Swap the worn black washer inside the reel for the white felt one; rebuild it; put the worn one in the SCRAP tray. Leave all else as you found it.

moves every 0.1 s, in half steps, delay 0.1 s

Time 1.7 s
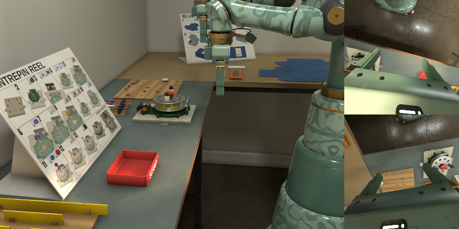C520 R528551603500600500489500401110e595511580 L533571502500600500489500401110e598518470

hold
L504500484
L510500461
L517500431
L522500410
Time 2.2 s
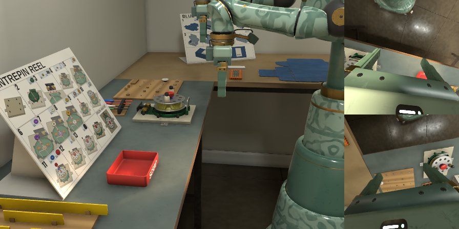C520 R528551603500600500489500401110e595511580 L535571497500600500489500401110e599518468

L525500398
L525500396
L525500398
L525500396
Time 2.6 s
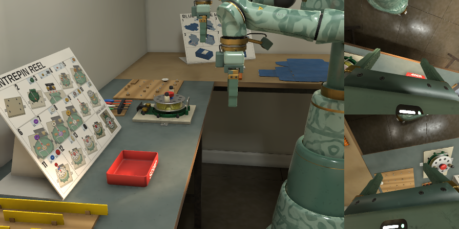C520 R528551603500600500489500401110e595511580 L539571476500600500489500401110e607519455

L525500396
L526500394
L525502396
L525502396
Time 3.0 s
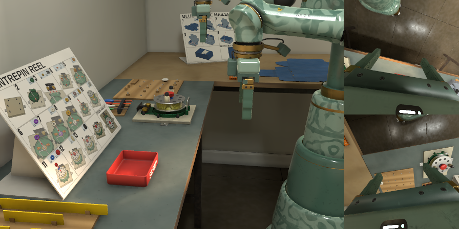C520 R528551603500600500489500401110e595511580 L544571454500600500489500401110e614516441

L525500396
L525500398
L522500410
L516500429
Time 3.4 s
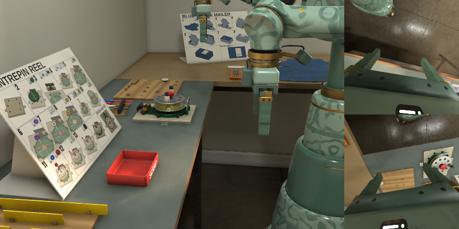C520 R528551603500600500489500401110e595511580 L549571432500600500489500401110e620511429

L511500457500498500500
hold
hold
L500498500
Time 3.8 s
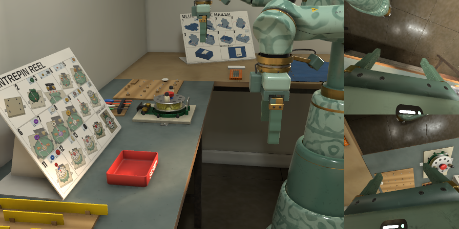C520 R528551603500600500489500401110e595511580 L551571425500600500489500401110e622508425

L500498500
hold
R500496500
R496494498501502503500e500502504
R492490499502504505500e503502510
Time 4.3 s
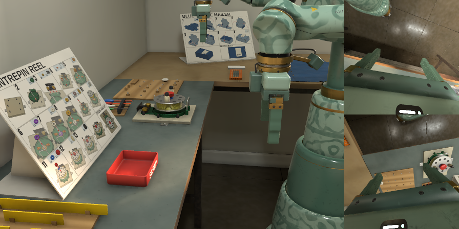C520 R528551603500600500489500401110e595511580 L550571425500600500489500401110e622508425

R490488498502506505500e502502516
R486484497504508506500e501502520
R483482493503510508500e503504525
R484478487503510510500e503506529
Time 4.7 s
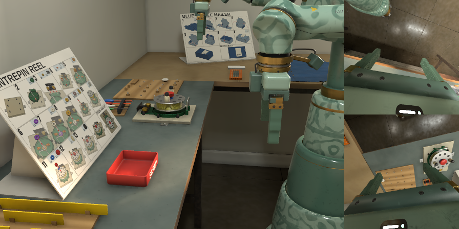C520 R525548602496600502484502401110e596511582 L550571425500600500489500401110e622508425

R485478483503512510500e506506533
R488482478503512510500e506504537
R492486473504508510500e509502542
R497492471507504509500e510502545
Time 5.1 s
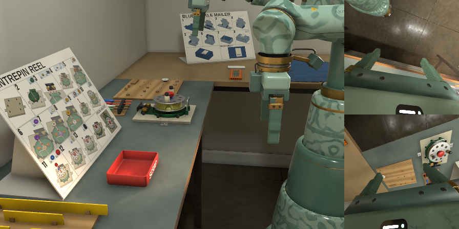C520 R522544598489599506476503403110e597512589 L550571425500600500489500401110e622508425

R501498472512498507500e510502545
R498506480520486508500e508500544
R489512489532470511500e506498544
R474514500548450515500e503496540
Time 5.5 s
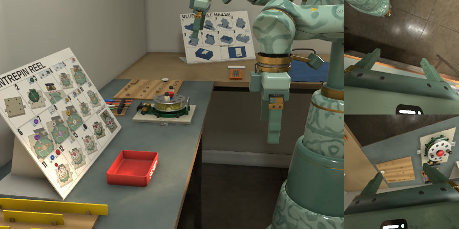C520 R522544593482597517481514403110e599512598 L550571425500600500489500401110e622508425

R455508505561428519500e501494535
R436498502574410520500e500492532
R425488489582400521500e498490527
R423480466587394519500e497492523
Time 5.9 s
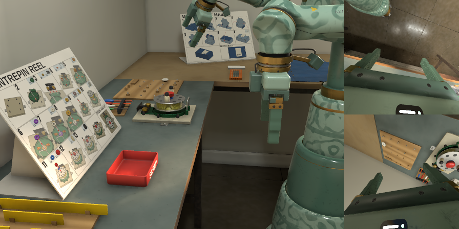C520 R511545593454578542526557422110e599511606 L550571425500600500489500401110e622508425

R431480441593390516500e497492523
R445484419597388516500e497492523
R463496396600388515500e497490523
R486510377599386517500
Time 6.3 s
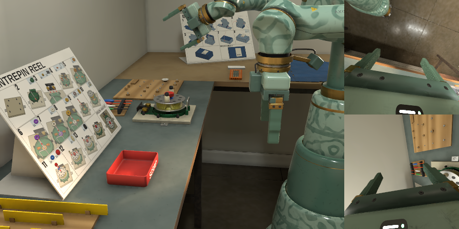C520 R498542581416544532548587507110e598509610 L550571425500600500489500401110e622508425

R507522367596388518500
R529530367589392521500
R542532370580394522500
R552532383569398522500
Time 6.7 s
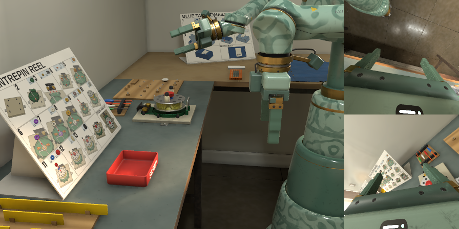C520 R500548553405527482501558582110e597507614 L550571425500600500489500401110e622508425

R557528394561402521500e478482511
R556524411553408519500e476482505
R556522428549414518500
R553524450546422515500
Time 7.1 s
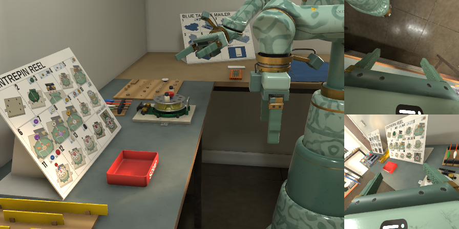C520 R511554533430533437439517577110e592503617 L550571425500600500489500401110e622508425

R549526470546426510500
R542528491548432509500e467474497
R539532511549436507500e469474496
R533536531550442503500e471476497
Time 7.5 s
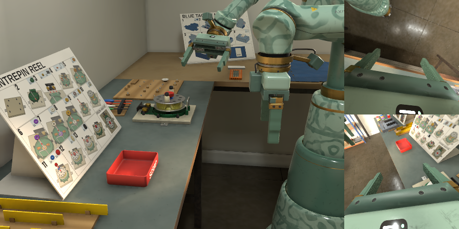C520 R522561528464554424408492538110e586498617 L550571425500600500489500401110e622508425

R524536547552448504500e471474497
R516532561552454504500e474476496
R508528570551458502500e476476495
R501520576549464501500e478478495
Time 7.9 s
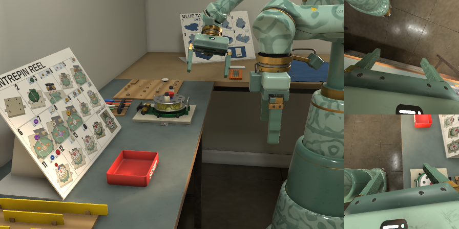C520 R527569539488579440401484498110e581493617 L550571425500600500489500401110e622508425

R496514578549468503500e478478495
R489506580547472502500e481478494
R487500575540476501500e483482493
R485496569539478501500e485484494
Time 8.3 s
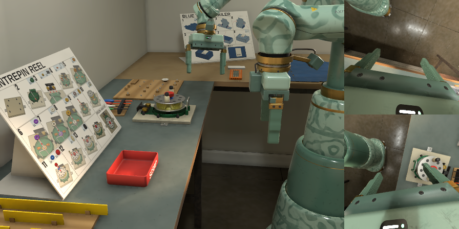C520 R527572556498595469405489472110e577489616 L550571425500600500489500401110e622508425

R485492563534482501500e487486495
R485492557530486501500e488488497
R485490548525490502500e492488499
R489492537519492501500e494492498
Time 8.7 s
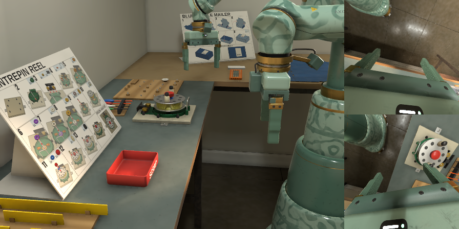C520 R524571569500600491409496459110e575486616 L550571425500600500489500401110e622508425

R492492525513494501500e496494498
R496494516508496501500
hold
hold
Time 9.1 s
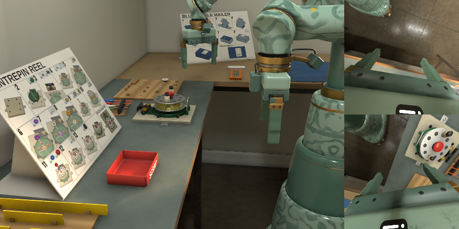C520 R523570573500600500410500456110e574485616 L550571425500600500489500401110e622508425

hold
R500498500
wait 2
Re498506504 Le500508500
hold
Re497510507 Le502514496
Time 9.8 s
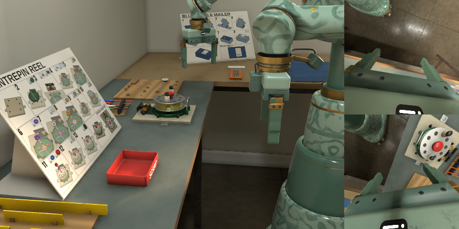C520 R523570573500600500410500456110e573485616 L550571425500600500489500401110e622509425

Re496510509 Le500514494
Re495512511 Le500518494
R500496500e495510511 Le499516491
Re495514511 Le499518491
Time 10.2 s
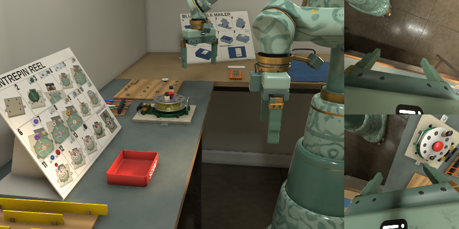C520 R523570573500600500410500456110e573487618 L550571425500600500489500401110e623512424

Re495516511 L500498500e500520489
Re495516513 Le498522488
Re493516512 Le499524487
Re493518512 L501498498e498524484
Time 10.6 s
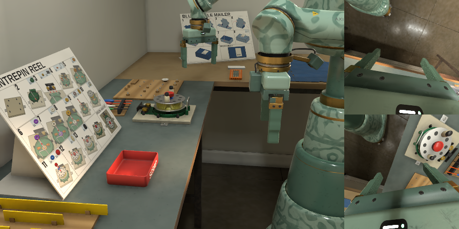C520 R523569573500600500410499456110e572490621 L550571425500600499489499401110e623516421

Re493518512 Le498524484
Re492520514 Le497524481
Re492520514 Le496522479
R500498500e492522514 Le495522476
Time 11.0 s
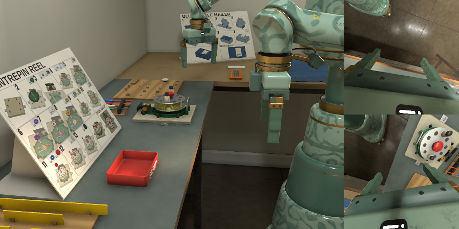C520 R523570574500600500410500456110e571494624 L550571425500600499489499401110e622521418

Re490522513 Le493520475
Re490522513 Le494520474
Re490520513 Le494516474
Re491520511 L503500499e494514474
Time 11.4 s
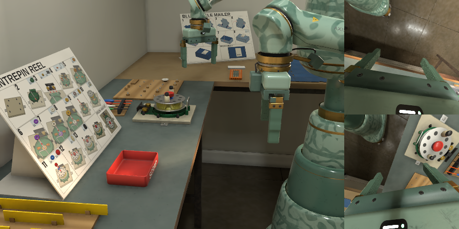C520 R523569573500600500410499456110e569498627 L550571425500600499489499401110e621525413

Re489520511 Le492512473
Re489520511 Le490510472
Re489520511 Le490508472
Re490520509 L501498498e489508474
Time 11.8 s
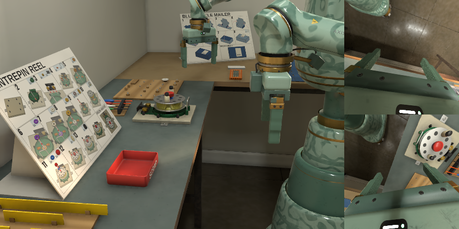C520 R523569574500600500410500456110e568502630 L551571425500600499489499401110e620528408

Re490520509 Le491508475
Re488520508 Le490506477
Re488518508 Le489506478
Re488518508 Le489506478
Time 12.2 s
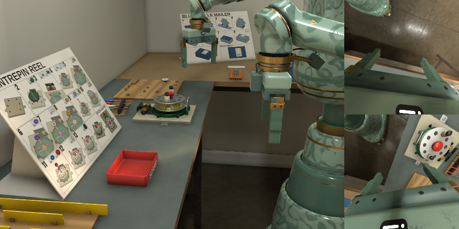C520 R523569574500600500410500456110e565507632 L551571425499600499489499401110e618530402

Re488518508 Le491508481
Re488520508 Le490510483
Re488518508 Le491510485
Re487518505 Le490510487
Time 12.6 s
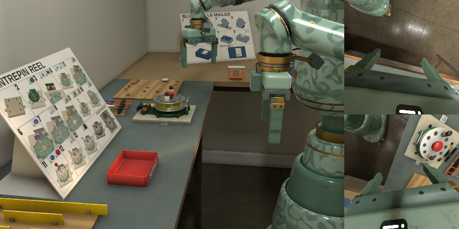C520 R523569574500600500410500456110e563510634 L551571425500600499489499401110e616531398

Re487516505 L501500498e492512488
Re487516505 Le491514490
Re487516505 Le490516492
R500500500e487516505 Le490516492
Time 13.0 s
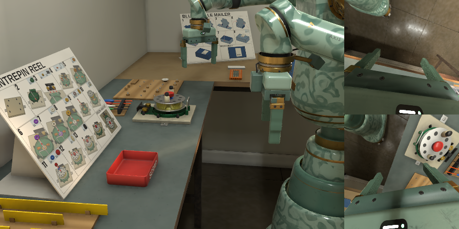C520 R523569574500600500410500456110e561514636 L550571425499600500489500401110e615534396

Re487518505 Le490518494
Re488516504 Le490518494
Re490514504 Le491516496
Re490510503 Le491514496
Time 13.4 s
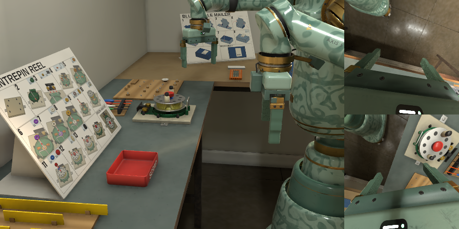C520 R523569573500600500410500456110e558517637 L550571425499600500489499401110e613538395

Re493510501 Le493512497
Re493510501 Le493512497
Re493508501 Le494510498
hold
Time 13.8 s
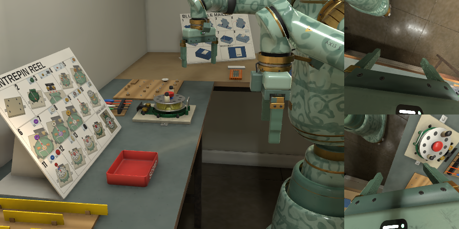C520 R523569573500600500410500456110e557520638 L550571425500600500489499401110e611541394

R500502500e496506500 L500502500e496506498
Re496506500 Le496508498
hold
hold
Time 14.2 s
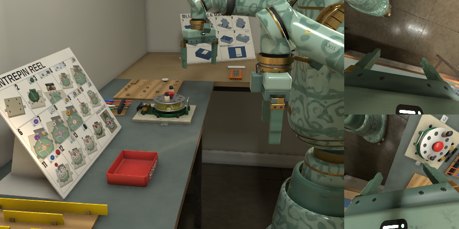C520 R523570573500600500410500456110e556521638 L550571425500600500489499401110e611543394

hold
Re498504499 Le498504499
hold
hold
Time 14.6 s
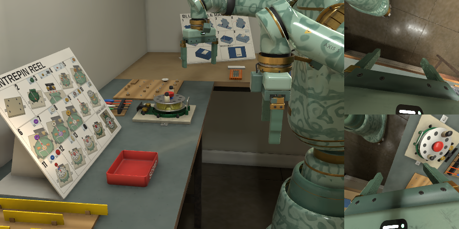C520 R523570573500600500410500456110e556521638 L550571425500600500489500401110e610543394

hold
hold
hold
B503503500
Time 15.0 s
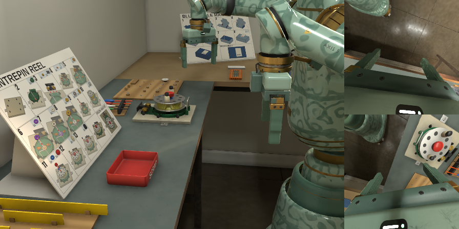C520 R523570573500600500410500456110e555521638 L550571425500600500489500401110e610543394

B508507500
B514513500
B519517500
B523521500
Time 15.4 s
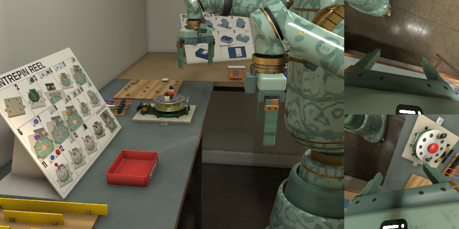C520 R518570570500600500410500456110e552521636 L546571422500600499489499401110e607543391

B525523500
B526524500
B526524500
B525523500
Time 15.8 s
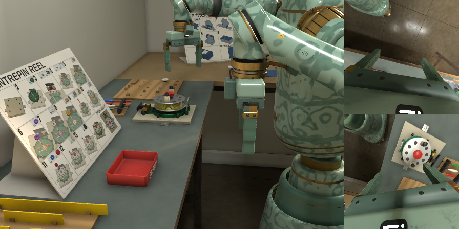C520 R507570562500600500410500456110e541521628 L535571413500600500489500401110e596543383

B523521500
B519517500
B515513500
B510509500
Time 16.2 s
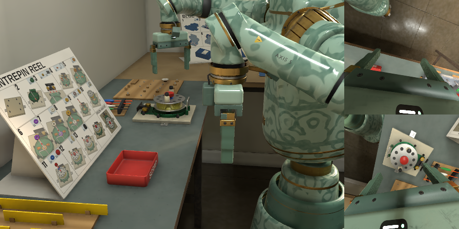C520 R497570555500600500410500456110e531521620 L524571406500600500489500401110e585543376

hold
hold
hold
hold
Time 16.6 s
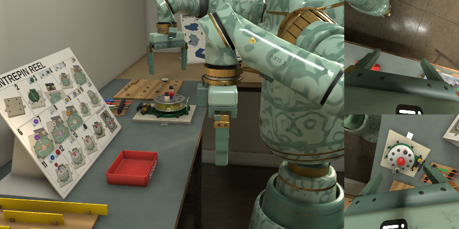C520 R495570553500600500410500456110e528521618 L523571405500600500489500401110e583543374

hold
R500504500500482500500e503494503
R502508501500460500500
R502510501500440500500
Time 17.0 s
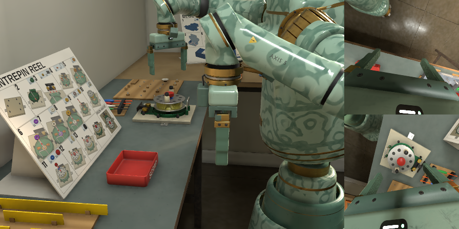C520 R495570553500600500415500448110e528521618 L523571405500600500489500401110e583543374

R500514500500428500460
R500516500500424500460
R502518501500422500460
R502516501500422500474
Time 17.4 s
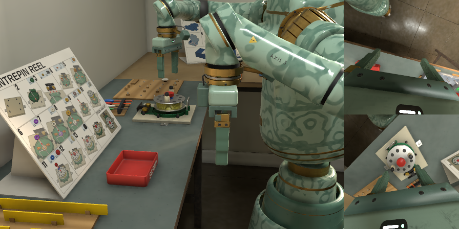C520 R495573553500600500451500413056e528526618 L523571405500600500489500401110e583543374

R502516501500420500500e499542497
R500516500500422500500e500542496
R500518500500422500500e500540496
R502516501502422501500e500536494
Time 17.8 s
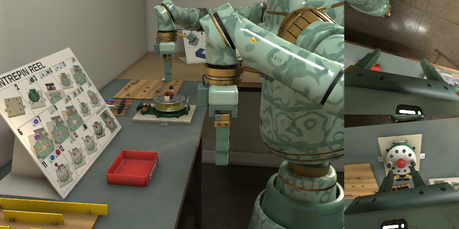C520 R495577554500600500506500400044e527534618 L523571405500600500489500401110e583543374

R502518501502422501500e502540494
R499526502500426500500e505546493
R501540503500436500500
R502550501500460500500
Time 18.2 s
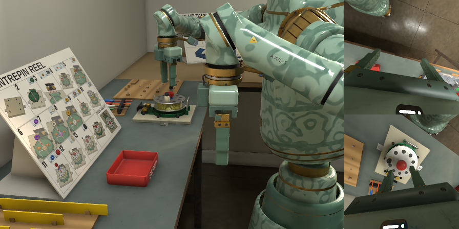C520 R495582554500600500557500418044e528542616 L523571405500600500489500401110e583543374

R503554499
R500536500
R500514500
hold
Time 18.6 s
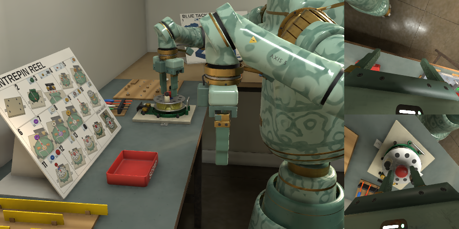C520 R495591554500600500566500425044e530551615 L523571405500600500489499401110e583543374

hold
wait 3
R502498501500500500460
R502498501500500500460
R502498501500500500460
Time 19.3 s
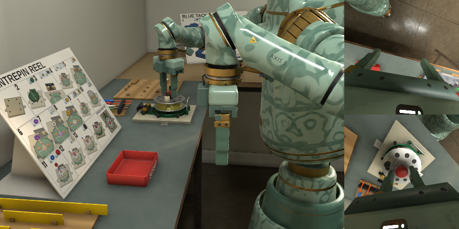C520 R495591554500600500566500425033e530551615 L523571405500600500489499401110e583543374

R500500500500500500490
R500500500499492502490
R500500500499458502490e504518495
R502498501500420500500
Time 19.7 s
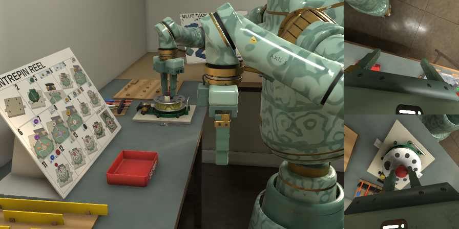C520 R495591554500600500570500428032e530551616 L523571405500600500489499401110e583543374

R500500500500398500500e505532487
R500500500500394500500
R500500500500392500500e503516493
R500500500500394500500e501502498
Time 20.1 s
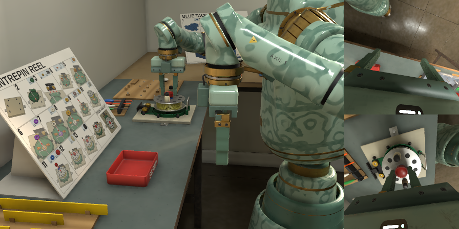C520 R495591554500600500600500491032e531557613 L523571405500600500489500401110e583543374

R500500500500396500500e500498500
R500500500500396500500e500500500
R500500500500396500500e500500500
R500500500500394500500e500502500
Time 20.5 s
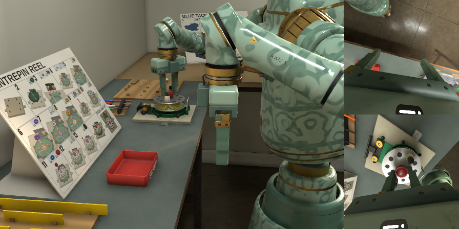C520 R495591554500600500579500562032e531557613 L523571405500600500489500401110e583543374

R500500500500394500500e500502500
R500500500500394500500e500502500
R500500500500394500500e500498500
R500500500500394500500e500496500
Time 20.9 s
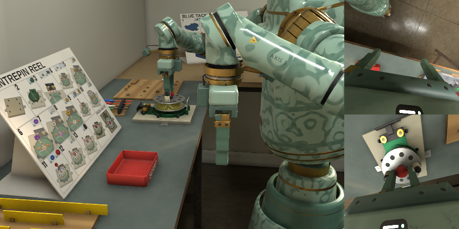C520 R495591554500600500515500599032e531557613 L523571405500600500489499401110e583543374

R501500498500394500500
R501500498500396500500e499502497
R501500498500394500500e497498501
R500500500500394500500e499498502
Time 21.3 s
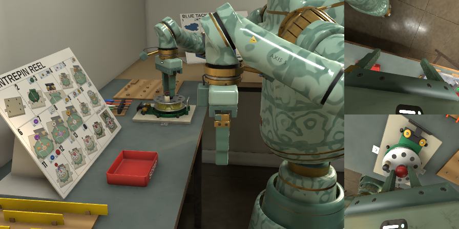C520 R495591554500600500443500582032e531557613 L523571405500600500489499401110e583543374

R500500500500394500500e500502500
R500500500500396500500
R500500500500396500500
R500500500500402500500
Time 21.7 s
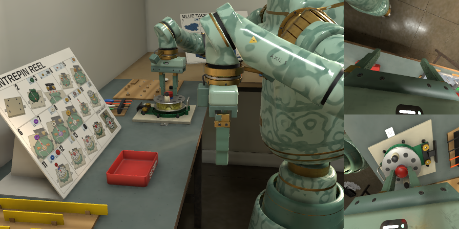C520 R495591554500600500402500520032e531558613 L523571405500600500489499401110e583543374

R501500498500436500500
hold
R501500498500496500500
hold
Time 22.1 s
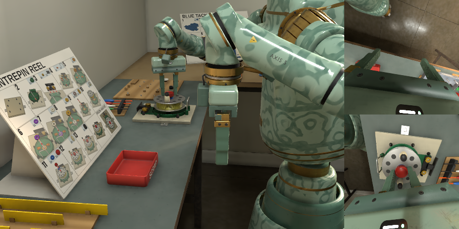C520 R495591554500600500401500483032e532561611 L523571405500600499489499401110e583543374

R500500500500500500510
R500500500500500500505
R500500500500508500500
R502498501500544500500
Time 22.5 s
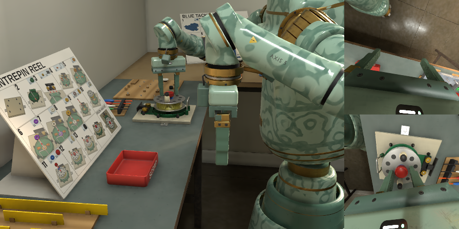C520 R495591554500600500401500483037e532561611 L523571405500600500489500401110e583543374

R502498501500586500500e497480512
R500498500500608500500
R500500500500610500500
R500498500499610502500
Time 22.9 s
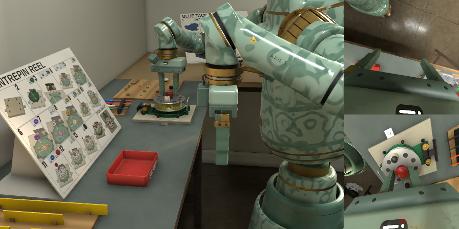C520 R495591554500600500409500542037e531557613 L523571405500600500489499401110e583543374

R502498501499612502500e497472512
R502498501500612500500
R500500500500610500500
R500500500500610500500
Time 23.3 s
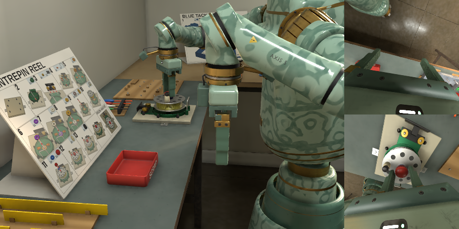C520 R495591554500600500467500595037e530551616 L523571405500600500489499401110e583543374

R500498500500610500500
R500498500499612502500e497474507
R500498500499612502500
R502498501498610499500
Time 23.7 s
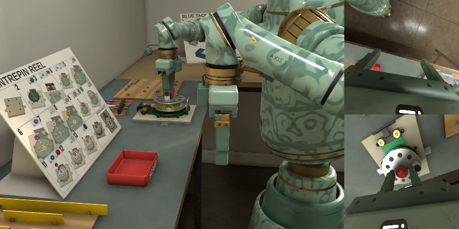C520 R495591554500600500545500589037e529544617 L523571405500600500489500401110e583543374

R502498501498612499500
R502500501500612500500
R500498500500612500500
R500498500500610500500e498478499
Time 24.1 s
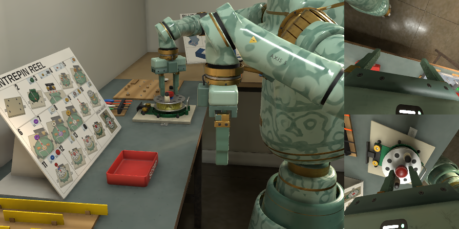C520 R495591554500600500596500529037e529538619 L523571405500600500489499401110e583543374

R500498500500610500500
R503498499500610500500
R503500499500610500500
R500500500500612500500
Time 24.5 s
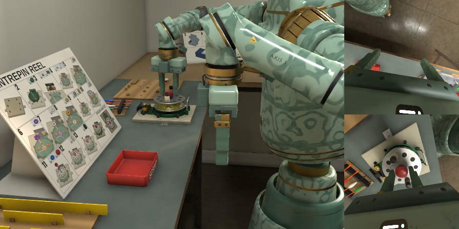C520 R495591554499600500588501452037e528532618 L523571405500600500489499401110e583543374

R500498500498612499500
R502498501498612499500
R502498501500612500500
R500500500500612500500
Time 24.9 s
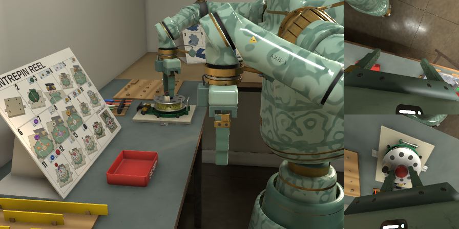C520 R495591554500600500526500403037e528526618 L523571405500600500489499401110e583543374

R500500500500610500500
R502498501500612500500
R502498501500604500500
R502498501500566500500e499490497
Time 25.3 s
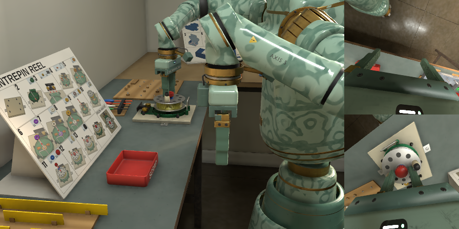C520 R495591554500600501449500414037e527520617 L523571405500600500489499401110e583543374

R500500500500526500500
hold
R500498500500500500463
hold
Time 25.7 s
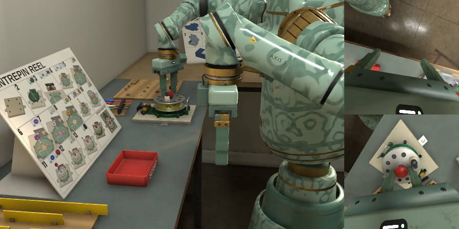C520 R495591554500600500433500426037e527519617 L523571405500600500489499401110e583543374

hold
hold
R502498501500492500500
R502498501500454500500
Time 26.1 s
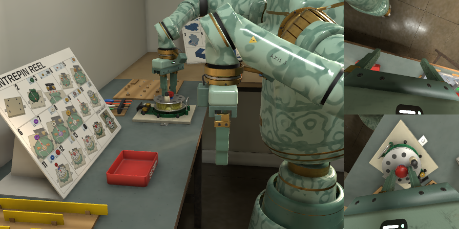C520 R495591554500600500433500426033e527519617 L523571405500600500489499401110e583543374

R502498501500412500500
R500498500500390500500
R501498498500386500500
R501498498500384500500
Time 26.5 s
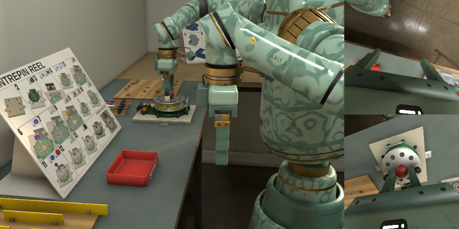C520 R495591554500600500489500401033e527523618 L523571405500600500489499401110e583543374

R501498498500384500500
R500498500500386500500
R500498500500384500500
R502498501500384500500
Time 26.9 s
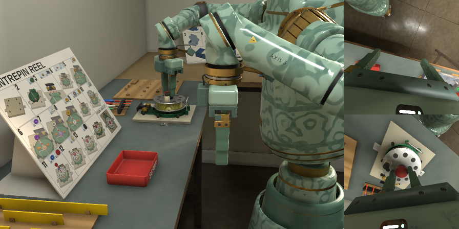C520 R495591554500600500565500424033e528528618 L523571405500600500489500401110e583543374

R502498501500384500500e504534502
R502498501500386500500
R500498500500384500500
R501498498500384500500
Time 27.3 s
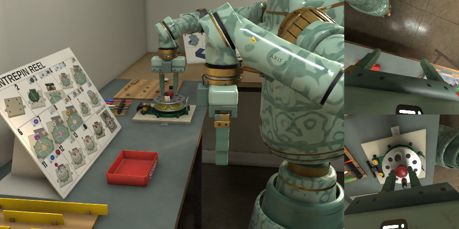C520 R495591554500600500600500497033e528535619 L523571405500600500489500401110e583543374

R501498498500386500500
R500498500500386500500
R500498500500384500500
R502500501500384500500e503534493
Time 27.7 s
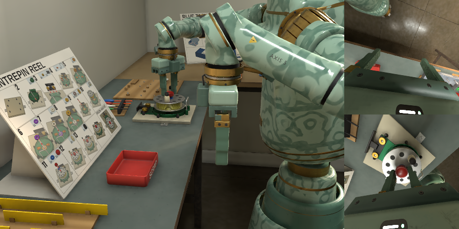C520 R495590554500600499570500572033e529540618 L523571405500600500489500401110e583543374

R503500499500384500500
R503500499500384500500
R501500498500386500500
R501500498500386500500e505534489
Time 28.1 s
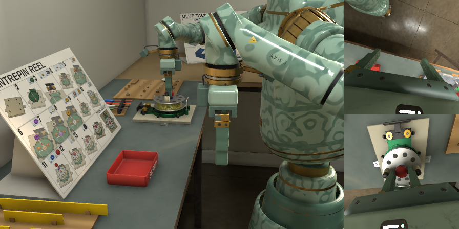C520 R495590554500600500494500600033e530546617 L523571405500600500489499401110e583543374

R500500500500384500500
R500500500500384500500
R500500500500384500500
R501500498500386500500e504538484
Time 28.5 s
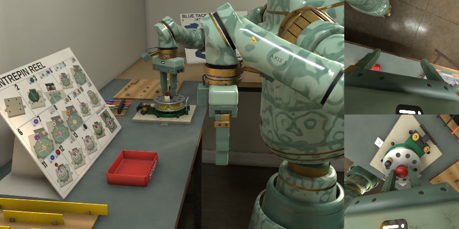C520 R495590554501600500422500563033e531553615 L523571405500600500489500401110e583543374

R501500498500386500500
R501500498500384500500
R501500498500392500500
R501500498500430500500
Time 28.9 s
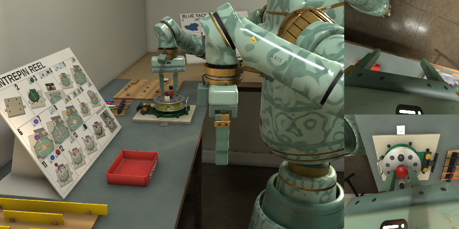C520 R495590554500600501401500485033e531560612 L523571405500600500489499401110e583543374

hold
hold
hold
R500500500500500500510
R500500500500500500504
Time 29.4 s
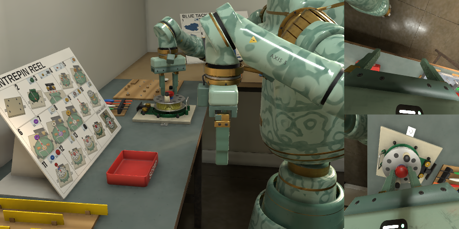C520 R495590554500600501406500465033e532562610 L523571405500600499489499401110e583543374

hold
hold
R502498501500524500500
R502498501500568500500e501488509
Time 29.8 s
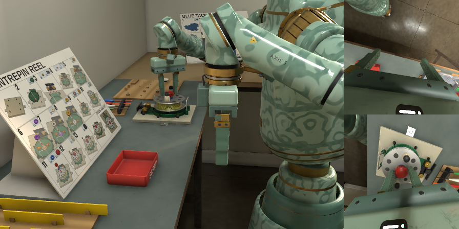C520 R495590554500600501406500465037e532562610 L523571405500600500489499401110e583543374

R502498501499602502500
R503500499499614502500
R500498500500614500500
R500498500498614499500e495468513
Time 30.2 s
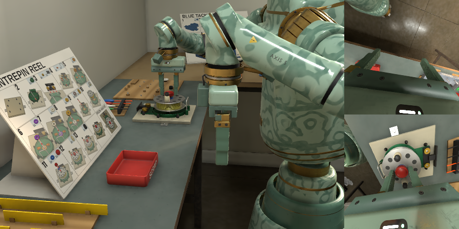C520 R495590554500600500404500526037e531557613 L523571405500600500489500401110e583543374

R500498500500614500500
R502500501500614500500
R502500501500614500500
R500498500499614502500e496474509
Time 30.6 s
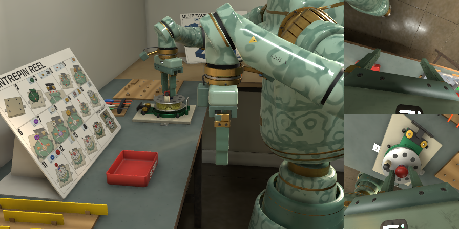C520 R495590554501600500454500589037e530550616 L523571405500600500489499401110e583543374

R500498500499614502500
R500498500500614500500
R500498500500614500500
R503498499500614500500
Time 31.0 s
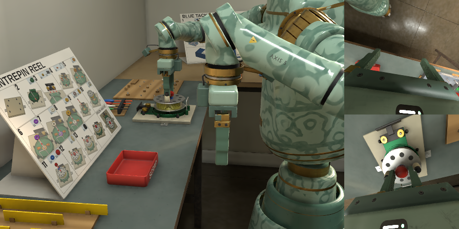C520 R495590554500600500534500594037e529544618 L523571405500600499489499401110e583543374

R503498499500616500500
R500498500500614500500e497476501
R499500502500614500500
R502500501500614500500
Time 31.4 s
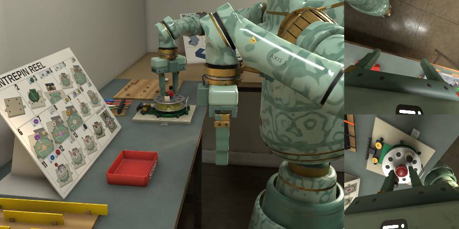C520 R495590554500600500592500539037e528537618 L523571405500600500489499401110e583543374

R500498500500614500500
R500498500500614500500
R500498500500616500500
R502498501500616500500
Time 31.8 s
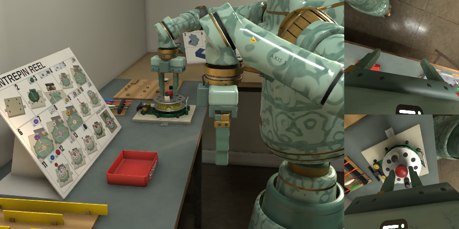C520 R495590554500600500591500459037e528531618 L523571405500600500489500401110e583543374

R503498499500614500500
R503500499499612502500e500480500
R500500500499614502500
R500498500498614499500
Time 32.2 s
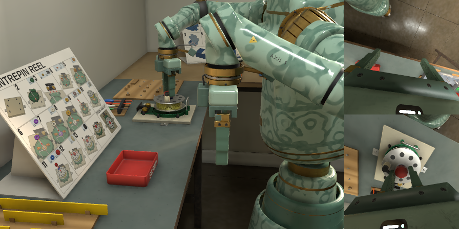C520 R495590554500600501532501405037e527525618 L523571405500600500489499401110e583543374

R500498500498616499500
R502498501500616500500
R502498501500590500500
R502498501500546500500
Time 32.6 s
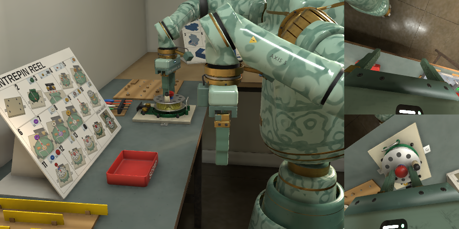C520 R495590554500600500452500413037e527520617 L523571405500600500489499401110e583543374

R500500500
hold
R500500500500498500463
hold
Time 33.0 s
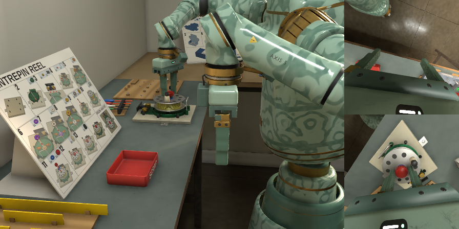C520 R495590554500600500435500424037e527518617 L523571405500600500489499401110e583543374

hold
hold
R502498501500476500500
R502498501500432500500
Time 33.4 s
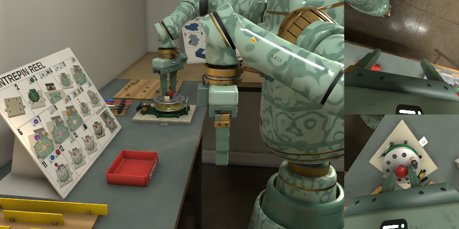C520 R495590554500600500436500423033e527518617 L523571405500600500489500401110e583543374

R502498501500398500500
R500498500500386500500
R501498498500386500500
R501498498500386500500
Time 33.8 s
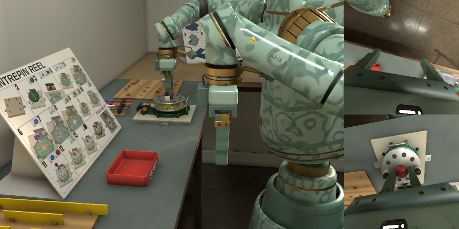C520 R495590554500600500502500400033e527523618 L523571405500600500489499401110e583543374

R501498498500384500500
R500498500500384500500
R500498500500384500500e503536503
R500498500500384500500
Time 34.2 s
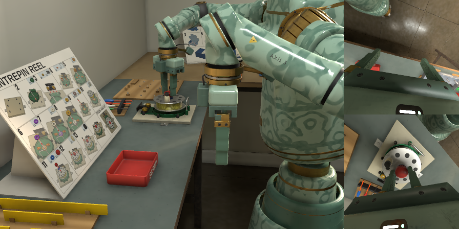C520 R495590554500600500575500434033e528528618 L523571405500600500489500401110e583543374

R502498501500386500500
R502498501500386500500
R503498499500386500500
R501498498500384500500
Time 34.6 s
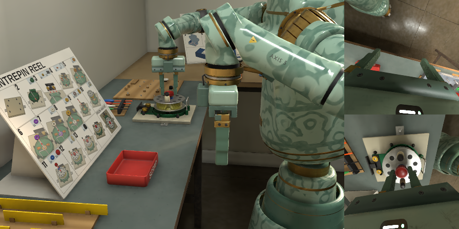C520 R495590554500600500599500510033e528535619 L523571405500600500489500401110e583543374

R501498498500384500500
R500498500500386500500
R502498501500386500500e504534495
R502500501500384500500
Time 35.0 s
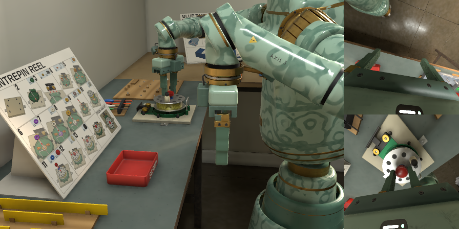C520 R495590554500600500559500580033e529540618 L523571405500600500489500401110e583543374

R503500499500384500500
R501500498500384500500
R501500498500386500500
R500500500500386500500e505534489
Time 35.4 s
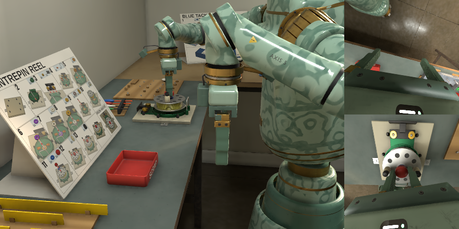C520 R495590554500600500481500598033e530547617 L523571405500600500489499401110e583543374

R500500500500386500500
R500500500500384500500
R500500500500384500500e504536484
R501500498500384500500
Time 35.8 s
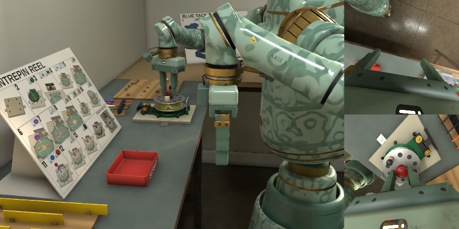C520 R495590554500600500415500552033e531553615 L523571405500600500489500401110e583543374

R501500498500386500500
R500500500500386500500
R500500500500410500500
R500500500500452500500
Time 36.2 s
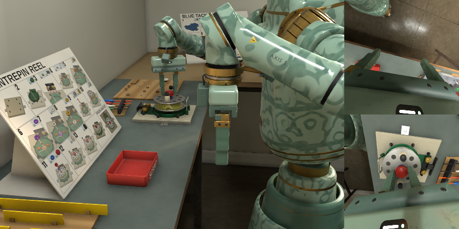C520 R495590554500600500404500474033e531560611 L523571405500600500489500401110e583543374

hold
hold
R500500500500502500510
R500500500500502500504
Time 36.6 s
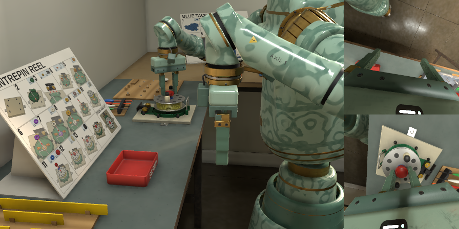C520 R495590554500600500407500462033e532561611 L523571405500600500489499401110e583543374

hold
hold
R503498499500506500500e502506496
R502498501500546500500
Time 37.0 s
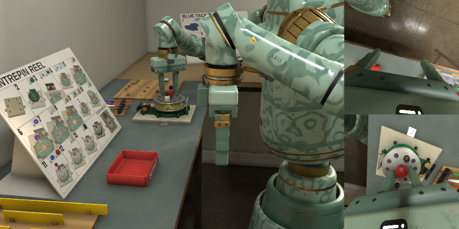C520 R495590554500600500407500463037e532561611 L523571405500600500489499401110e583543374

R502500501500588500500
R500498500499610502500
R501498498499614502500
R500498500500616500500e497470514
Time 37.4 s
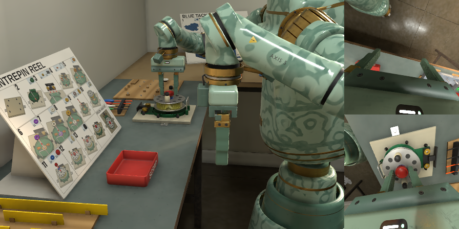C520 R495590554500600500403500524037e531558613 L523571405500600500489499401110e583543374

R502500501500616500500
R502500501500614500500
R500498500500614500500
R500498500499614502500
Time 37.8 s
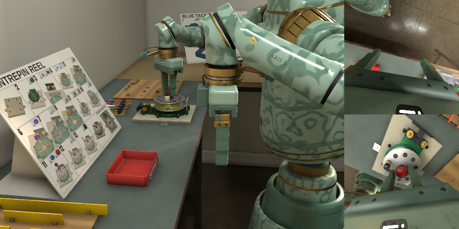C520 R495590554500600500452500588037e530551615 L523571405500600500489499401110e583543374

R500498500499614502500e498474510
R502498501498614499500
R500498500498616499500
R500498500500614500500
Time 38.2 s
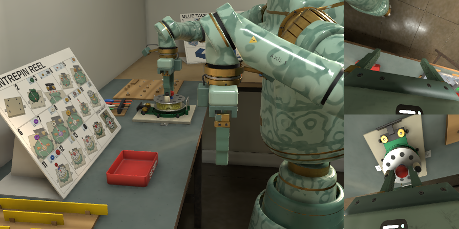C520 R495590554500600500533500595037e529544617 L523571405500600500489500401110e583543374

R503500499500616500500
R503500499500616500500
R502498501500614500500e497476501
R500498500500614500500
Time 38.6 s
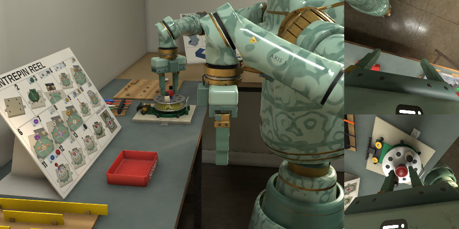C520 R495590554500600500592500539037e529537618 L523571405500600500489499401110e583543374

R500498500500614500500
R500498500500616500500
R502498501500616500500
R502500501498616499500
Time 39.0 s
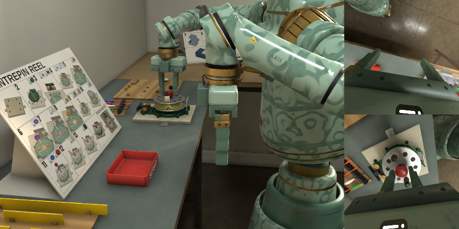C520 R495590554499600500591501459037e528532618 L523571405500600500489499401110e583543374

R500500500498614499500
R500498500500614500500
R501498498500614500500
R503498499500616500500
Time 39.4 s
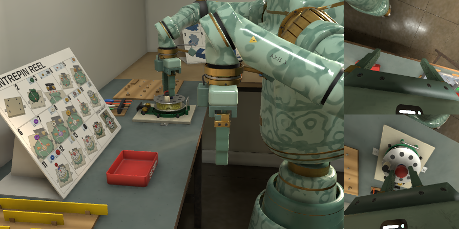C520 R495590554500600500531500405037e528525618 L523571405500600500489499401110e583543374

R502498501500614500500e499478497
R502498501500616500500
R500500500500608500500
R500498500500568500500
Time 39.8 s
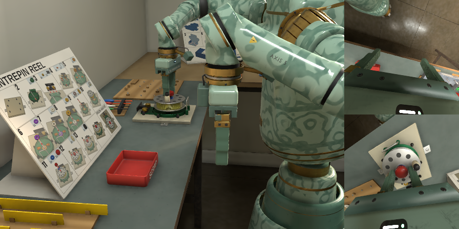C520 R495590554500600501451500413037e527520617 L523571405500600499489499401110e583543374

R500498500500526500500
hold
R502500501500500500463
hold
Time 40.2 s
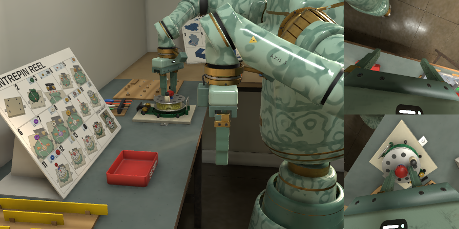C520 R495590554500600501434501425037e527518616 L523571405500600500489499401110e583543374

hold
hold
R500500500500492500500
R500500500498454499500
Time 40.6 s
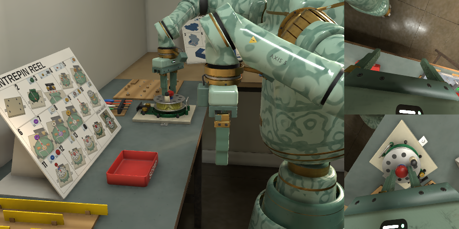C520 R495590554500600501435501424033e527518616 L523571405500600500489500401110e583543374

R500500500498412499500
R500500500500390500500
R500500500499384502500
R500500500499384502500
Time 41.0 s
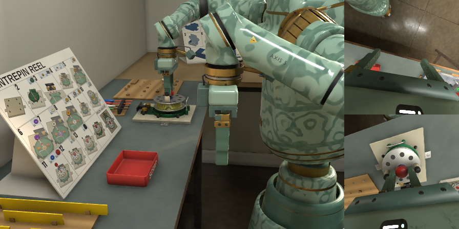C520 R495590554500600501491501400033e527521617 L523571405500600500489500401110e583543374

R501500498500384500500
R501500498500384500500
R501500498498386499500
R500500500498386499500
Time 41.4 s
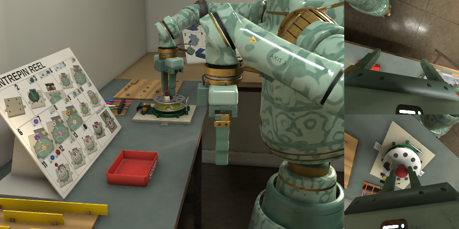C520 R495590554500600500567501426033e528527618 L523571405500600500489499401110e583543374

R500500500500384500500
R500500500500384500500e504536502
R503500499500386500500
R503500499500386500500
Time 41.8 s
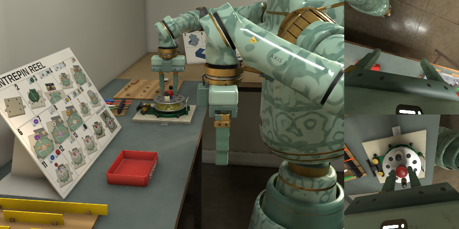C520 R495590554499600500600501499033e528533619 L523571405500600500489500401110e583543374

R503500499500384500500
R500500500500386500500
R500500500501384498500
R500500500500384500500e503534493
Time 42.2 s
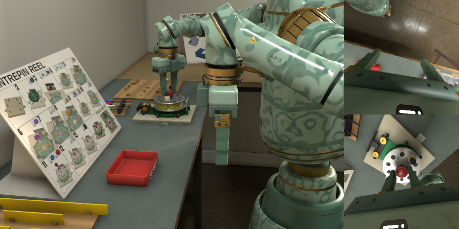C520 R495590554500600500568500573033e529539618 L523571405500600500489500401110e583543374

R502500501500384500500
R503500499500384500500
R503500499500384500500
R501500498500384500500e503536488
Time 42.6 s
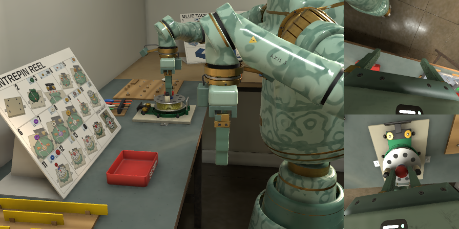C520 R495590554500600500491500600033e530545617 L523571405500600500489500401110e583543374

R500500500500386500500
R500500500500384500500
R500500500500386500500
R501500498500386500500e505536483
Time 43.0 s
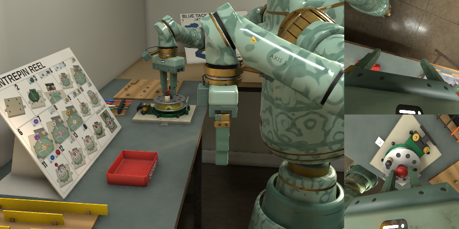C520 R495590554500600500421500562033e530552615 L523571405500600500489500401110e583543374

R500500500500384500500
R500500500500384500500
R500500500500392500500
R500500500500432500500
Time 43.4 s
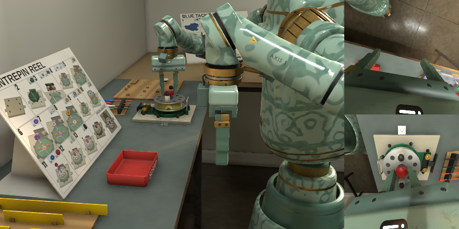C520 R495590554500600500401500484033e531559612 L523571405500600500489500401110e583543374

hold
R500500500500496500500
hold
R500500500500500500510
R500500500500500500504
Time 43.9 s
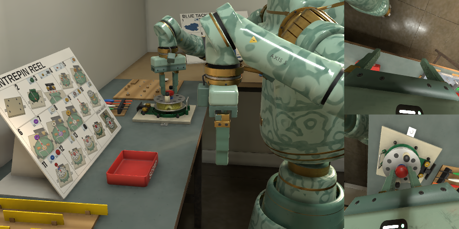C520 R495590554500600500407500464033e532561611 L523571405500600500489499401110e583543374

hold
hold
R502500501500508500500
R502500501500546500500e498496504
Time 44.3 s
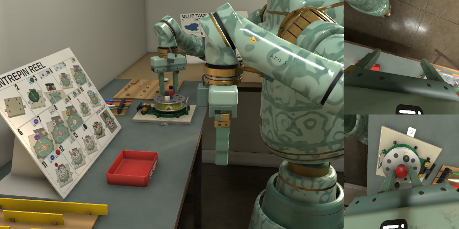C520 R495590554500600500407500464037e532561611 L523571405500600500489500401110e583543374

R500498500500588500500
R501498498499610502500
R500498500499614502500
R502498501500614500500
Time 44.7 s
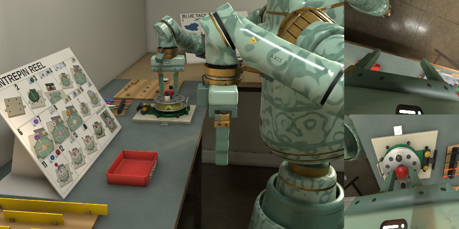C520 R495590554500600500401500515037e531557613 L523571405500600500489499401110e583543374

R500498500500614500500e497470512
R500498500500616500500
R502500501500616500500
R502500501500614500500
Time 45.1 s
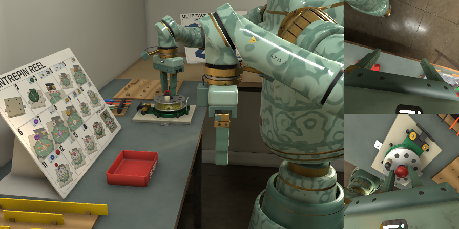C520 R495590554500600500444500583037e530550615 L523571405500600500489499401110e583543374

R500498500499614502500
R500498500499614502500e497476507
R502498501500616500500
R500500500500614500500
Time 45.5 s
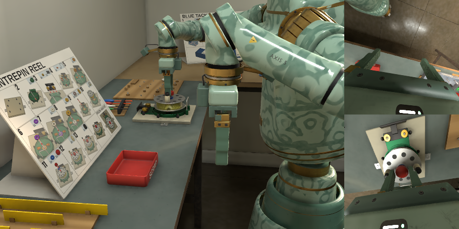C520 R495590554500600500523500597037e529544618 L523571405500600500489500401110e583543374

R500498500500614500500
R502498501500614500500
R502498501498614499500
R500500500500614500500
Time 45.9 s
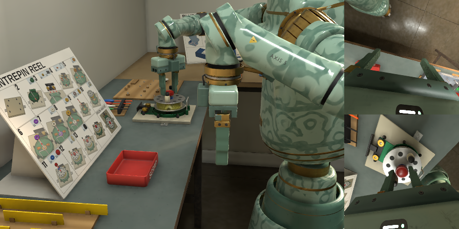C520 R495590554500600500587500549037e529537618 L523571405500600500489499401110e583543374

R500500500500614500500e498476499
R501498498500614500500
R502498501500614500500
R502498501500616500500
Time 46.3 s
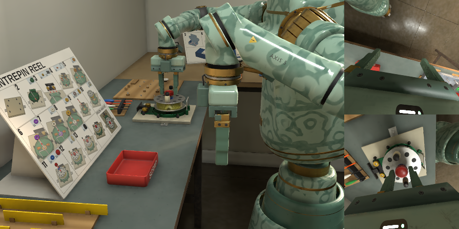C520 R495590554500600500595500469037e528531619 L523571405500600500489499401110e583543374

R500498500500616500500
R501498498500614500500
R502498501500616500500
R502498501500614500500
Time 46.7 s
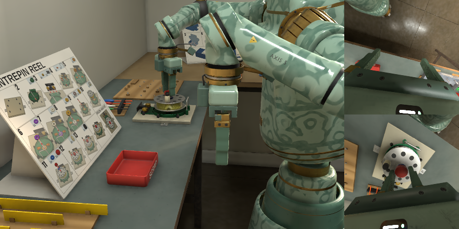C520 R495590554500600501541501409037e528525618 L523571405500600500489499401110e583543374

R500498500499614502500e499478497
R501500498499614502500
R503500499498608499500
R502498501498570499500
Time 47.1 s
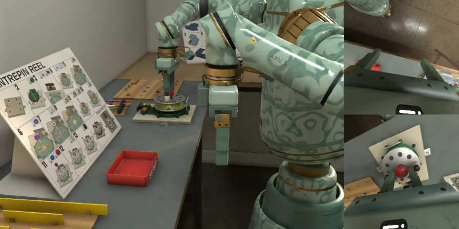C520 R495590554500600501461500408037e527519617 L523571405500600500489499401110e583543374

R500498500500528500500
R500500500
R500500500500498500463
hold
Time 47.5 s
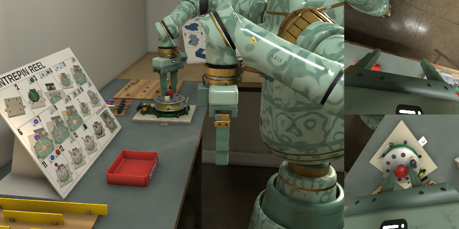C520 R495590554500600500434500425037e527517616 L523571405500600499489499401110e583543374

hold
R502498501500500500500
R502498501500494500500
R502498501500458500500
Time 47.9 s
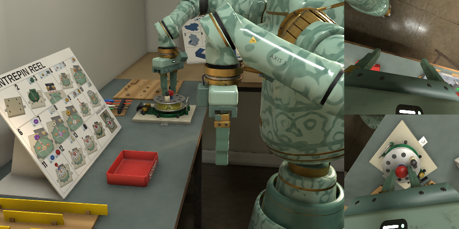C520 R495590554500600500435500424032e527517616 L523571405500600500489500401110e583543374

R502498501500418500500
R500498500500396500500
R500498500500392500500
R500498500500394500500
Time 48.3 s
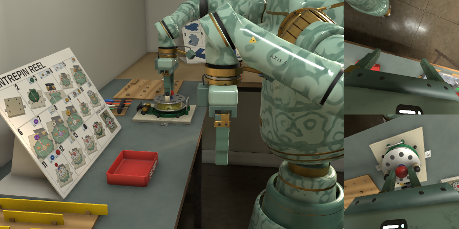C520 R495590554500600500487500401032e527521617 L523571405500600500489499401110e583543374

R500498500500392500500
R500498500500392500500
R501498498500392500500
R501498498500394500500
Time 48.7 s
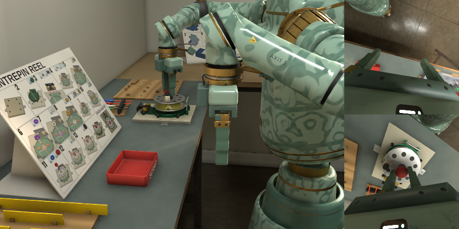C520 R495590554500600500561500420032e528526618 L523571405500600500489499401110e583543374

R500498500500392500500
R500498500500392500500
R500498500500392500500e503534499
R502498501500392500500
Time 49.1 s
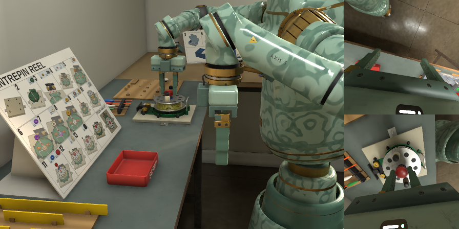C520 R495590554500600500599500486032e528531619 L523571405500600500489499401110e583543374

R503498499500392500500
R503498499500394500500
R501498498500394500500
R500498500500392500500
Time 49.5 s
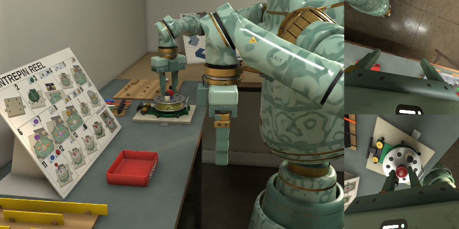C520 R495590554500600500581500559032e529538618 L523571405500600500489500401110e583543374

R500498500500394500500
R502498501500406500500
R503498499500418500500e502526494
R503496499500422500500
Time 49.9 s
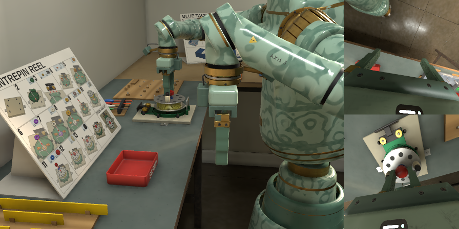C520 R495589554500600500523500597032e529543618 L523571405500600500489500401110e583543374

R500498500500428500500
R500498500500454500500
hold
R502498501500498500500
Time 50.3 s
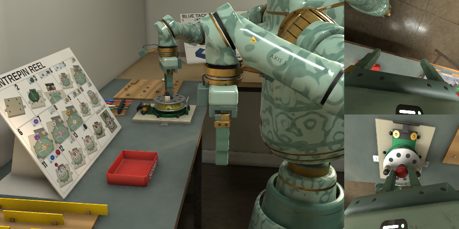C520 R495589554500600500481500598032e530547617 L523571405500600500489500401110e583543374

hold
R502496501
R500476500
R499454497500504500500
R489450485500526500500
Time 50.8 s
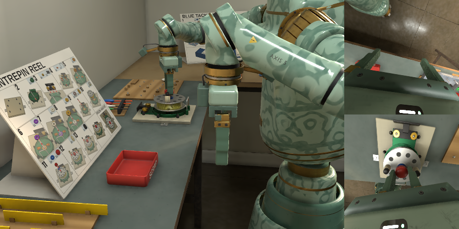C520 R495587554500600500481500598032e529545617 L523571405500600500489499401110e583543374

R477462467500550500500
R467480454500570500500
R464494451500578500500
R462502450500582500500
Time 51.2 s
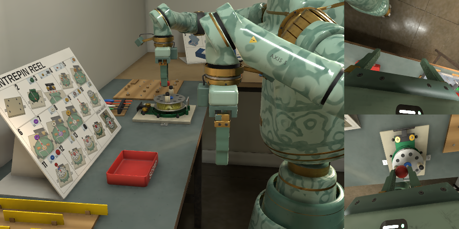C520 R491580548500600500513500599032e524536612 L523571405500600499489499401110e583543374

R464504451499582502500e475484451
R467508454499582502500e479488452
R469512459499582502500e481488456
R472516463500584500500e483488458
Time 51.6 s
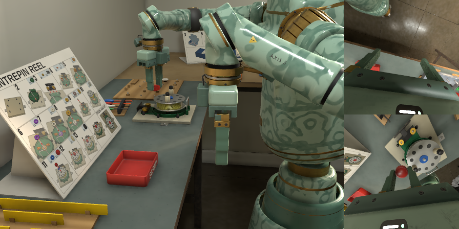C520 R483581538500600500566500575032e518532602 L523571405500600499489499401110e583543374

R474518463499584502500
R474518463499582502500
R476522464499580502500
R478540469500572500500
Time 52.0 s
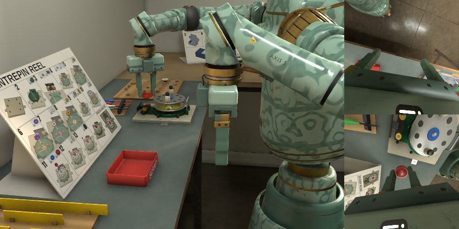C520 R477585531500600500597500524032e515529593 L523571405500600499489499401110e583543374

R480560475500562500500
R489570485499536502500
R498572495
R502564501
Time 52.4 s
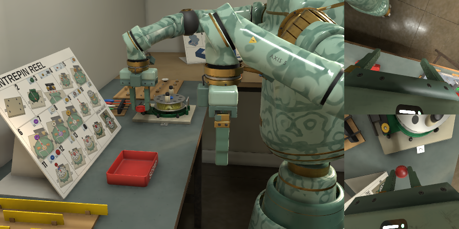C520 R473596525500600500598500482032e513533585 L523571405500600499489499401110e583543374

R502550501498500499500
R502534501
R502520501
R502508501
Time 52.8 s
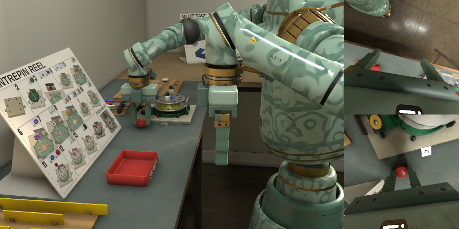C520 R473607525500600500598500481032e514541584 L523571405500600500489499401110e583543374

hold
hold
R502502501500500500511
hold
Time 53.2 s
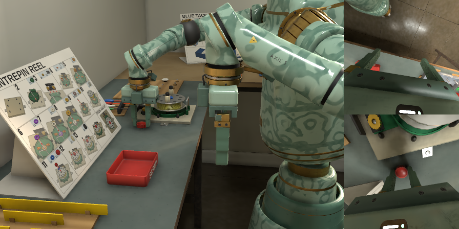C520 R473608525500600500598500481032e514541584 L523571405500600500489500401110e583543374

hold
hold
R500488500
R500472500
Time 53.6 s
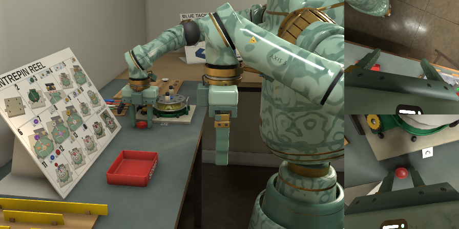C520 R473608525500600500598500481043e514541585 L523571405500600500489500401110e583543374

R500452500
R500432500
R509422510
R522416526
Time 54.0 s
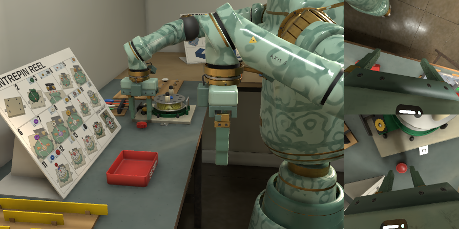C520 R473599525499600499598500481043e513536586 L523571405500600500489500401110e583543374

R537426547501500498497
R550442568
R560462581
R566476586
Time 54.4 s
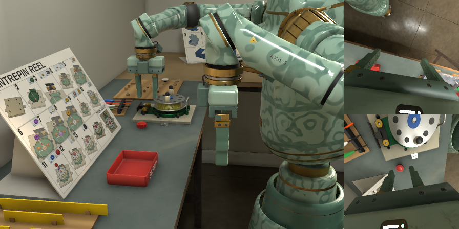C520 R479584534499600500598501481040e516526597 L523571405500600500489500401110e583543374

R565492585
R559514576
R544534557
R523552529
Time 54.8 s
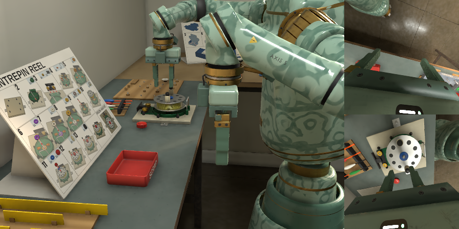C520 R492582550499600499598501481040e526524615 L523571405500600500489500401110e583543374

R508554507
R500542500
R500524500
hold
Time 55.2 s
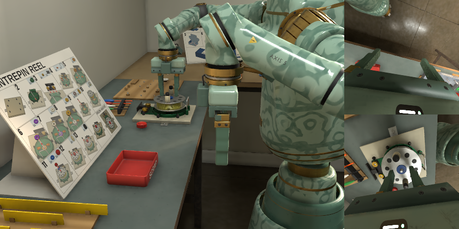C520 R495592554500600500598500481040e528530618 L523571405500600500489500401110e583543374

hold
hold
hold
R501500503499500502460
hold
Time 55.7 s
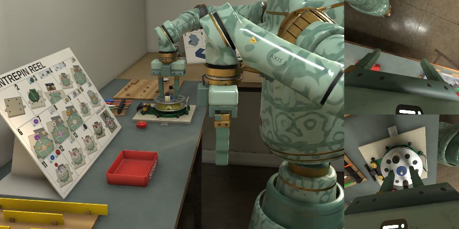C520 R495593554500600500598500481040e528531618 L523571405500600500489499401110e583543374

R502500501500500500500
hold
R502496501
R502484501
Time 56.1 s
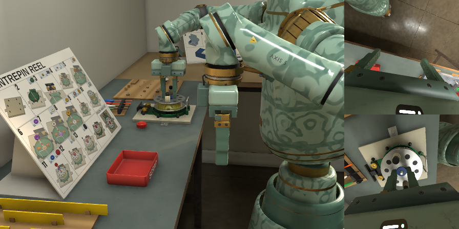C520 R495594554500600500598500481027e528531619 L523571405500600500489499401110e583543374

R500468500
R500456500
R502452494
R507456468
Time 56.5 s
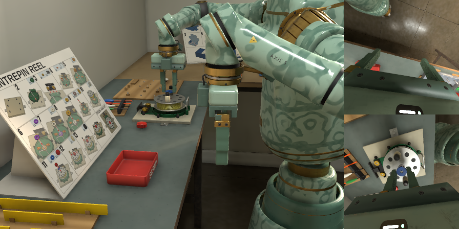C520 R495587554500600500598500481027e528527619 L523571405500600500489499401110e583543374

R513466436
R519486411
R521506401
R523522397
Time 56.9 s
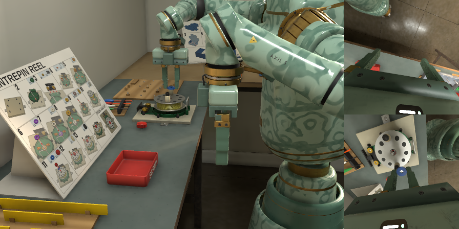C520 R498582540500600500598500481027e523522611 L523571405500600499489499401110e583543374

R521536401
R517554416
R513572436
R510580465
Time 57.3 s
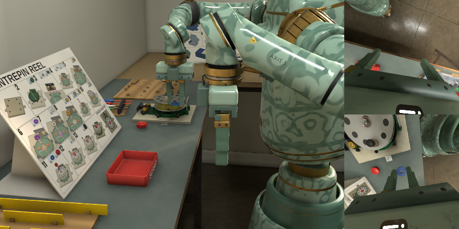C520 R501591521500600501598500481027e515525593 L523571405500600499489499401110e583543374

R505576489e501564487
R500564500
R501552503
R502536501
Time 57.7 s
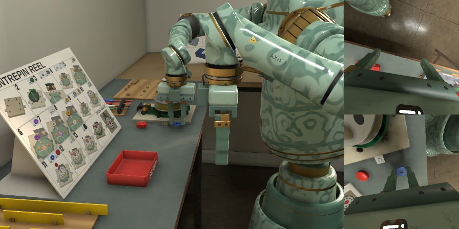C520 R502605518500600500598500481027e514537589 L523571405500600499489499401110e583543374

R500522500
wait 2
R502502501
hold
R500500500
hold
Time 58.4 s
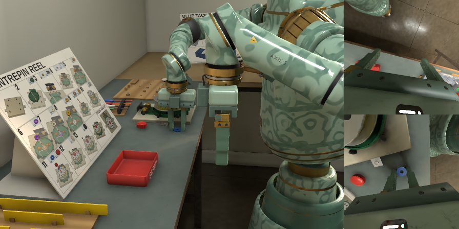C520 R502609518500600500598500481027e515540589 L523571405500600500489500401110e583543374

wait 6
R500500500500500500513
hold
hold
hold
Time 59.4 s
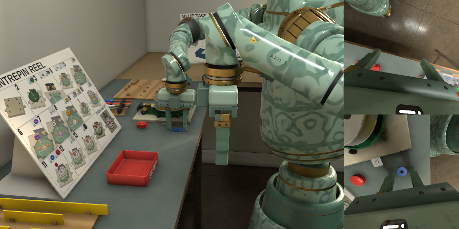C520 R502609518500600500598500481040e514540588 L523571405500600500489500401110e583543374

R502498501
R502486501
R502468501
R502446501
R500426500
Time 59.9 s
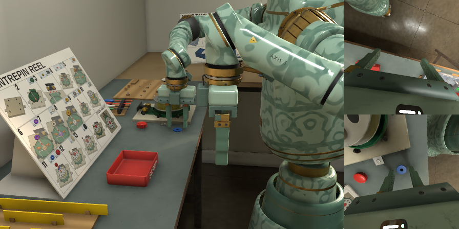C520 R502605518500600500598500481040e514538589 L523571405500600500489500401110e583543374

R500418506500484500500
R498422514500462500540
R495438524500442500540
R495460528500428500540
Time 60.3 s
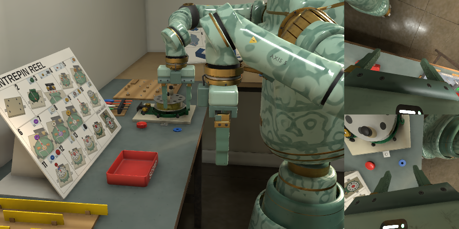C520 R502589520499600499600501498075e514528591 L523571405500600500489500401110e583543374

R493474532502420501530
R495480533502418501500e508520527
R492480540500418500500
R491484555501418498500
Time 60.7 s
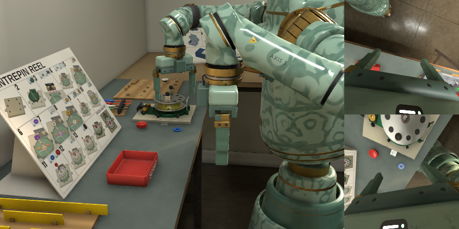C520 R501583527499600499585501553110e516528597 L523571405500600500489500401110e583543374

R485486574502420501500
R482492592502420501500
R481502598500424500500
R483518595500428500500
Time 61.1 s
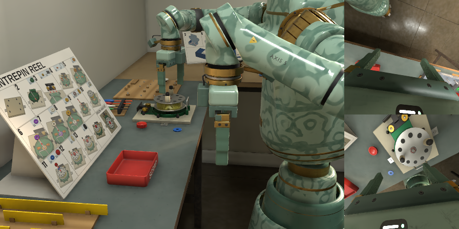C520 R497581543500600500542501591110e522533609 L523571405500600500489500401110e583543374

R488540566500448500500
R494558530502476501500e523556514
R500550506e512544498
R500524500
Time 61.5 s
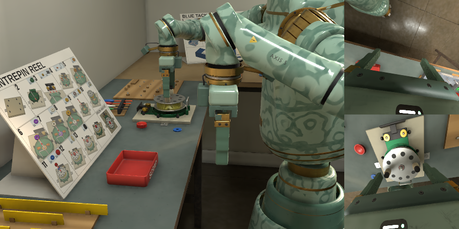C520 R495590554500600499513501599110e529543618 L523571405500600500489500401110e583543374

hold
R501500498500500500500
R501498498
hold
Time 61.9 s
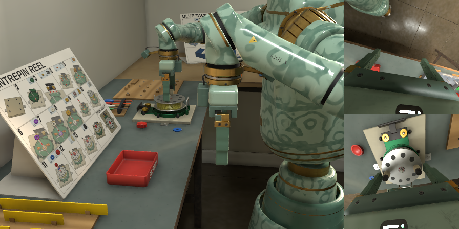C520 R495592554500600500513500599110e530546618 L523571405500600500489500401110e583543374

hold
R500500500500500500480
R500500500
hold
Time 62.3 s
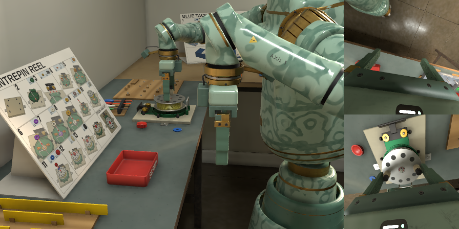C520 R495592554500600500513500599095e530546618 L523571405500600500489499401110e583543374

hold
hold
hold
R502500501500500500505
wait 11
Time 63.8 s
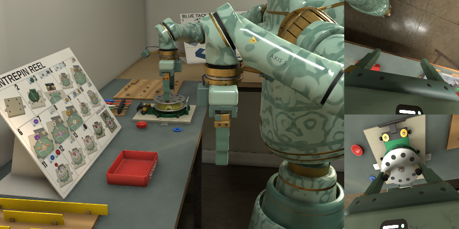C520 R495592554500600500513500599094e530546618 L523571405500600500489500401110e583543374

hold
hold
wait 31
R500492500
R501480498
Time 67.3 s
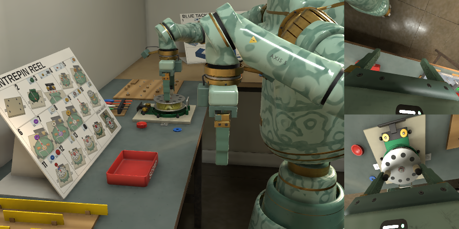C520 R495592554500600500513500599094e530546618 L523571405500600500489500401110e583543374

R501464498
R501456498
R500462500
R500480500
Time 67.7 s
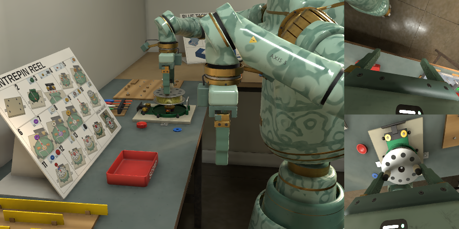C520 R495585554500600500513500599094e529541618 L523571405500600500489499401110e583543374

hold
hold
R502476501
R504456506
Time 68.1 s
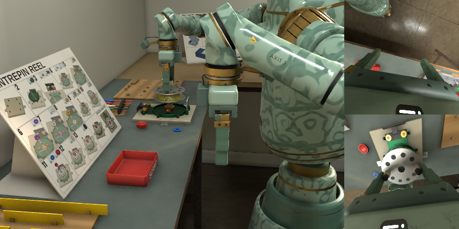C520 R495583554500600500513500599094e529540618 L523571405500600500489499401110e583543374

R513456527
R524470551
R535486573
R541500584
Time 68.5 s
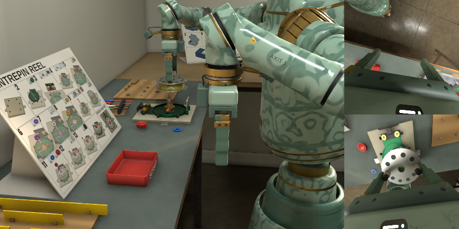C520 R499576561500600500513500599094e532534622 L523571405500600500489500401110e583543374

R544508587
R545508590
R545508590
R544512587
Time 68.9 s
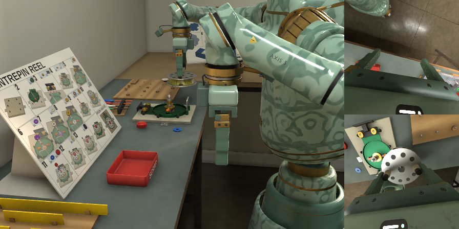C520 R508577579500600499513501599094e547534636 L523571405500600500489500401110e583543374

R538532576
R528552557
R517568533
R506572511
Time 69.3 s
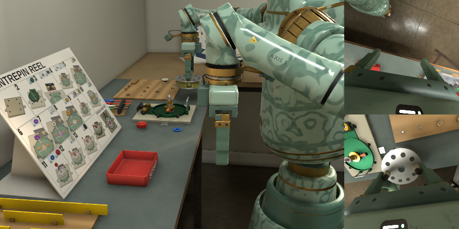C520 R515585593500600499513501599094e565536644 L523571405500600500489500401110e583543374

R502566501
R500554500
R502536501
R502520501
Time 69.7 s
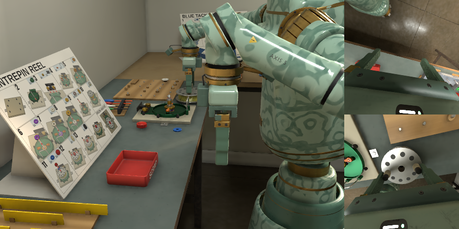C520 R515599594500600500513500599094e567541644 L523571405500600500489500401110e583543374

R500508500
hold
hold
R500500500
hold
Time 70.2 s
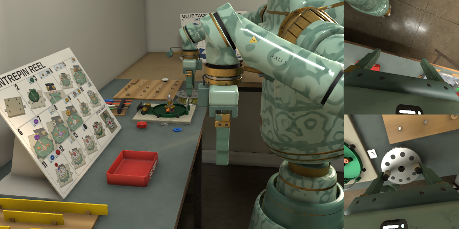C520 R515600594500600500513500599094e568542644 L523571405500600500489500401110e583543374

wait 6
R500500500500500500516
hold
hold
hold
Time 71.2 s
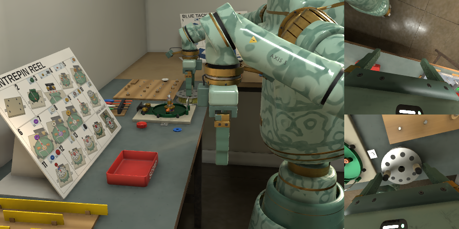C520 R515600594500600500513500599110e568542644 L523571405500600500489499401110e583543374

hold
R500480500
R501448498
R493436484500516500500
R483448463500542500460
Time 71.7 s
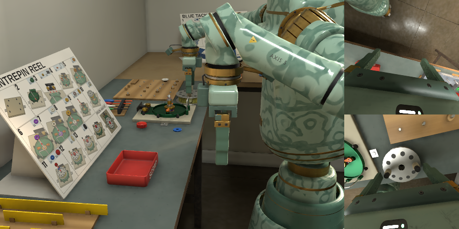C520 R515595594500600500514500599110e567540644 L523571405500600499489499401110e583543374

R473470446500564500460
R470484436500574500460
R469492433500580500460
R470494431500580500468
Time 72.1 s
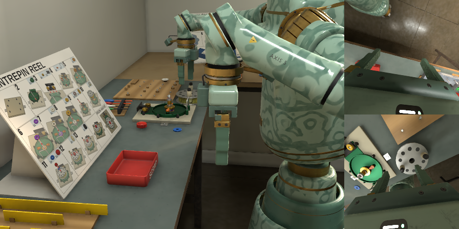C520 R510588584500600500551500586062e556539640 L523571405500600499489499401110e583543374

R467496432500580500500
R467496432500580500500
R467494432499582502500
R468494431499580502500
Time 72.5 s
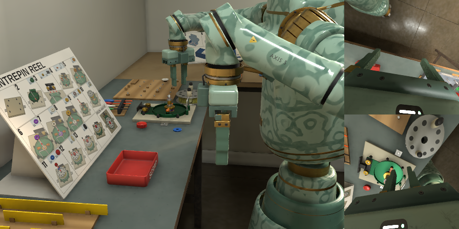C520 R503587570500600500590500545030e541536631 L523571405500600499489499401110e583543374

R470504436499576502500
R472518441498570499500
R482534460498550499500
R492546482499524502500
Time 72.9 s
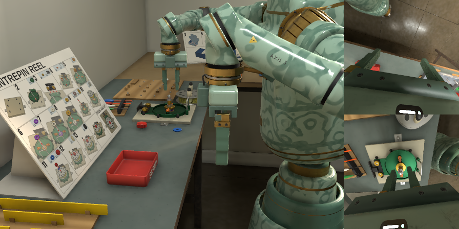C520 R496588557500600500600500491030e530533621 L523571405500600499489499401110e583543374

R502540496
R502518501
hold
hold
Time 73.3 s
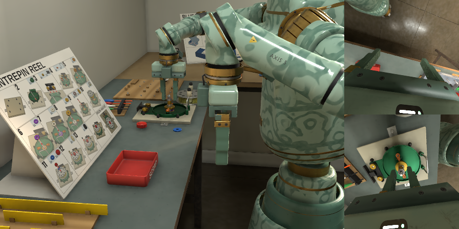C520 R495595554500600500598500481030e529537619 L523571405500600499489499401110e583543374

hold
hold
R500500500
R500500500500500500470
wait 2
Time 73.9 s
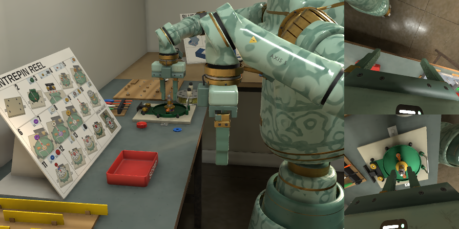C520 R495595554499600500598501481028e529537619 L523571405500600500489500401110e583543374

hold
R500496500
R500482500
R500464500
R503450499
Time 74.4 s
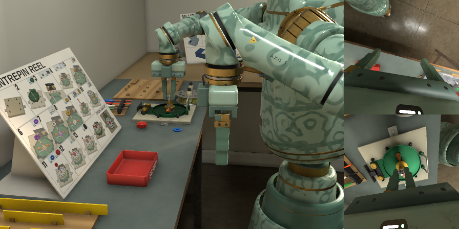C520 R495594554499600500598500481017e529536619 L523571405500600500489499401110e583543374

R502446494
R503458471
R505474441
R507492414
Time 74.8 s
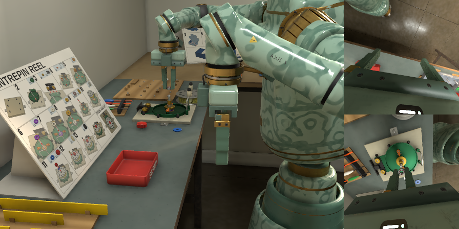C520 R495584552499600500598501481017e527529617 L523571405500600499489499401110e583543374

R510506402
R511516399
R511518399e465516412
R509516398
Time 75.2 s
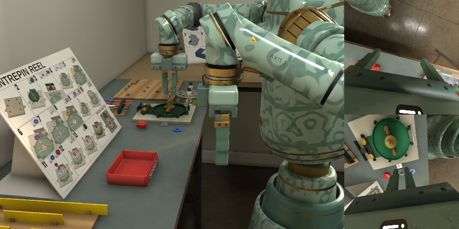C520 R497585533500600501598500481017e518528602 L523571405500600499489499401110e583543374

R509520400
R509536415
R508556434
R504570463
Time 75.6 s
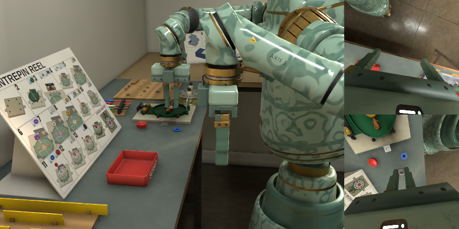C520 R498590513500600501598500481017e513531584 L523571405500600499489499401110e583543374

R501572487
R500564500
R501552503
R502534501
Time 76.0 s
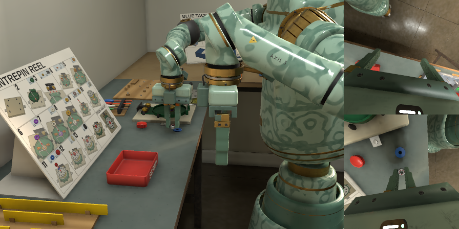C520 R499604508500600500598500481017e513541579 L523571405500600499489499401110e583543374

R500522500
hold
hold
hold
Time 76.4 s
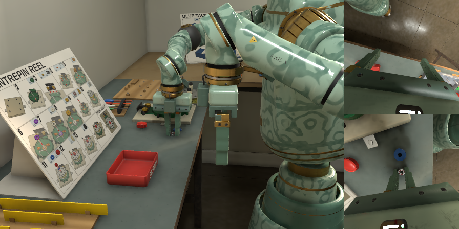C520 R499609508499600500598501481017e514545578 L523571405500600500489499401110e583543374

R501500503500500500513
hold
R502500501
hold
R501490498
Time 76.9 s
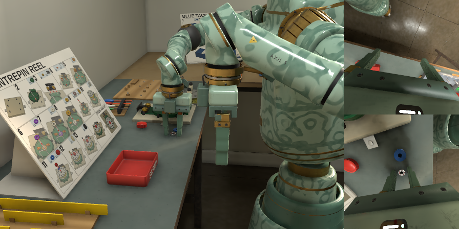C520 R499609508499600500598501481030e514545579 L523571405500600500489500401110e583543374

R500470500
R500448500
R500428500
R498422514e495452517
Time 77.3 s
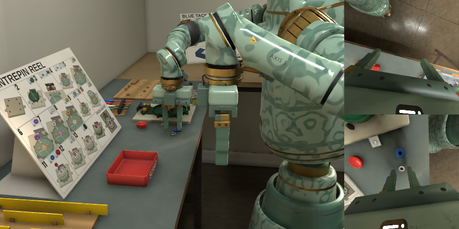C520 R499602508499600500598501481030e513541579 L523571405500600500489500401110e583543374

R497426538
R495446565
R493470586
R492488598
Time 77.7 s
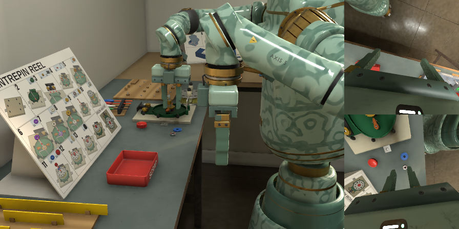C520 R498588517499600500598501481030e513532586 L523571405500600500489500401110e583543374

R491494600
R491492600
R491492600
R493500597e542512576
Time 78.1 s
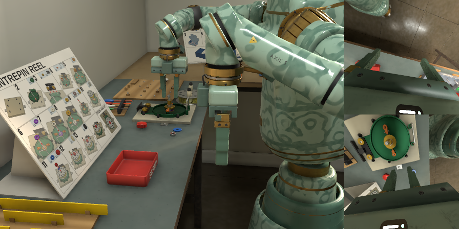C520 R496587538499600500598501481030e519530605 L523571405500600500489500401110e583543374

R494516588
R495534565
R498548532
R500548506
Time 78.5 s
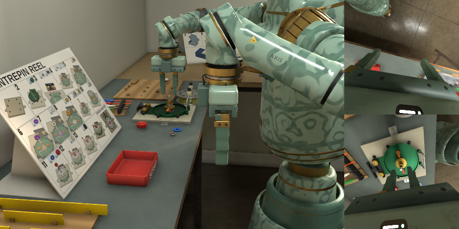C520 R495591554499600500598500481030e528534618 L523571405500600500489500401110e583543374

R501538498
R501522498
R502510501
hold
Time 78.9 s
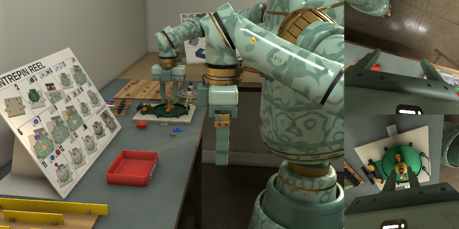C520 R495598554500600500598500481030e529539618 L523571405500600500489499401110e583543374

hold
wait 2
R501498498500500500470
hold
hold
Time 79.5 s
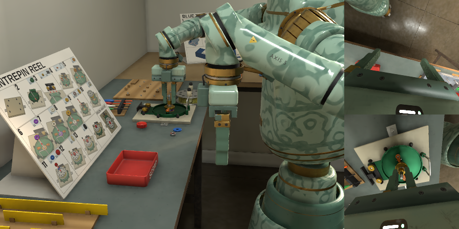C520 R495598554500600500598500481014e529539618 L523571405500600500489499401110e583543374

hold
R502496501
R500476500
R500452500
R500434500
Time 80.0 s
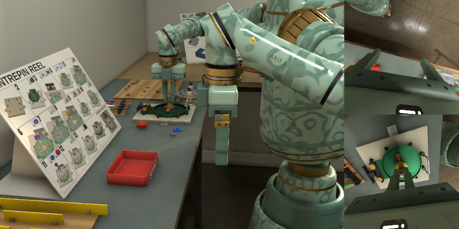C520 R495595554500600500598500481014e529538618 L523571405500600500489499401110e583543374

R499430497
R486446475
R472468447
R461494426
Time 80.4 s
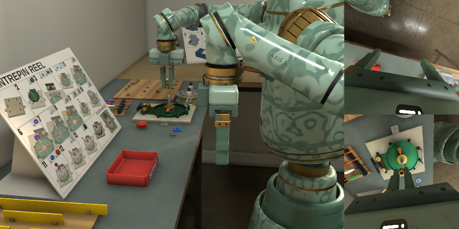C520 R493583551500600500598500481014e527529617 L523571405500600499489499401110e583543374

R452508416
R451516413
R451518413
R450518410
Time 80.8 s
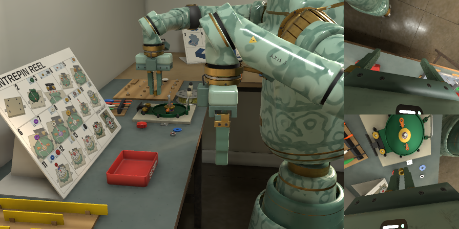C520 R483585534500600501598500481014e517529600 L523571405500600499489499401110e583543374

R452520411
R459538425
R469558444
R482570469
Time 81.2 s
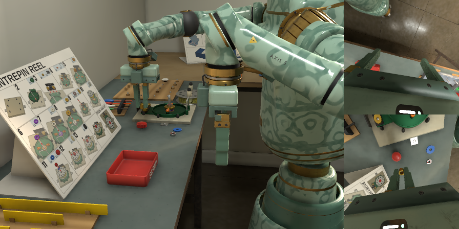C520 R474591517500600501598500481014e512533581 L523571405500600499489499401110e583543374

R494572489
R500566500
R502554501
R502536501
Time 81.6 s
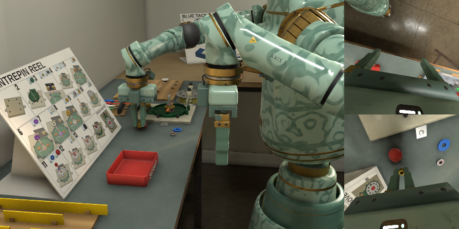C520 R472605515500600500598500481014e513542575 L523571405500600499489499401110e583543374

R502522501
hold
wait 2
R500500500
hold
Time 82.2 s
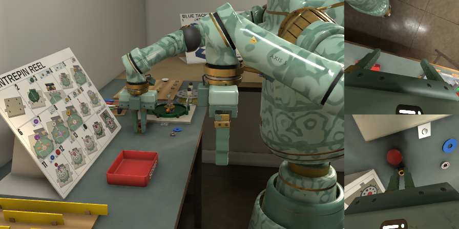C520 R472608515500600500598500481014e513545574 L523571405500600500489500401110e583543374

hold
hold
R502500501500500500514
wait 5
R500498500
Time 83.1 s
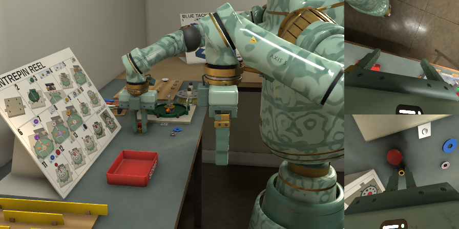C520 R472609515500600500598500481028e513545574 L523571405500600500489500401110e583543374

R500484500
R500466500
R502444501
R501426503
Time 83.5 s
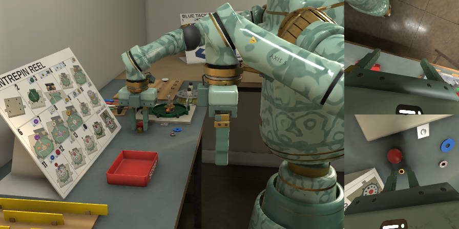C520 R472606515500600500598500481028e513543574 L523571405500600500489500401110e583543374

R509424519
R523430540501500498503
R535454562
R543476578
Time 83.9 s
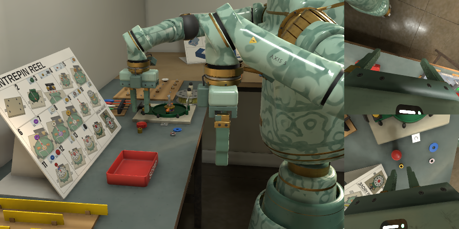C520 R474591518499600500598501481031e512534581 L523571405500600500489500401110e583543374

R549490587
R550492590
R550492588
R550494588
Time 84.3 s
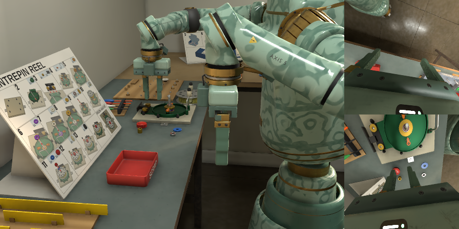C520 R484587535499600500598500481031e517531600 L523571405500600500489500401110e583543374

R548506583
R543522574
R528550548
R511572520
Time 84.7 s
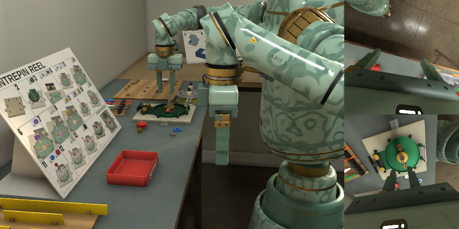C520 R494588552500600500598500481031e526532616 L523571405500600500489500401110e583543374

R503568503
R502544501500500500500
R502520501
hold
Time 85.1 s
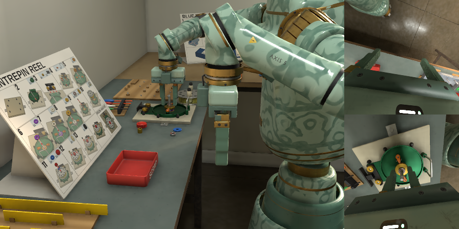C520 R495601554500600500598500481031e529540618 L523571405500600500489500401110e583543374

hold
R500502500
hold
R500498500
R500496500500500500469
hold
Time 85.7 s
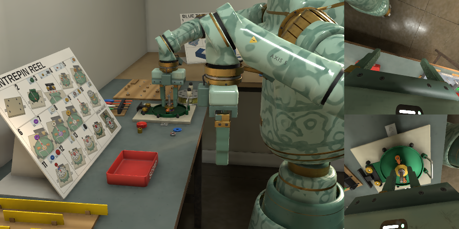C520 R495601554500600500598500481031e529540618 L523571405500600500489499401110e583543374

R500496500
hold
R500496500
R500476500
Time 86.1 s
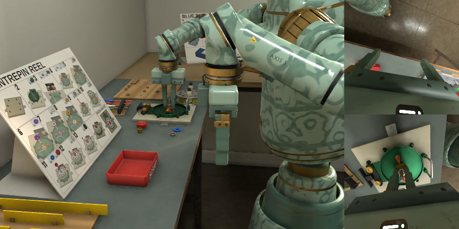C520 R495601554500600500598500481017e529540618 L523571405500600500489499401110e583543374

R500448500
R501428498
R501420498
R497438475
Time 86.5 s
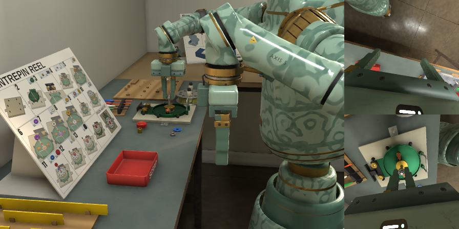C520 R495592554500600500598500481017e528534619 L523571405500600500489499401110e583543374

R492462445
R486488419
R483506404e454508416
R482514397
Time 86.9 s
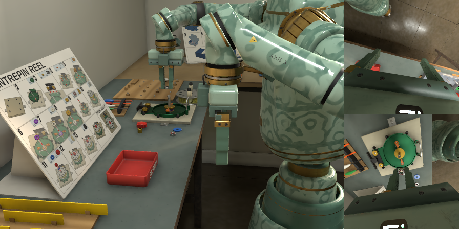C520 R493583544500600500598500481017e522527610 L523571405500600499489499401110e583543374

R482516395
R482518395
R484518396
R485534410
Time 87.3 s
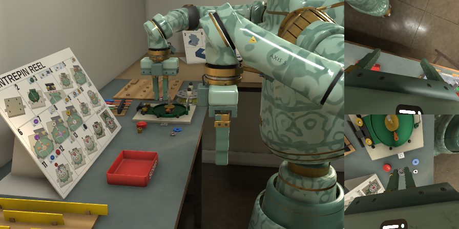C520 R489586523501600501598499481017e514529591 L523571405500600499489499401110e583543374

R488552428
R492568456
R497574481
R501568498
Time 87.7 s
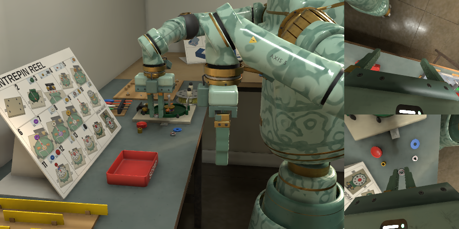C520 R486596508501600501598499481017e512536575 L523571405500600499489499401110e583543374

R501556503
R501538503
R500524500
R500512500
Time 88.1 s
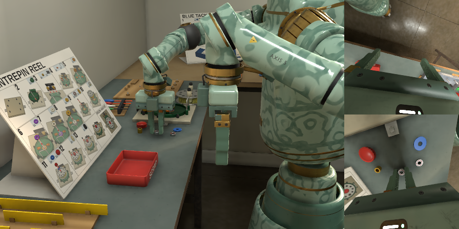C520 R486608507500600500598500481017e513544574 L523571405500600500489499401110e583543374

hold
hold
R502500501500500500513
hold
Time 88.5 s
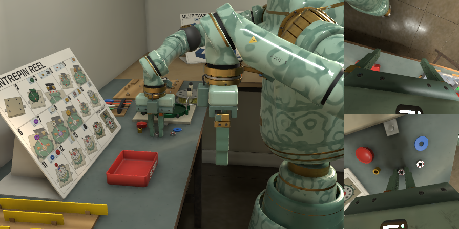C520 R486609507500600500598500481017e513545574 L523571405500600500489500401110e583543374

R502498501
R500482500
R500464500
R500440500
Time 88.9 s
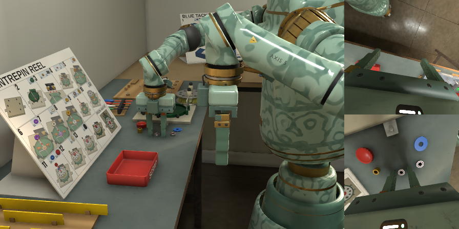C520 R486608507500600500598500481030e513544574 L523571405500600500489500401110e583543374

R501424503
R504422521
R509432547500500500520
R513454574
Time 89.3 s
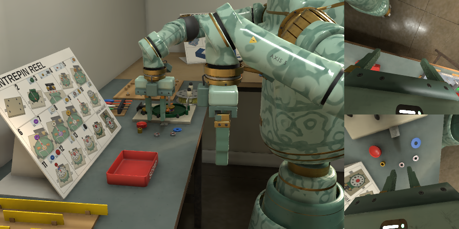C520 R486594509500600500598500481030e512535577 L523571405500600500489500401110e583543374

R516476593
R519490601e524500599
R519492605
R520494603
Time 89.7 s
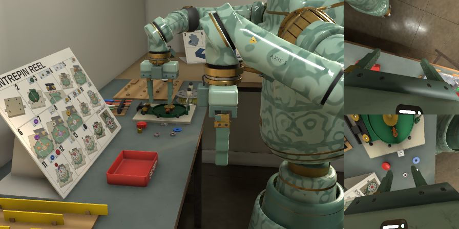C520 R490587526499600500598501481050e515531594 L523571405500600500489500401110e583543374

R518494603
R519506596
R516522587
R511548557
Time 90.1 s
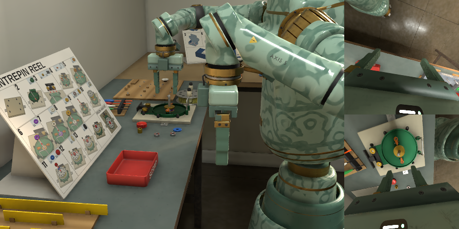C520 R494587547499600499598501481050e524530613 L523571405500600500489500401110e583543374

R505568524
R503568503
R500552500
R500528500
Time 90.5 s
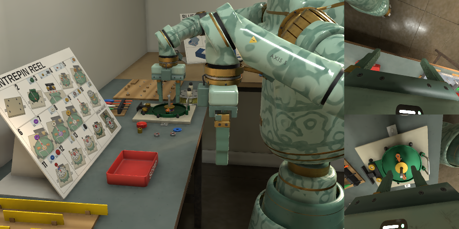C520 R495599554500600500598500481050e529538618 L523571405500600500489500401110e583543374

hold
hold
hold
hold
R500498500500500500460
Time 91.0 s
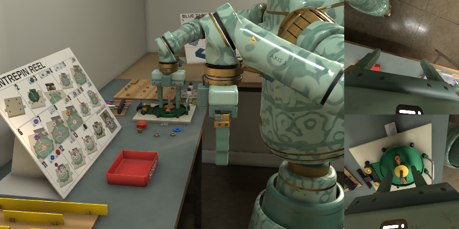C520 R495602554500600500598500481050e529541618 L523571405500600500489500401110e583543374

R500498500500500500460
R502500501500500500490
R502500501500500500490
R502498501500500500490
R500484500
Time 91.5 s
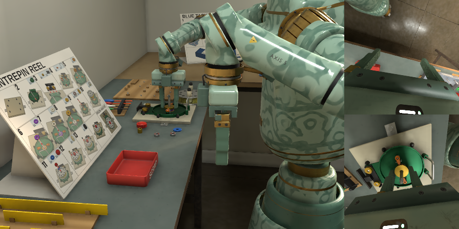C520 R495602554500600500598500481037e529541618 L523571405500600500489499401110e583543374

R500464500
R500448500
R500442500
R500438500
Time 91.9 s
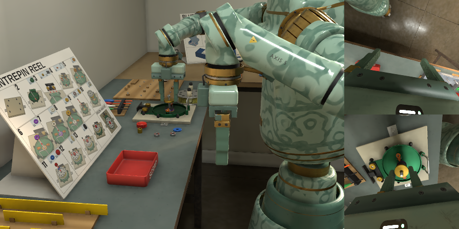C520 R495595554500600500598500481037e529537618 L523571405500600500489499401110e583543374

R501438498
R504452476
R506466444e471482460
R508486417
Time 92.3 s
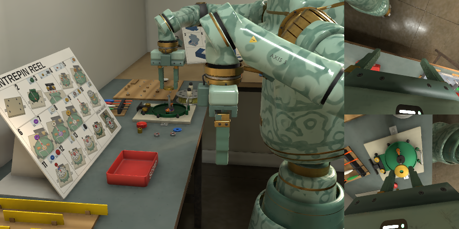C520 R495584551500600500598500481037e527529618 L523571405500600499489499401110e583543374

R508502402
R508512397
R510514396
R511512394
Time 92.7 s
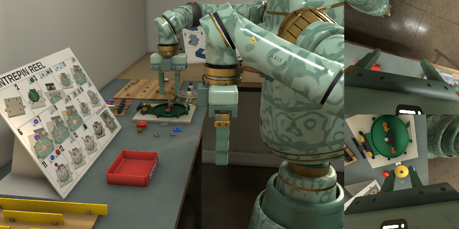C520 R497584531500600501598500481037e518527602 L523571405500600499489499401110e583543374

R511512394
R508512395
R508514395
R508530406e495530412
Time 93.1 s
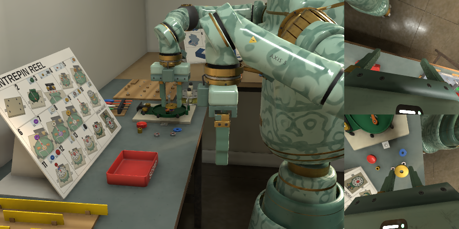C520 R498587509500600501598500481037e512528582 L523571405500600499489499401110e583543374

R509552426
R505568457
R502572484
R501566498
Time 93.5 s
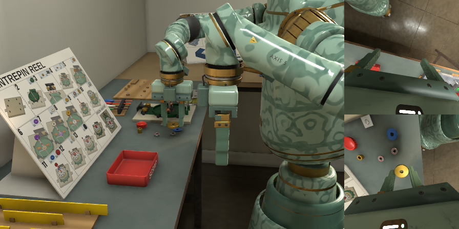C520 R499598496500600501598500481037e512535567 L523571405500600499489499401110e583543374

R499556502
R499540502
R502524501
R502510501
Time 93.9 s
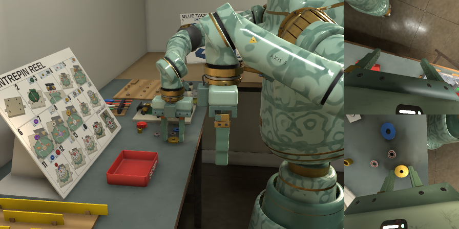C520 R499609496500600500598500481037e513544566 L523571405500600500489500401110e583543374

hold
hold
R500500500
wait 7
R500500500500500500513
hold
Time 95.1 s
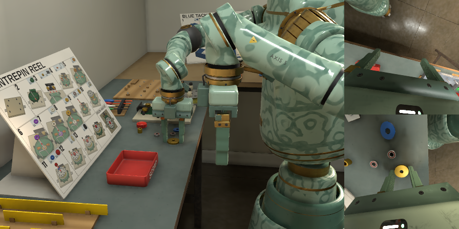C520 R499609496500600500598500481037e513544566 L523571405500600500489500401110e583543374

hold
hold
R502496501
R502482501
R502464501
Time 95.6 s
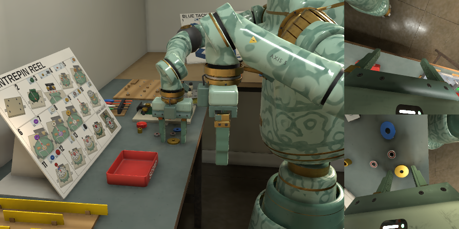C520 R499609495500600500598500481050e513544566 L523571405500600500489500401110e583543374

R502440501
R500422504
R498422525
R497434550500500500494
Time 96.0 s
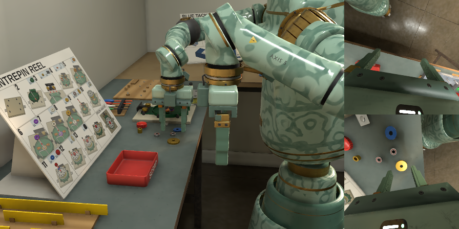C520 R499598496500600500598500481050e512536567 L523571405500600500489500401110e583543374

R494458578
R491480596
R491492602
R492494605
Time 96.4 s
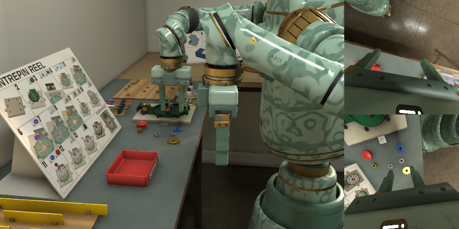C520 R498588510499600500598501481044e512529582 L523571405500600500489500401110e583543374

R492494605e526504595
R492494605e533508594
R492496605
R492496605
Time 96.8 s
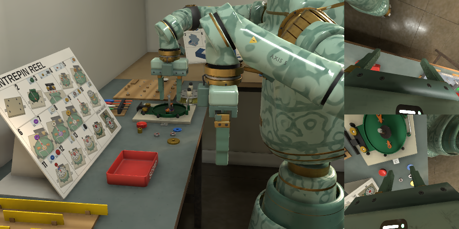C520 R497587531499600499598500481044e518530601 L523571405500600500489500401110e583543374

R493508597
R496524585
R498552553
R499574519
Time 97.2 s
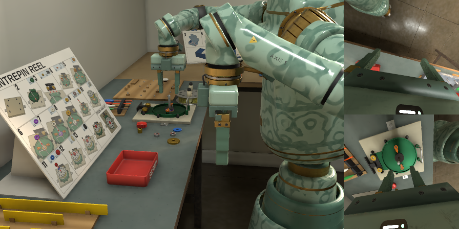C520 R495589551500600499598500481044e527532617 L523571405500600500489500401110e583543374

R499572502
R501552498
R502526501
hold
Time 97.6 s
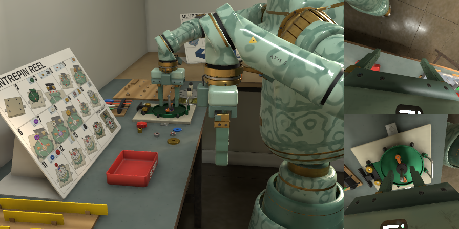C520 R495602554500600500598500481044e529540618 L523571405500600500489500401110e583543374

R500500500
hold
R500500500500500500460
R502500501500500500460
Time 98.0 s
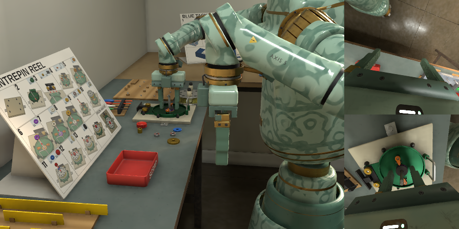C520 R495603554500600500598500481042e529541618 L523571405500600500489500401110e583543374

R502498501500500500469
hold
hold
R500488500
R500478500
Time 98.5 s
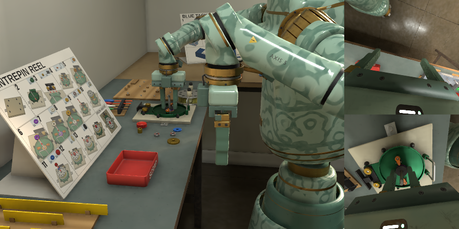C520 R495603554500600500598500481031e529541618 L523571405500600500489500401110e583543374

R501480498
hold
R500498500
hold
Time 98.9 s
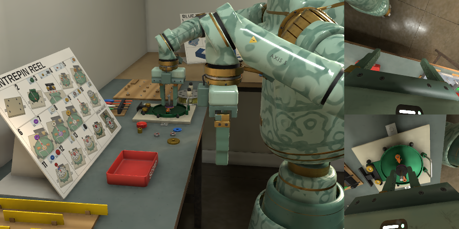C520 R495600554500600500598500481031e529539618 L523571405500600500489499401110e583543374

hold
R502506501
R502514501
R500516500
R500512500500500500510
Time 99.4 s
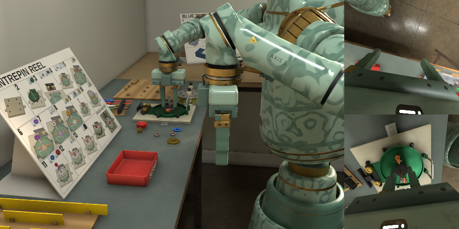C520 R495602554500600500598500481031e529540618 L523571405500600500489499401110e583543374

hold
hold
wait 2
R500498500500500500460
hold
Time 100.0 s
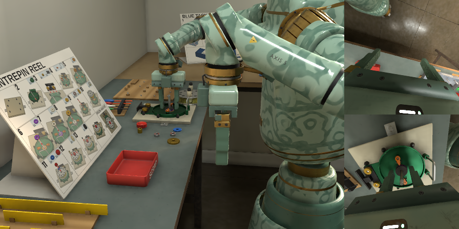C520 R495603554500600500598500481041e529541618 L523571405500600500489500401110e583543374

hold
hold
hold
R502488501
R502478501
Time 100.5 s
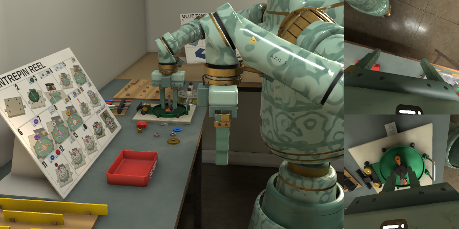C520 R495602554500600500598500481031e529541618 L523571405500600500489499401110e583543374

R502480501
hold
hold
R500500500
R500496500
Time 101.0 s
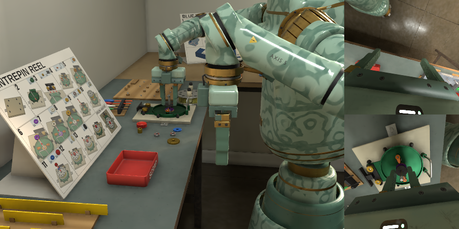C520 R495600554500600500598500481031e529539618 L523571405500600500489499401110e583543374

R500472500
R500446500
R501428498
R500428494
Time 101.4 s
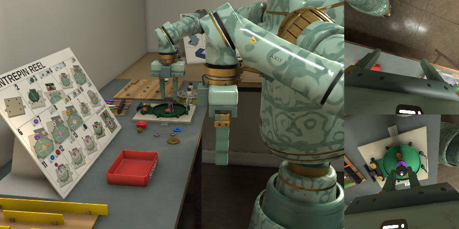C520 R495593554500600500598500481031e528535618 L523571405500600500489499401110e583543374

R495446470
R488470439
R482496413
R478514400e453514414
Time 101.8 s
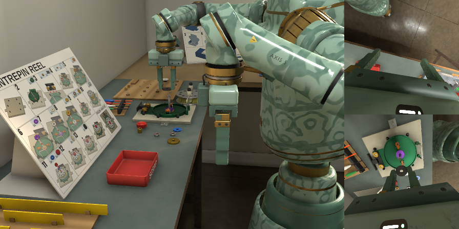C520 R493583546500600500598500481031e524527613 L523571405500600499489499401110e583543374

R477520398
R479524398
R482540413
R485560431
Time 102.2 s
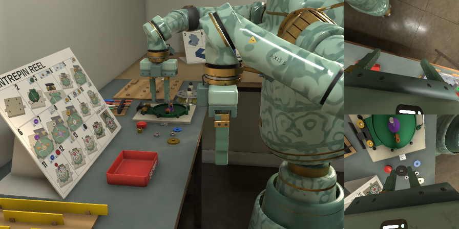C520 R488588525501600501598499481031e515530594 L523571405500600499489499401110e583543374

R492572462
R499574487
R502566501
R501552503
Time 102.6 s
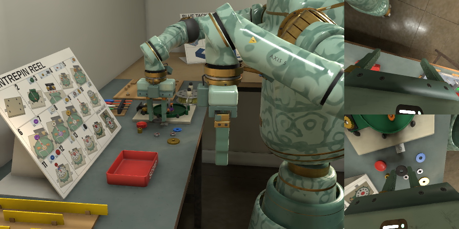C520 R487602518500600500598500481031e513539585 L523571405500600499489499401110e583543374

R500536500
R500520500
R502510501
hold
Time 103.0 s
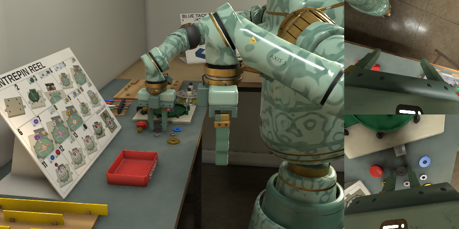C520 R487609518500600500598500481031e514545584 L523571405500600500489500401110e583543374

hold
R500500500
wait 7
R500500500500500500513
hold
hold
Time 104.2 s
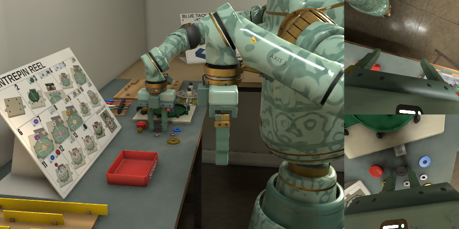C520 R486609518500600500598500481035e514545584 L523571405500600500489500401110e583543374

hold
R502498501
R502486501
R502470501
R502448501
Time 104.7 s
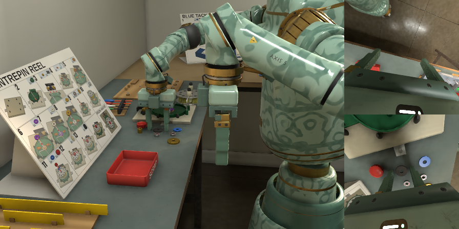C520 R487608518500600500598500481044e514544584 L523571405500600500489499401110e583543374

R502428501
R501418520
R500422548
R500440578
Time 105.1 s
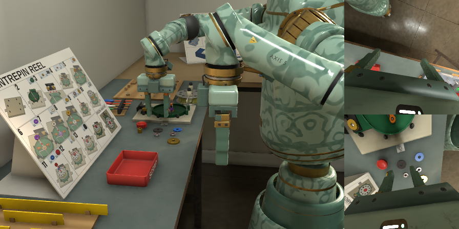C520 R487595519500600500598500481044e513535587 L523571405500600500489500401110e583543374

R500466600
R501484613
R502494616
R502496617
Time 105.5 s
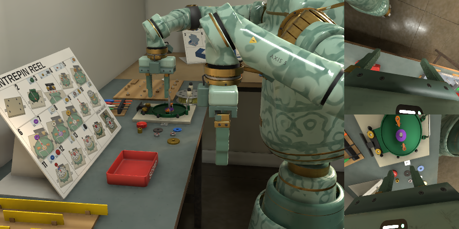C520 R487586538500600500598500481044e519530603 L523571405500600500489500401110e583543374

R502500617
R502500616
R502500616
R502500616
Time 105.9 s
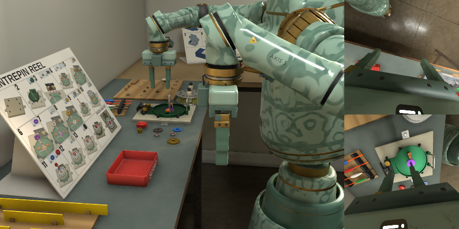C520 R488586562500600500598500481044e530530621 L523571405500600500489500401110e583543374

R502502616
R501504613
R500504615
R502504616
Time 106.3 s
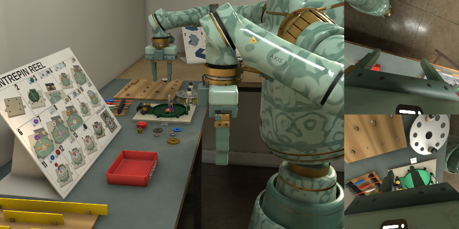C520 R488586586500600500598500481044e543531633 L523571405500600500489500401110e583543374

R502504616
R500504615
R500504615
R500504615
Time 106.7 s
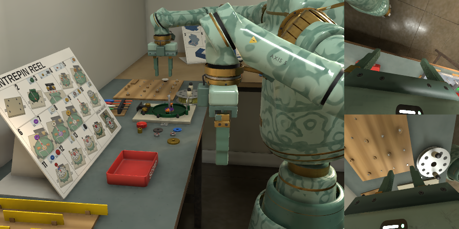C520 R489587610500600500598500481044e555532640 L523571405500600500489500401110e583543374

R503504614
R501504613
R501504613
R501508613
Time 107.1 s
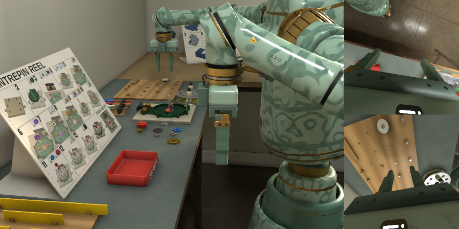C520 R489588634500600499598500481044e561533643 L523571405500600500489500401110e583543374

R502512611
R501524587
R500540548
R499538519
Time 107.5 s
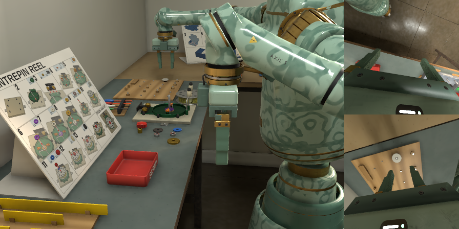C520 R490591656500600499598499481044e561534643 L523571405500600500489499401110e583543374

R498520504
hold
hold
hold
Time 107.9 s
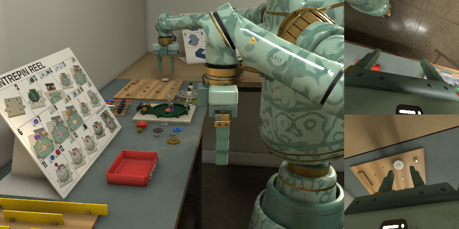C520 R490596658500600500598500481044e561536643 L523571405500600500489499401110e583543374

hold
R493520506
R488540513
R491544511
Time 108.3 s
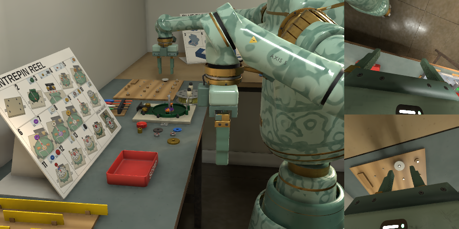C520 R489599659500600500598500481044e560537642 L523571405500600500489499401110e583543374

R496534505
R502516501
hold
hold
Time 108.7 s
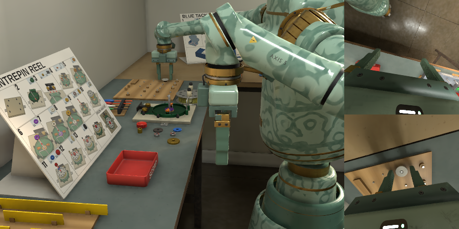C520 R488605660500600500598500481044e557540641 L523571405500600500489499401110e583543374

R500500500500500500460
R500500500500500500460
R500498500500500500460
R500498500500500500490
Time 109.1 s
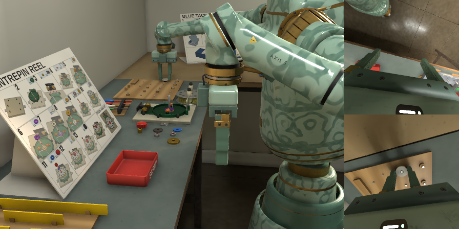C520 R488605660500600500598500481031e557540641 L523571405500600500489499401110e583543374

R501498498500500500490
R501500498500500500490
hold
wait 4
R500460500
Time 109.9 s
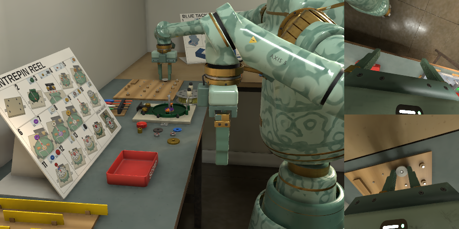C520 R488605660500600500598500481031e557540641 L523571405500600500489499401110e583543374

R502424496
R503412471
R506430442
R507456414
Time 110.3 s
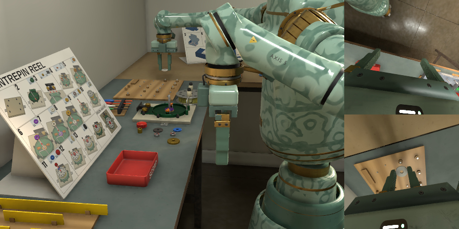C520 R488591656500600500598500481031e559536642 L523571405500600499489499401110e583543374

R509478398
R511488388498500499500e507490503
R510488387e500490500
R510488385e489492495
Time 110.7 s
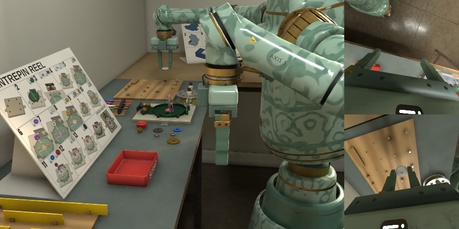C520 R490586635500600501598501481031e562533644 L523571405500600499489499401110e583543374

R508490385e480494492
R510490385
R510490387
R510490385
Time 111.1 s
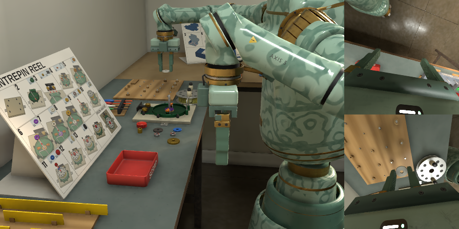C520 R491584612500600500598500481031e558532642 L523571405500600499489499401110e583543374

R510488387
R510488387
R511488388
R511488388
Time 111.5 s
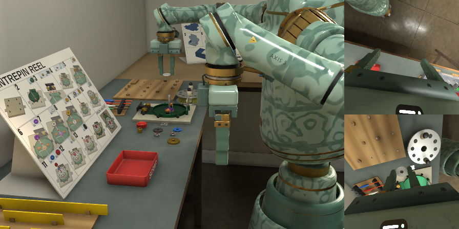C520 R493582588500600500598500481031e549530637 L523571405500600499489499401110e583543374

R511488390
R509488389
R509488393
R508490412
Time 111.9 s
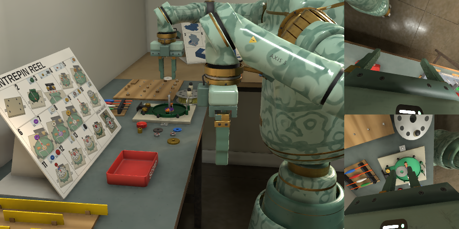C520 R494579565500600500598500481031e536528627 L523571405500600499489499401110e583543374

R505492435
R503496467
R503498488
hold
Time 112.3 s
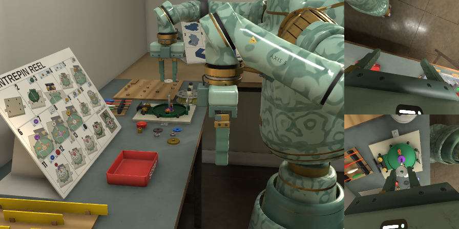C520 R495578554500600500598500481031e528525619 L523571405500600499489499401110e583543374

hold
R499518502
R499536502
R501548503
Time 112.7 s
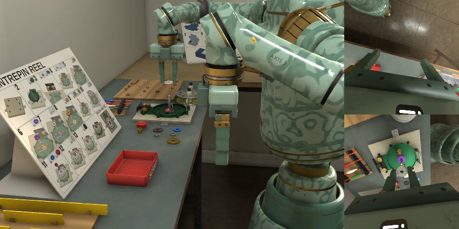C520 R495581554500600500598500481031e528526619 L523571405500600500489500401110e583543374

R502546501
R502534501
R500520500
R500512500
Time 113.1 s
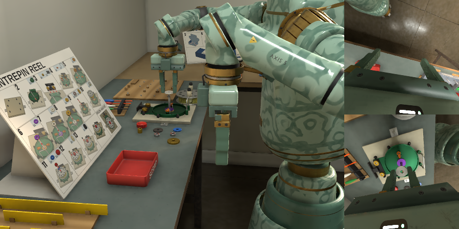C520 R495589554500600500598500481031e528532619 L523571405500600500489500401110e583543374

R502512501
hold
R500502500
hold
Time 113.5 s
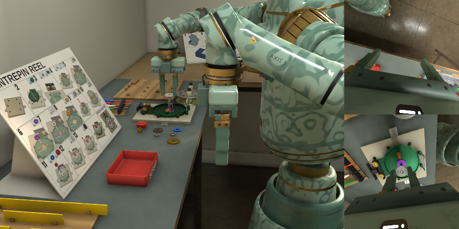C520 R495591554500600500598500481031e528534619 L523571405500600500489500401110e583543374

hold
R502508501
R502516501
hold
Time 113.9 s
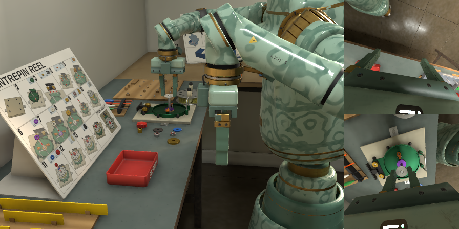C520 R495592554500600500598500481031e528534619 L523571405500600500489500401110e583543374

R500504500
hold
hold
R500526500
R500552500
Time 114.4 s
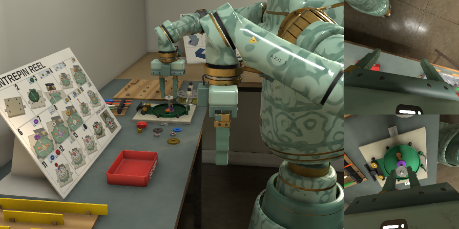C520 R495593554500600500598500481031e528535619 L523571405500600500489499401110e583543374

R502554501
R502538501
R502518501
hold
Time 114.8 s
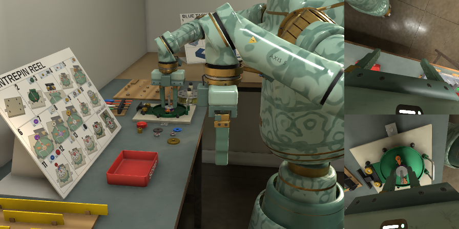C520 R495603554500600500598500481031e529541618 L523571405500600500489499401110e583543374

R500502500
hold
R500500500
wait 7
R500500500500500500513
hold
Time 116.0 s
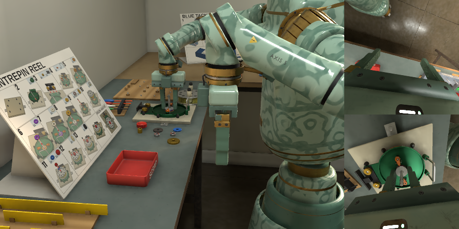C520 R495603554500600500598500481031e529542618 L523571405500600500489499401110e583543374

hold
hold
hold
R502486501
R500468500
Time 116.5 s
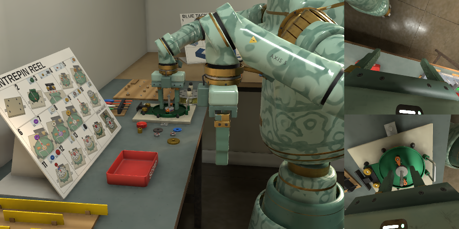C520 R495604554500600500598500481044e529542618 L523571405500600500489499401110e583543374

R500444500
R500424500
R502428479
R507450447500500500506
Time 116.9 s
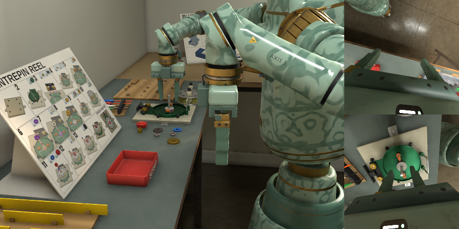C520 R495593554500600500598500481044e528535619 L523571405500600500489499401110e583543374

R508476417
R508494402
R509504398
R509504398
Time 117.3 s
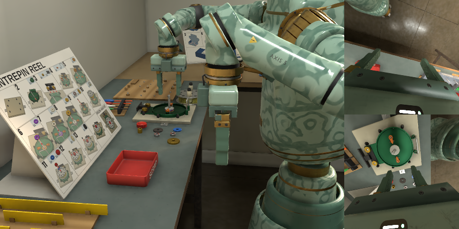C520 R496587539500600500598500481050e521530607 L523571405500600499489499401110e583543374

R509504398
R510506396e475508408
R509506398
R509506398
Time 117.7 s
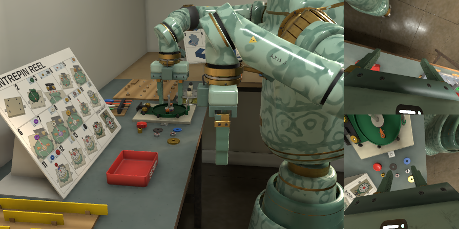C520 R497588518500600500598500481050e513529588 L523571405500600499489499401110e583543374

R509518409
R509540421
R504552448
R502554479
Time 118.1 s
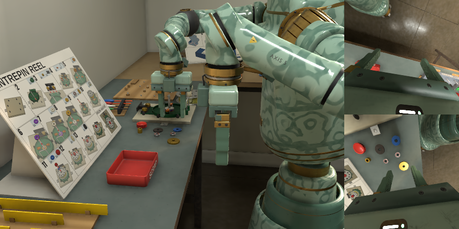C520 R499592498500600501598500481050e511532570 L523571405500600499489499401110e583543374

R501538498
R499518502
hold
hold
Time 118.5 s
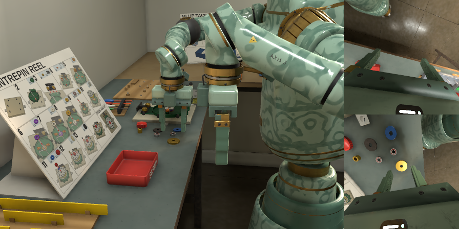C520 R499600496500600500598500481050e512538567 L523571405500600499489499401110e583543374

R502502501
R502518501
R502534501
R502540501
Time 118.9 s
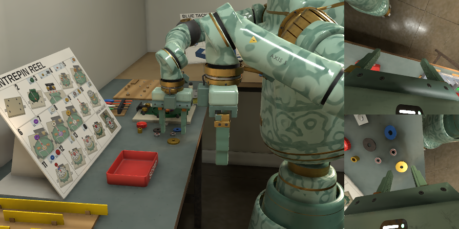C520 R499603496500600500598500481050e512539567 L523571405500600500489500401110e583543374

R500534500
R500520500
hold
hold
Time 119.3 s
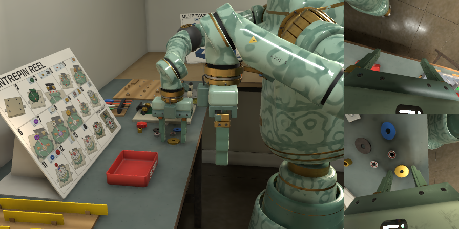C520 R499609496500600500598500481050e513544566 L523571405500600500489500401110e583543374

R502498501500500500460
R502500501500500500460
R502500501500500500463
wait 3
R500480500
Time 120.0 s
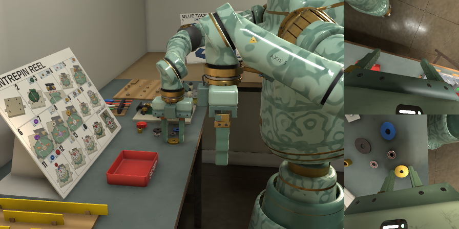C520 R499609496500600500598500481037e513544566 L523571405500600500489500401110e583543374

R500458500
R500434500
R500422504
R498422527
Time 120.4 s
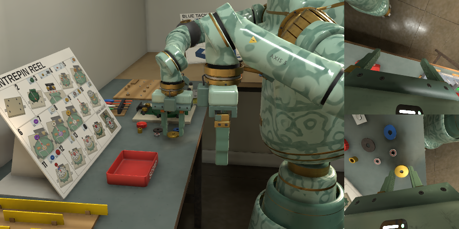C520 R499602496500600500598500481037e512539567 L523571405500600500489500401110e583543374

R496434552e496462552
R491458579
R489480595
R490492604
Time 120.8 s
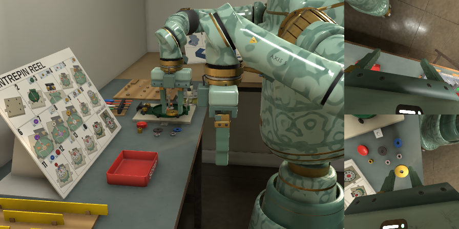C520 R498588505500600499598500481037e512530577 L523571405500600500489500401110e583543374

R490494604
R491494602
R491494602
R491492602
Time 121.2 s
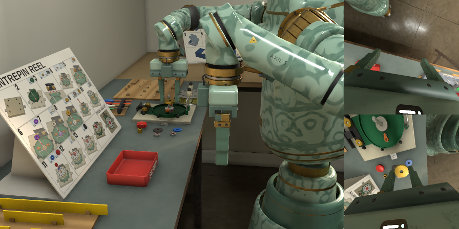C520 R496587526500600499598500481037e516529596 L523571405500600500489500401110e583543374

R490492598
R493494579
R494496558e526508543
R498498532
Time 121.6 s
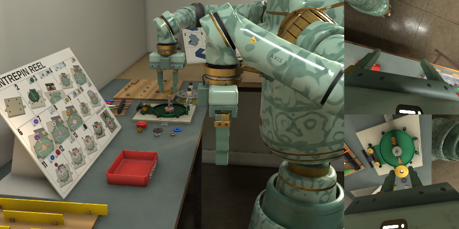C520 R495585546500600499598500481037e524529612 L523571405500600500489500401110e583543374

R500500511
hold
hold
R502510516
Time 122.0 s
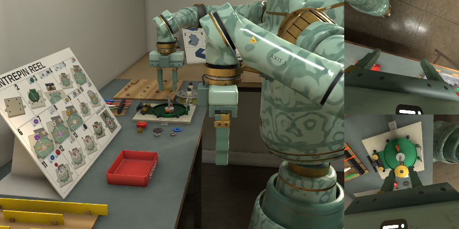C520 R494585550500600500598500481037e525530615 L523571405500600500489500401110e583543374

R505522530
R505530526
R503530510
R502524501
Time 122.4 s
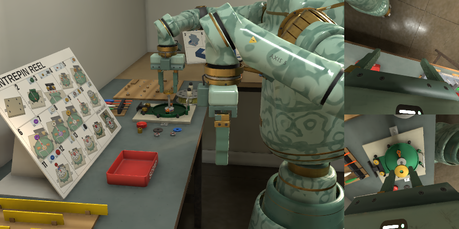C520 R495589554500600500598500481037e528533618 L523571405500600499489499401110e583543374

R500518500
hold
R502506501
hold
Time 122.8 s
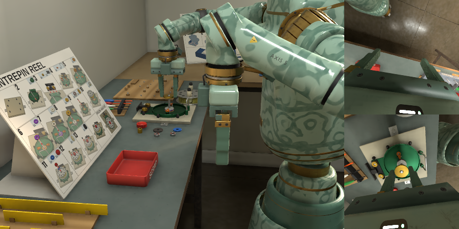C520 R495592554500600500598500481037e528535618 L523571405500600500489499401110e583543374

hold
R501504503
R503502503
hold
hold
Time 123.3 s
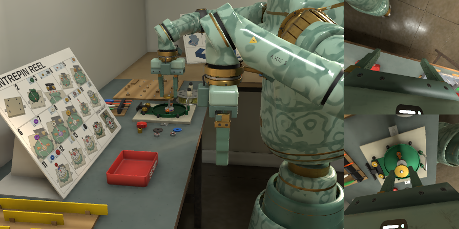C520 R495592554500600500598500481037e528535619 L523571405500600500489500401110e583543374

R502502501
R501502498
hold
hold
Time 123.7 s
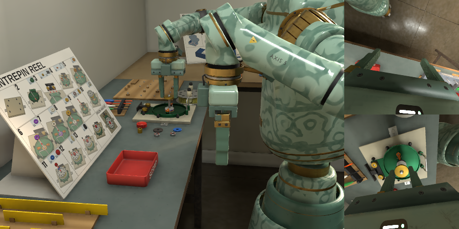C520 R495593554500600500598500481037e528535619 L523571405500600500489499401110e583543374

hold
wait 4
R502524501
R502546501
R502548501
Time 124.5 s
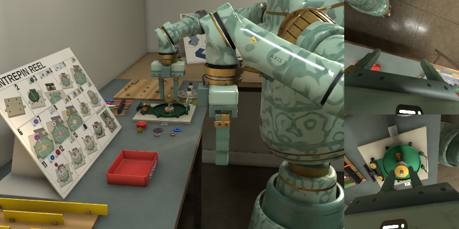C520 R495596554500600500598500481037e528536618 L523571405500600500489500401110e583543374

R500532500
R500516500
hold
hold
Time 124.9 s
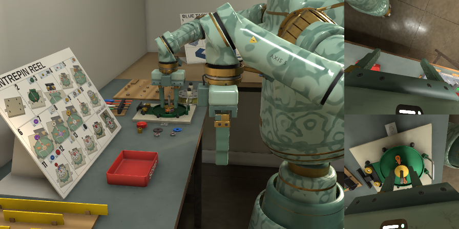C520 R495602554500600500598500481037e529541618 L523571405500600500489499401110e583543374

R502502501500500500513
hold
hold
hold
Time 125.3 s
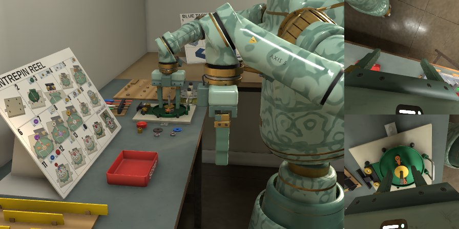C520 R495603554500600500598500481050e529541618 L523571405500600500489500401110e583543374

R500494500
R500480500
R500462500
R500440500
R500428494
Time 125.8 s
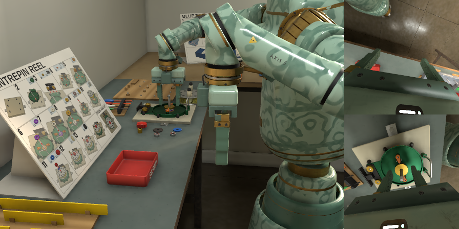C520 R495599554500600500598500481050e529539618 L523571405500600500489499401110e583543374

R495440465
R490462435500500500480
R486484412
R485498401
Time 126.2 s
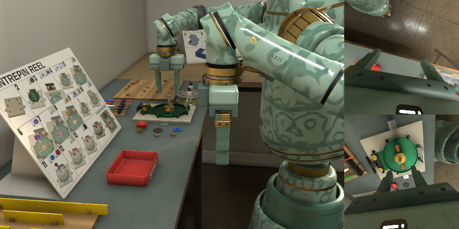C520 R494587547500600500598500481042e524531613 L523571405500600499489499401110e583543374

R483506398
R482508397
R482508397e473514402
R485512401
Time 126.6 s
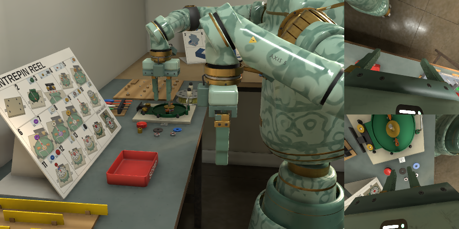C520 R490588527500600500598500481030e515530595 L523571405500600499489499401110e583543374

R487530415
R490550435
R494556463
R496550488
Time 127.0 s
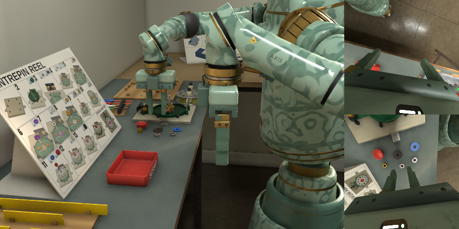C520 R487594509500600500598500481030e512535577 L523571405500600499489499401110e583543374

R500532500
hold
hold
hold
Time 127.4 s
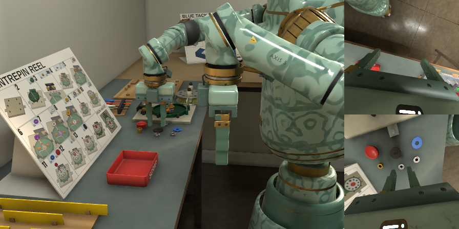C520 R486601507500600500598500481030e512540575 L523571405500600500489499401110e583543374

R500518500
R498536499
R500542500
R500534500
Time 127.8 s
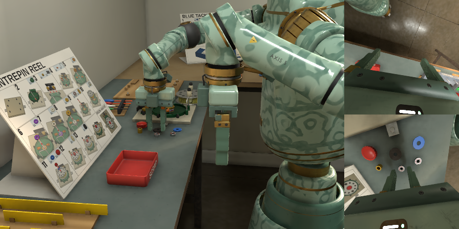C520 R486605507500600500598500481030e513542574 L523571405500600500489500401110e583543374

R502520501
hold
hold
R500498500500500500470
hold
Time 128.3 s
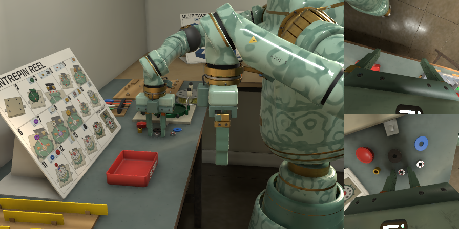C520 R486609507500600500598500481030e513545574 L523571405500600500489500401110e583543374

hold
hold
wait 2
R502480501
R502458501
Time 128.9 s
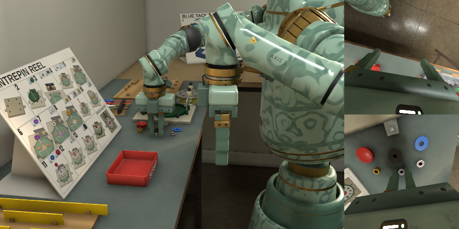C520 R486609507500600500598500481017e513545574 L523571405500600500489500401110e583543374

R500434500
R501420503
R505420526
R510432554
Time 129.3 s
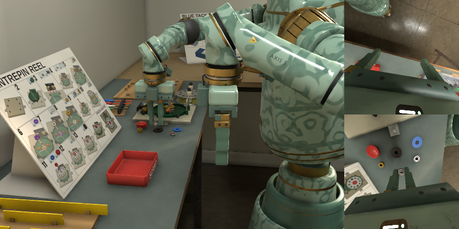C520 R486597507500600500598500481017e512537575 L523571405500600500489500401110e583543374

R514458581
R517480596
R518490603
R520492603
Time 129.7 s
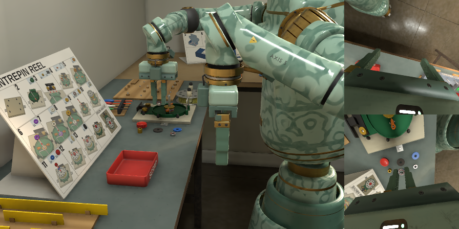C520 R489587522499600499598501481017e514530590 L523571405500600500489500401110e583543374

R520492603
R519492601e543502589
R516494582
R512496561
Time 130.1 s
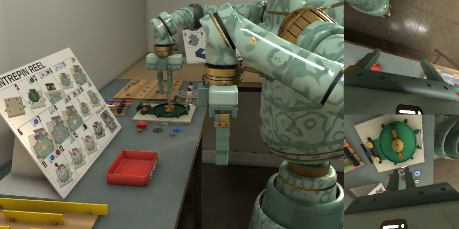C520 R493585543499600499598501481017e522530610 L523571405500600500489500401110e583543374

R506498533
hold
hold
hold
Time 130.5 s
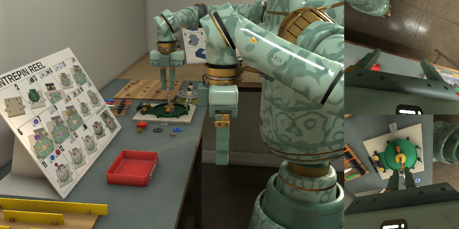C520 R495585551500600500598500481017e526530616 L523571405500600500489500401110e583543374

R503512514
R505522526
R504530521
R503530508
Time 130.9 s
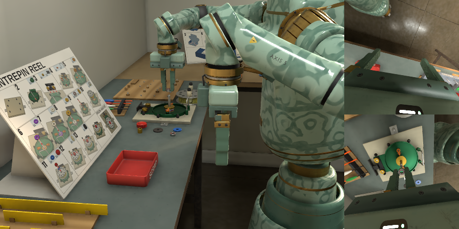C520 R495587553500600500598500481017e528531618 L523571405500600500489500401110e583543374

R502524501
R500516500
R502508501
hold
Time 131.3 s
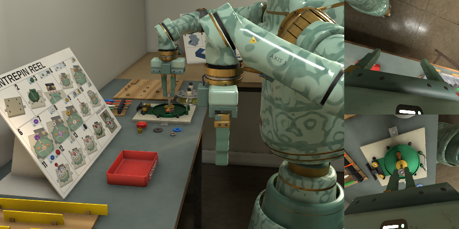C520 R495592554500600500598500481017e528535619 L523571405500600500489500401110e583543374

hold
R500522500
R500542500
R502542501
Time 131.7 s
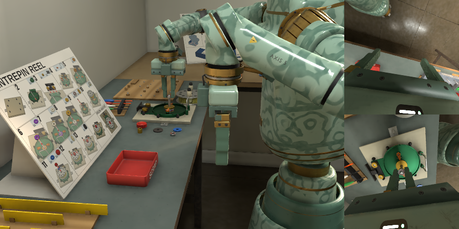C520 R495594554500600500598500481017e529536619 L523571405500600500489500401110e583543374

R502526501
R502514501
hold
hold
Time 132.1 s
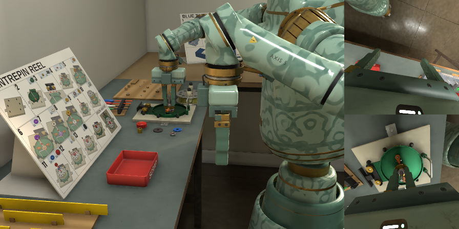C520 R495601554500600500598500481017e529540618 L523571405500600500489500401110e583543374

hold
R499498502500500500513
hold
hold
hold
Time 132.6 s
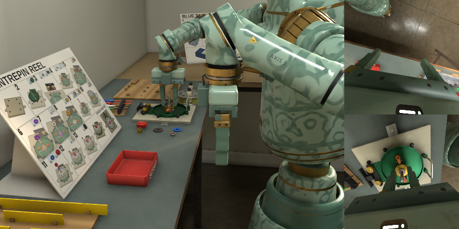C520 R495601554500600500598500481030e529540618 L523571405500600500489500401110e583543374

R501492498
R501476498
R502456501
R502440501
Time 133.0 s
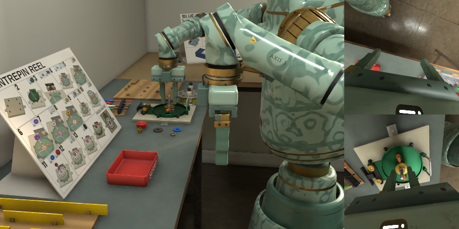C520 R495597554500600500598500481030e529539618 L523571405500600500489499401110e583543374

R493440484
R477454456
R463476433
R455494419
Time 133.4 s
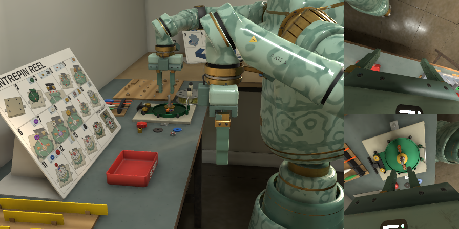C520 R492587549500600500598500481030e526531615 L523571405500600499489499401110e583543374

R453504414
R453508414
R453508414e469516407
R451508413
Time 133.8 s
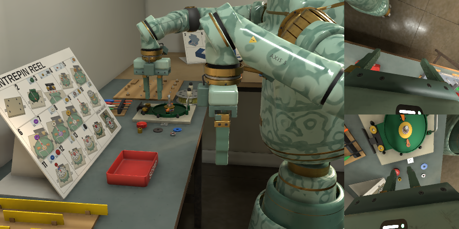C520 R482588531501600500598499481030e516531598 L523571405500600499489499401110e583543374

R455520419
R465540434
R477554456
R489554480
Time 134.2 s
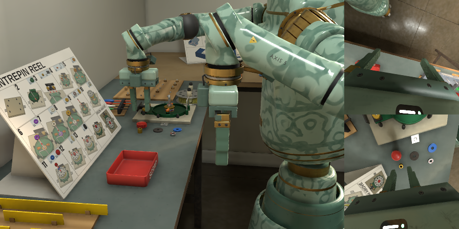C520 R473593516501600500598499481030e512535579 L523571405500600499489499401110e583543374

R498540495
R500520500
R500504500
hold
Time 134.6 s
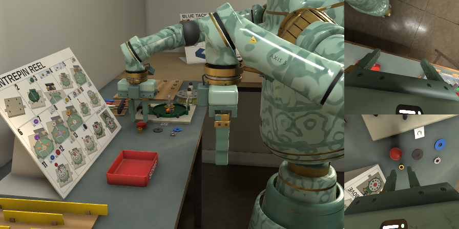C520 R472600515500600500598500481030e512540575 L523571405500600500489499401110e583543374

hold
R501518503
R501534503
R502540501
R500534500
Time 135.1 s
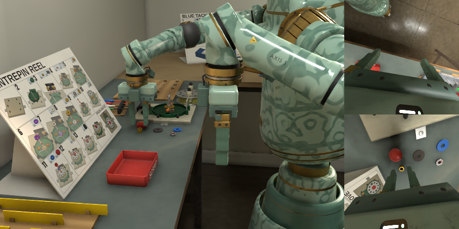C520 R472604515500600500598500481030e513543575 L523571405500600500489500401110e583543374

R502520501
hold
R500500500
R500500500500500500470
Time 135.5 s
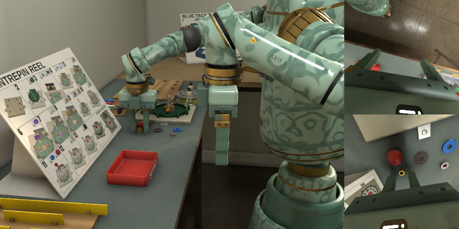C520 R472608515500600500598500481030e513545574 L523571405500600500489500401110e583543374

hold
hold
hold
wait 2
R500480500
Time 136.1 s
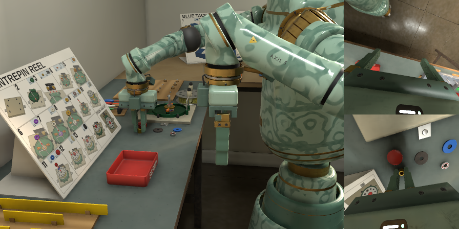C520 R472608515500600500598500481014e513546574 L523571405500600500489500401110e583543374

R500458500
R502434501
R503422503
R512422522
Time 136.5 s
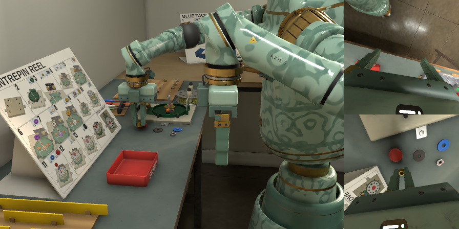C520 R472601515500600500598500481014e513541575 L523571405500600500489500401110e583543374

R527436544
R540458566
R548478583
R552490588
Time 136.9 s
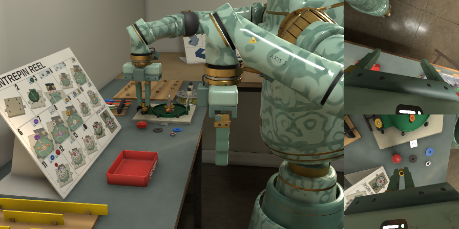C520 R477588523499600500598501481014e513533586 L523571405500600500489500401110e583543374

R552492588
R551492586
R551492581
R542494567
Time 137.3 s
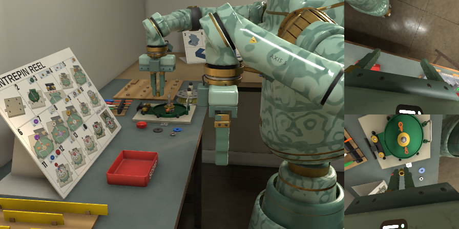C520 R488585540499600499598501481014e520531606 L523571405500600500489500401110e583543374

R531496550
R515498526
R504500510
R501500503
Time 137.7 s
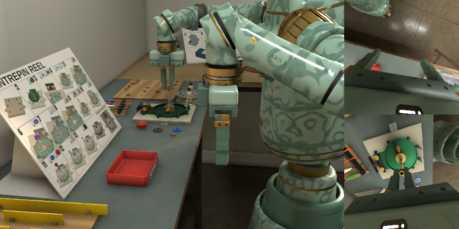C520 R495584551500600500598500481014e526530616 L523571405500600500489500401110e583543374

hold
R501500503
R504510512
R504522521
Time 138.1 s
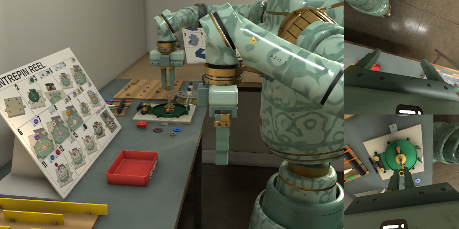C520 R495585551500600500598500481014e526530617 L523571405500600500489500401110e583543374

R505530519
R503532508
R502526501
R501518498
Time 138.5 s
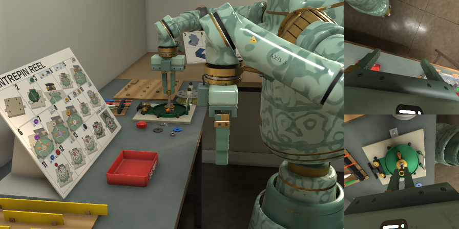C520 R495590554500600500598500481014e529533619 L523571405500600500489499401110e583543374

R500508500
hold
hold
hold
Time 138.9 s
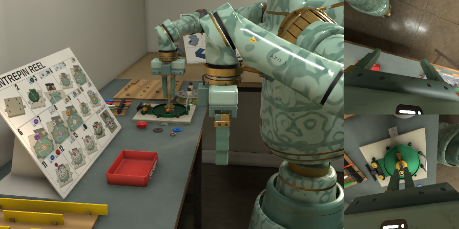C520 R495593554500600500598500481014e529535619 L523571405500600500489499401110e583543374

R502516501
R502530501
R500532500
R500522500
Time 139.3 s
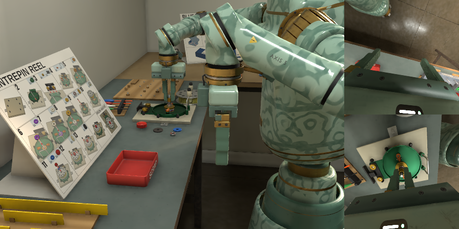C520 R495597554500600500598500481014e529537619 L523571405500600500489499401110e583543374

hold
hold
hold
R500500500
hold
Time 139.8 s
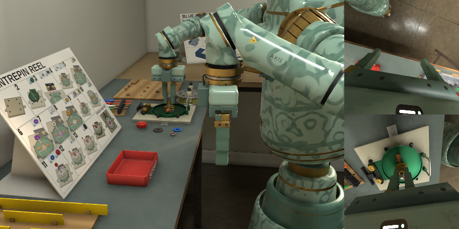C520 R495598554500600500598500481014e529539619 L523571405500600500489500401110e583543374

hold
hold
R500500500500500500514
hold
hold
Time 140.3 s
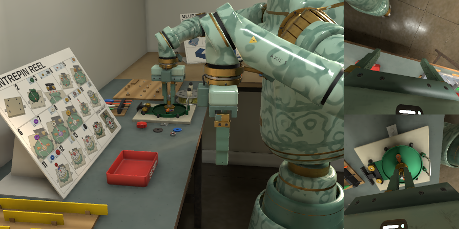C520 R495598554500600500598500481015e529539618 L523571405500600500489499401110e583543374

hold
R502496501
R502470501
R501438498
R504434474
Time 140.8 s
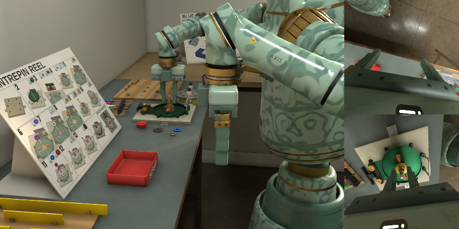C520 R495596554500600500598500481028e529537619 L523571405500600500489499401110e583543374

R506454442500500500503
R509480415
R509498404
R511506399
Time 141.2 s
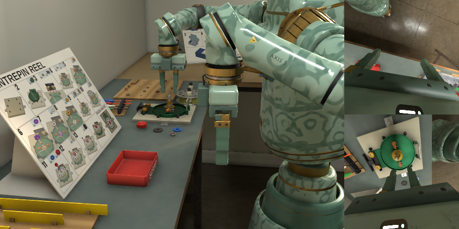C520 R496587544500600500598500481031e523530611 L523571405500600499489499401110e583543374

R509506398
R509506400
R511510401e476510412
R510526413e484524422
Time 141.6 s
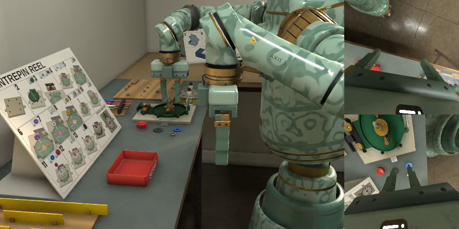C520 R497588523500600500598500481031e515529593 L523571405500600499489499401110e583543374

R507546431e492538436
R504556458
R502552486
R500532500
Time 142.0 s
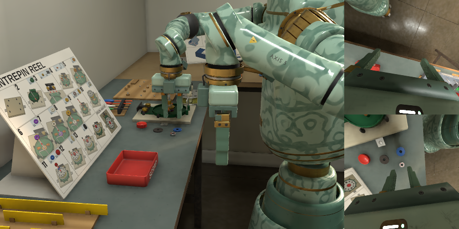C520 R499596508501600500598500481031e512536579 L523571405500600499489499401110e583543374

R501514503
hold
hold
R500516500
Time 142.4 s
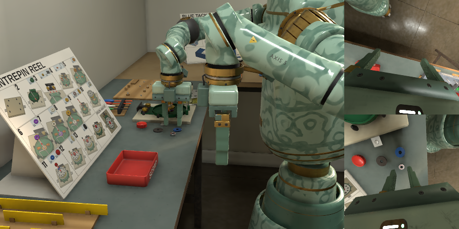C520 R499601508500600500598500481031e513539579 L523571405500600500489499401110e583543374

R501534498
R501542498
R500536500
R499520502
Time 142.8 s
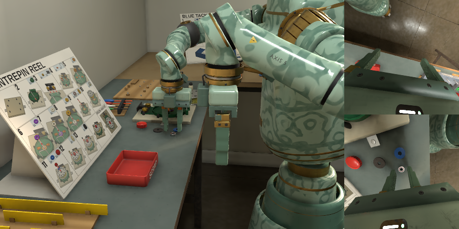C520 R499606508500600500598500481031e513543578 L523571405500600500489500401110e583543374

R502506501
hold
R502500501499500502469
hold
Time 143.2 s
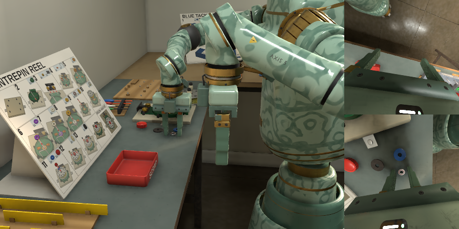C520 R499609508500600500598500481031e514545578 L523571405500600500489500401110e583543374

R500498500500500500500
R500498500
hold
hold
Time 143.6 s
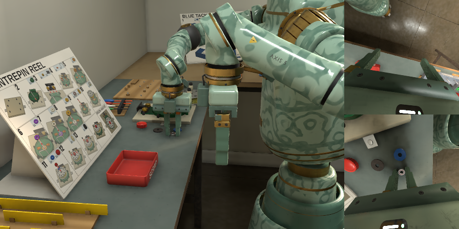C520 R499609508500600500598500481017e514545579 L523571405500600500489500401110e583543374

hold
hold
R500480500
R500458500
R500434500
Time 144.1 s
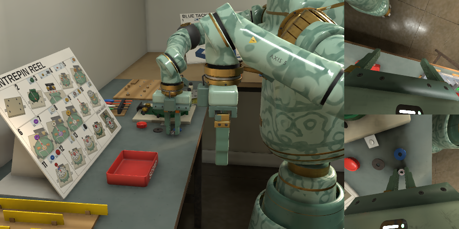C520 R498606508500600500598500481017e513544579 L523571405500600500489500401110e583543374

R500420504
R498422525
R496434552
R493458579
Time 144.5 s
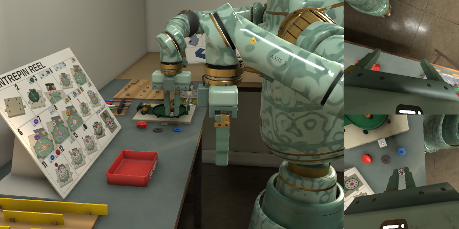C520 R498591511499600500598501481017e512533581 L523571405500600500489500401110e583543374

R492478594e521494586
R489490601
R488492603
R491492602
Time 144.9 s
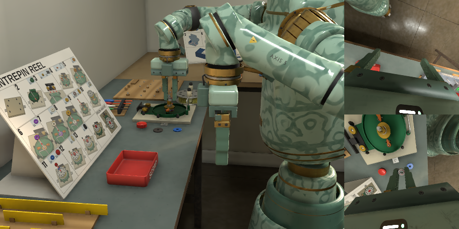C520 R496587530500600499598500481017e516530598 L523571405500600500489500401110e583543374

R491492596
R493494579
R494494558
R496496531
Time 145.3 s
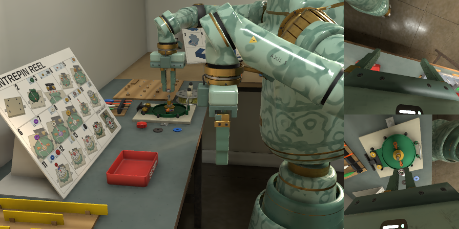C520 R495585549500600499598500481017e525529614 L523571405500600500489500401110e583543374

hold
R502500501
hold
R501502503
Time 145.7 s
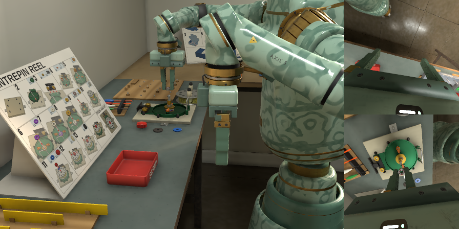C520 R495585551500600500598500481017e526529617 L523571405500600500489500401110e583543374

R502510512
R504522521
R506530518
R503530508
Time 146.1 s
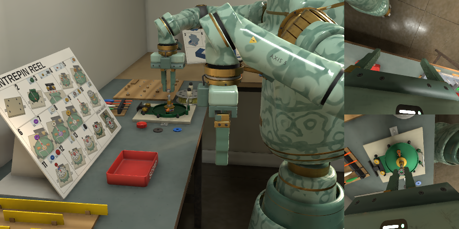C520 R495588554500600500598500481017e528531618 L523571405500600500489500401110e583543374

R500524500
R500518500
R502510501
hold
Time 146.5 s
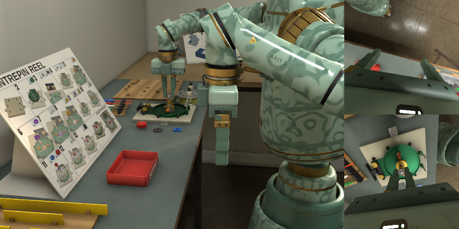C520 R495593554500600500598500481017e529534619 L523571405500600500489500401110e583543374

hold
hold
R500510500
R500518500
R502514501
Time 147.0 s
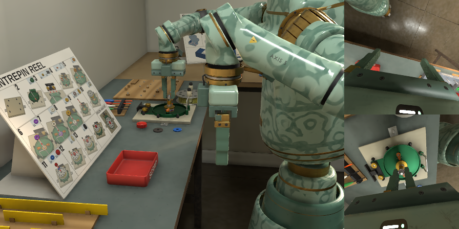C520 R495594554500600500598500481017e529535619 L523571405500600500489500401110e583543374

hold
hold
R502500501500500500513
hold
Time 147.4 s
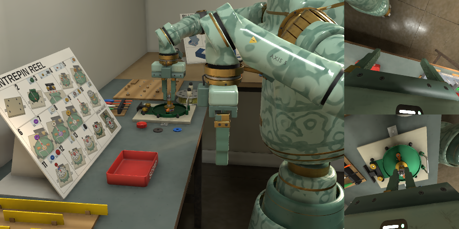C520 R495595554500600500598500481019e529536619 L523571405500600500489500401110e583543374

hold
hold
R500486500
R500462500
R505452513500484500500
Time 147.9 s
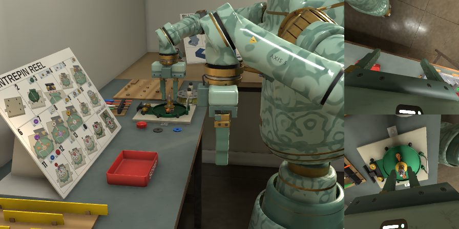C520 R495595554500600500598500481030e529536619 L523571405500600500489499401110e583543374

R518458535500458500500
R528474557500434500540e543506548
R533492568500422500540e553520554
R536504571500418500540e560524553
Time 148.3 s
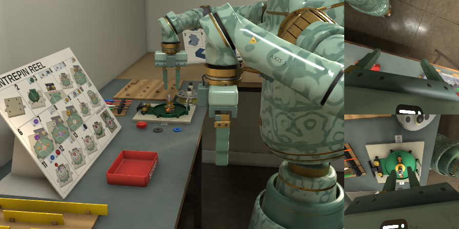C520 R498586561499600499600501507034e534533625 L523571405500600500489500401110e583543374

R536506571501416498540e562520549
R536504571503416499536
R536506571502416501500
R535506573500416500500
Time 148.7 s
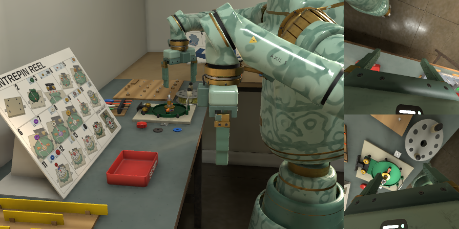C520 R506587575500600499578500562110e547537635 L523571405500600500489500401110e583543374

R535506573500416500500
R532506563501426498500
R525504549501440498500
R517502533500460500500
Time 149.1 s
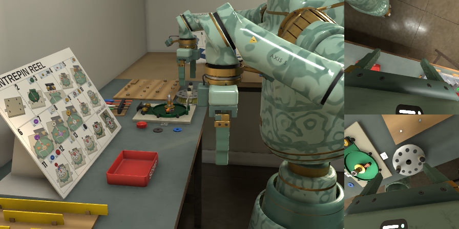C520 R513589590500600499531501595110e562538643 L523571405500600500489500401110e583543374

R507500514502482501500
hold
R500500500500500500500
R500500500
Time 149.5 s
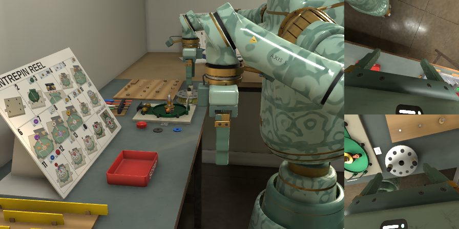C520 R515589594500600500513500599110e567538645 L523571405500600500489500401110e583543374

hold
R500510500
R497530501500498500500
R497546501500496500500
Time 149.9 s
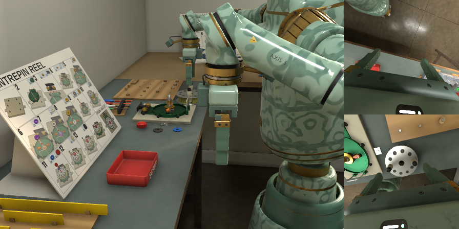C520 R515590594500600500514500599110e567538645 L523571405500600500489499401110e583543374

R499552502
R500540500
R501518498
hold
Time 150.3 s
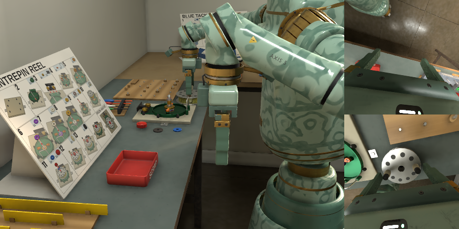C520 R515599594500600500512500599110e567542644 L523571405500600500489499401110e583543374

hold
R502500501500500500478
hold
hold
R500498500
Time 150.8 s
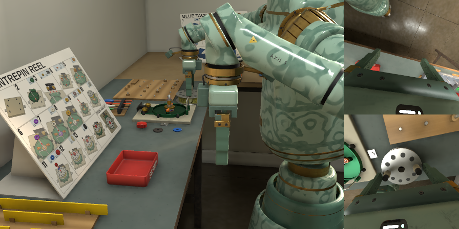C520 R515600594500600500512500599110e568542644 L523571405500600500489499401110e583543374

hold
hold
hold
hold
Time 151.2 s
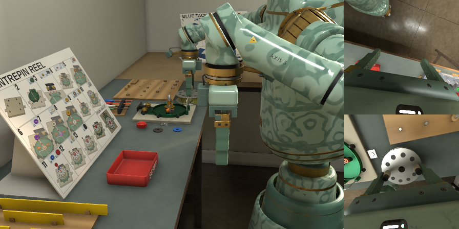C520 R515600594500600500512500599094e567542644 L523571405500600500489499401110e583543374

R500498500500500500504
hold
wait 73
R502480501
R502458501
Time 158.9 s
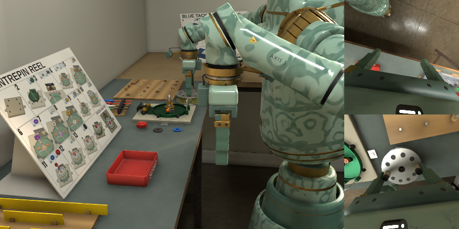C520 R515600594500600500512500599094e567542644 L523571405500600500489499401110e583543374

R500434500
R498420495
R490418477
R480426455
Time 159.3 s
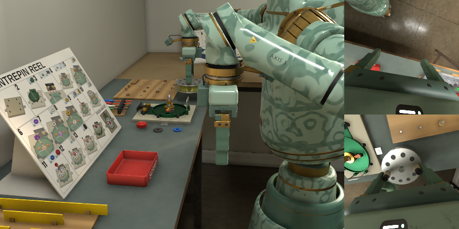C520 R515586593500600500512500599094e567538644 L523571405500600499489499401110e583543374

R468452431
R460476414
R456492406
R456494402
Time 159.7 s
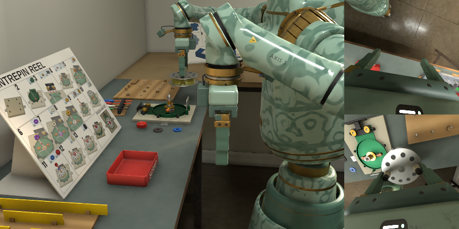C520 R507577579501600500512500599094e551535638 L523571405500600499489499401110e583543374

R456494402
R458494407
R466506425
R477520445
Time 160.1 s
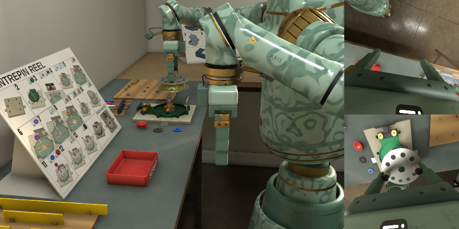C520 R498577559501600500512500599094e533534624 L523571405500600499489499401110e583543374

R488530471
R496534490
R500522500
hold
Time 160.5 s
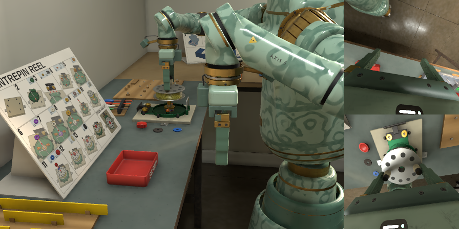C520 R495583554501600500512500599094e528538618 L523571405500600499489499401110e583543374

hold
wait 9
R499500502
R499504502
R501508503
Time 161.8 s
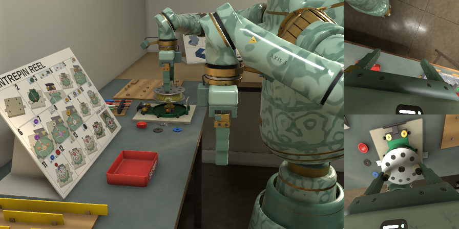C520 R495584554500600500512500599094e528539618 L523571405500600500489500401110e583543374

R502510501
hold
hold
R500498500
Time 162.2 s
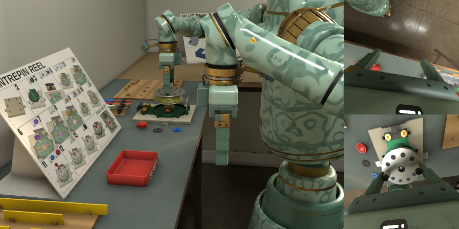C520 R495586554501600500512500599094e529540618 L523571405500600500489499401110e583543374

hold
hold
R502512501
R502524501
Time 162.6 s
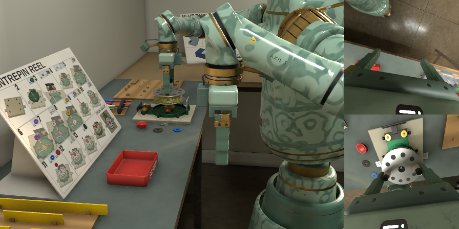C520 R495586554500600500512500599094e529540618 L523571405500600500489499401110e583543374

R502520501
hold
hold
hold
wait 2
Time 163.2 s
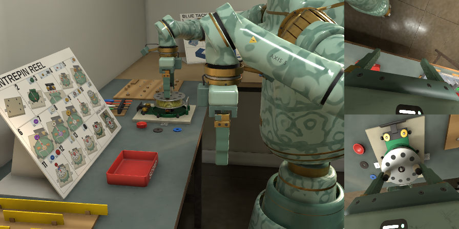C520 R495589554500600500512500599094e529543618 L523571405500600500489499401110e583543374

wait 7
R501498498
R501500498
R501504498
R503510499
hold
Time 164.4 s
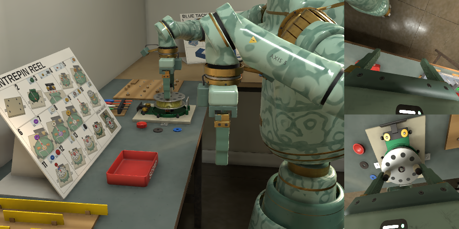C520 R495590554500600500512500599094e529543618 L523571405500600500489500401110e583543374

hold
R500498500
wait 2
R500502500
R500506500
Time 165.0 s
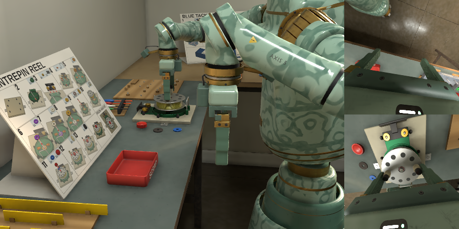C520 R495591554500600500512500599094e529544618 L523571405500600500489499401110e583543374

hold
R502502501
hold
hold
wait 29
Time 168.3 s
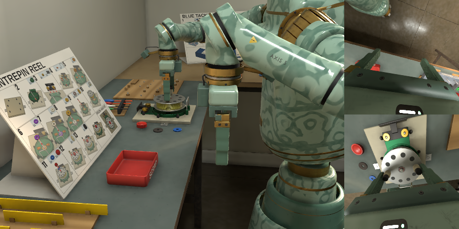C520 R495592554500600500512500599094e530545618 L523571405500600500489500401110e583543374

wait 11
R502502501500500500516
hold
hold
hold
R500496500
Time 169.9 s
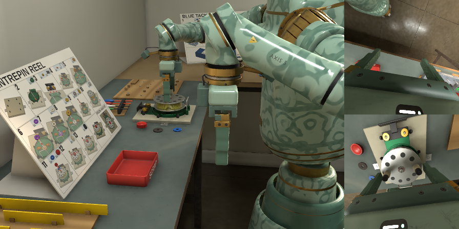C520 R495592554500600500512500599110e530545618 L523571405500600500489499401110e583543374

R500470500
R502442496500504500500
R508440471500526500500
R514460441500550500460
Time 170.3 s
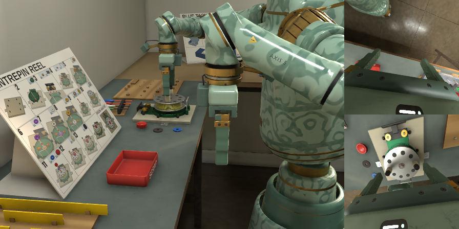C520 R496585553500600500515500599110e529541618 L523571405500600499489499401110e583543374

R516480418500568500460
R518496410500576500460
R518506414500580500463e465476434
R518510425500582500500e471480438
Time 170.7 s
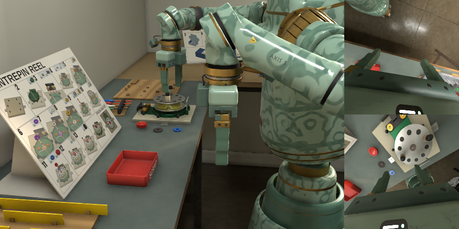C520 R499581536500600500560500580054e521531608 L523571405500600499489499401110e583543374

R514514441500582500500e479482450
R510518454498580499500
R509520463497582501500
R509524467499580502500
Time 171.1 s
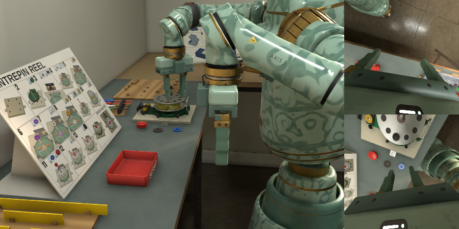C520 R501585525500600500594500534040e516527596 L523571405500600499489499401110e583543374

R508538471500574500500
R506554474498566499500
R504560484498542499500
R502556494500516500500
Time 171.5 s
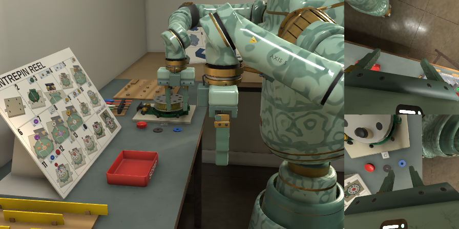C520 R502594519500600500599500484040e514527590 L523571405500600500489499401110e583543374

R503536499
R502514501
hold
hold
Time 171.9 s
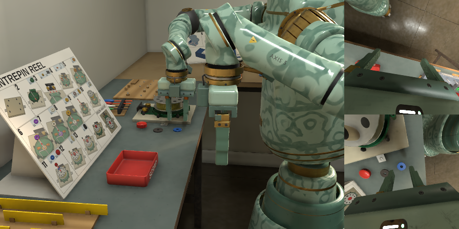C520 R502600519500600500598500481040e514532589 L523571405500600500489500401110e583543374

R501518498
R499538497
R500544500
R500536500
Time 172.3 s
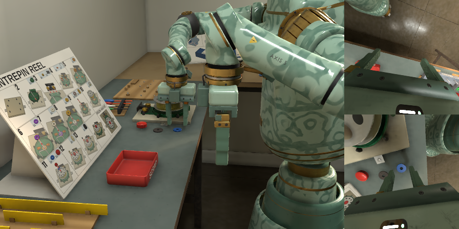C520 R502606518500600500598500481040e514535588 L523571405500600500489500401110e583543374

R500520500
hold
hold
R500498500500500500460
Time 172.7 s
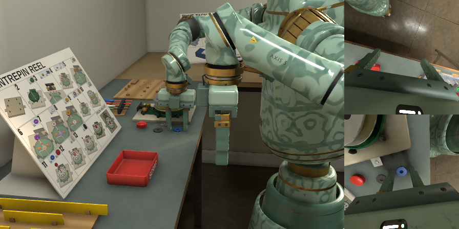C520 R502609518500600500598500481040e514538588 L523571405500600500489500401110e583543374

hold
hold
R502500501
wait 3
R500480500
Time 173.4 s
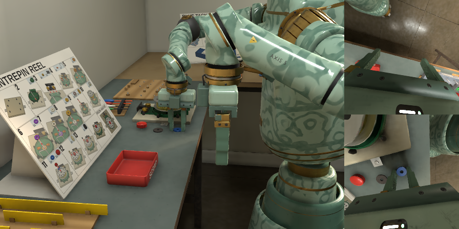C520 R502609518500600500598500481027e514538588 L523571405500600500489500401110e583543374

R500458500
R500432500
R500418504e499450513
R497414523500500500500
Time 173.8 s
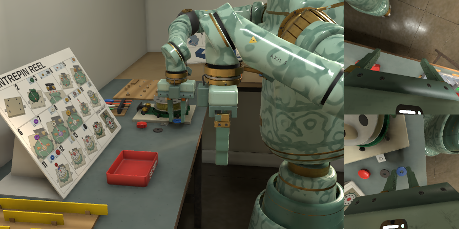C520 R502599518500600500598500481027e514533588 L523571405500600500489500401110e583543374

R492418546
R483436573
R480456591
R476476600
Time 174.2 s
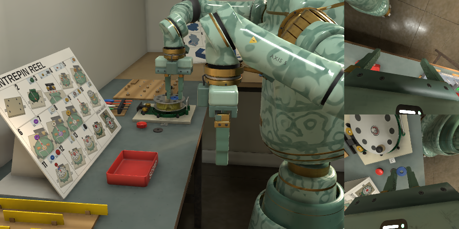C520 R500584529500600500598500481027e516522598 L523571405500600500489500401110e583543374

R474490600
R477500583
R484504560
R491502533
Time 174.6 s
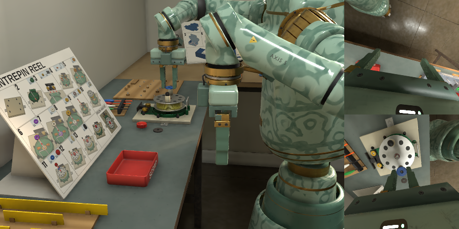C520 R495582548500600500598500481027e524522613 L523571405500600500489500401110e583543374

R497500512
hold
hold
R503522514
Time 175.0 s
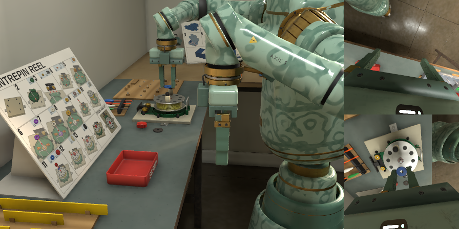C520 R494583551500600500598500481027e526522616 L523571405500600500489500401110e583543374

R505540526
R506538522
R503522508
R502512501
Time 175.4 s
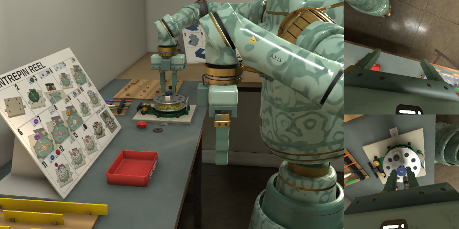C520 R495589554500600500598500481027e528526619 L523571405500600499489499401110e583543374

R501510498
R500508500
hold
hold
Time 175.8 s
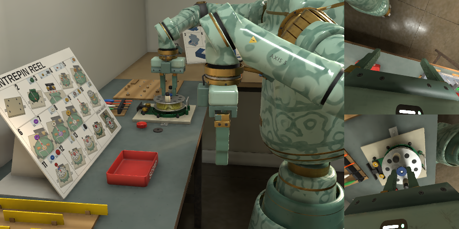C520 R495591554500600500598500481027e528528618 L523571405500600500489499401110e583543374

hold
R502502501
R502508501
R502512501
R500512500
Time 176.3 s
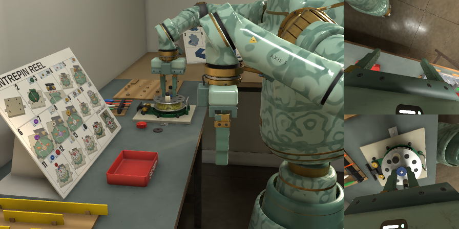C520 R495592554500600500598500481027e528529619 L523571405500600500489499401110e583543374

hold
hold
hold
R502498501500500500513
hold
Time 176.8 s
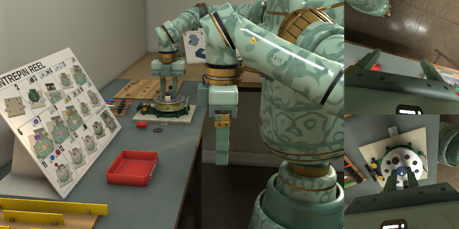C520 R495594554500600500598500481027e528530618 L523571405500600500489499401110e583543374

R500500500
hold
R501480498
R503442499
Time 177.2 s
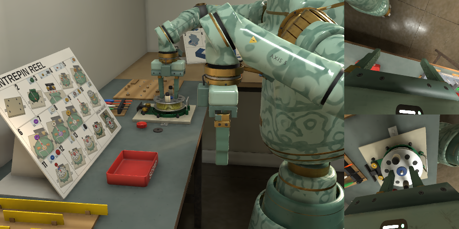C520 R495594554500600500598500481040e528530618 L523571405500600500489499401110e583543374

R489428485
R469446459
R451476435500500500504
R442498420
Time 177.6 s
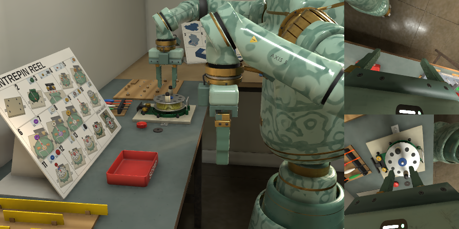C520 R492582551500600500598500481040e525522615 L523571405500600499489499401110e583543374

R439514417
R439528417
R446546426
R457566441
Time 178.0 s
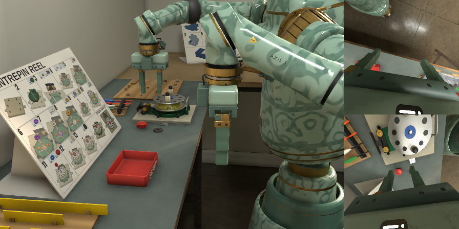C520 R480584534500600500598500481044e516524596 L523571405500600499489499401110e583543374

R472574463
R488566482
R498546495
R499522502
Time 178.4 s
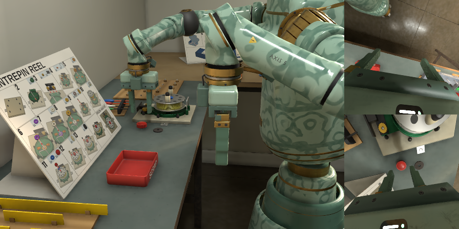C520 R473598525500600500598500481044e513534585 L523571405500600499489499401110e583543374

hold
hold
hold
R500514500
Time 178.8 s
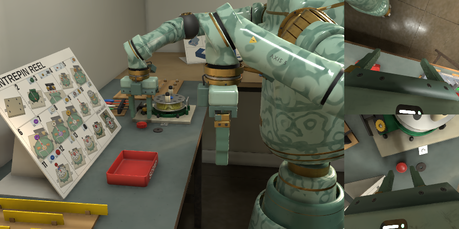C520 R473601525500600500598500481044e513535585 L523571405500600500489500401110e583543374

R501530498
R501536498
R500532500
R500518500
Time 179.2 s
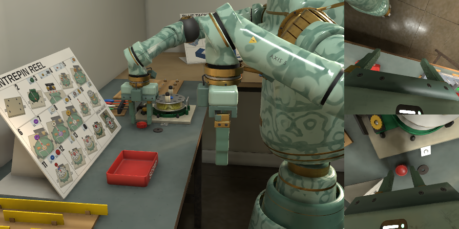C520 R473606525500600500598500481044e513539584 L523571405500600500489500401110e583543374

R502506501
hold
R502498501500500500460
R500498500500500500460
R500500500500500500467
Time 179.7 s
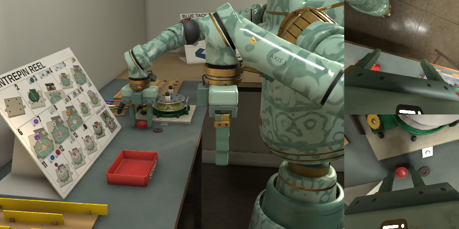C520 R473608525500600500598500481033e514540584 L523571405500600500489500401110e583543374

hold
hold
hold
R502480501
R500458500
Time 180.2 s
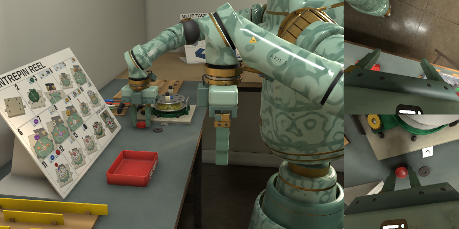C520 R473608525500600500598500481032e513540584 L523571405500600500489500401110e583543374

R500432500
R503420503500496500500
R516412519500478500500
R533414542501458498500
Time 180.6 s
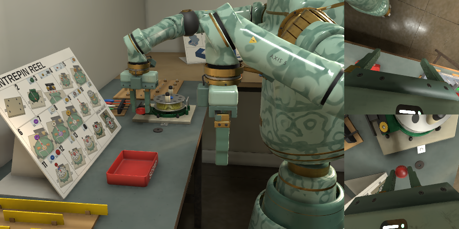C520 R473594526499600500599501483032e513533586 L523571405500600500489500401110e583543374

R551430564501440498500
R562452580501430498500
R570474587501432498500
R573486586501440498500
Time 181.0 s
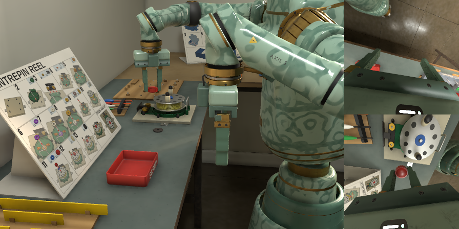C520 R484581539499600499596501526032e517526601 L523571405500600500489500401110e583543374

R563494573501454498500
R549496555501468498500
R526500530501482498500
hold
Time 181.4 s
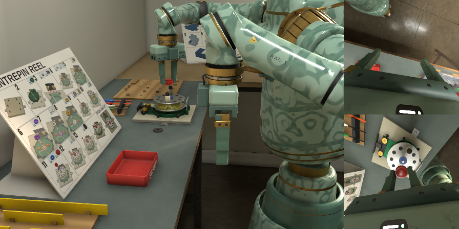C520 R496579552499600499585501553032e527527617 L523571405500600500489500401110e583543374

hold
hold
R498526506
R495550511
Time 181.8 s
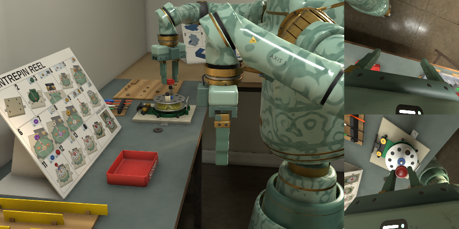C520 R496580553500600500584500555032e528527618 L523571405500600500489500401110e583543374

R495548511
R498528506
R500516500
R501514498
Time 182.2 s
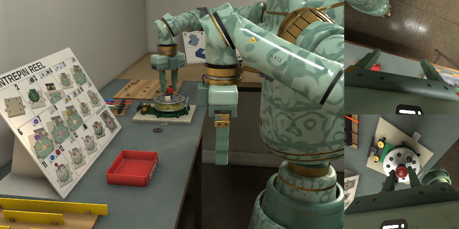C520 R495588555500600500584500554032e529533619 L523571405500600500489499401110e583543374

hold
R503506499
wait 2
R502502501
R502498501
R503496499
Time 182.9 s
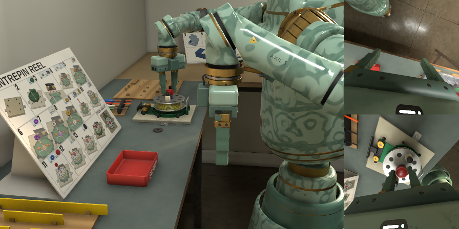C520 R495589554500600500584500554032e529534619 L523571405500600500489500401110e583543374

R503498497
hold
R501504498
R500504500
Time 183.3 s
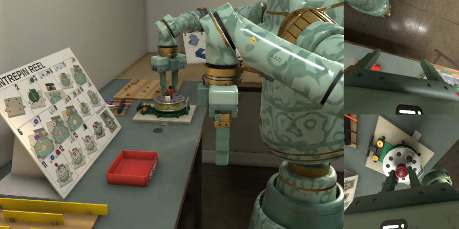C520 R495589554500600500584500554032e528534619 L523571405500600500489500401110e583543374

R502504501
R502502501
hold
hold
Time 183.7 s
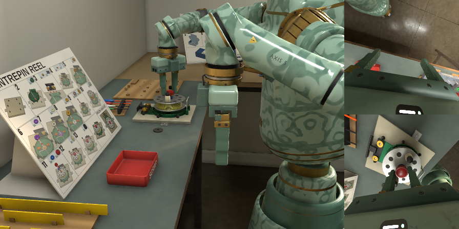C520 R495590554500600500584500554032e529534619 L523571405500600500489500401110e583543374

R500500500500546500500
R500500500500590500500
R500500500500610500500
R502500501500610500500e498480499
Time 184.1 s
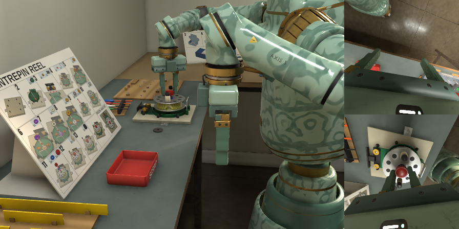C520 R495590554500600500599500516032e528532619 L523571405500600500489499401110e583543374

R502500501500612500500
R500500500500612500500
R500500500500612500500
R500500500500612500500
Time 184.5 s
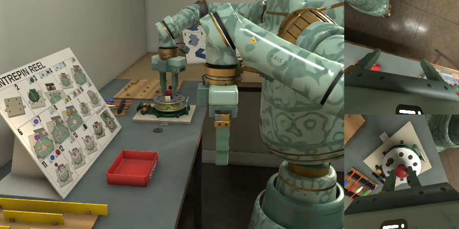C520 R495590554500600500580500440032e528527619 L523571405500600499489499401110e583543374

R500500500500612500500
R500502500500612500500
R500502500500612500500
R500502500500612500500
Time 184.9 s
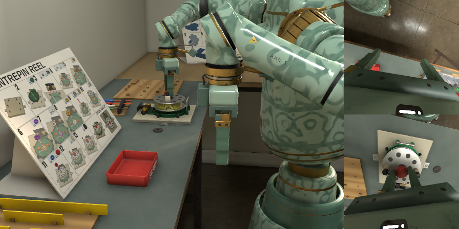C520 R495590554500600500512500401032e527521618 L523571405500600499489499401110e583543374

R502502501500612500500
R502502501500612500500
R500502500500612500500
R500502500500604500500
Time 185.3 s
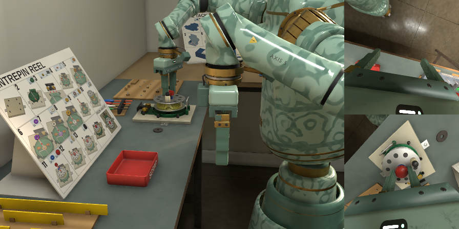C520 R495590554500600500437500422032e527515616 L523571405500600500489499401110e583543374

R500502500500568500500
hold
R500502500500504500500
hold
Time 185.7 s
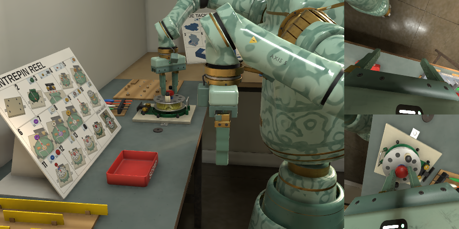C520 R495590554500600500411500454032e527511614 L523571405500600500489499401110e583543374

R500500500
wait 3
R500500500500500500510
R500500500500500500504
hold
hold
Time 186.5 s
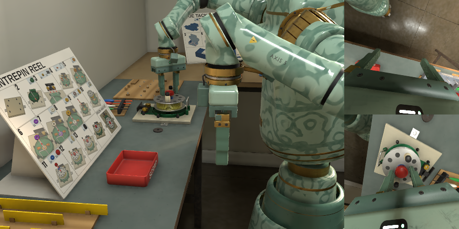C520 R495590554500600500411500454036e527511614 L523571405500600500489499401110e583543374

R502498501500496500500
R502500501500464500500
R502500501500422500500
R500500500500396500500
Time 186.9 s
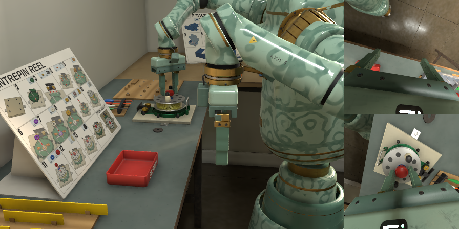C520 R495590554500600500416500445036e527511615 L523571405500600500489500401110e583543374

R500500500500392500500
R500500500500390500500
R502500501500390500500
R502498501500390500500
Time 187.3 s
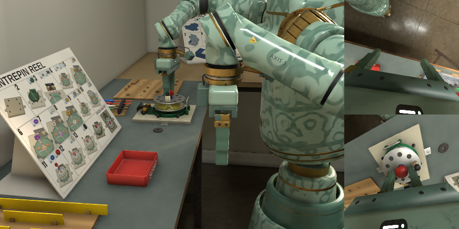C520 R495590554500600500478500402036e527517617 L523571405500600500489500401110e583543374

R500498500500388500500
R500500500500390500500
R500500500500390500500
R500498500500390500500
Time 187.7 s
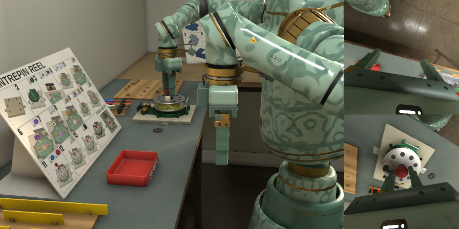C520 R495590554500600500554500416036e528523618 L523571405500600500489500401110e583543374

R500498500500388500500
R502500501500390500500
R502500501500390500500
R503500499500390500500
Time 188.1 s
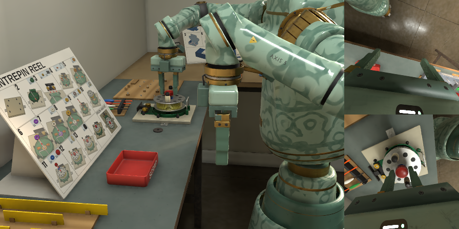C520 R495590554500600500598500480036e528529619 L523571405500600500489500401110e583543374

R501500498500388500500
R500500500500388500500
R500498500500390500500
R502498501499390502500e504534500
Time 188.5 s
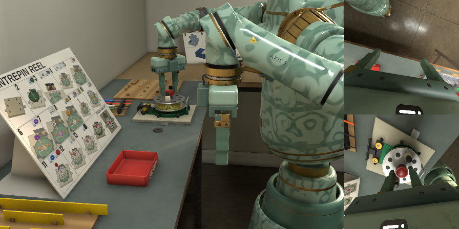C520 R495590554500600500582500557036e528534619 L523571405500600500489500401110e583543374

R502500501499390502500
R502500501500388500500
R500498500500388500500
R500500500500390500500
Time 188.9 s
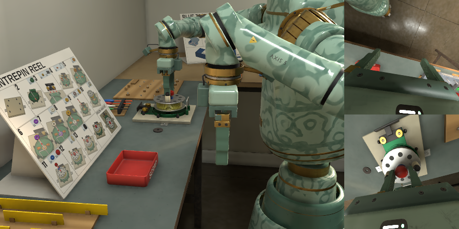C520 R495590554500600500517500599036e529541618 L523571405500600500489499401110e583543374

R500500500500390500500
R500500500500390500500
R502498501500388500500e504536491
R502498501500390500500
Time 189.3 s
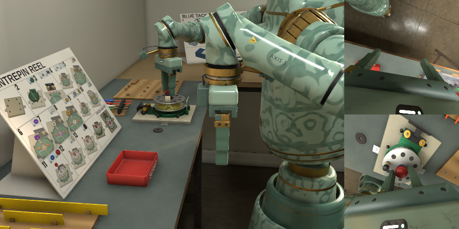C520 R495590554500600500441500581036e529546617 L523571405500600500489499401110e583543374

R500500500500392500500
R500500500500424500500
R502500501500468500500
hold
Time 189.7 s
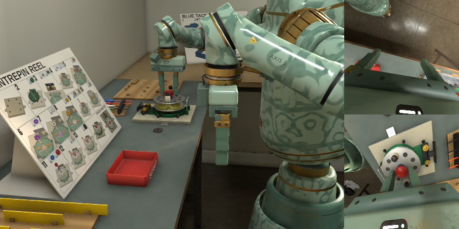C520 R495590554501600500403501523036e530552615 L523571405500600500489499401110e583543374

R500500500500500500464
hold
hold
hold
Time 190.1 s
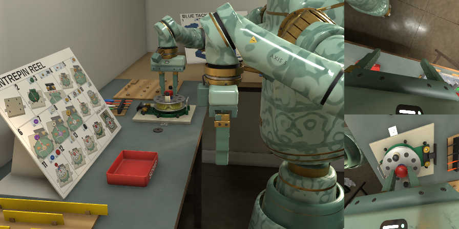C520 R495590554501600500402500520032e530553615 L523571405500600500489499401110e583543374

R500500500499504502500
R500500500499538502500
R501500498500582500500
R500500500500608500500
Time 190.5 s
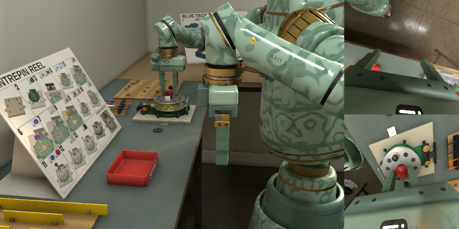C520 R495590554500600500405500530032e530552616 L523571405500600500489499401110e583543374

R500500500500614500500
R500500500502614501500e497472507
R500500500502616501500
R500500500500614500500
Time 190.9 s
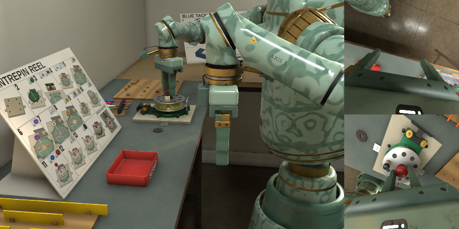C520 R495590554500600500455500589032e529545617 L523571405500600500489499401110e583543374

R500500500500616500500
R499500502500614500500
R499500502500614500500
R501500503500614500500
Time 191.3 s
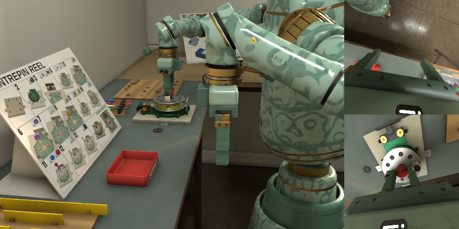C520 R495590554500600499535501594032e529539619 L523571405500600500489500401110e583543374

R501500503500616500500
R501500503501616498500
R501500503501614498500e498478499
R501500503500616500500
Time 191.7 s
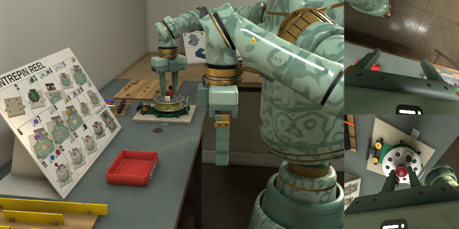C520 R495590554500600500593500538032e528532619 L523571405500600500489500401110e583543374

R501500503500616500500
R501500503501614498500
R502500501501614498500
R502500501501616498500
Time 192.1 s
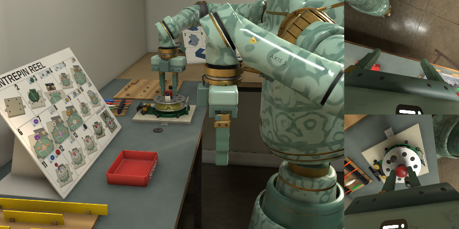C520 R495590554500600500590500457032e528527619 L523571405500600500489500401110e583543374

R502500501500614500500
R502500501500616500500
R504500502500614500500
R504500502500616500500
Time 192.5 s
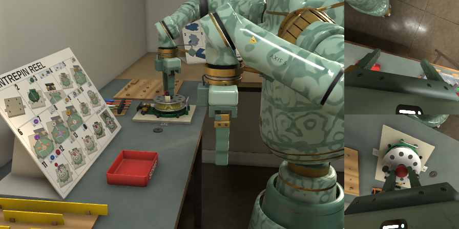C520 R495590554499600500529500404032e527521618 L523571405500600500489500401110e583543374

R502500501498614499500
R503500499498614499500
R503500499500614500500
R503500499500614500500
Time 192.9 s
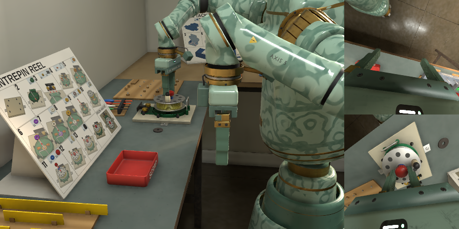C520 R495590554500600500449500414032e527514616 L523571405500600500489499401110e583543374

R503500499500612500500
R503500499500578500500
R503500499500534500500
hold
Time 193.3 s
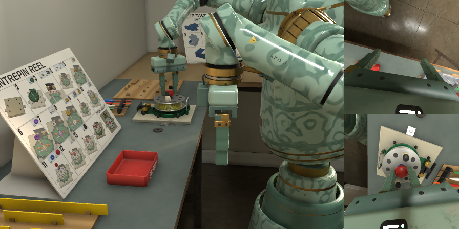C520 R495590554500600501405500470032e527508613 L523571405500600499489499401110e583543374

R501500498500500500500
R501500498500500500510
R501500498500500500505
hold
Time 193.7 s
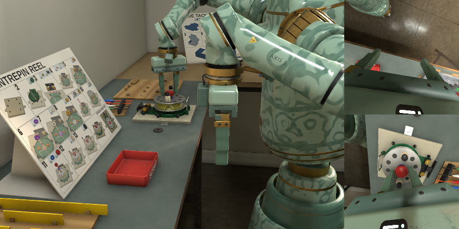C520 R495590554500600501404500473042e527508613 L523571405500600500489499401110e583543374

hold
R502498501500496500500
R502498501500462500500
R500498500498420499500
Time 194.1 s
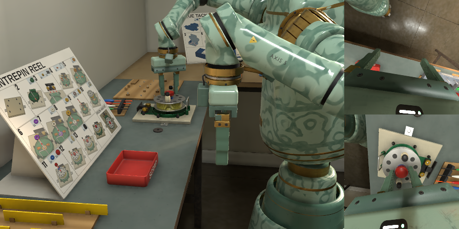C520 R495590554500600501405500470037e527508613 L523571405500600500489499401110e583543374

R499500502498392499500
R499500502500386500500
R502500501499386502500
R503498499500386500500
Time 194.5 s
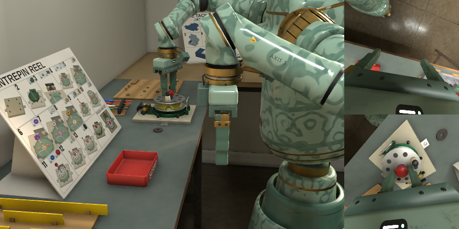C520 R495590554500600500451500413037e527514616 L523571405500600500489500401110e583543374

R500500500500386500500
R500500500500386500500
R500500500500384500500
R500498500500386500500
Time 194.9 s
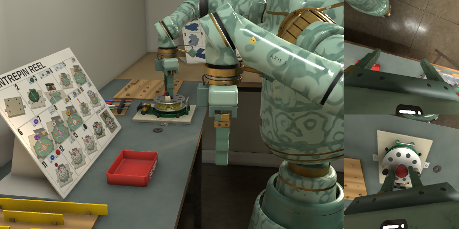C520 R495590554500600500531500405037e527520617 L523571405500600500489500401110e583543374

R500500500500386500500
R502500501500386500500
R502500501500384500500e502536505
R502500501500386500500
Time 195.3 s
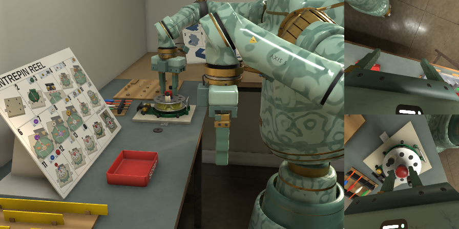C520 R495590554500600500591500458037e528526618 L523571405500600500489500401110e583543374

R500500500500386500500
R500498500499386502500
R503498499499386502500
R502500501500386500500
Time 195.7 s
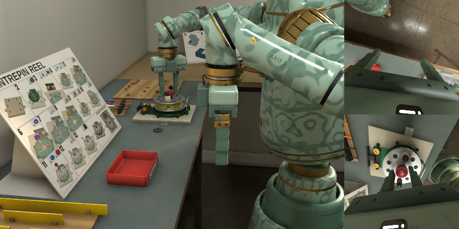C520 R495590554500600500592500538037e528533619 L523571405500600500489499401110e583543374

R500500500500384500500
R500500500500384500500
R501500498500386500500
R500500500500386500500
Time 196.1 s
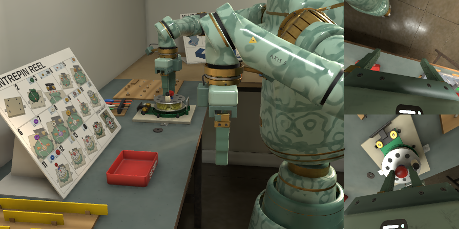C520 R495590554500600500534500594037e529538619 L523571405500600500489500401110e583543374

R500500500500386500500e504534495
R502498501500386500500
R502498501500386500500
R500500500500384500500
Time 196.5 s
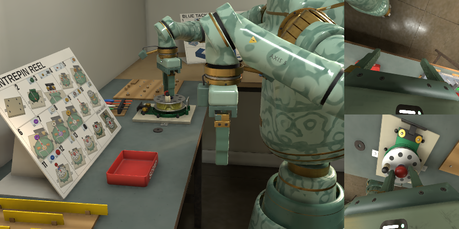C520 R495590554500600500454500589037e529544617 L523571405500600500489499401110e583543374

R501500498500386500500
R500500500500390500500e506536490
R502500501500422500500
R502500501500466500500
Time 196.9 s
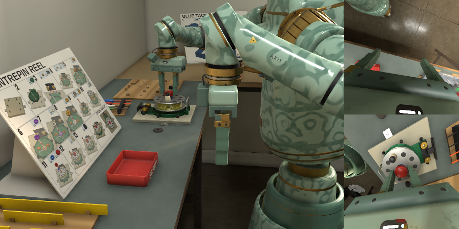C520 R495590554500600500405500530037e530551616 L523571405500600500489500401110e583543374

hold
R500500500500502500463
hold
hold
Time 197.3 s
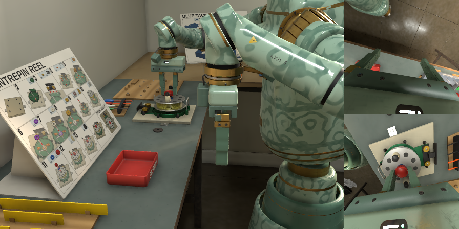C520 R495590554500600500403500523032e530552615 L523571405500600500489500401110e583543374

R500498500500500500500
R500498500500502500500
R500500500500536500500
R500500500500582500500
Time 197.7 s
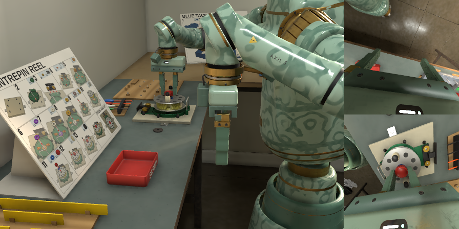C520 R495590554500600500403500526032e530552615 L523571405500600500489499401110e583543374

R500500500500608500500
R500500500500616500500
R500500500500614500500
R500500500500614500500e497476507
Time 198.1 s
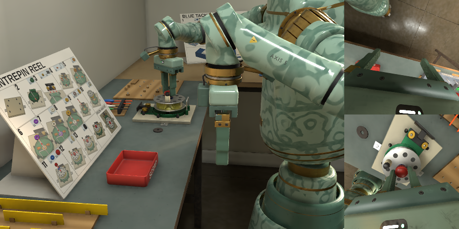C520 R495590554501600500448500585032e529546617 L523571405500600500489499401110e583543374

R500500500500616500500
R500500500500614500500
R499500502502616501500
R501500503502614501500
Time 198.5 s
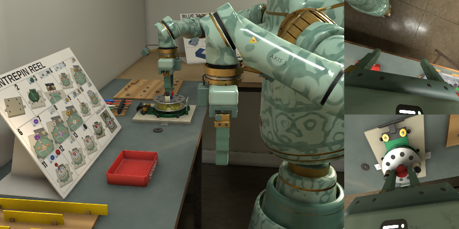C520 R495590554500600500527500596032e529540618 L523571405500600499489499401110e583543374

R501500503500616500500
R501500503500616500500
R501500503500616500500
R502500501500614500500
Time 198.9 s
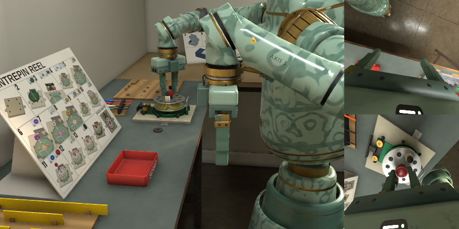C520 R495590554500600499589500545032e528534619 L523571405500600500489500401110e583543374

R502500501500616500500
R502500501500614500500
R502500501501614498500e499478497
R502500501501614498500
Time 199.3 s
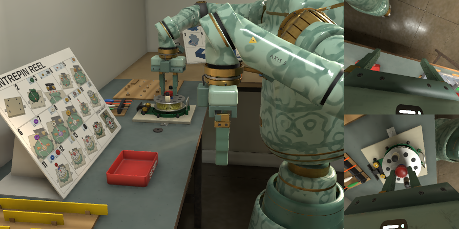C520 R495590554500600500593500464032e528528619 L523571405500600500489499401110e583543374

R502500501500614500500
R502500501500614500500
R502500501501616498500
R502500501501616498500
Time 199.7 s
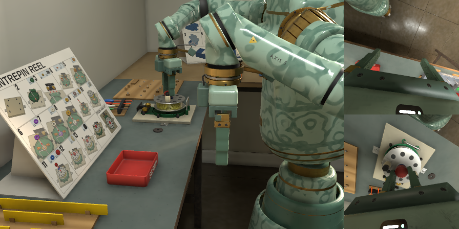C520 R495590554499600500537500407032e528522618 L523571405500600500489500401110e583543374

R502500501500616500500
R503500499500614500500
R503500499500614500500
R503500499500616500500
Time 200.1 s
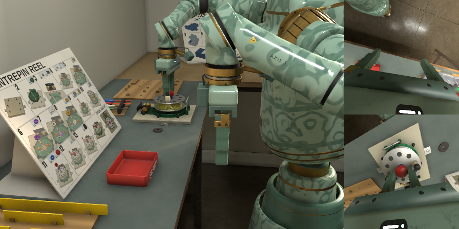C520 R495590554500600500457500410032e527516616 L523571405500600499489499401110e583543374

R503500499500616500500
R503500499500612500500
R503500499500578500500
R503500499500534500500
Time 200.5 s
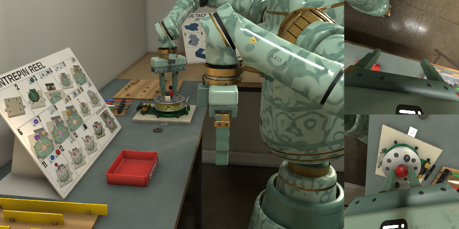C520 R495590554500600500405500469032e527509614 L523571405500600499489499401110e583543374

hold
hold
R501500498500500500510
R501500498500500500505
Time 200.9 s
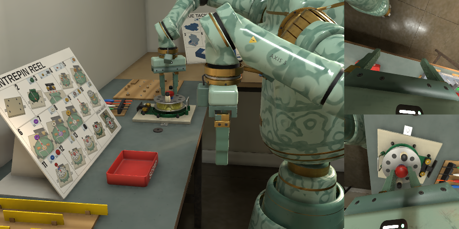C520 R495590554500600500403500475033e527508613 L523571405500600500489499401110e583543374

R500498500500496500500
R501498503500462500500
R501500503500418500500
R500500500500392500500
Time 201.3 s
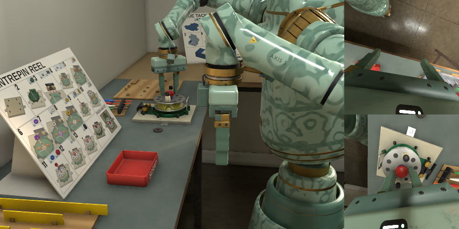C520 R495590554500600500409500459037e527509614 L523571405500600500489500401110e583543374

R500500500500386500500
R500498500500386500500
R502498501500384500500
R500500500500384500500
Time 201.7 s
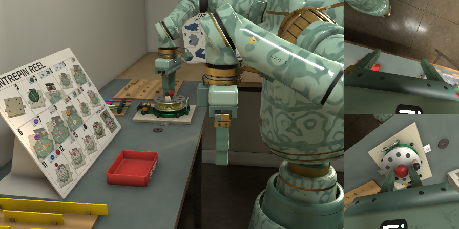C520 R495590554500600500468500405037e527515616 L523571405500600500489500401110e583543374

R500500500500386500500
R500500500500386500500
R502500501500386500500
R502500501500384500500e500536504
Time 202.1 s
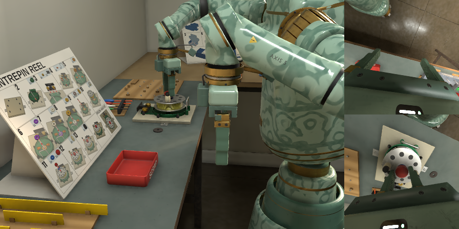C520 R495590554500600500548500412037e528521618 L523571405500600500489500401110e583543374

R500500500500384500500
R500500500500386500500
R500498500500386500500
R502500501500384500500
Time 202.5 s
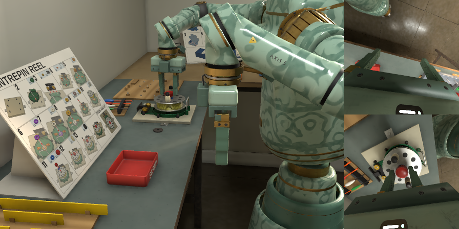C520 R495590554500600500597500477037e528528619 L523571405500600499489499401110e583543374

R500500500500384500500
R500500500500386500500
R501498498500386500500
R503500499499384502500
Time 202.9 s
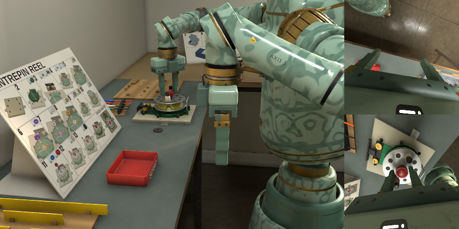C520 R495590554501600500583500556037e528534619 L523571405500600500489499401110e583543374

R502500501499384502500
R502500501500384500500
R500498500500386500500e504534495
R500500500500386500500
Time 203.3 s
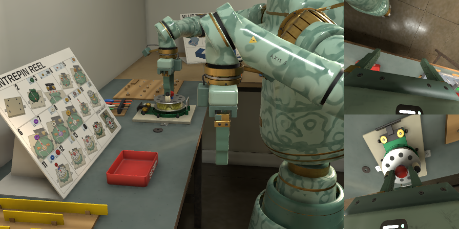C520 R495590554500600500514500599037e529539618 L523571405500600500489499401110e583543374

R502500501500386500500
R502500501500386500500
R500498500500384500500
R500500500500386500500
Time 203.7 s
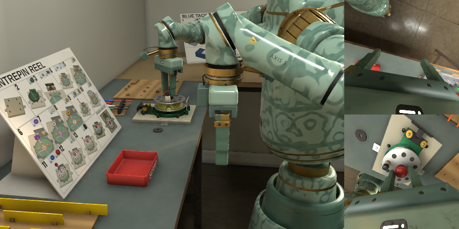C520 R495590554501600500437500578037e530546617 L523571405500600500489500401110e583543374

R500500500500388500500e505536489
R500500500499422502500
R500500500500466500500
R503498499500494500500
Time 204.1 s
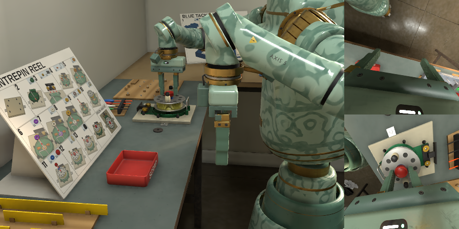C520 R495590554500600500403500523037e530552615 L523571405500600500489500401110e583543374

R503498499500500500463
hold
hold
hold
R500500500500504500500
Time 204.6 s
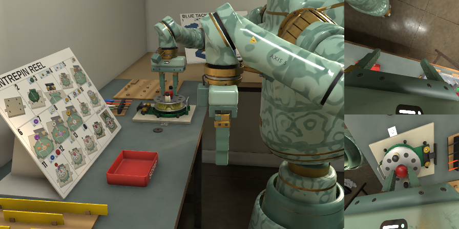C520 R495590554500600500402500522032e530552615 L523571405500600500489500401110e583543374

R500500500500538500500
R500500500500582500500
R500500500500608500500
R500500500500614500500
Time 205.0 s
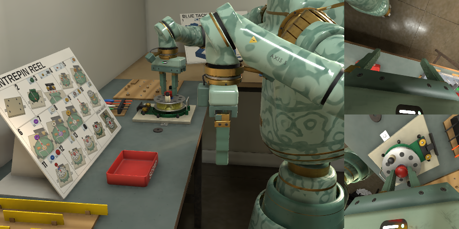C520 R495590554500600500418500557032e530550616 L523571405500600500489499401110e583543374

R499500502500616500500
R499500502500616500500e498474506
R499500502500616500500
R499500502500614500500
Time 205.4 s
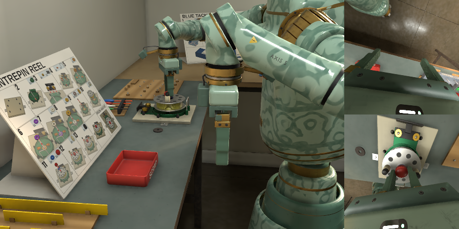C520 R495590554500600500486500599032e529543618 L523571405500600500489500401110e583543374

R499500502500616500500
R499500502500616500500
R499500502500616500500
R499500502500614500500
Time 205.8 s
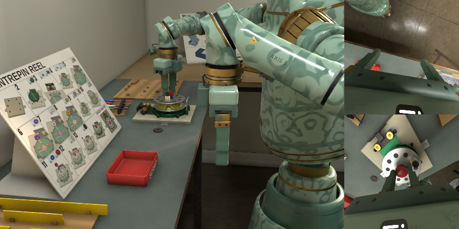C520 R495590554500600500563500577032e529537619 L523571405500600500489500401110e583543374

R501500503500614500500
R501500503500616500500
R501500503500616500500
R501500503500614500500
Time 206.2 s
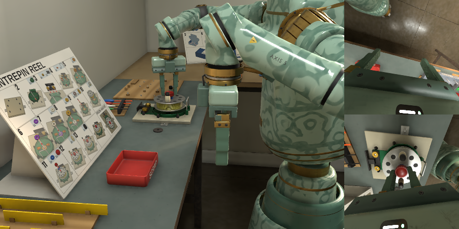C520 R495590554500600500600500505032e528531619 L523571405500600500489500401110e583543374

R502500501500614500500
R502500501501616498500
R502500501501614498500
R502500501500614500500e498478495
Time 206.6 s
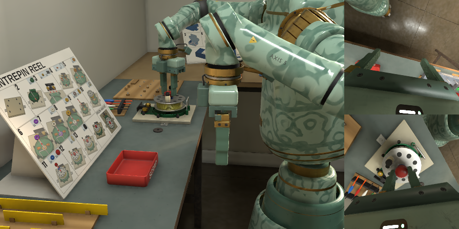C520 R495590554500600500572500430032e528525618 L523571405500600500489499401110e583543374

R502500501500616500500
R502500501500616500500
R502500501500616500500
R502500501500616500500
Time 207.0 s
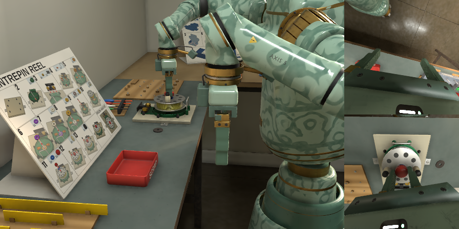C520 R495591554499600500497500400032e527519617 L523571405500600500489499401110e583543374

R503500499500614500500
R503500499500614500500
R503500499498614499500
R503500499498612499500
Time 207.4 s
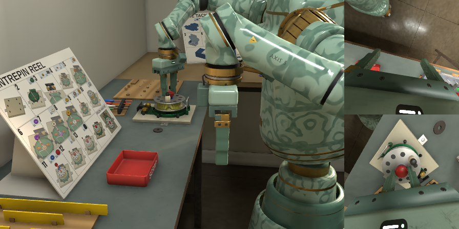C520 R495591554500600500424500435032e527513615 L523571405500600499489499401110e583543374

R503500499500580500500
hold
R501500498500506500500
hold
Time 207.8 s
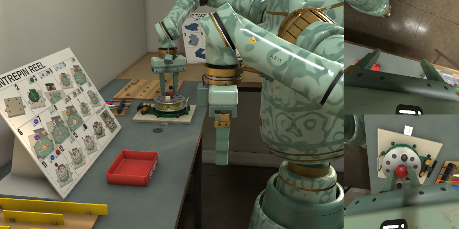C520 R495591554500600500403500475032e527508613 L523571405500600499489499401110e583543374

R500500500500500500510
R500500500500500500505
hold
hold
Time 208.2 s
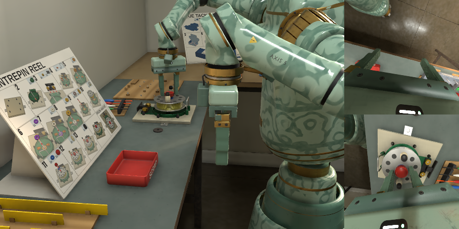C520 R495591554500600500403500475037e527509613 L523571405500600500489500401110e583543374

R502498501500496500500
R502500501500462500500
R500500500500420500500
R500500500500392500500
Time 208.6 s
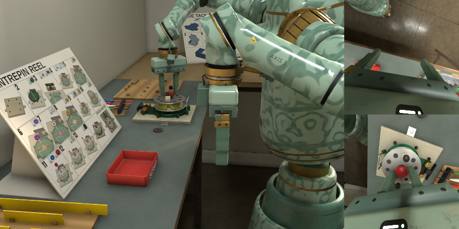C520 R495591554500600500409500458037e527509614 L523571405500600500489500401110e583543374

R500498500500386500500
R502498501500386500500
R502500501500386500500
R500500500500384500500
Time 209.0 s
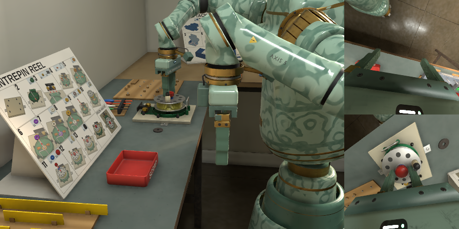C520 R495591554500600500468500405037e527515616 L523571405500600500489500401110e583543374

R500500500500384500500
R500500500500386500500
R502500501500384500500
R500500500500386500500
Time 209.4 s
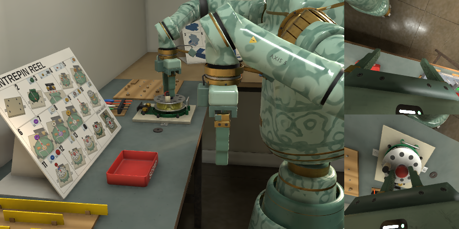C520 R495591554500600500558500418037e528523618 L523571405500600500489500401110e583543374

R500500500500386500500
R502500501500386500500
R502500501500384500500e503534503
R502498501500384500500
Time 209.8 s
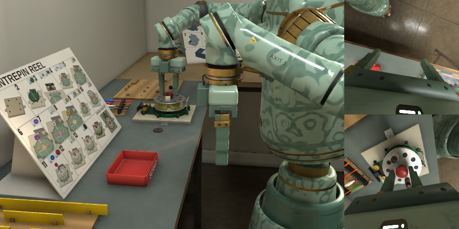C520 R495591554500600500597500477037e528527619 L523571405500600500489500401110e583543374

R500498500500384500500
R500500500500386500500
R501500498500386500500
R503500499499386502500
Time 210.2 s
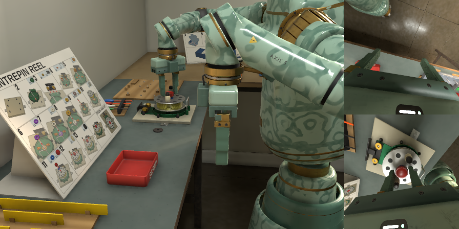C520 R495591554501600500583500556037e528534619 L523571405500600500489500401110e583543374

R502500501499386502500
R501500503500384500500
R500500500500384500500e502534494
R500500500500384500500
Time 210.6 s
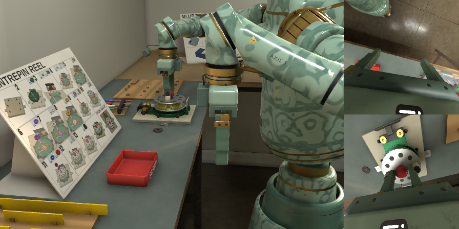C520 R495591554500600500514500599037e529539619 L523571405500600500489499401110e583543374

R502500501500386500500
R500498500500386500500
R501498498500386500500
R501500498500384500500
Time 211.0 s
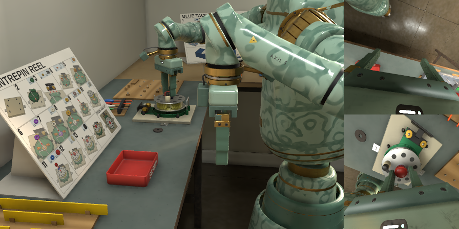C520 R495591554501600500437500578037e529546617 L523571405500600500489499401110e583543374

R502500501499388502500e506538490
R501500503499424502500
R500500500500468500500
hold
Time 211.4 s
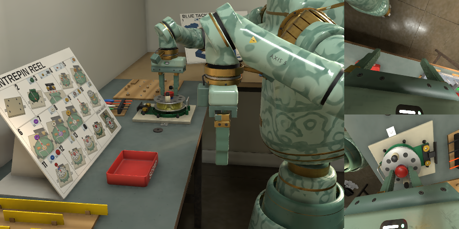C520 R495591554500600500403500524037e531552616 L523571405500600500489499401110e583543374

R500500500500500500463
R502498501
hold
hold
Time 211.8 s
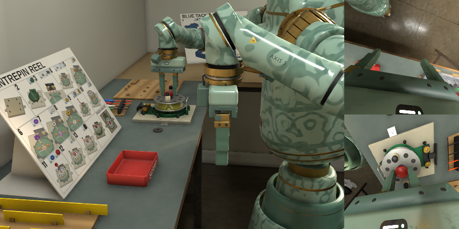C520 R495591554500600500403500523032e530553615 L523571405500600500489500401110e583543374

R502498501500504500500
R502498501500534500500
R502498501500574500500
R502498501500598500500
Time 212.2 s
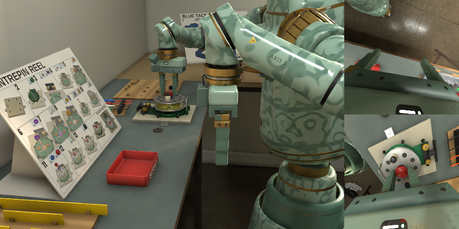C520 R495591554500600500408500538032e530552616 L523571405500600500489499401110e583543374

R502498501500606500500
R502498501500606500500
R500498500500606500500
R500498500500606500500e497476503
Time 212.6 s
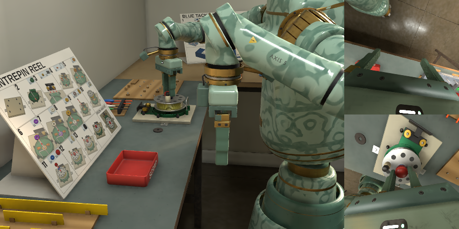C520 R495591554500600499459500591032e530545618 L523571405500600500489499401110e583543374

R502498501501606498500
R502498501501606498500
R502498501500606500500
R502498501500606500500
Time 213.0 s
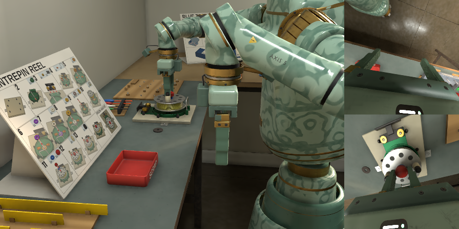C520 R495591554500600500534500594032e529540618 L523571405500600500489500401110e583543374

R500498500500606500500
R500498500500606500500
R500498500500606500500
R502498501500606500500
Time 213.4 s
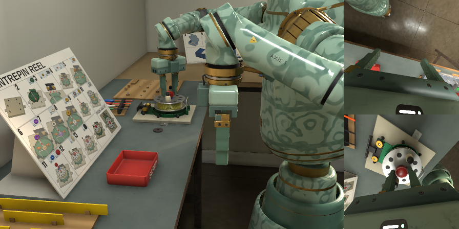C520 R495591554500600500589500545032e528534619 L523571405500600500489499401110e583543374

R502498501500606500500
R502500501500606500500
R502500501500606500500
R502500501500606500500
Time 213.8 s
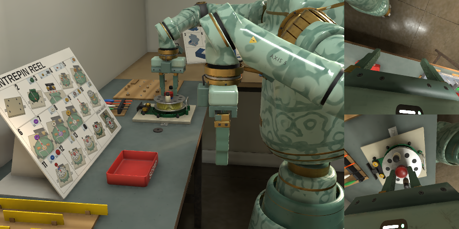C520 R495591554500600500596500471032e528528619 L523571405500600500489499401110e583543374

R502500501500604500500e499482497
R502500501500582500500
R502500501500558500500
R502500501501542498500
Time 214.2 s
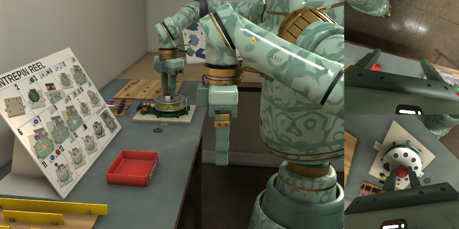C520 R495591554499600500558500418032e528524618 L523571405500600500489500401110e583543374

R502500501501536498500
R502498501500536500500
R502498501500536500500
R502498501500536500500
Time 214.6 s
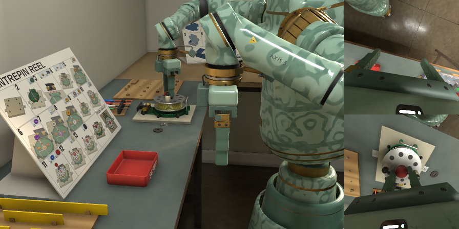C520 R495591554500600500534500406032e527522618 L523571405500600500489500401110e583543374

R502498501500536500500
R502498501500536500500
R502498501500536500500
R500498500500530500500
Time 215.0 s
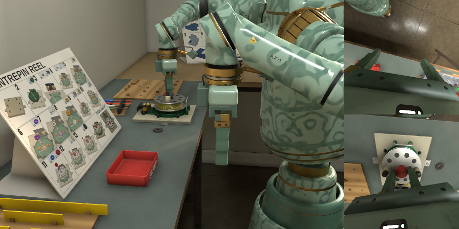C520 R495591554500600500509500400032e527520617 L523571405500600500489500401110e583543374

R500498500500520500500
R502498501500514500500
R502498501500514500500
R502498501500514500500
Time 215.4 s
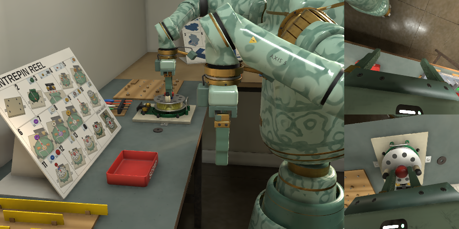C520 R495591554500600500495500400032e527519617 L523571405500600500489500401110e583543374

R502498501500514500500
R502498501500514500500
R501498503500514500500
R502498501500496500500
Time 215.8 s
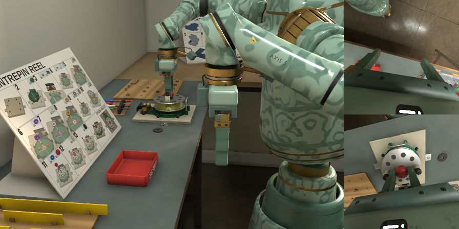C520 R495591554500600500487500401032e527518617 L523571405500600500489500401110e583543374

hold
hold
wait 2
R500498500500500500510
R500498500500500500505
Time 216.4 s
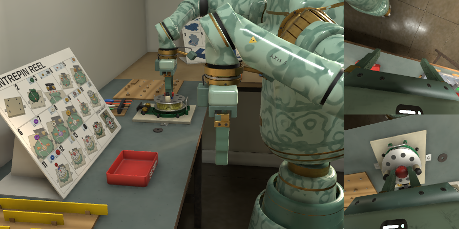C520 R495591554500600500489500401032e527518617 L523571405500600500489499401110e583543374

hold
hold
R500488500
R500462500
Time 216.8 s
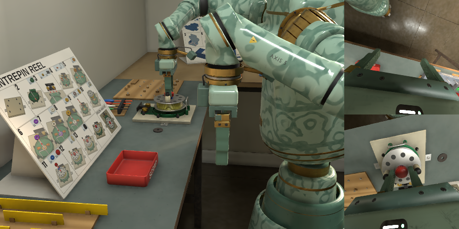C520 R495591554500600500489500401037e527518617 L523571405500600500489499401110e583543374

R498448488500488500500
R493452465500464500500
R489472443500444500507
R484490429500432500500
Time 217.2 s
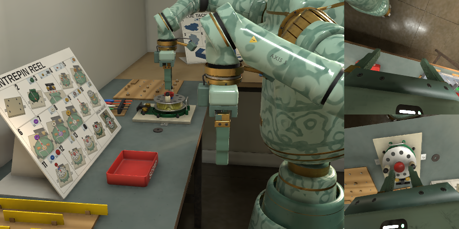C520 R495582551500600500500500400037e527514615 L523571405500600499489499401110e583543374

R485502427500426500500
R486508429500424500500
R487514436499426502500
R488518441499426502500
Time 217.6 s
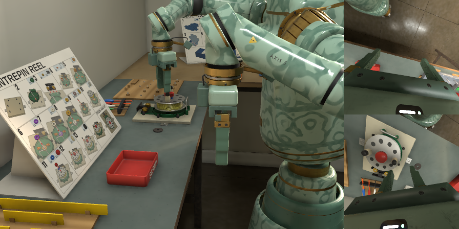C520 R491582536501600500549500413044e519517603 L523571405500600499489499401110e583543374

R488520445500426500500
R489522448500426500500
R490532451499430502500
R491550458499438502500
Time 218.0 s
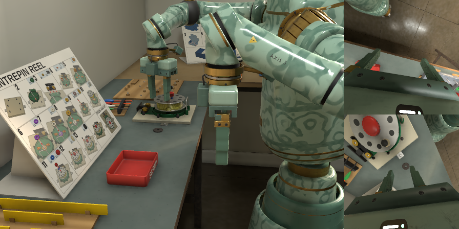C520 R488586525501600500587500450044e514525592 L523571405500600499489499401110e583543374

R493560469499454502500
R497560486
R501544498
R501522503500500500500
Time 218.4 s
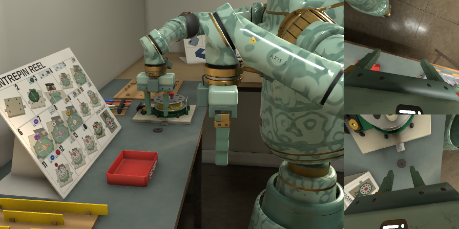C520 R486597518500600500598500481044e513536585 L523571405500600500489499401110e583543374

hold
hold
R502518501
R502536501497500501500
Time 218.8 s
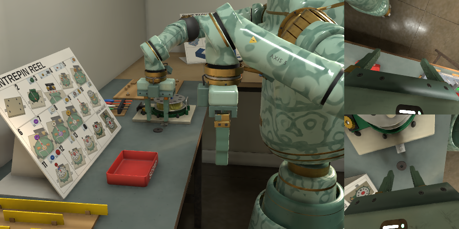C520 R487600518500600500598500482044e513538585 L523571405500600500489500401110e583543374

R500544500
R500536500
R502522501
hold
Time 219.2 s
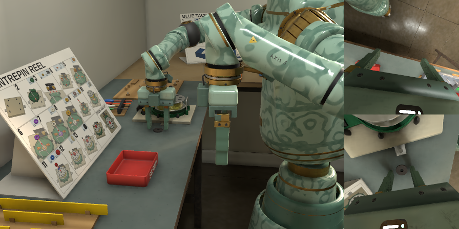C520 R486608518500600499598500482044e514543585 L523571405500600500489500401110e583543374

hold
R500498500500500500460
R500498500500500500460
R501498498500500500464
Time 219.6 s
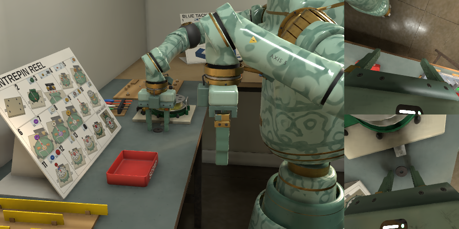C520 R487609518500600499598500482036e514544585 L523571405500600500489500401110e583543374

hold
hold
hold
R500460500
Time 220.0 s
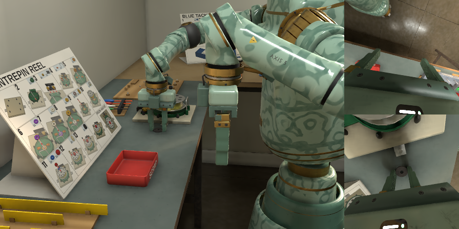C520 R487609518500600499598500482031e514544585 L523571405500600500489500401110e583543374

R500420500
R496402490500504500500e492442494
R490410477500508500500
R480424455500514500500
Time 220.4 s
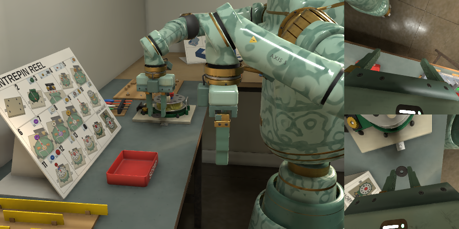C520 R486594516500600499598500480031e513536585 L523571405500600499489499401110e583543374

R471440438500520500500
R469448429500522500500
R468454431500522500500
R475462444500518500500
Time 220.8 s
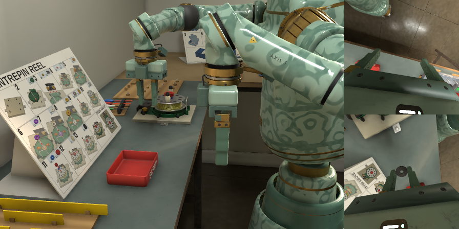C520 R480582504500600499594500467031e511527572 L523571405500600499489499401110e583543374

R482474460499512502500
R491486479
R498496495499502502500
hold
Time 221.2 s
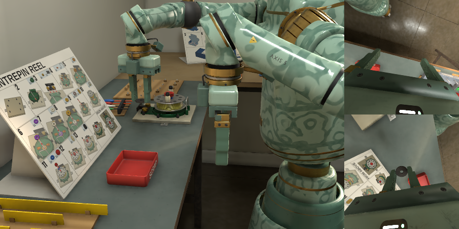C520 R476577497500600499591500460031e512523560 L523571405500600499489499401110e583543374

R499498502
hold
hold
R502500501 B500500501
B501504511
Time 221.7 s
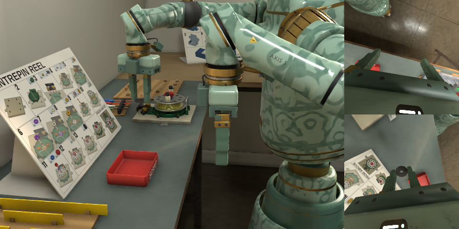C520 R476577497500600499591500459031e512523561 L523571405500600500489500401110e583543374

B502511528
B503518545
B504522556
B504523559
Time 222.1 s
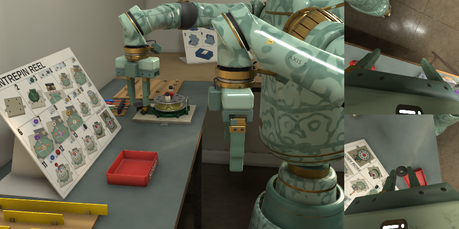C520 R476577484500600499594500466031e507523550 L529571396500600499496499400110e591543369

B504521553
B503515539
B501508520
hold
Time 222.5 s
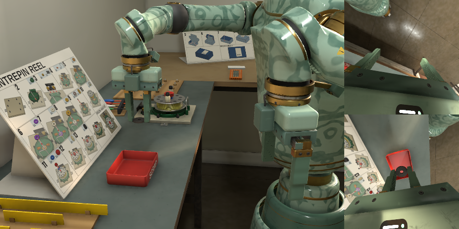C520 R479577456500600500598500480031e500523526 L545572376500600500511500401110e610543360

hold
hold
hold
hold
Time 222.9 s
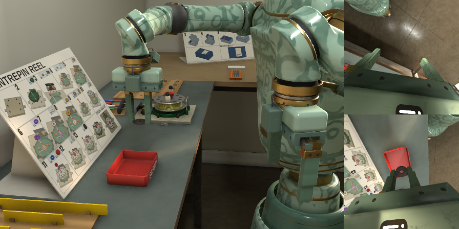C520 R479577455500600499598500481031e500523525 L546571376500600499512499401110e611543359

hold
hold
hold
R499516497
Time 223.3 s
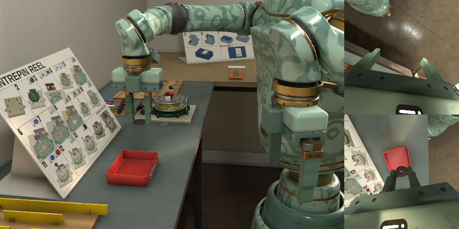C520 R480577455500600499598500481031e500523525 L546571376500600499512499401110e611543359

R499536493
R496560488
R495572485
R495578485500500500500
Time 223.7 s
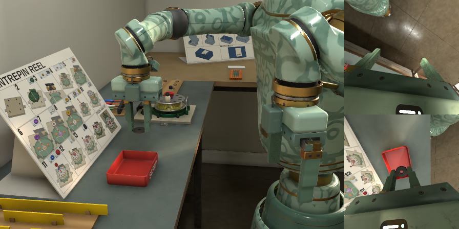C520 R479584454500600499598500481031e500527523 L546571376500600499512499401110e611543359

R495576487
R497574492
R499568497
R500550500
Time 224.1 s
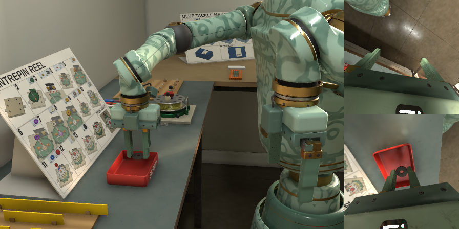C520 R478600451500600500598500481031e503538519 L546571376500600499512499401110e611543359

R502530501
R502512501
R502504501502500501500
hold
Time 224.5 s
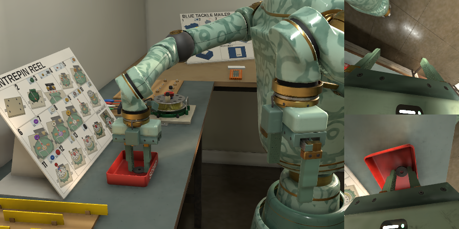C520 R478608451500600499598500481031e504542518 L546571376500600499512500401110e611543359

hold
R500498500500500500510
hold
hold
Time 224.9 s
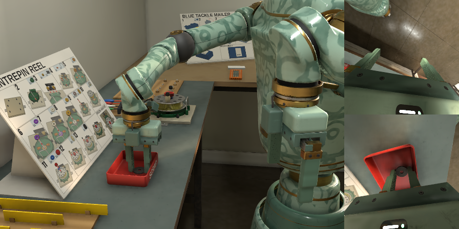C520 R478608451500600500598500481032e505542517 L546571376500600499512500401110e611543359

hold
R500492500
R500464500
R501430503
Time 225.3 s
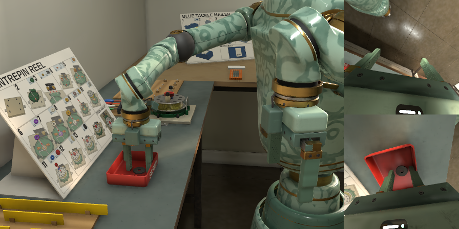C520 R478607451500600500598500481041e505542517 L546571376500600499512500401110e611543359

R507408509
R512404518500500500529e479436530
R520408530
R527416539
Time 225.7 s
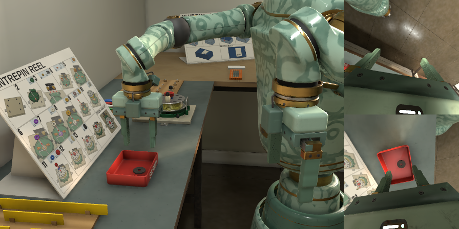C520 R479589453499600500598501481068e501532521 L546571376500600500512500401110e611543359

R528434537
R521454528
R511476515
R504490506
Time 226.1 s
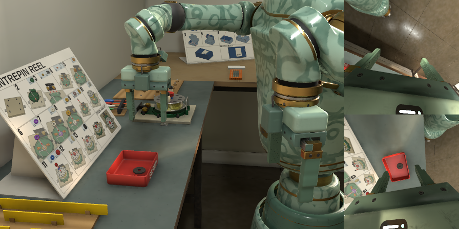C520 R484577460499600500598501481070e498522530 L546571376500600500512500401110e611543359

hold
hold
hold
hold
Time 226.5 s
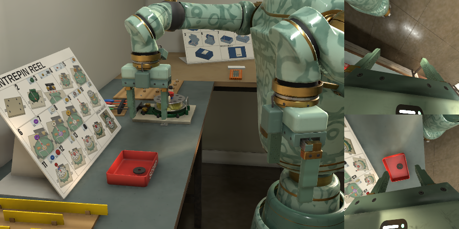C520 R484576460500600500598500481070e498521531 L546571376500600499512500401110e611543359

hold
hold
hold
hold
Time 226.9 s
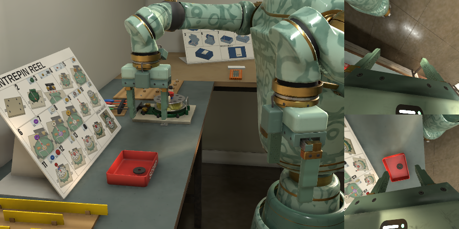C520 R484576460500600500598500481070e498521531 L546571376500600499512500401110e611543359

done
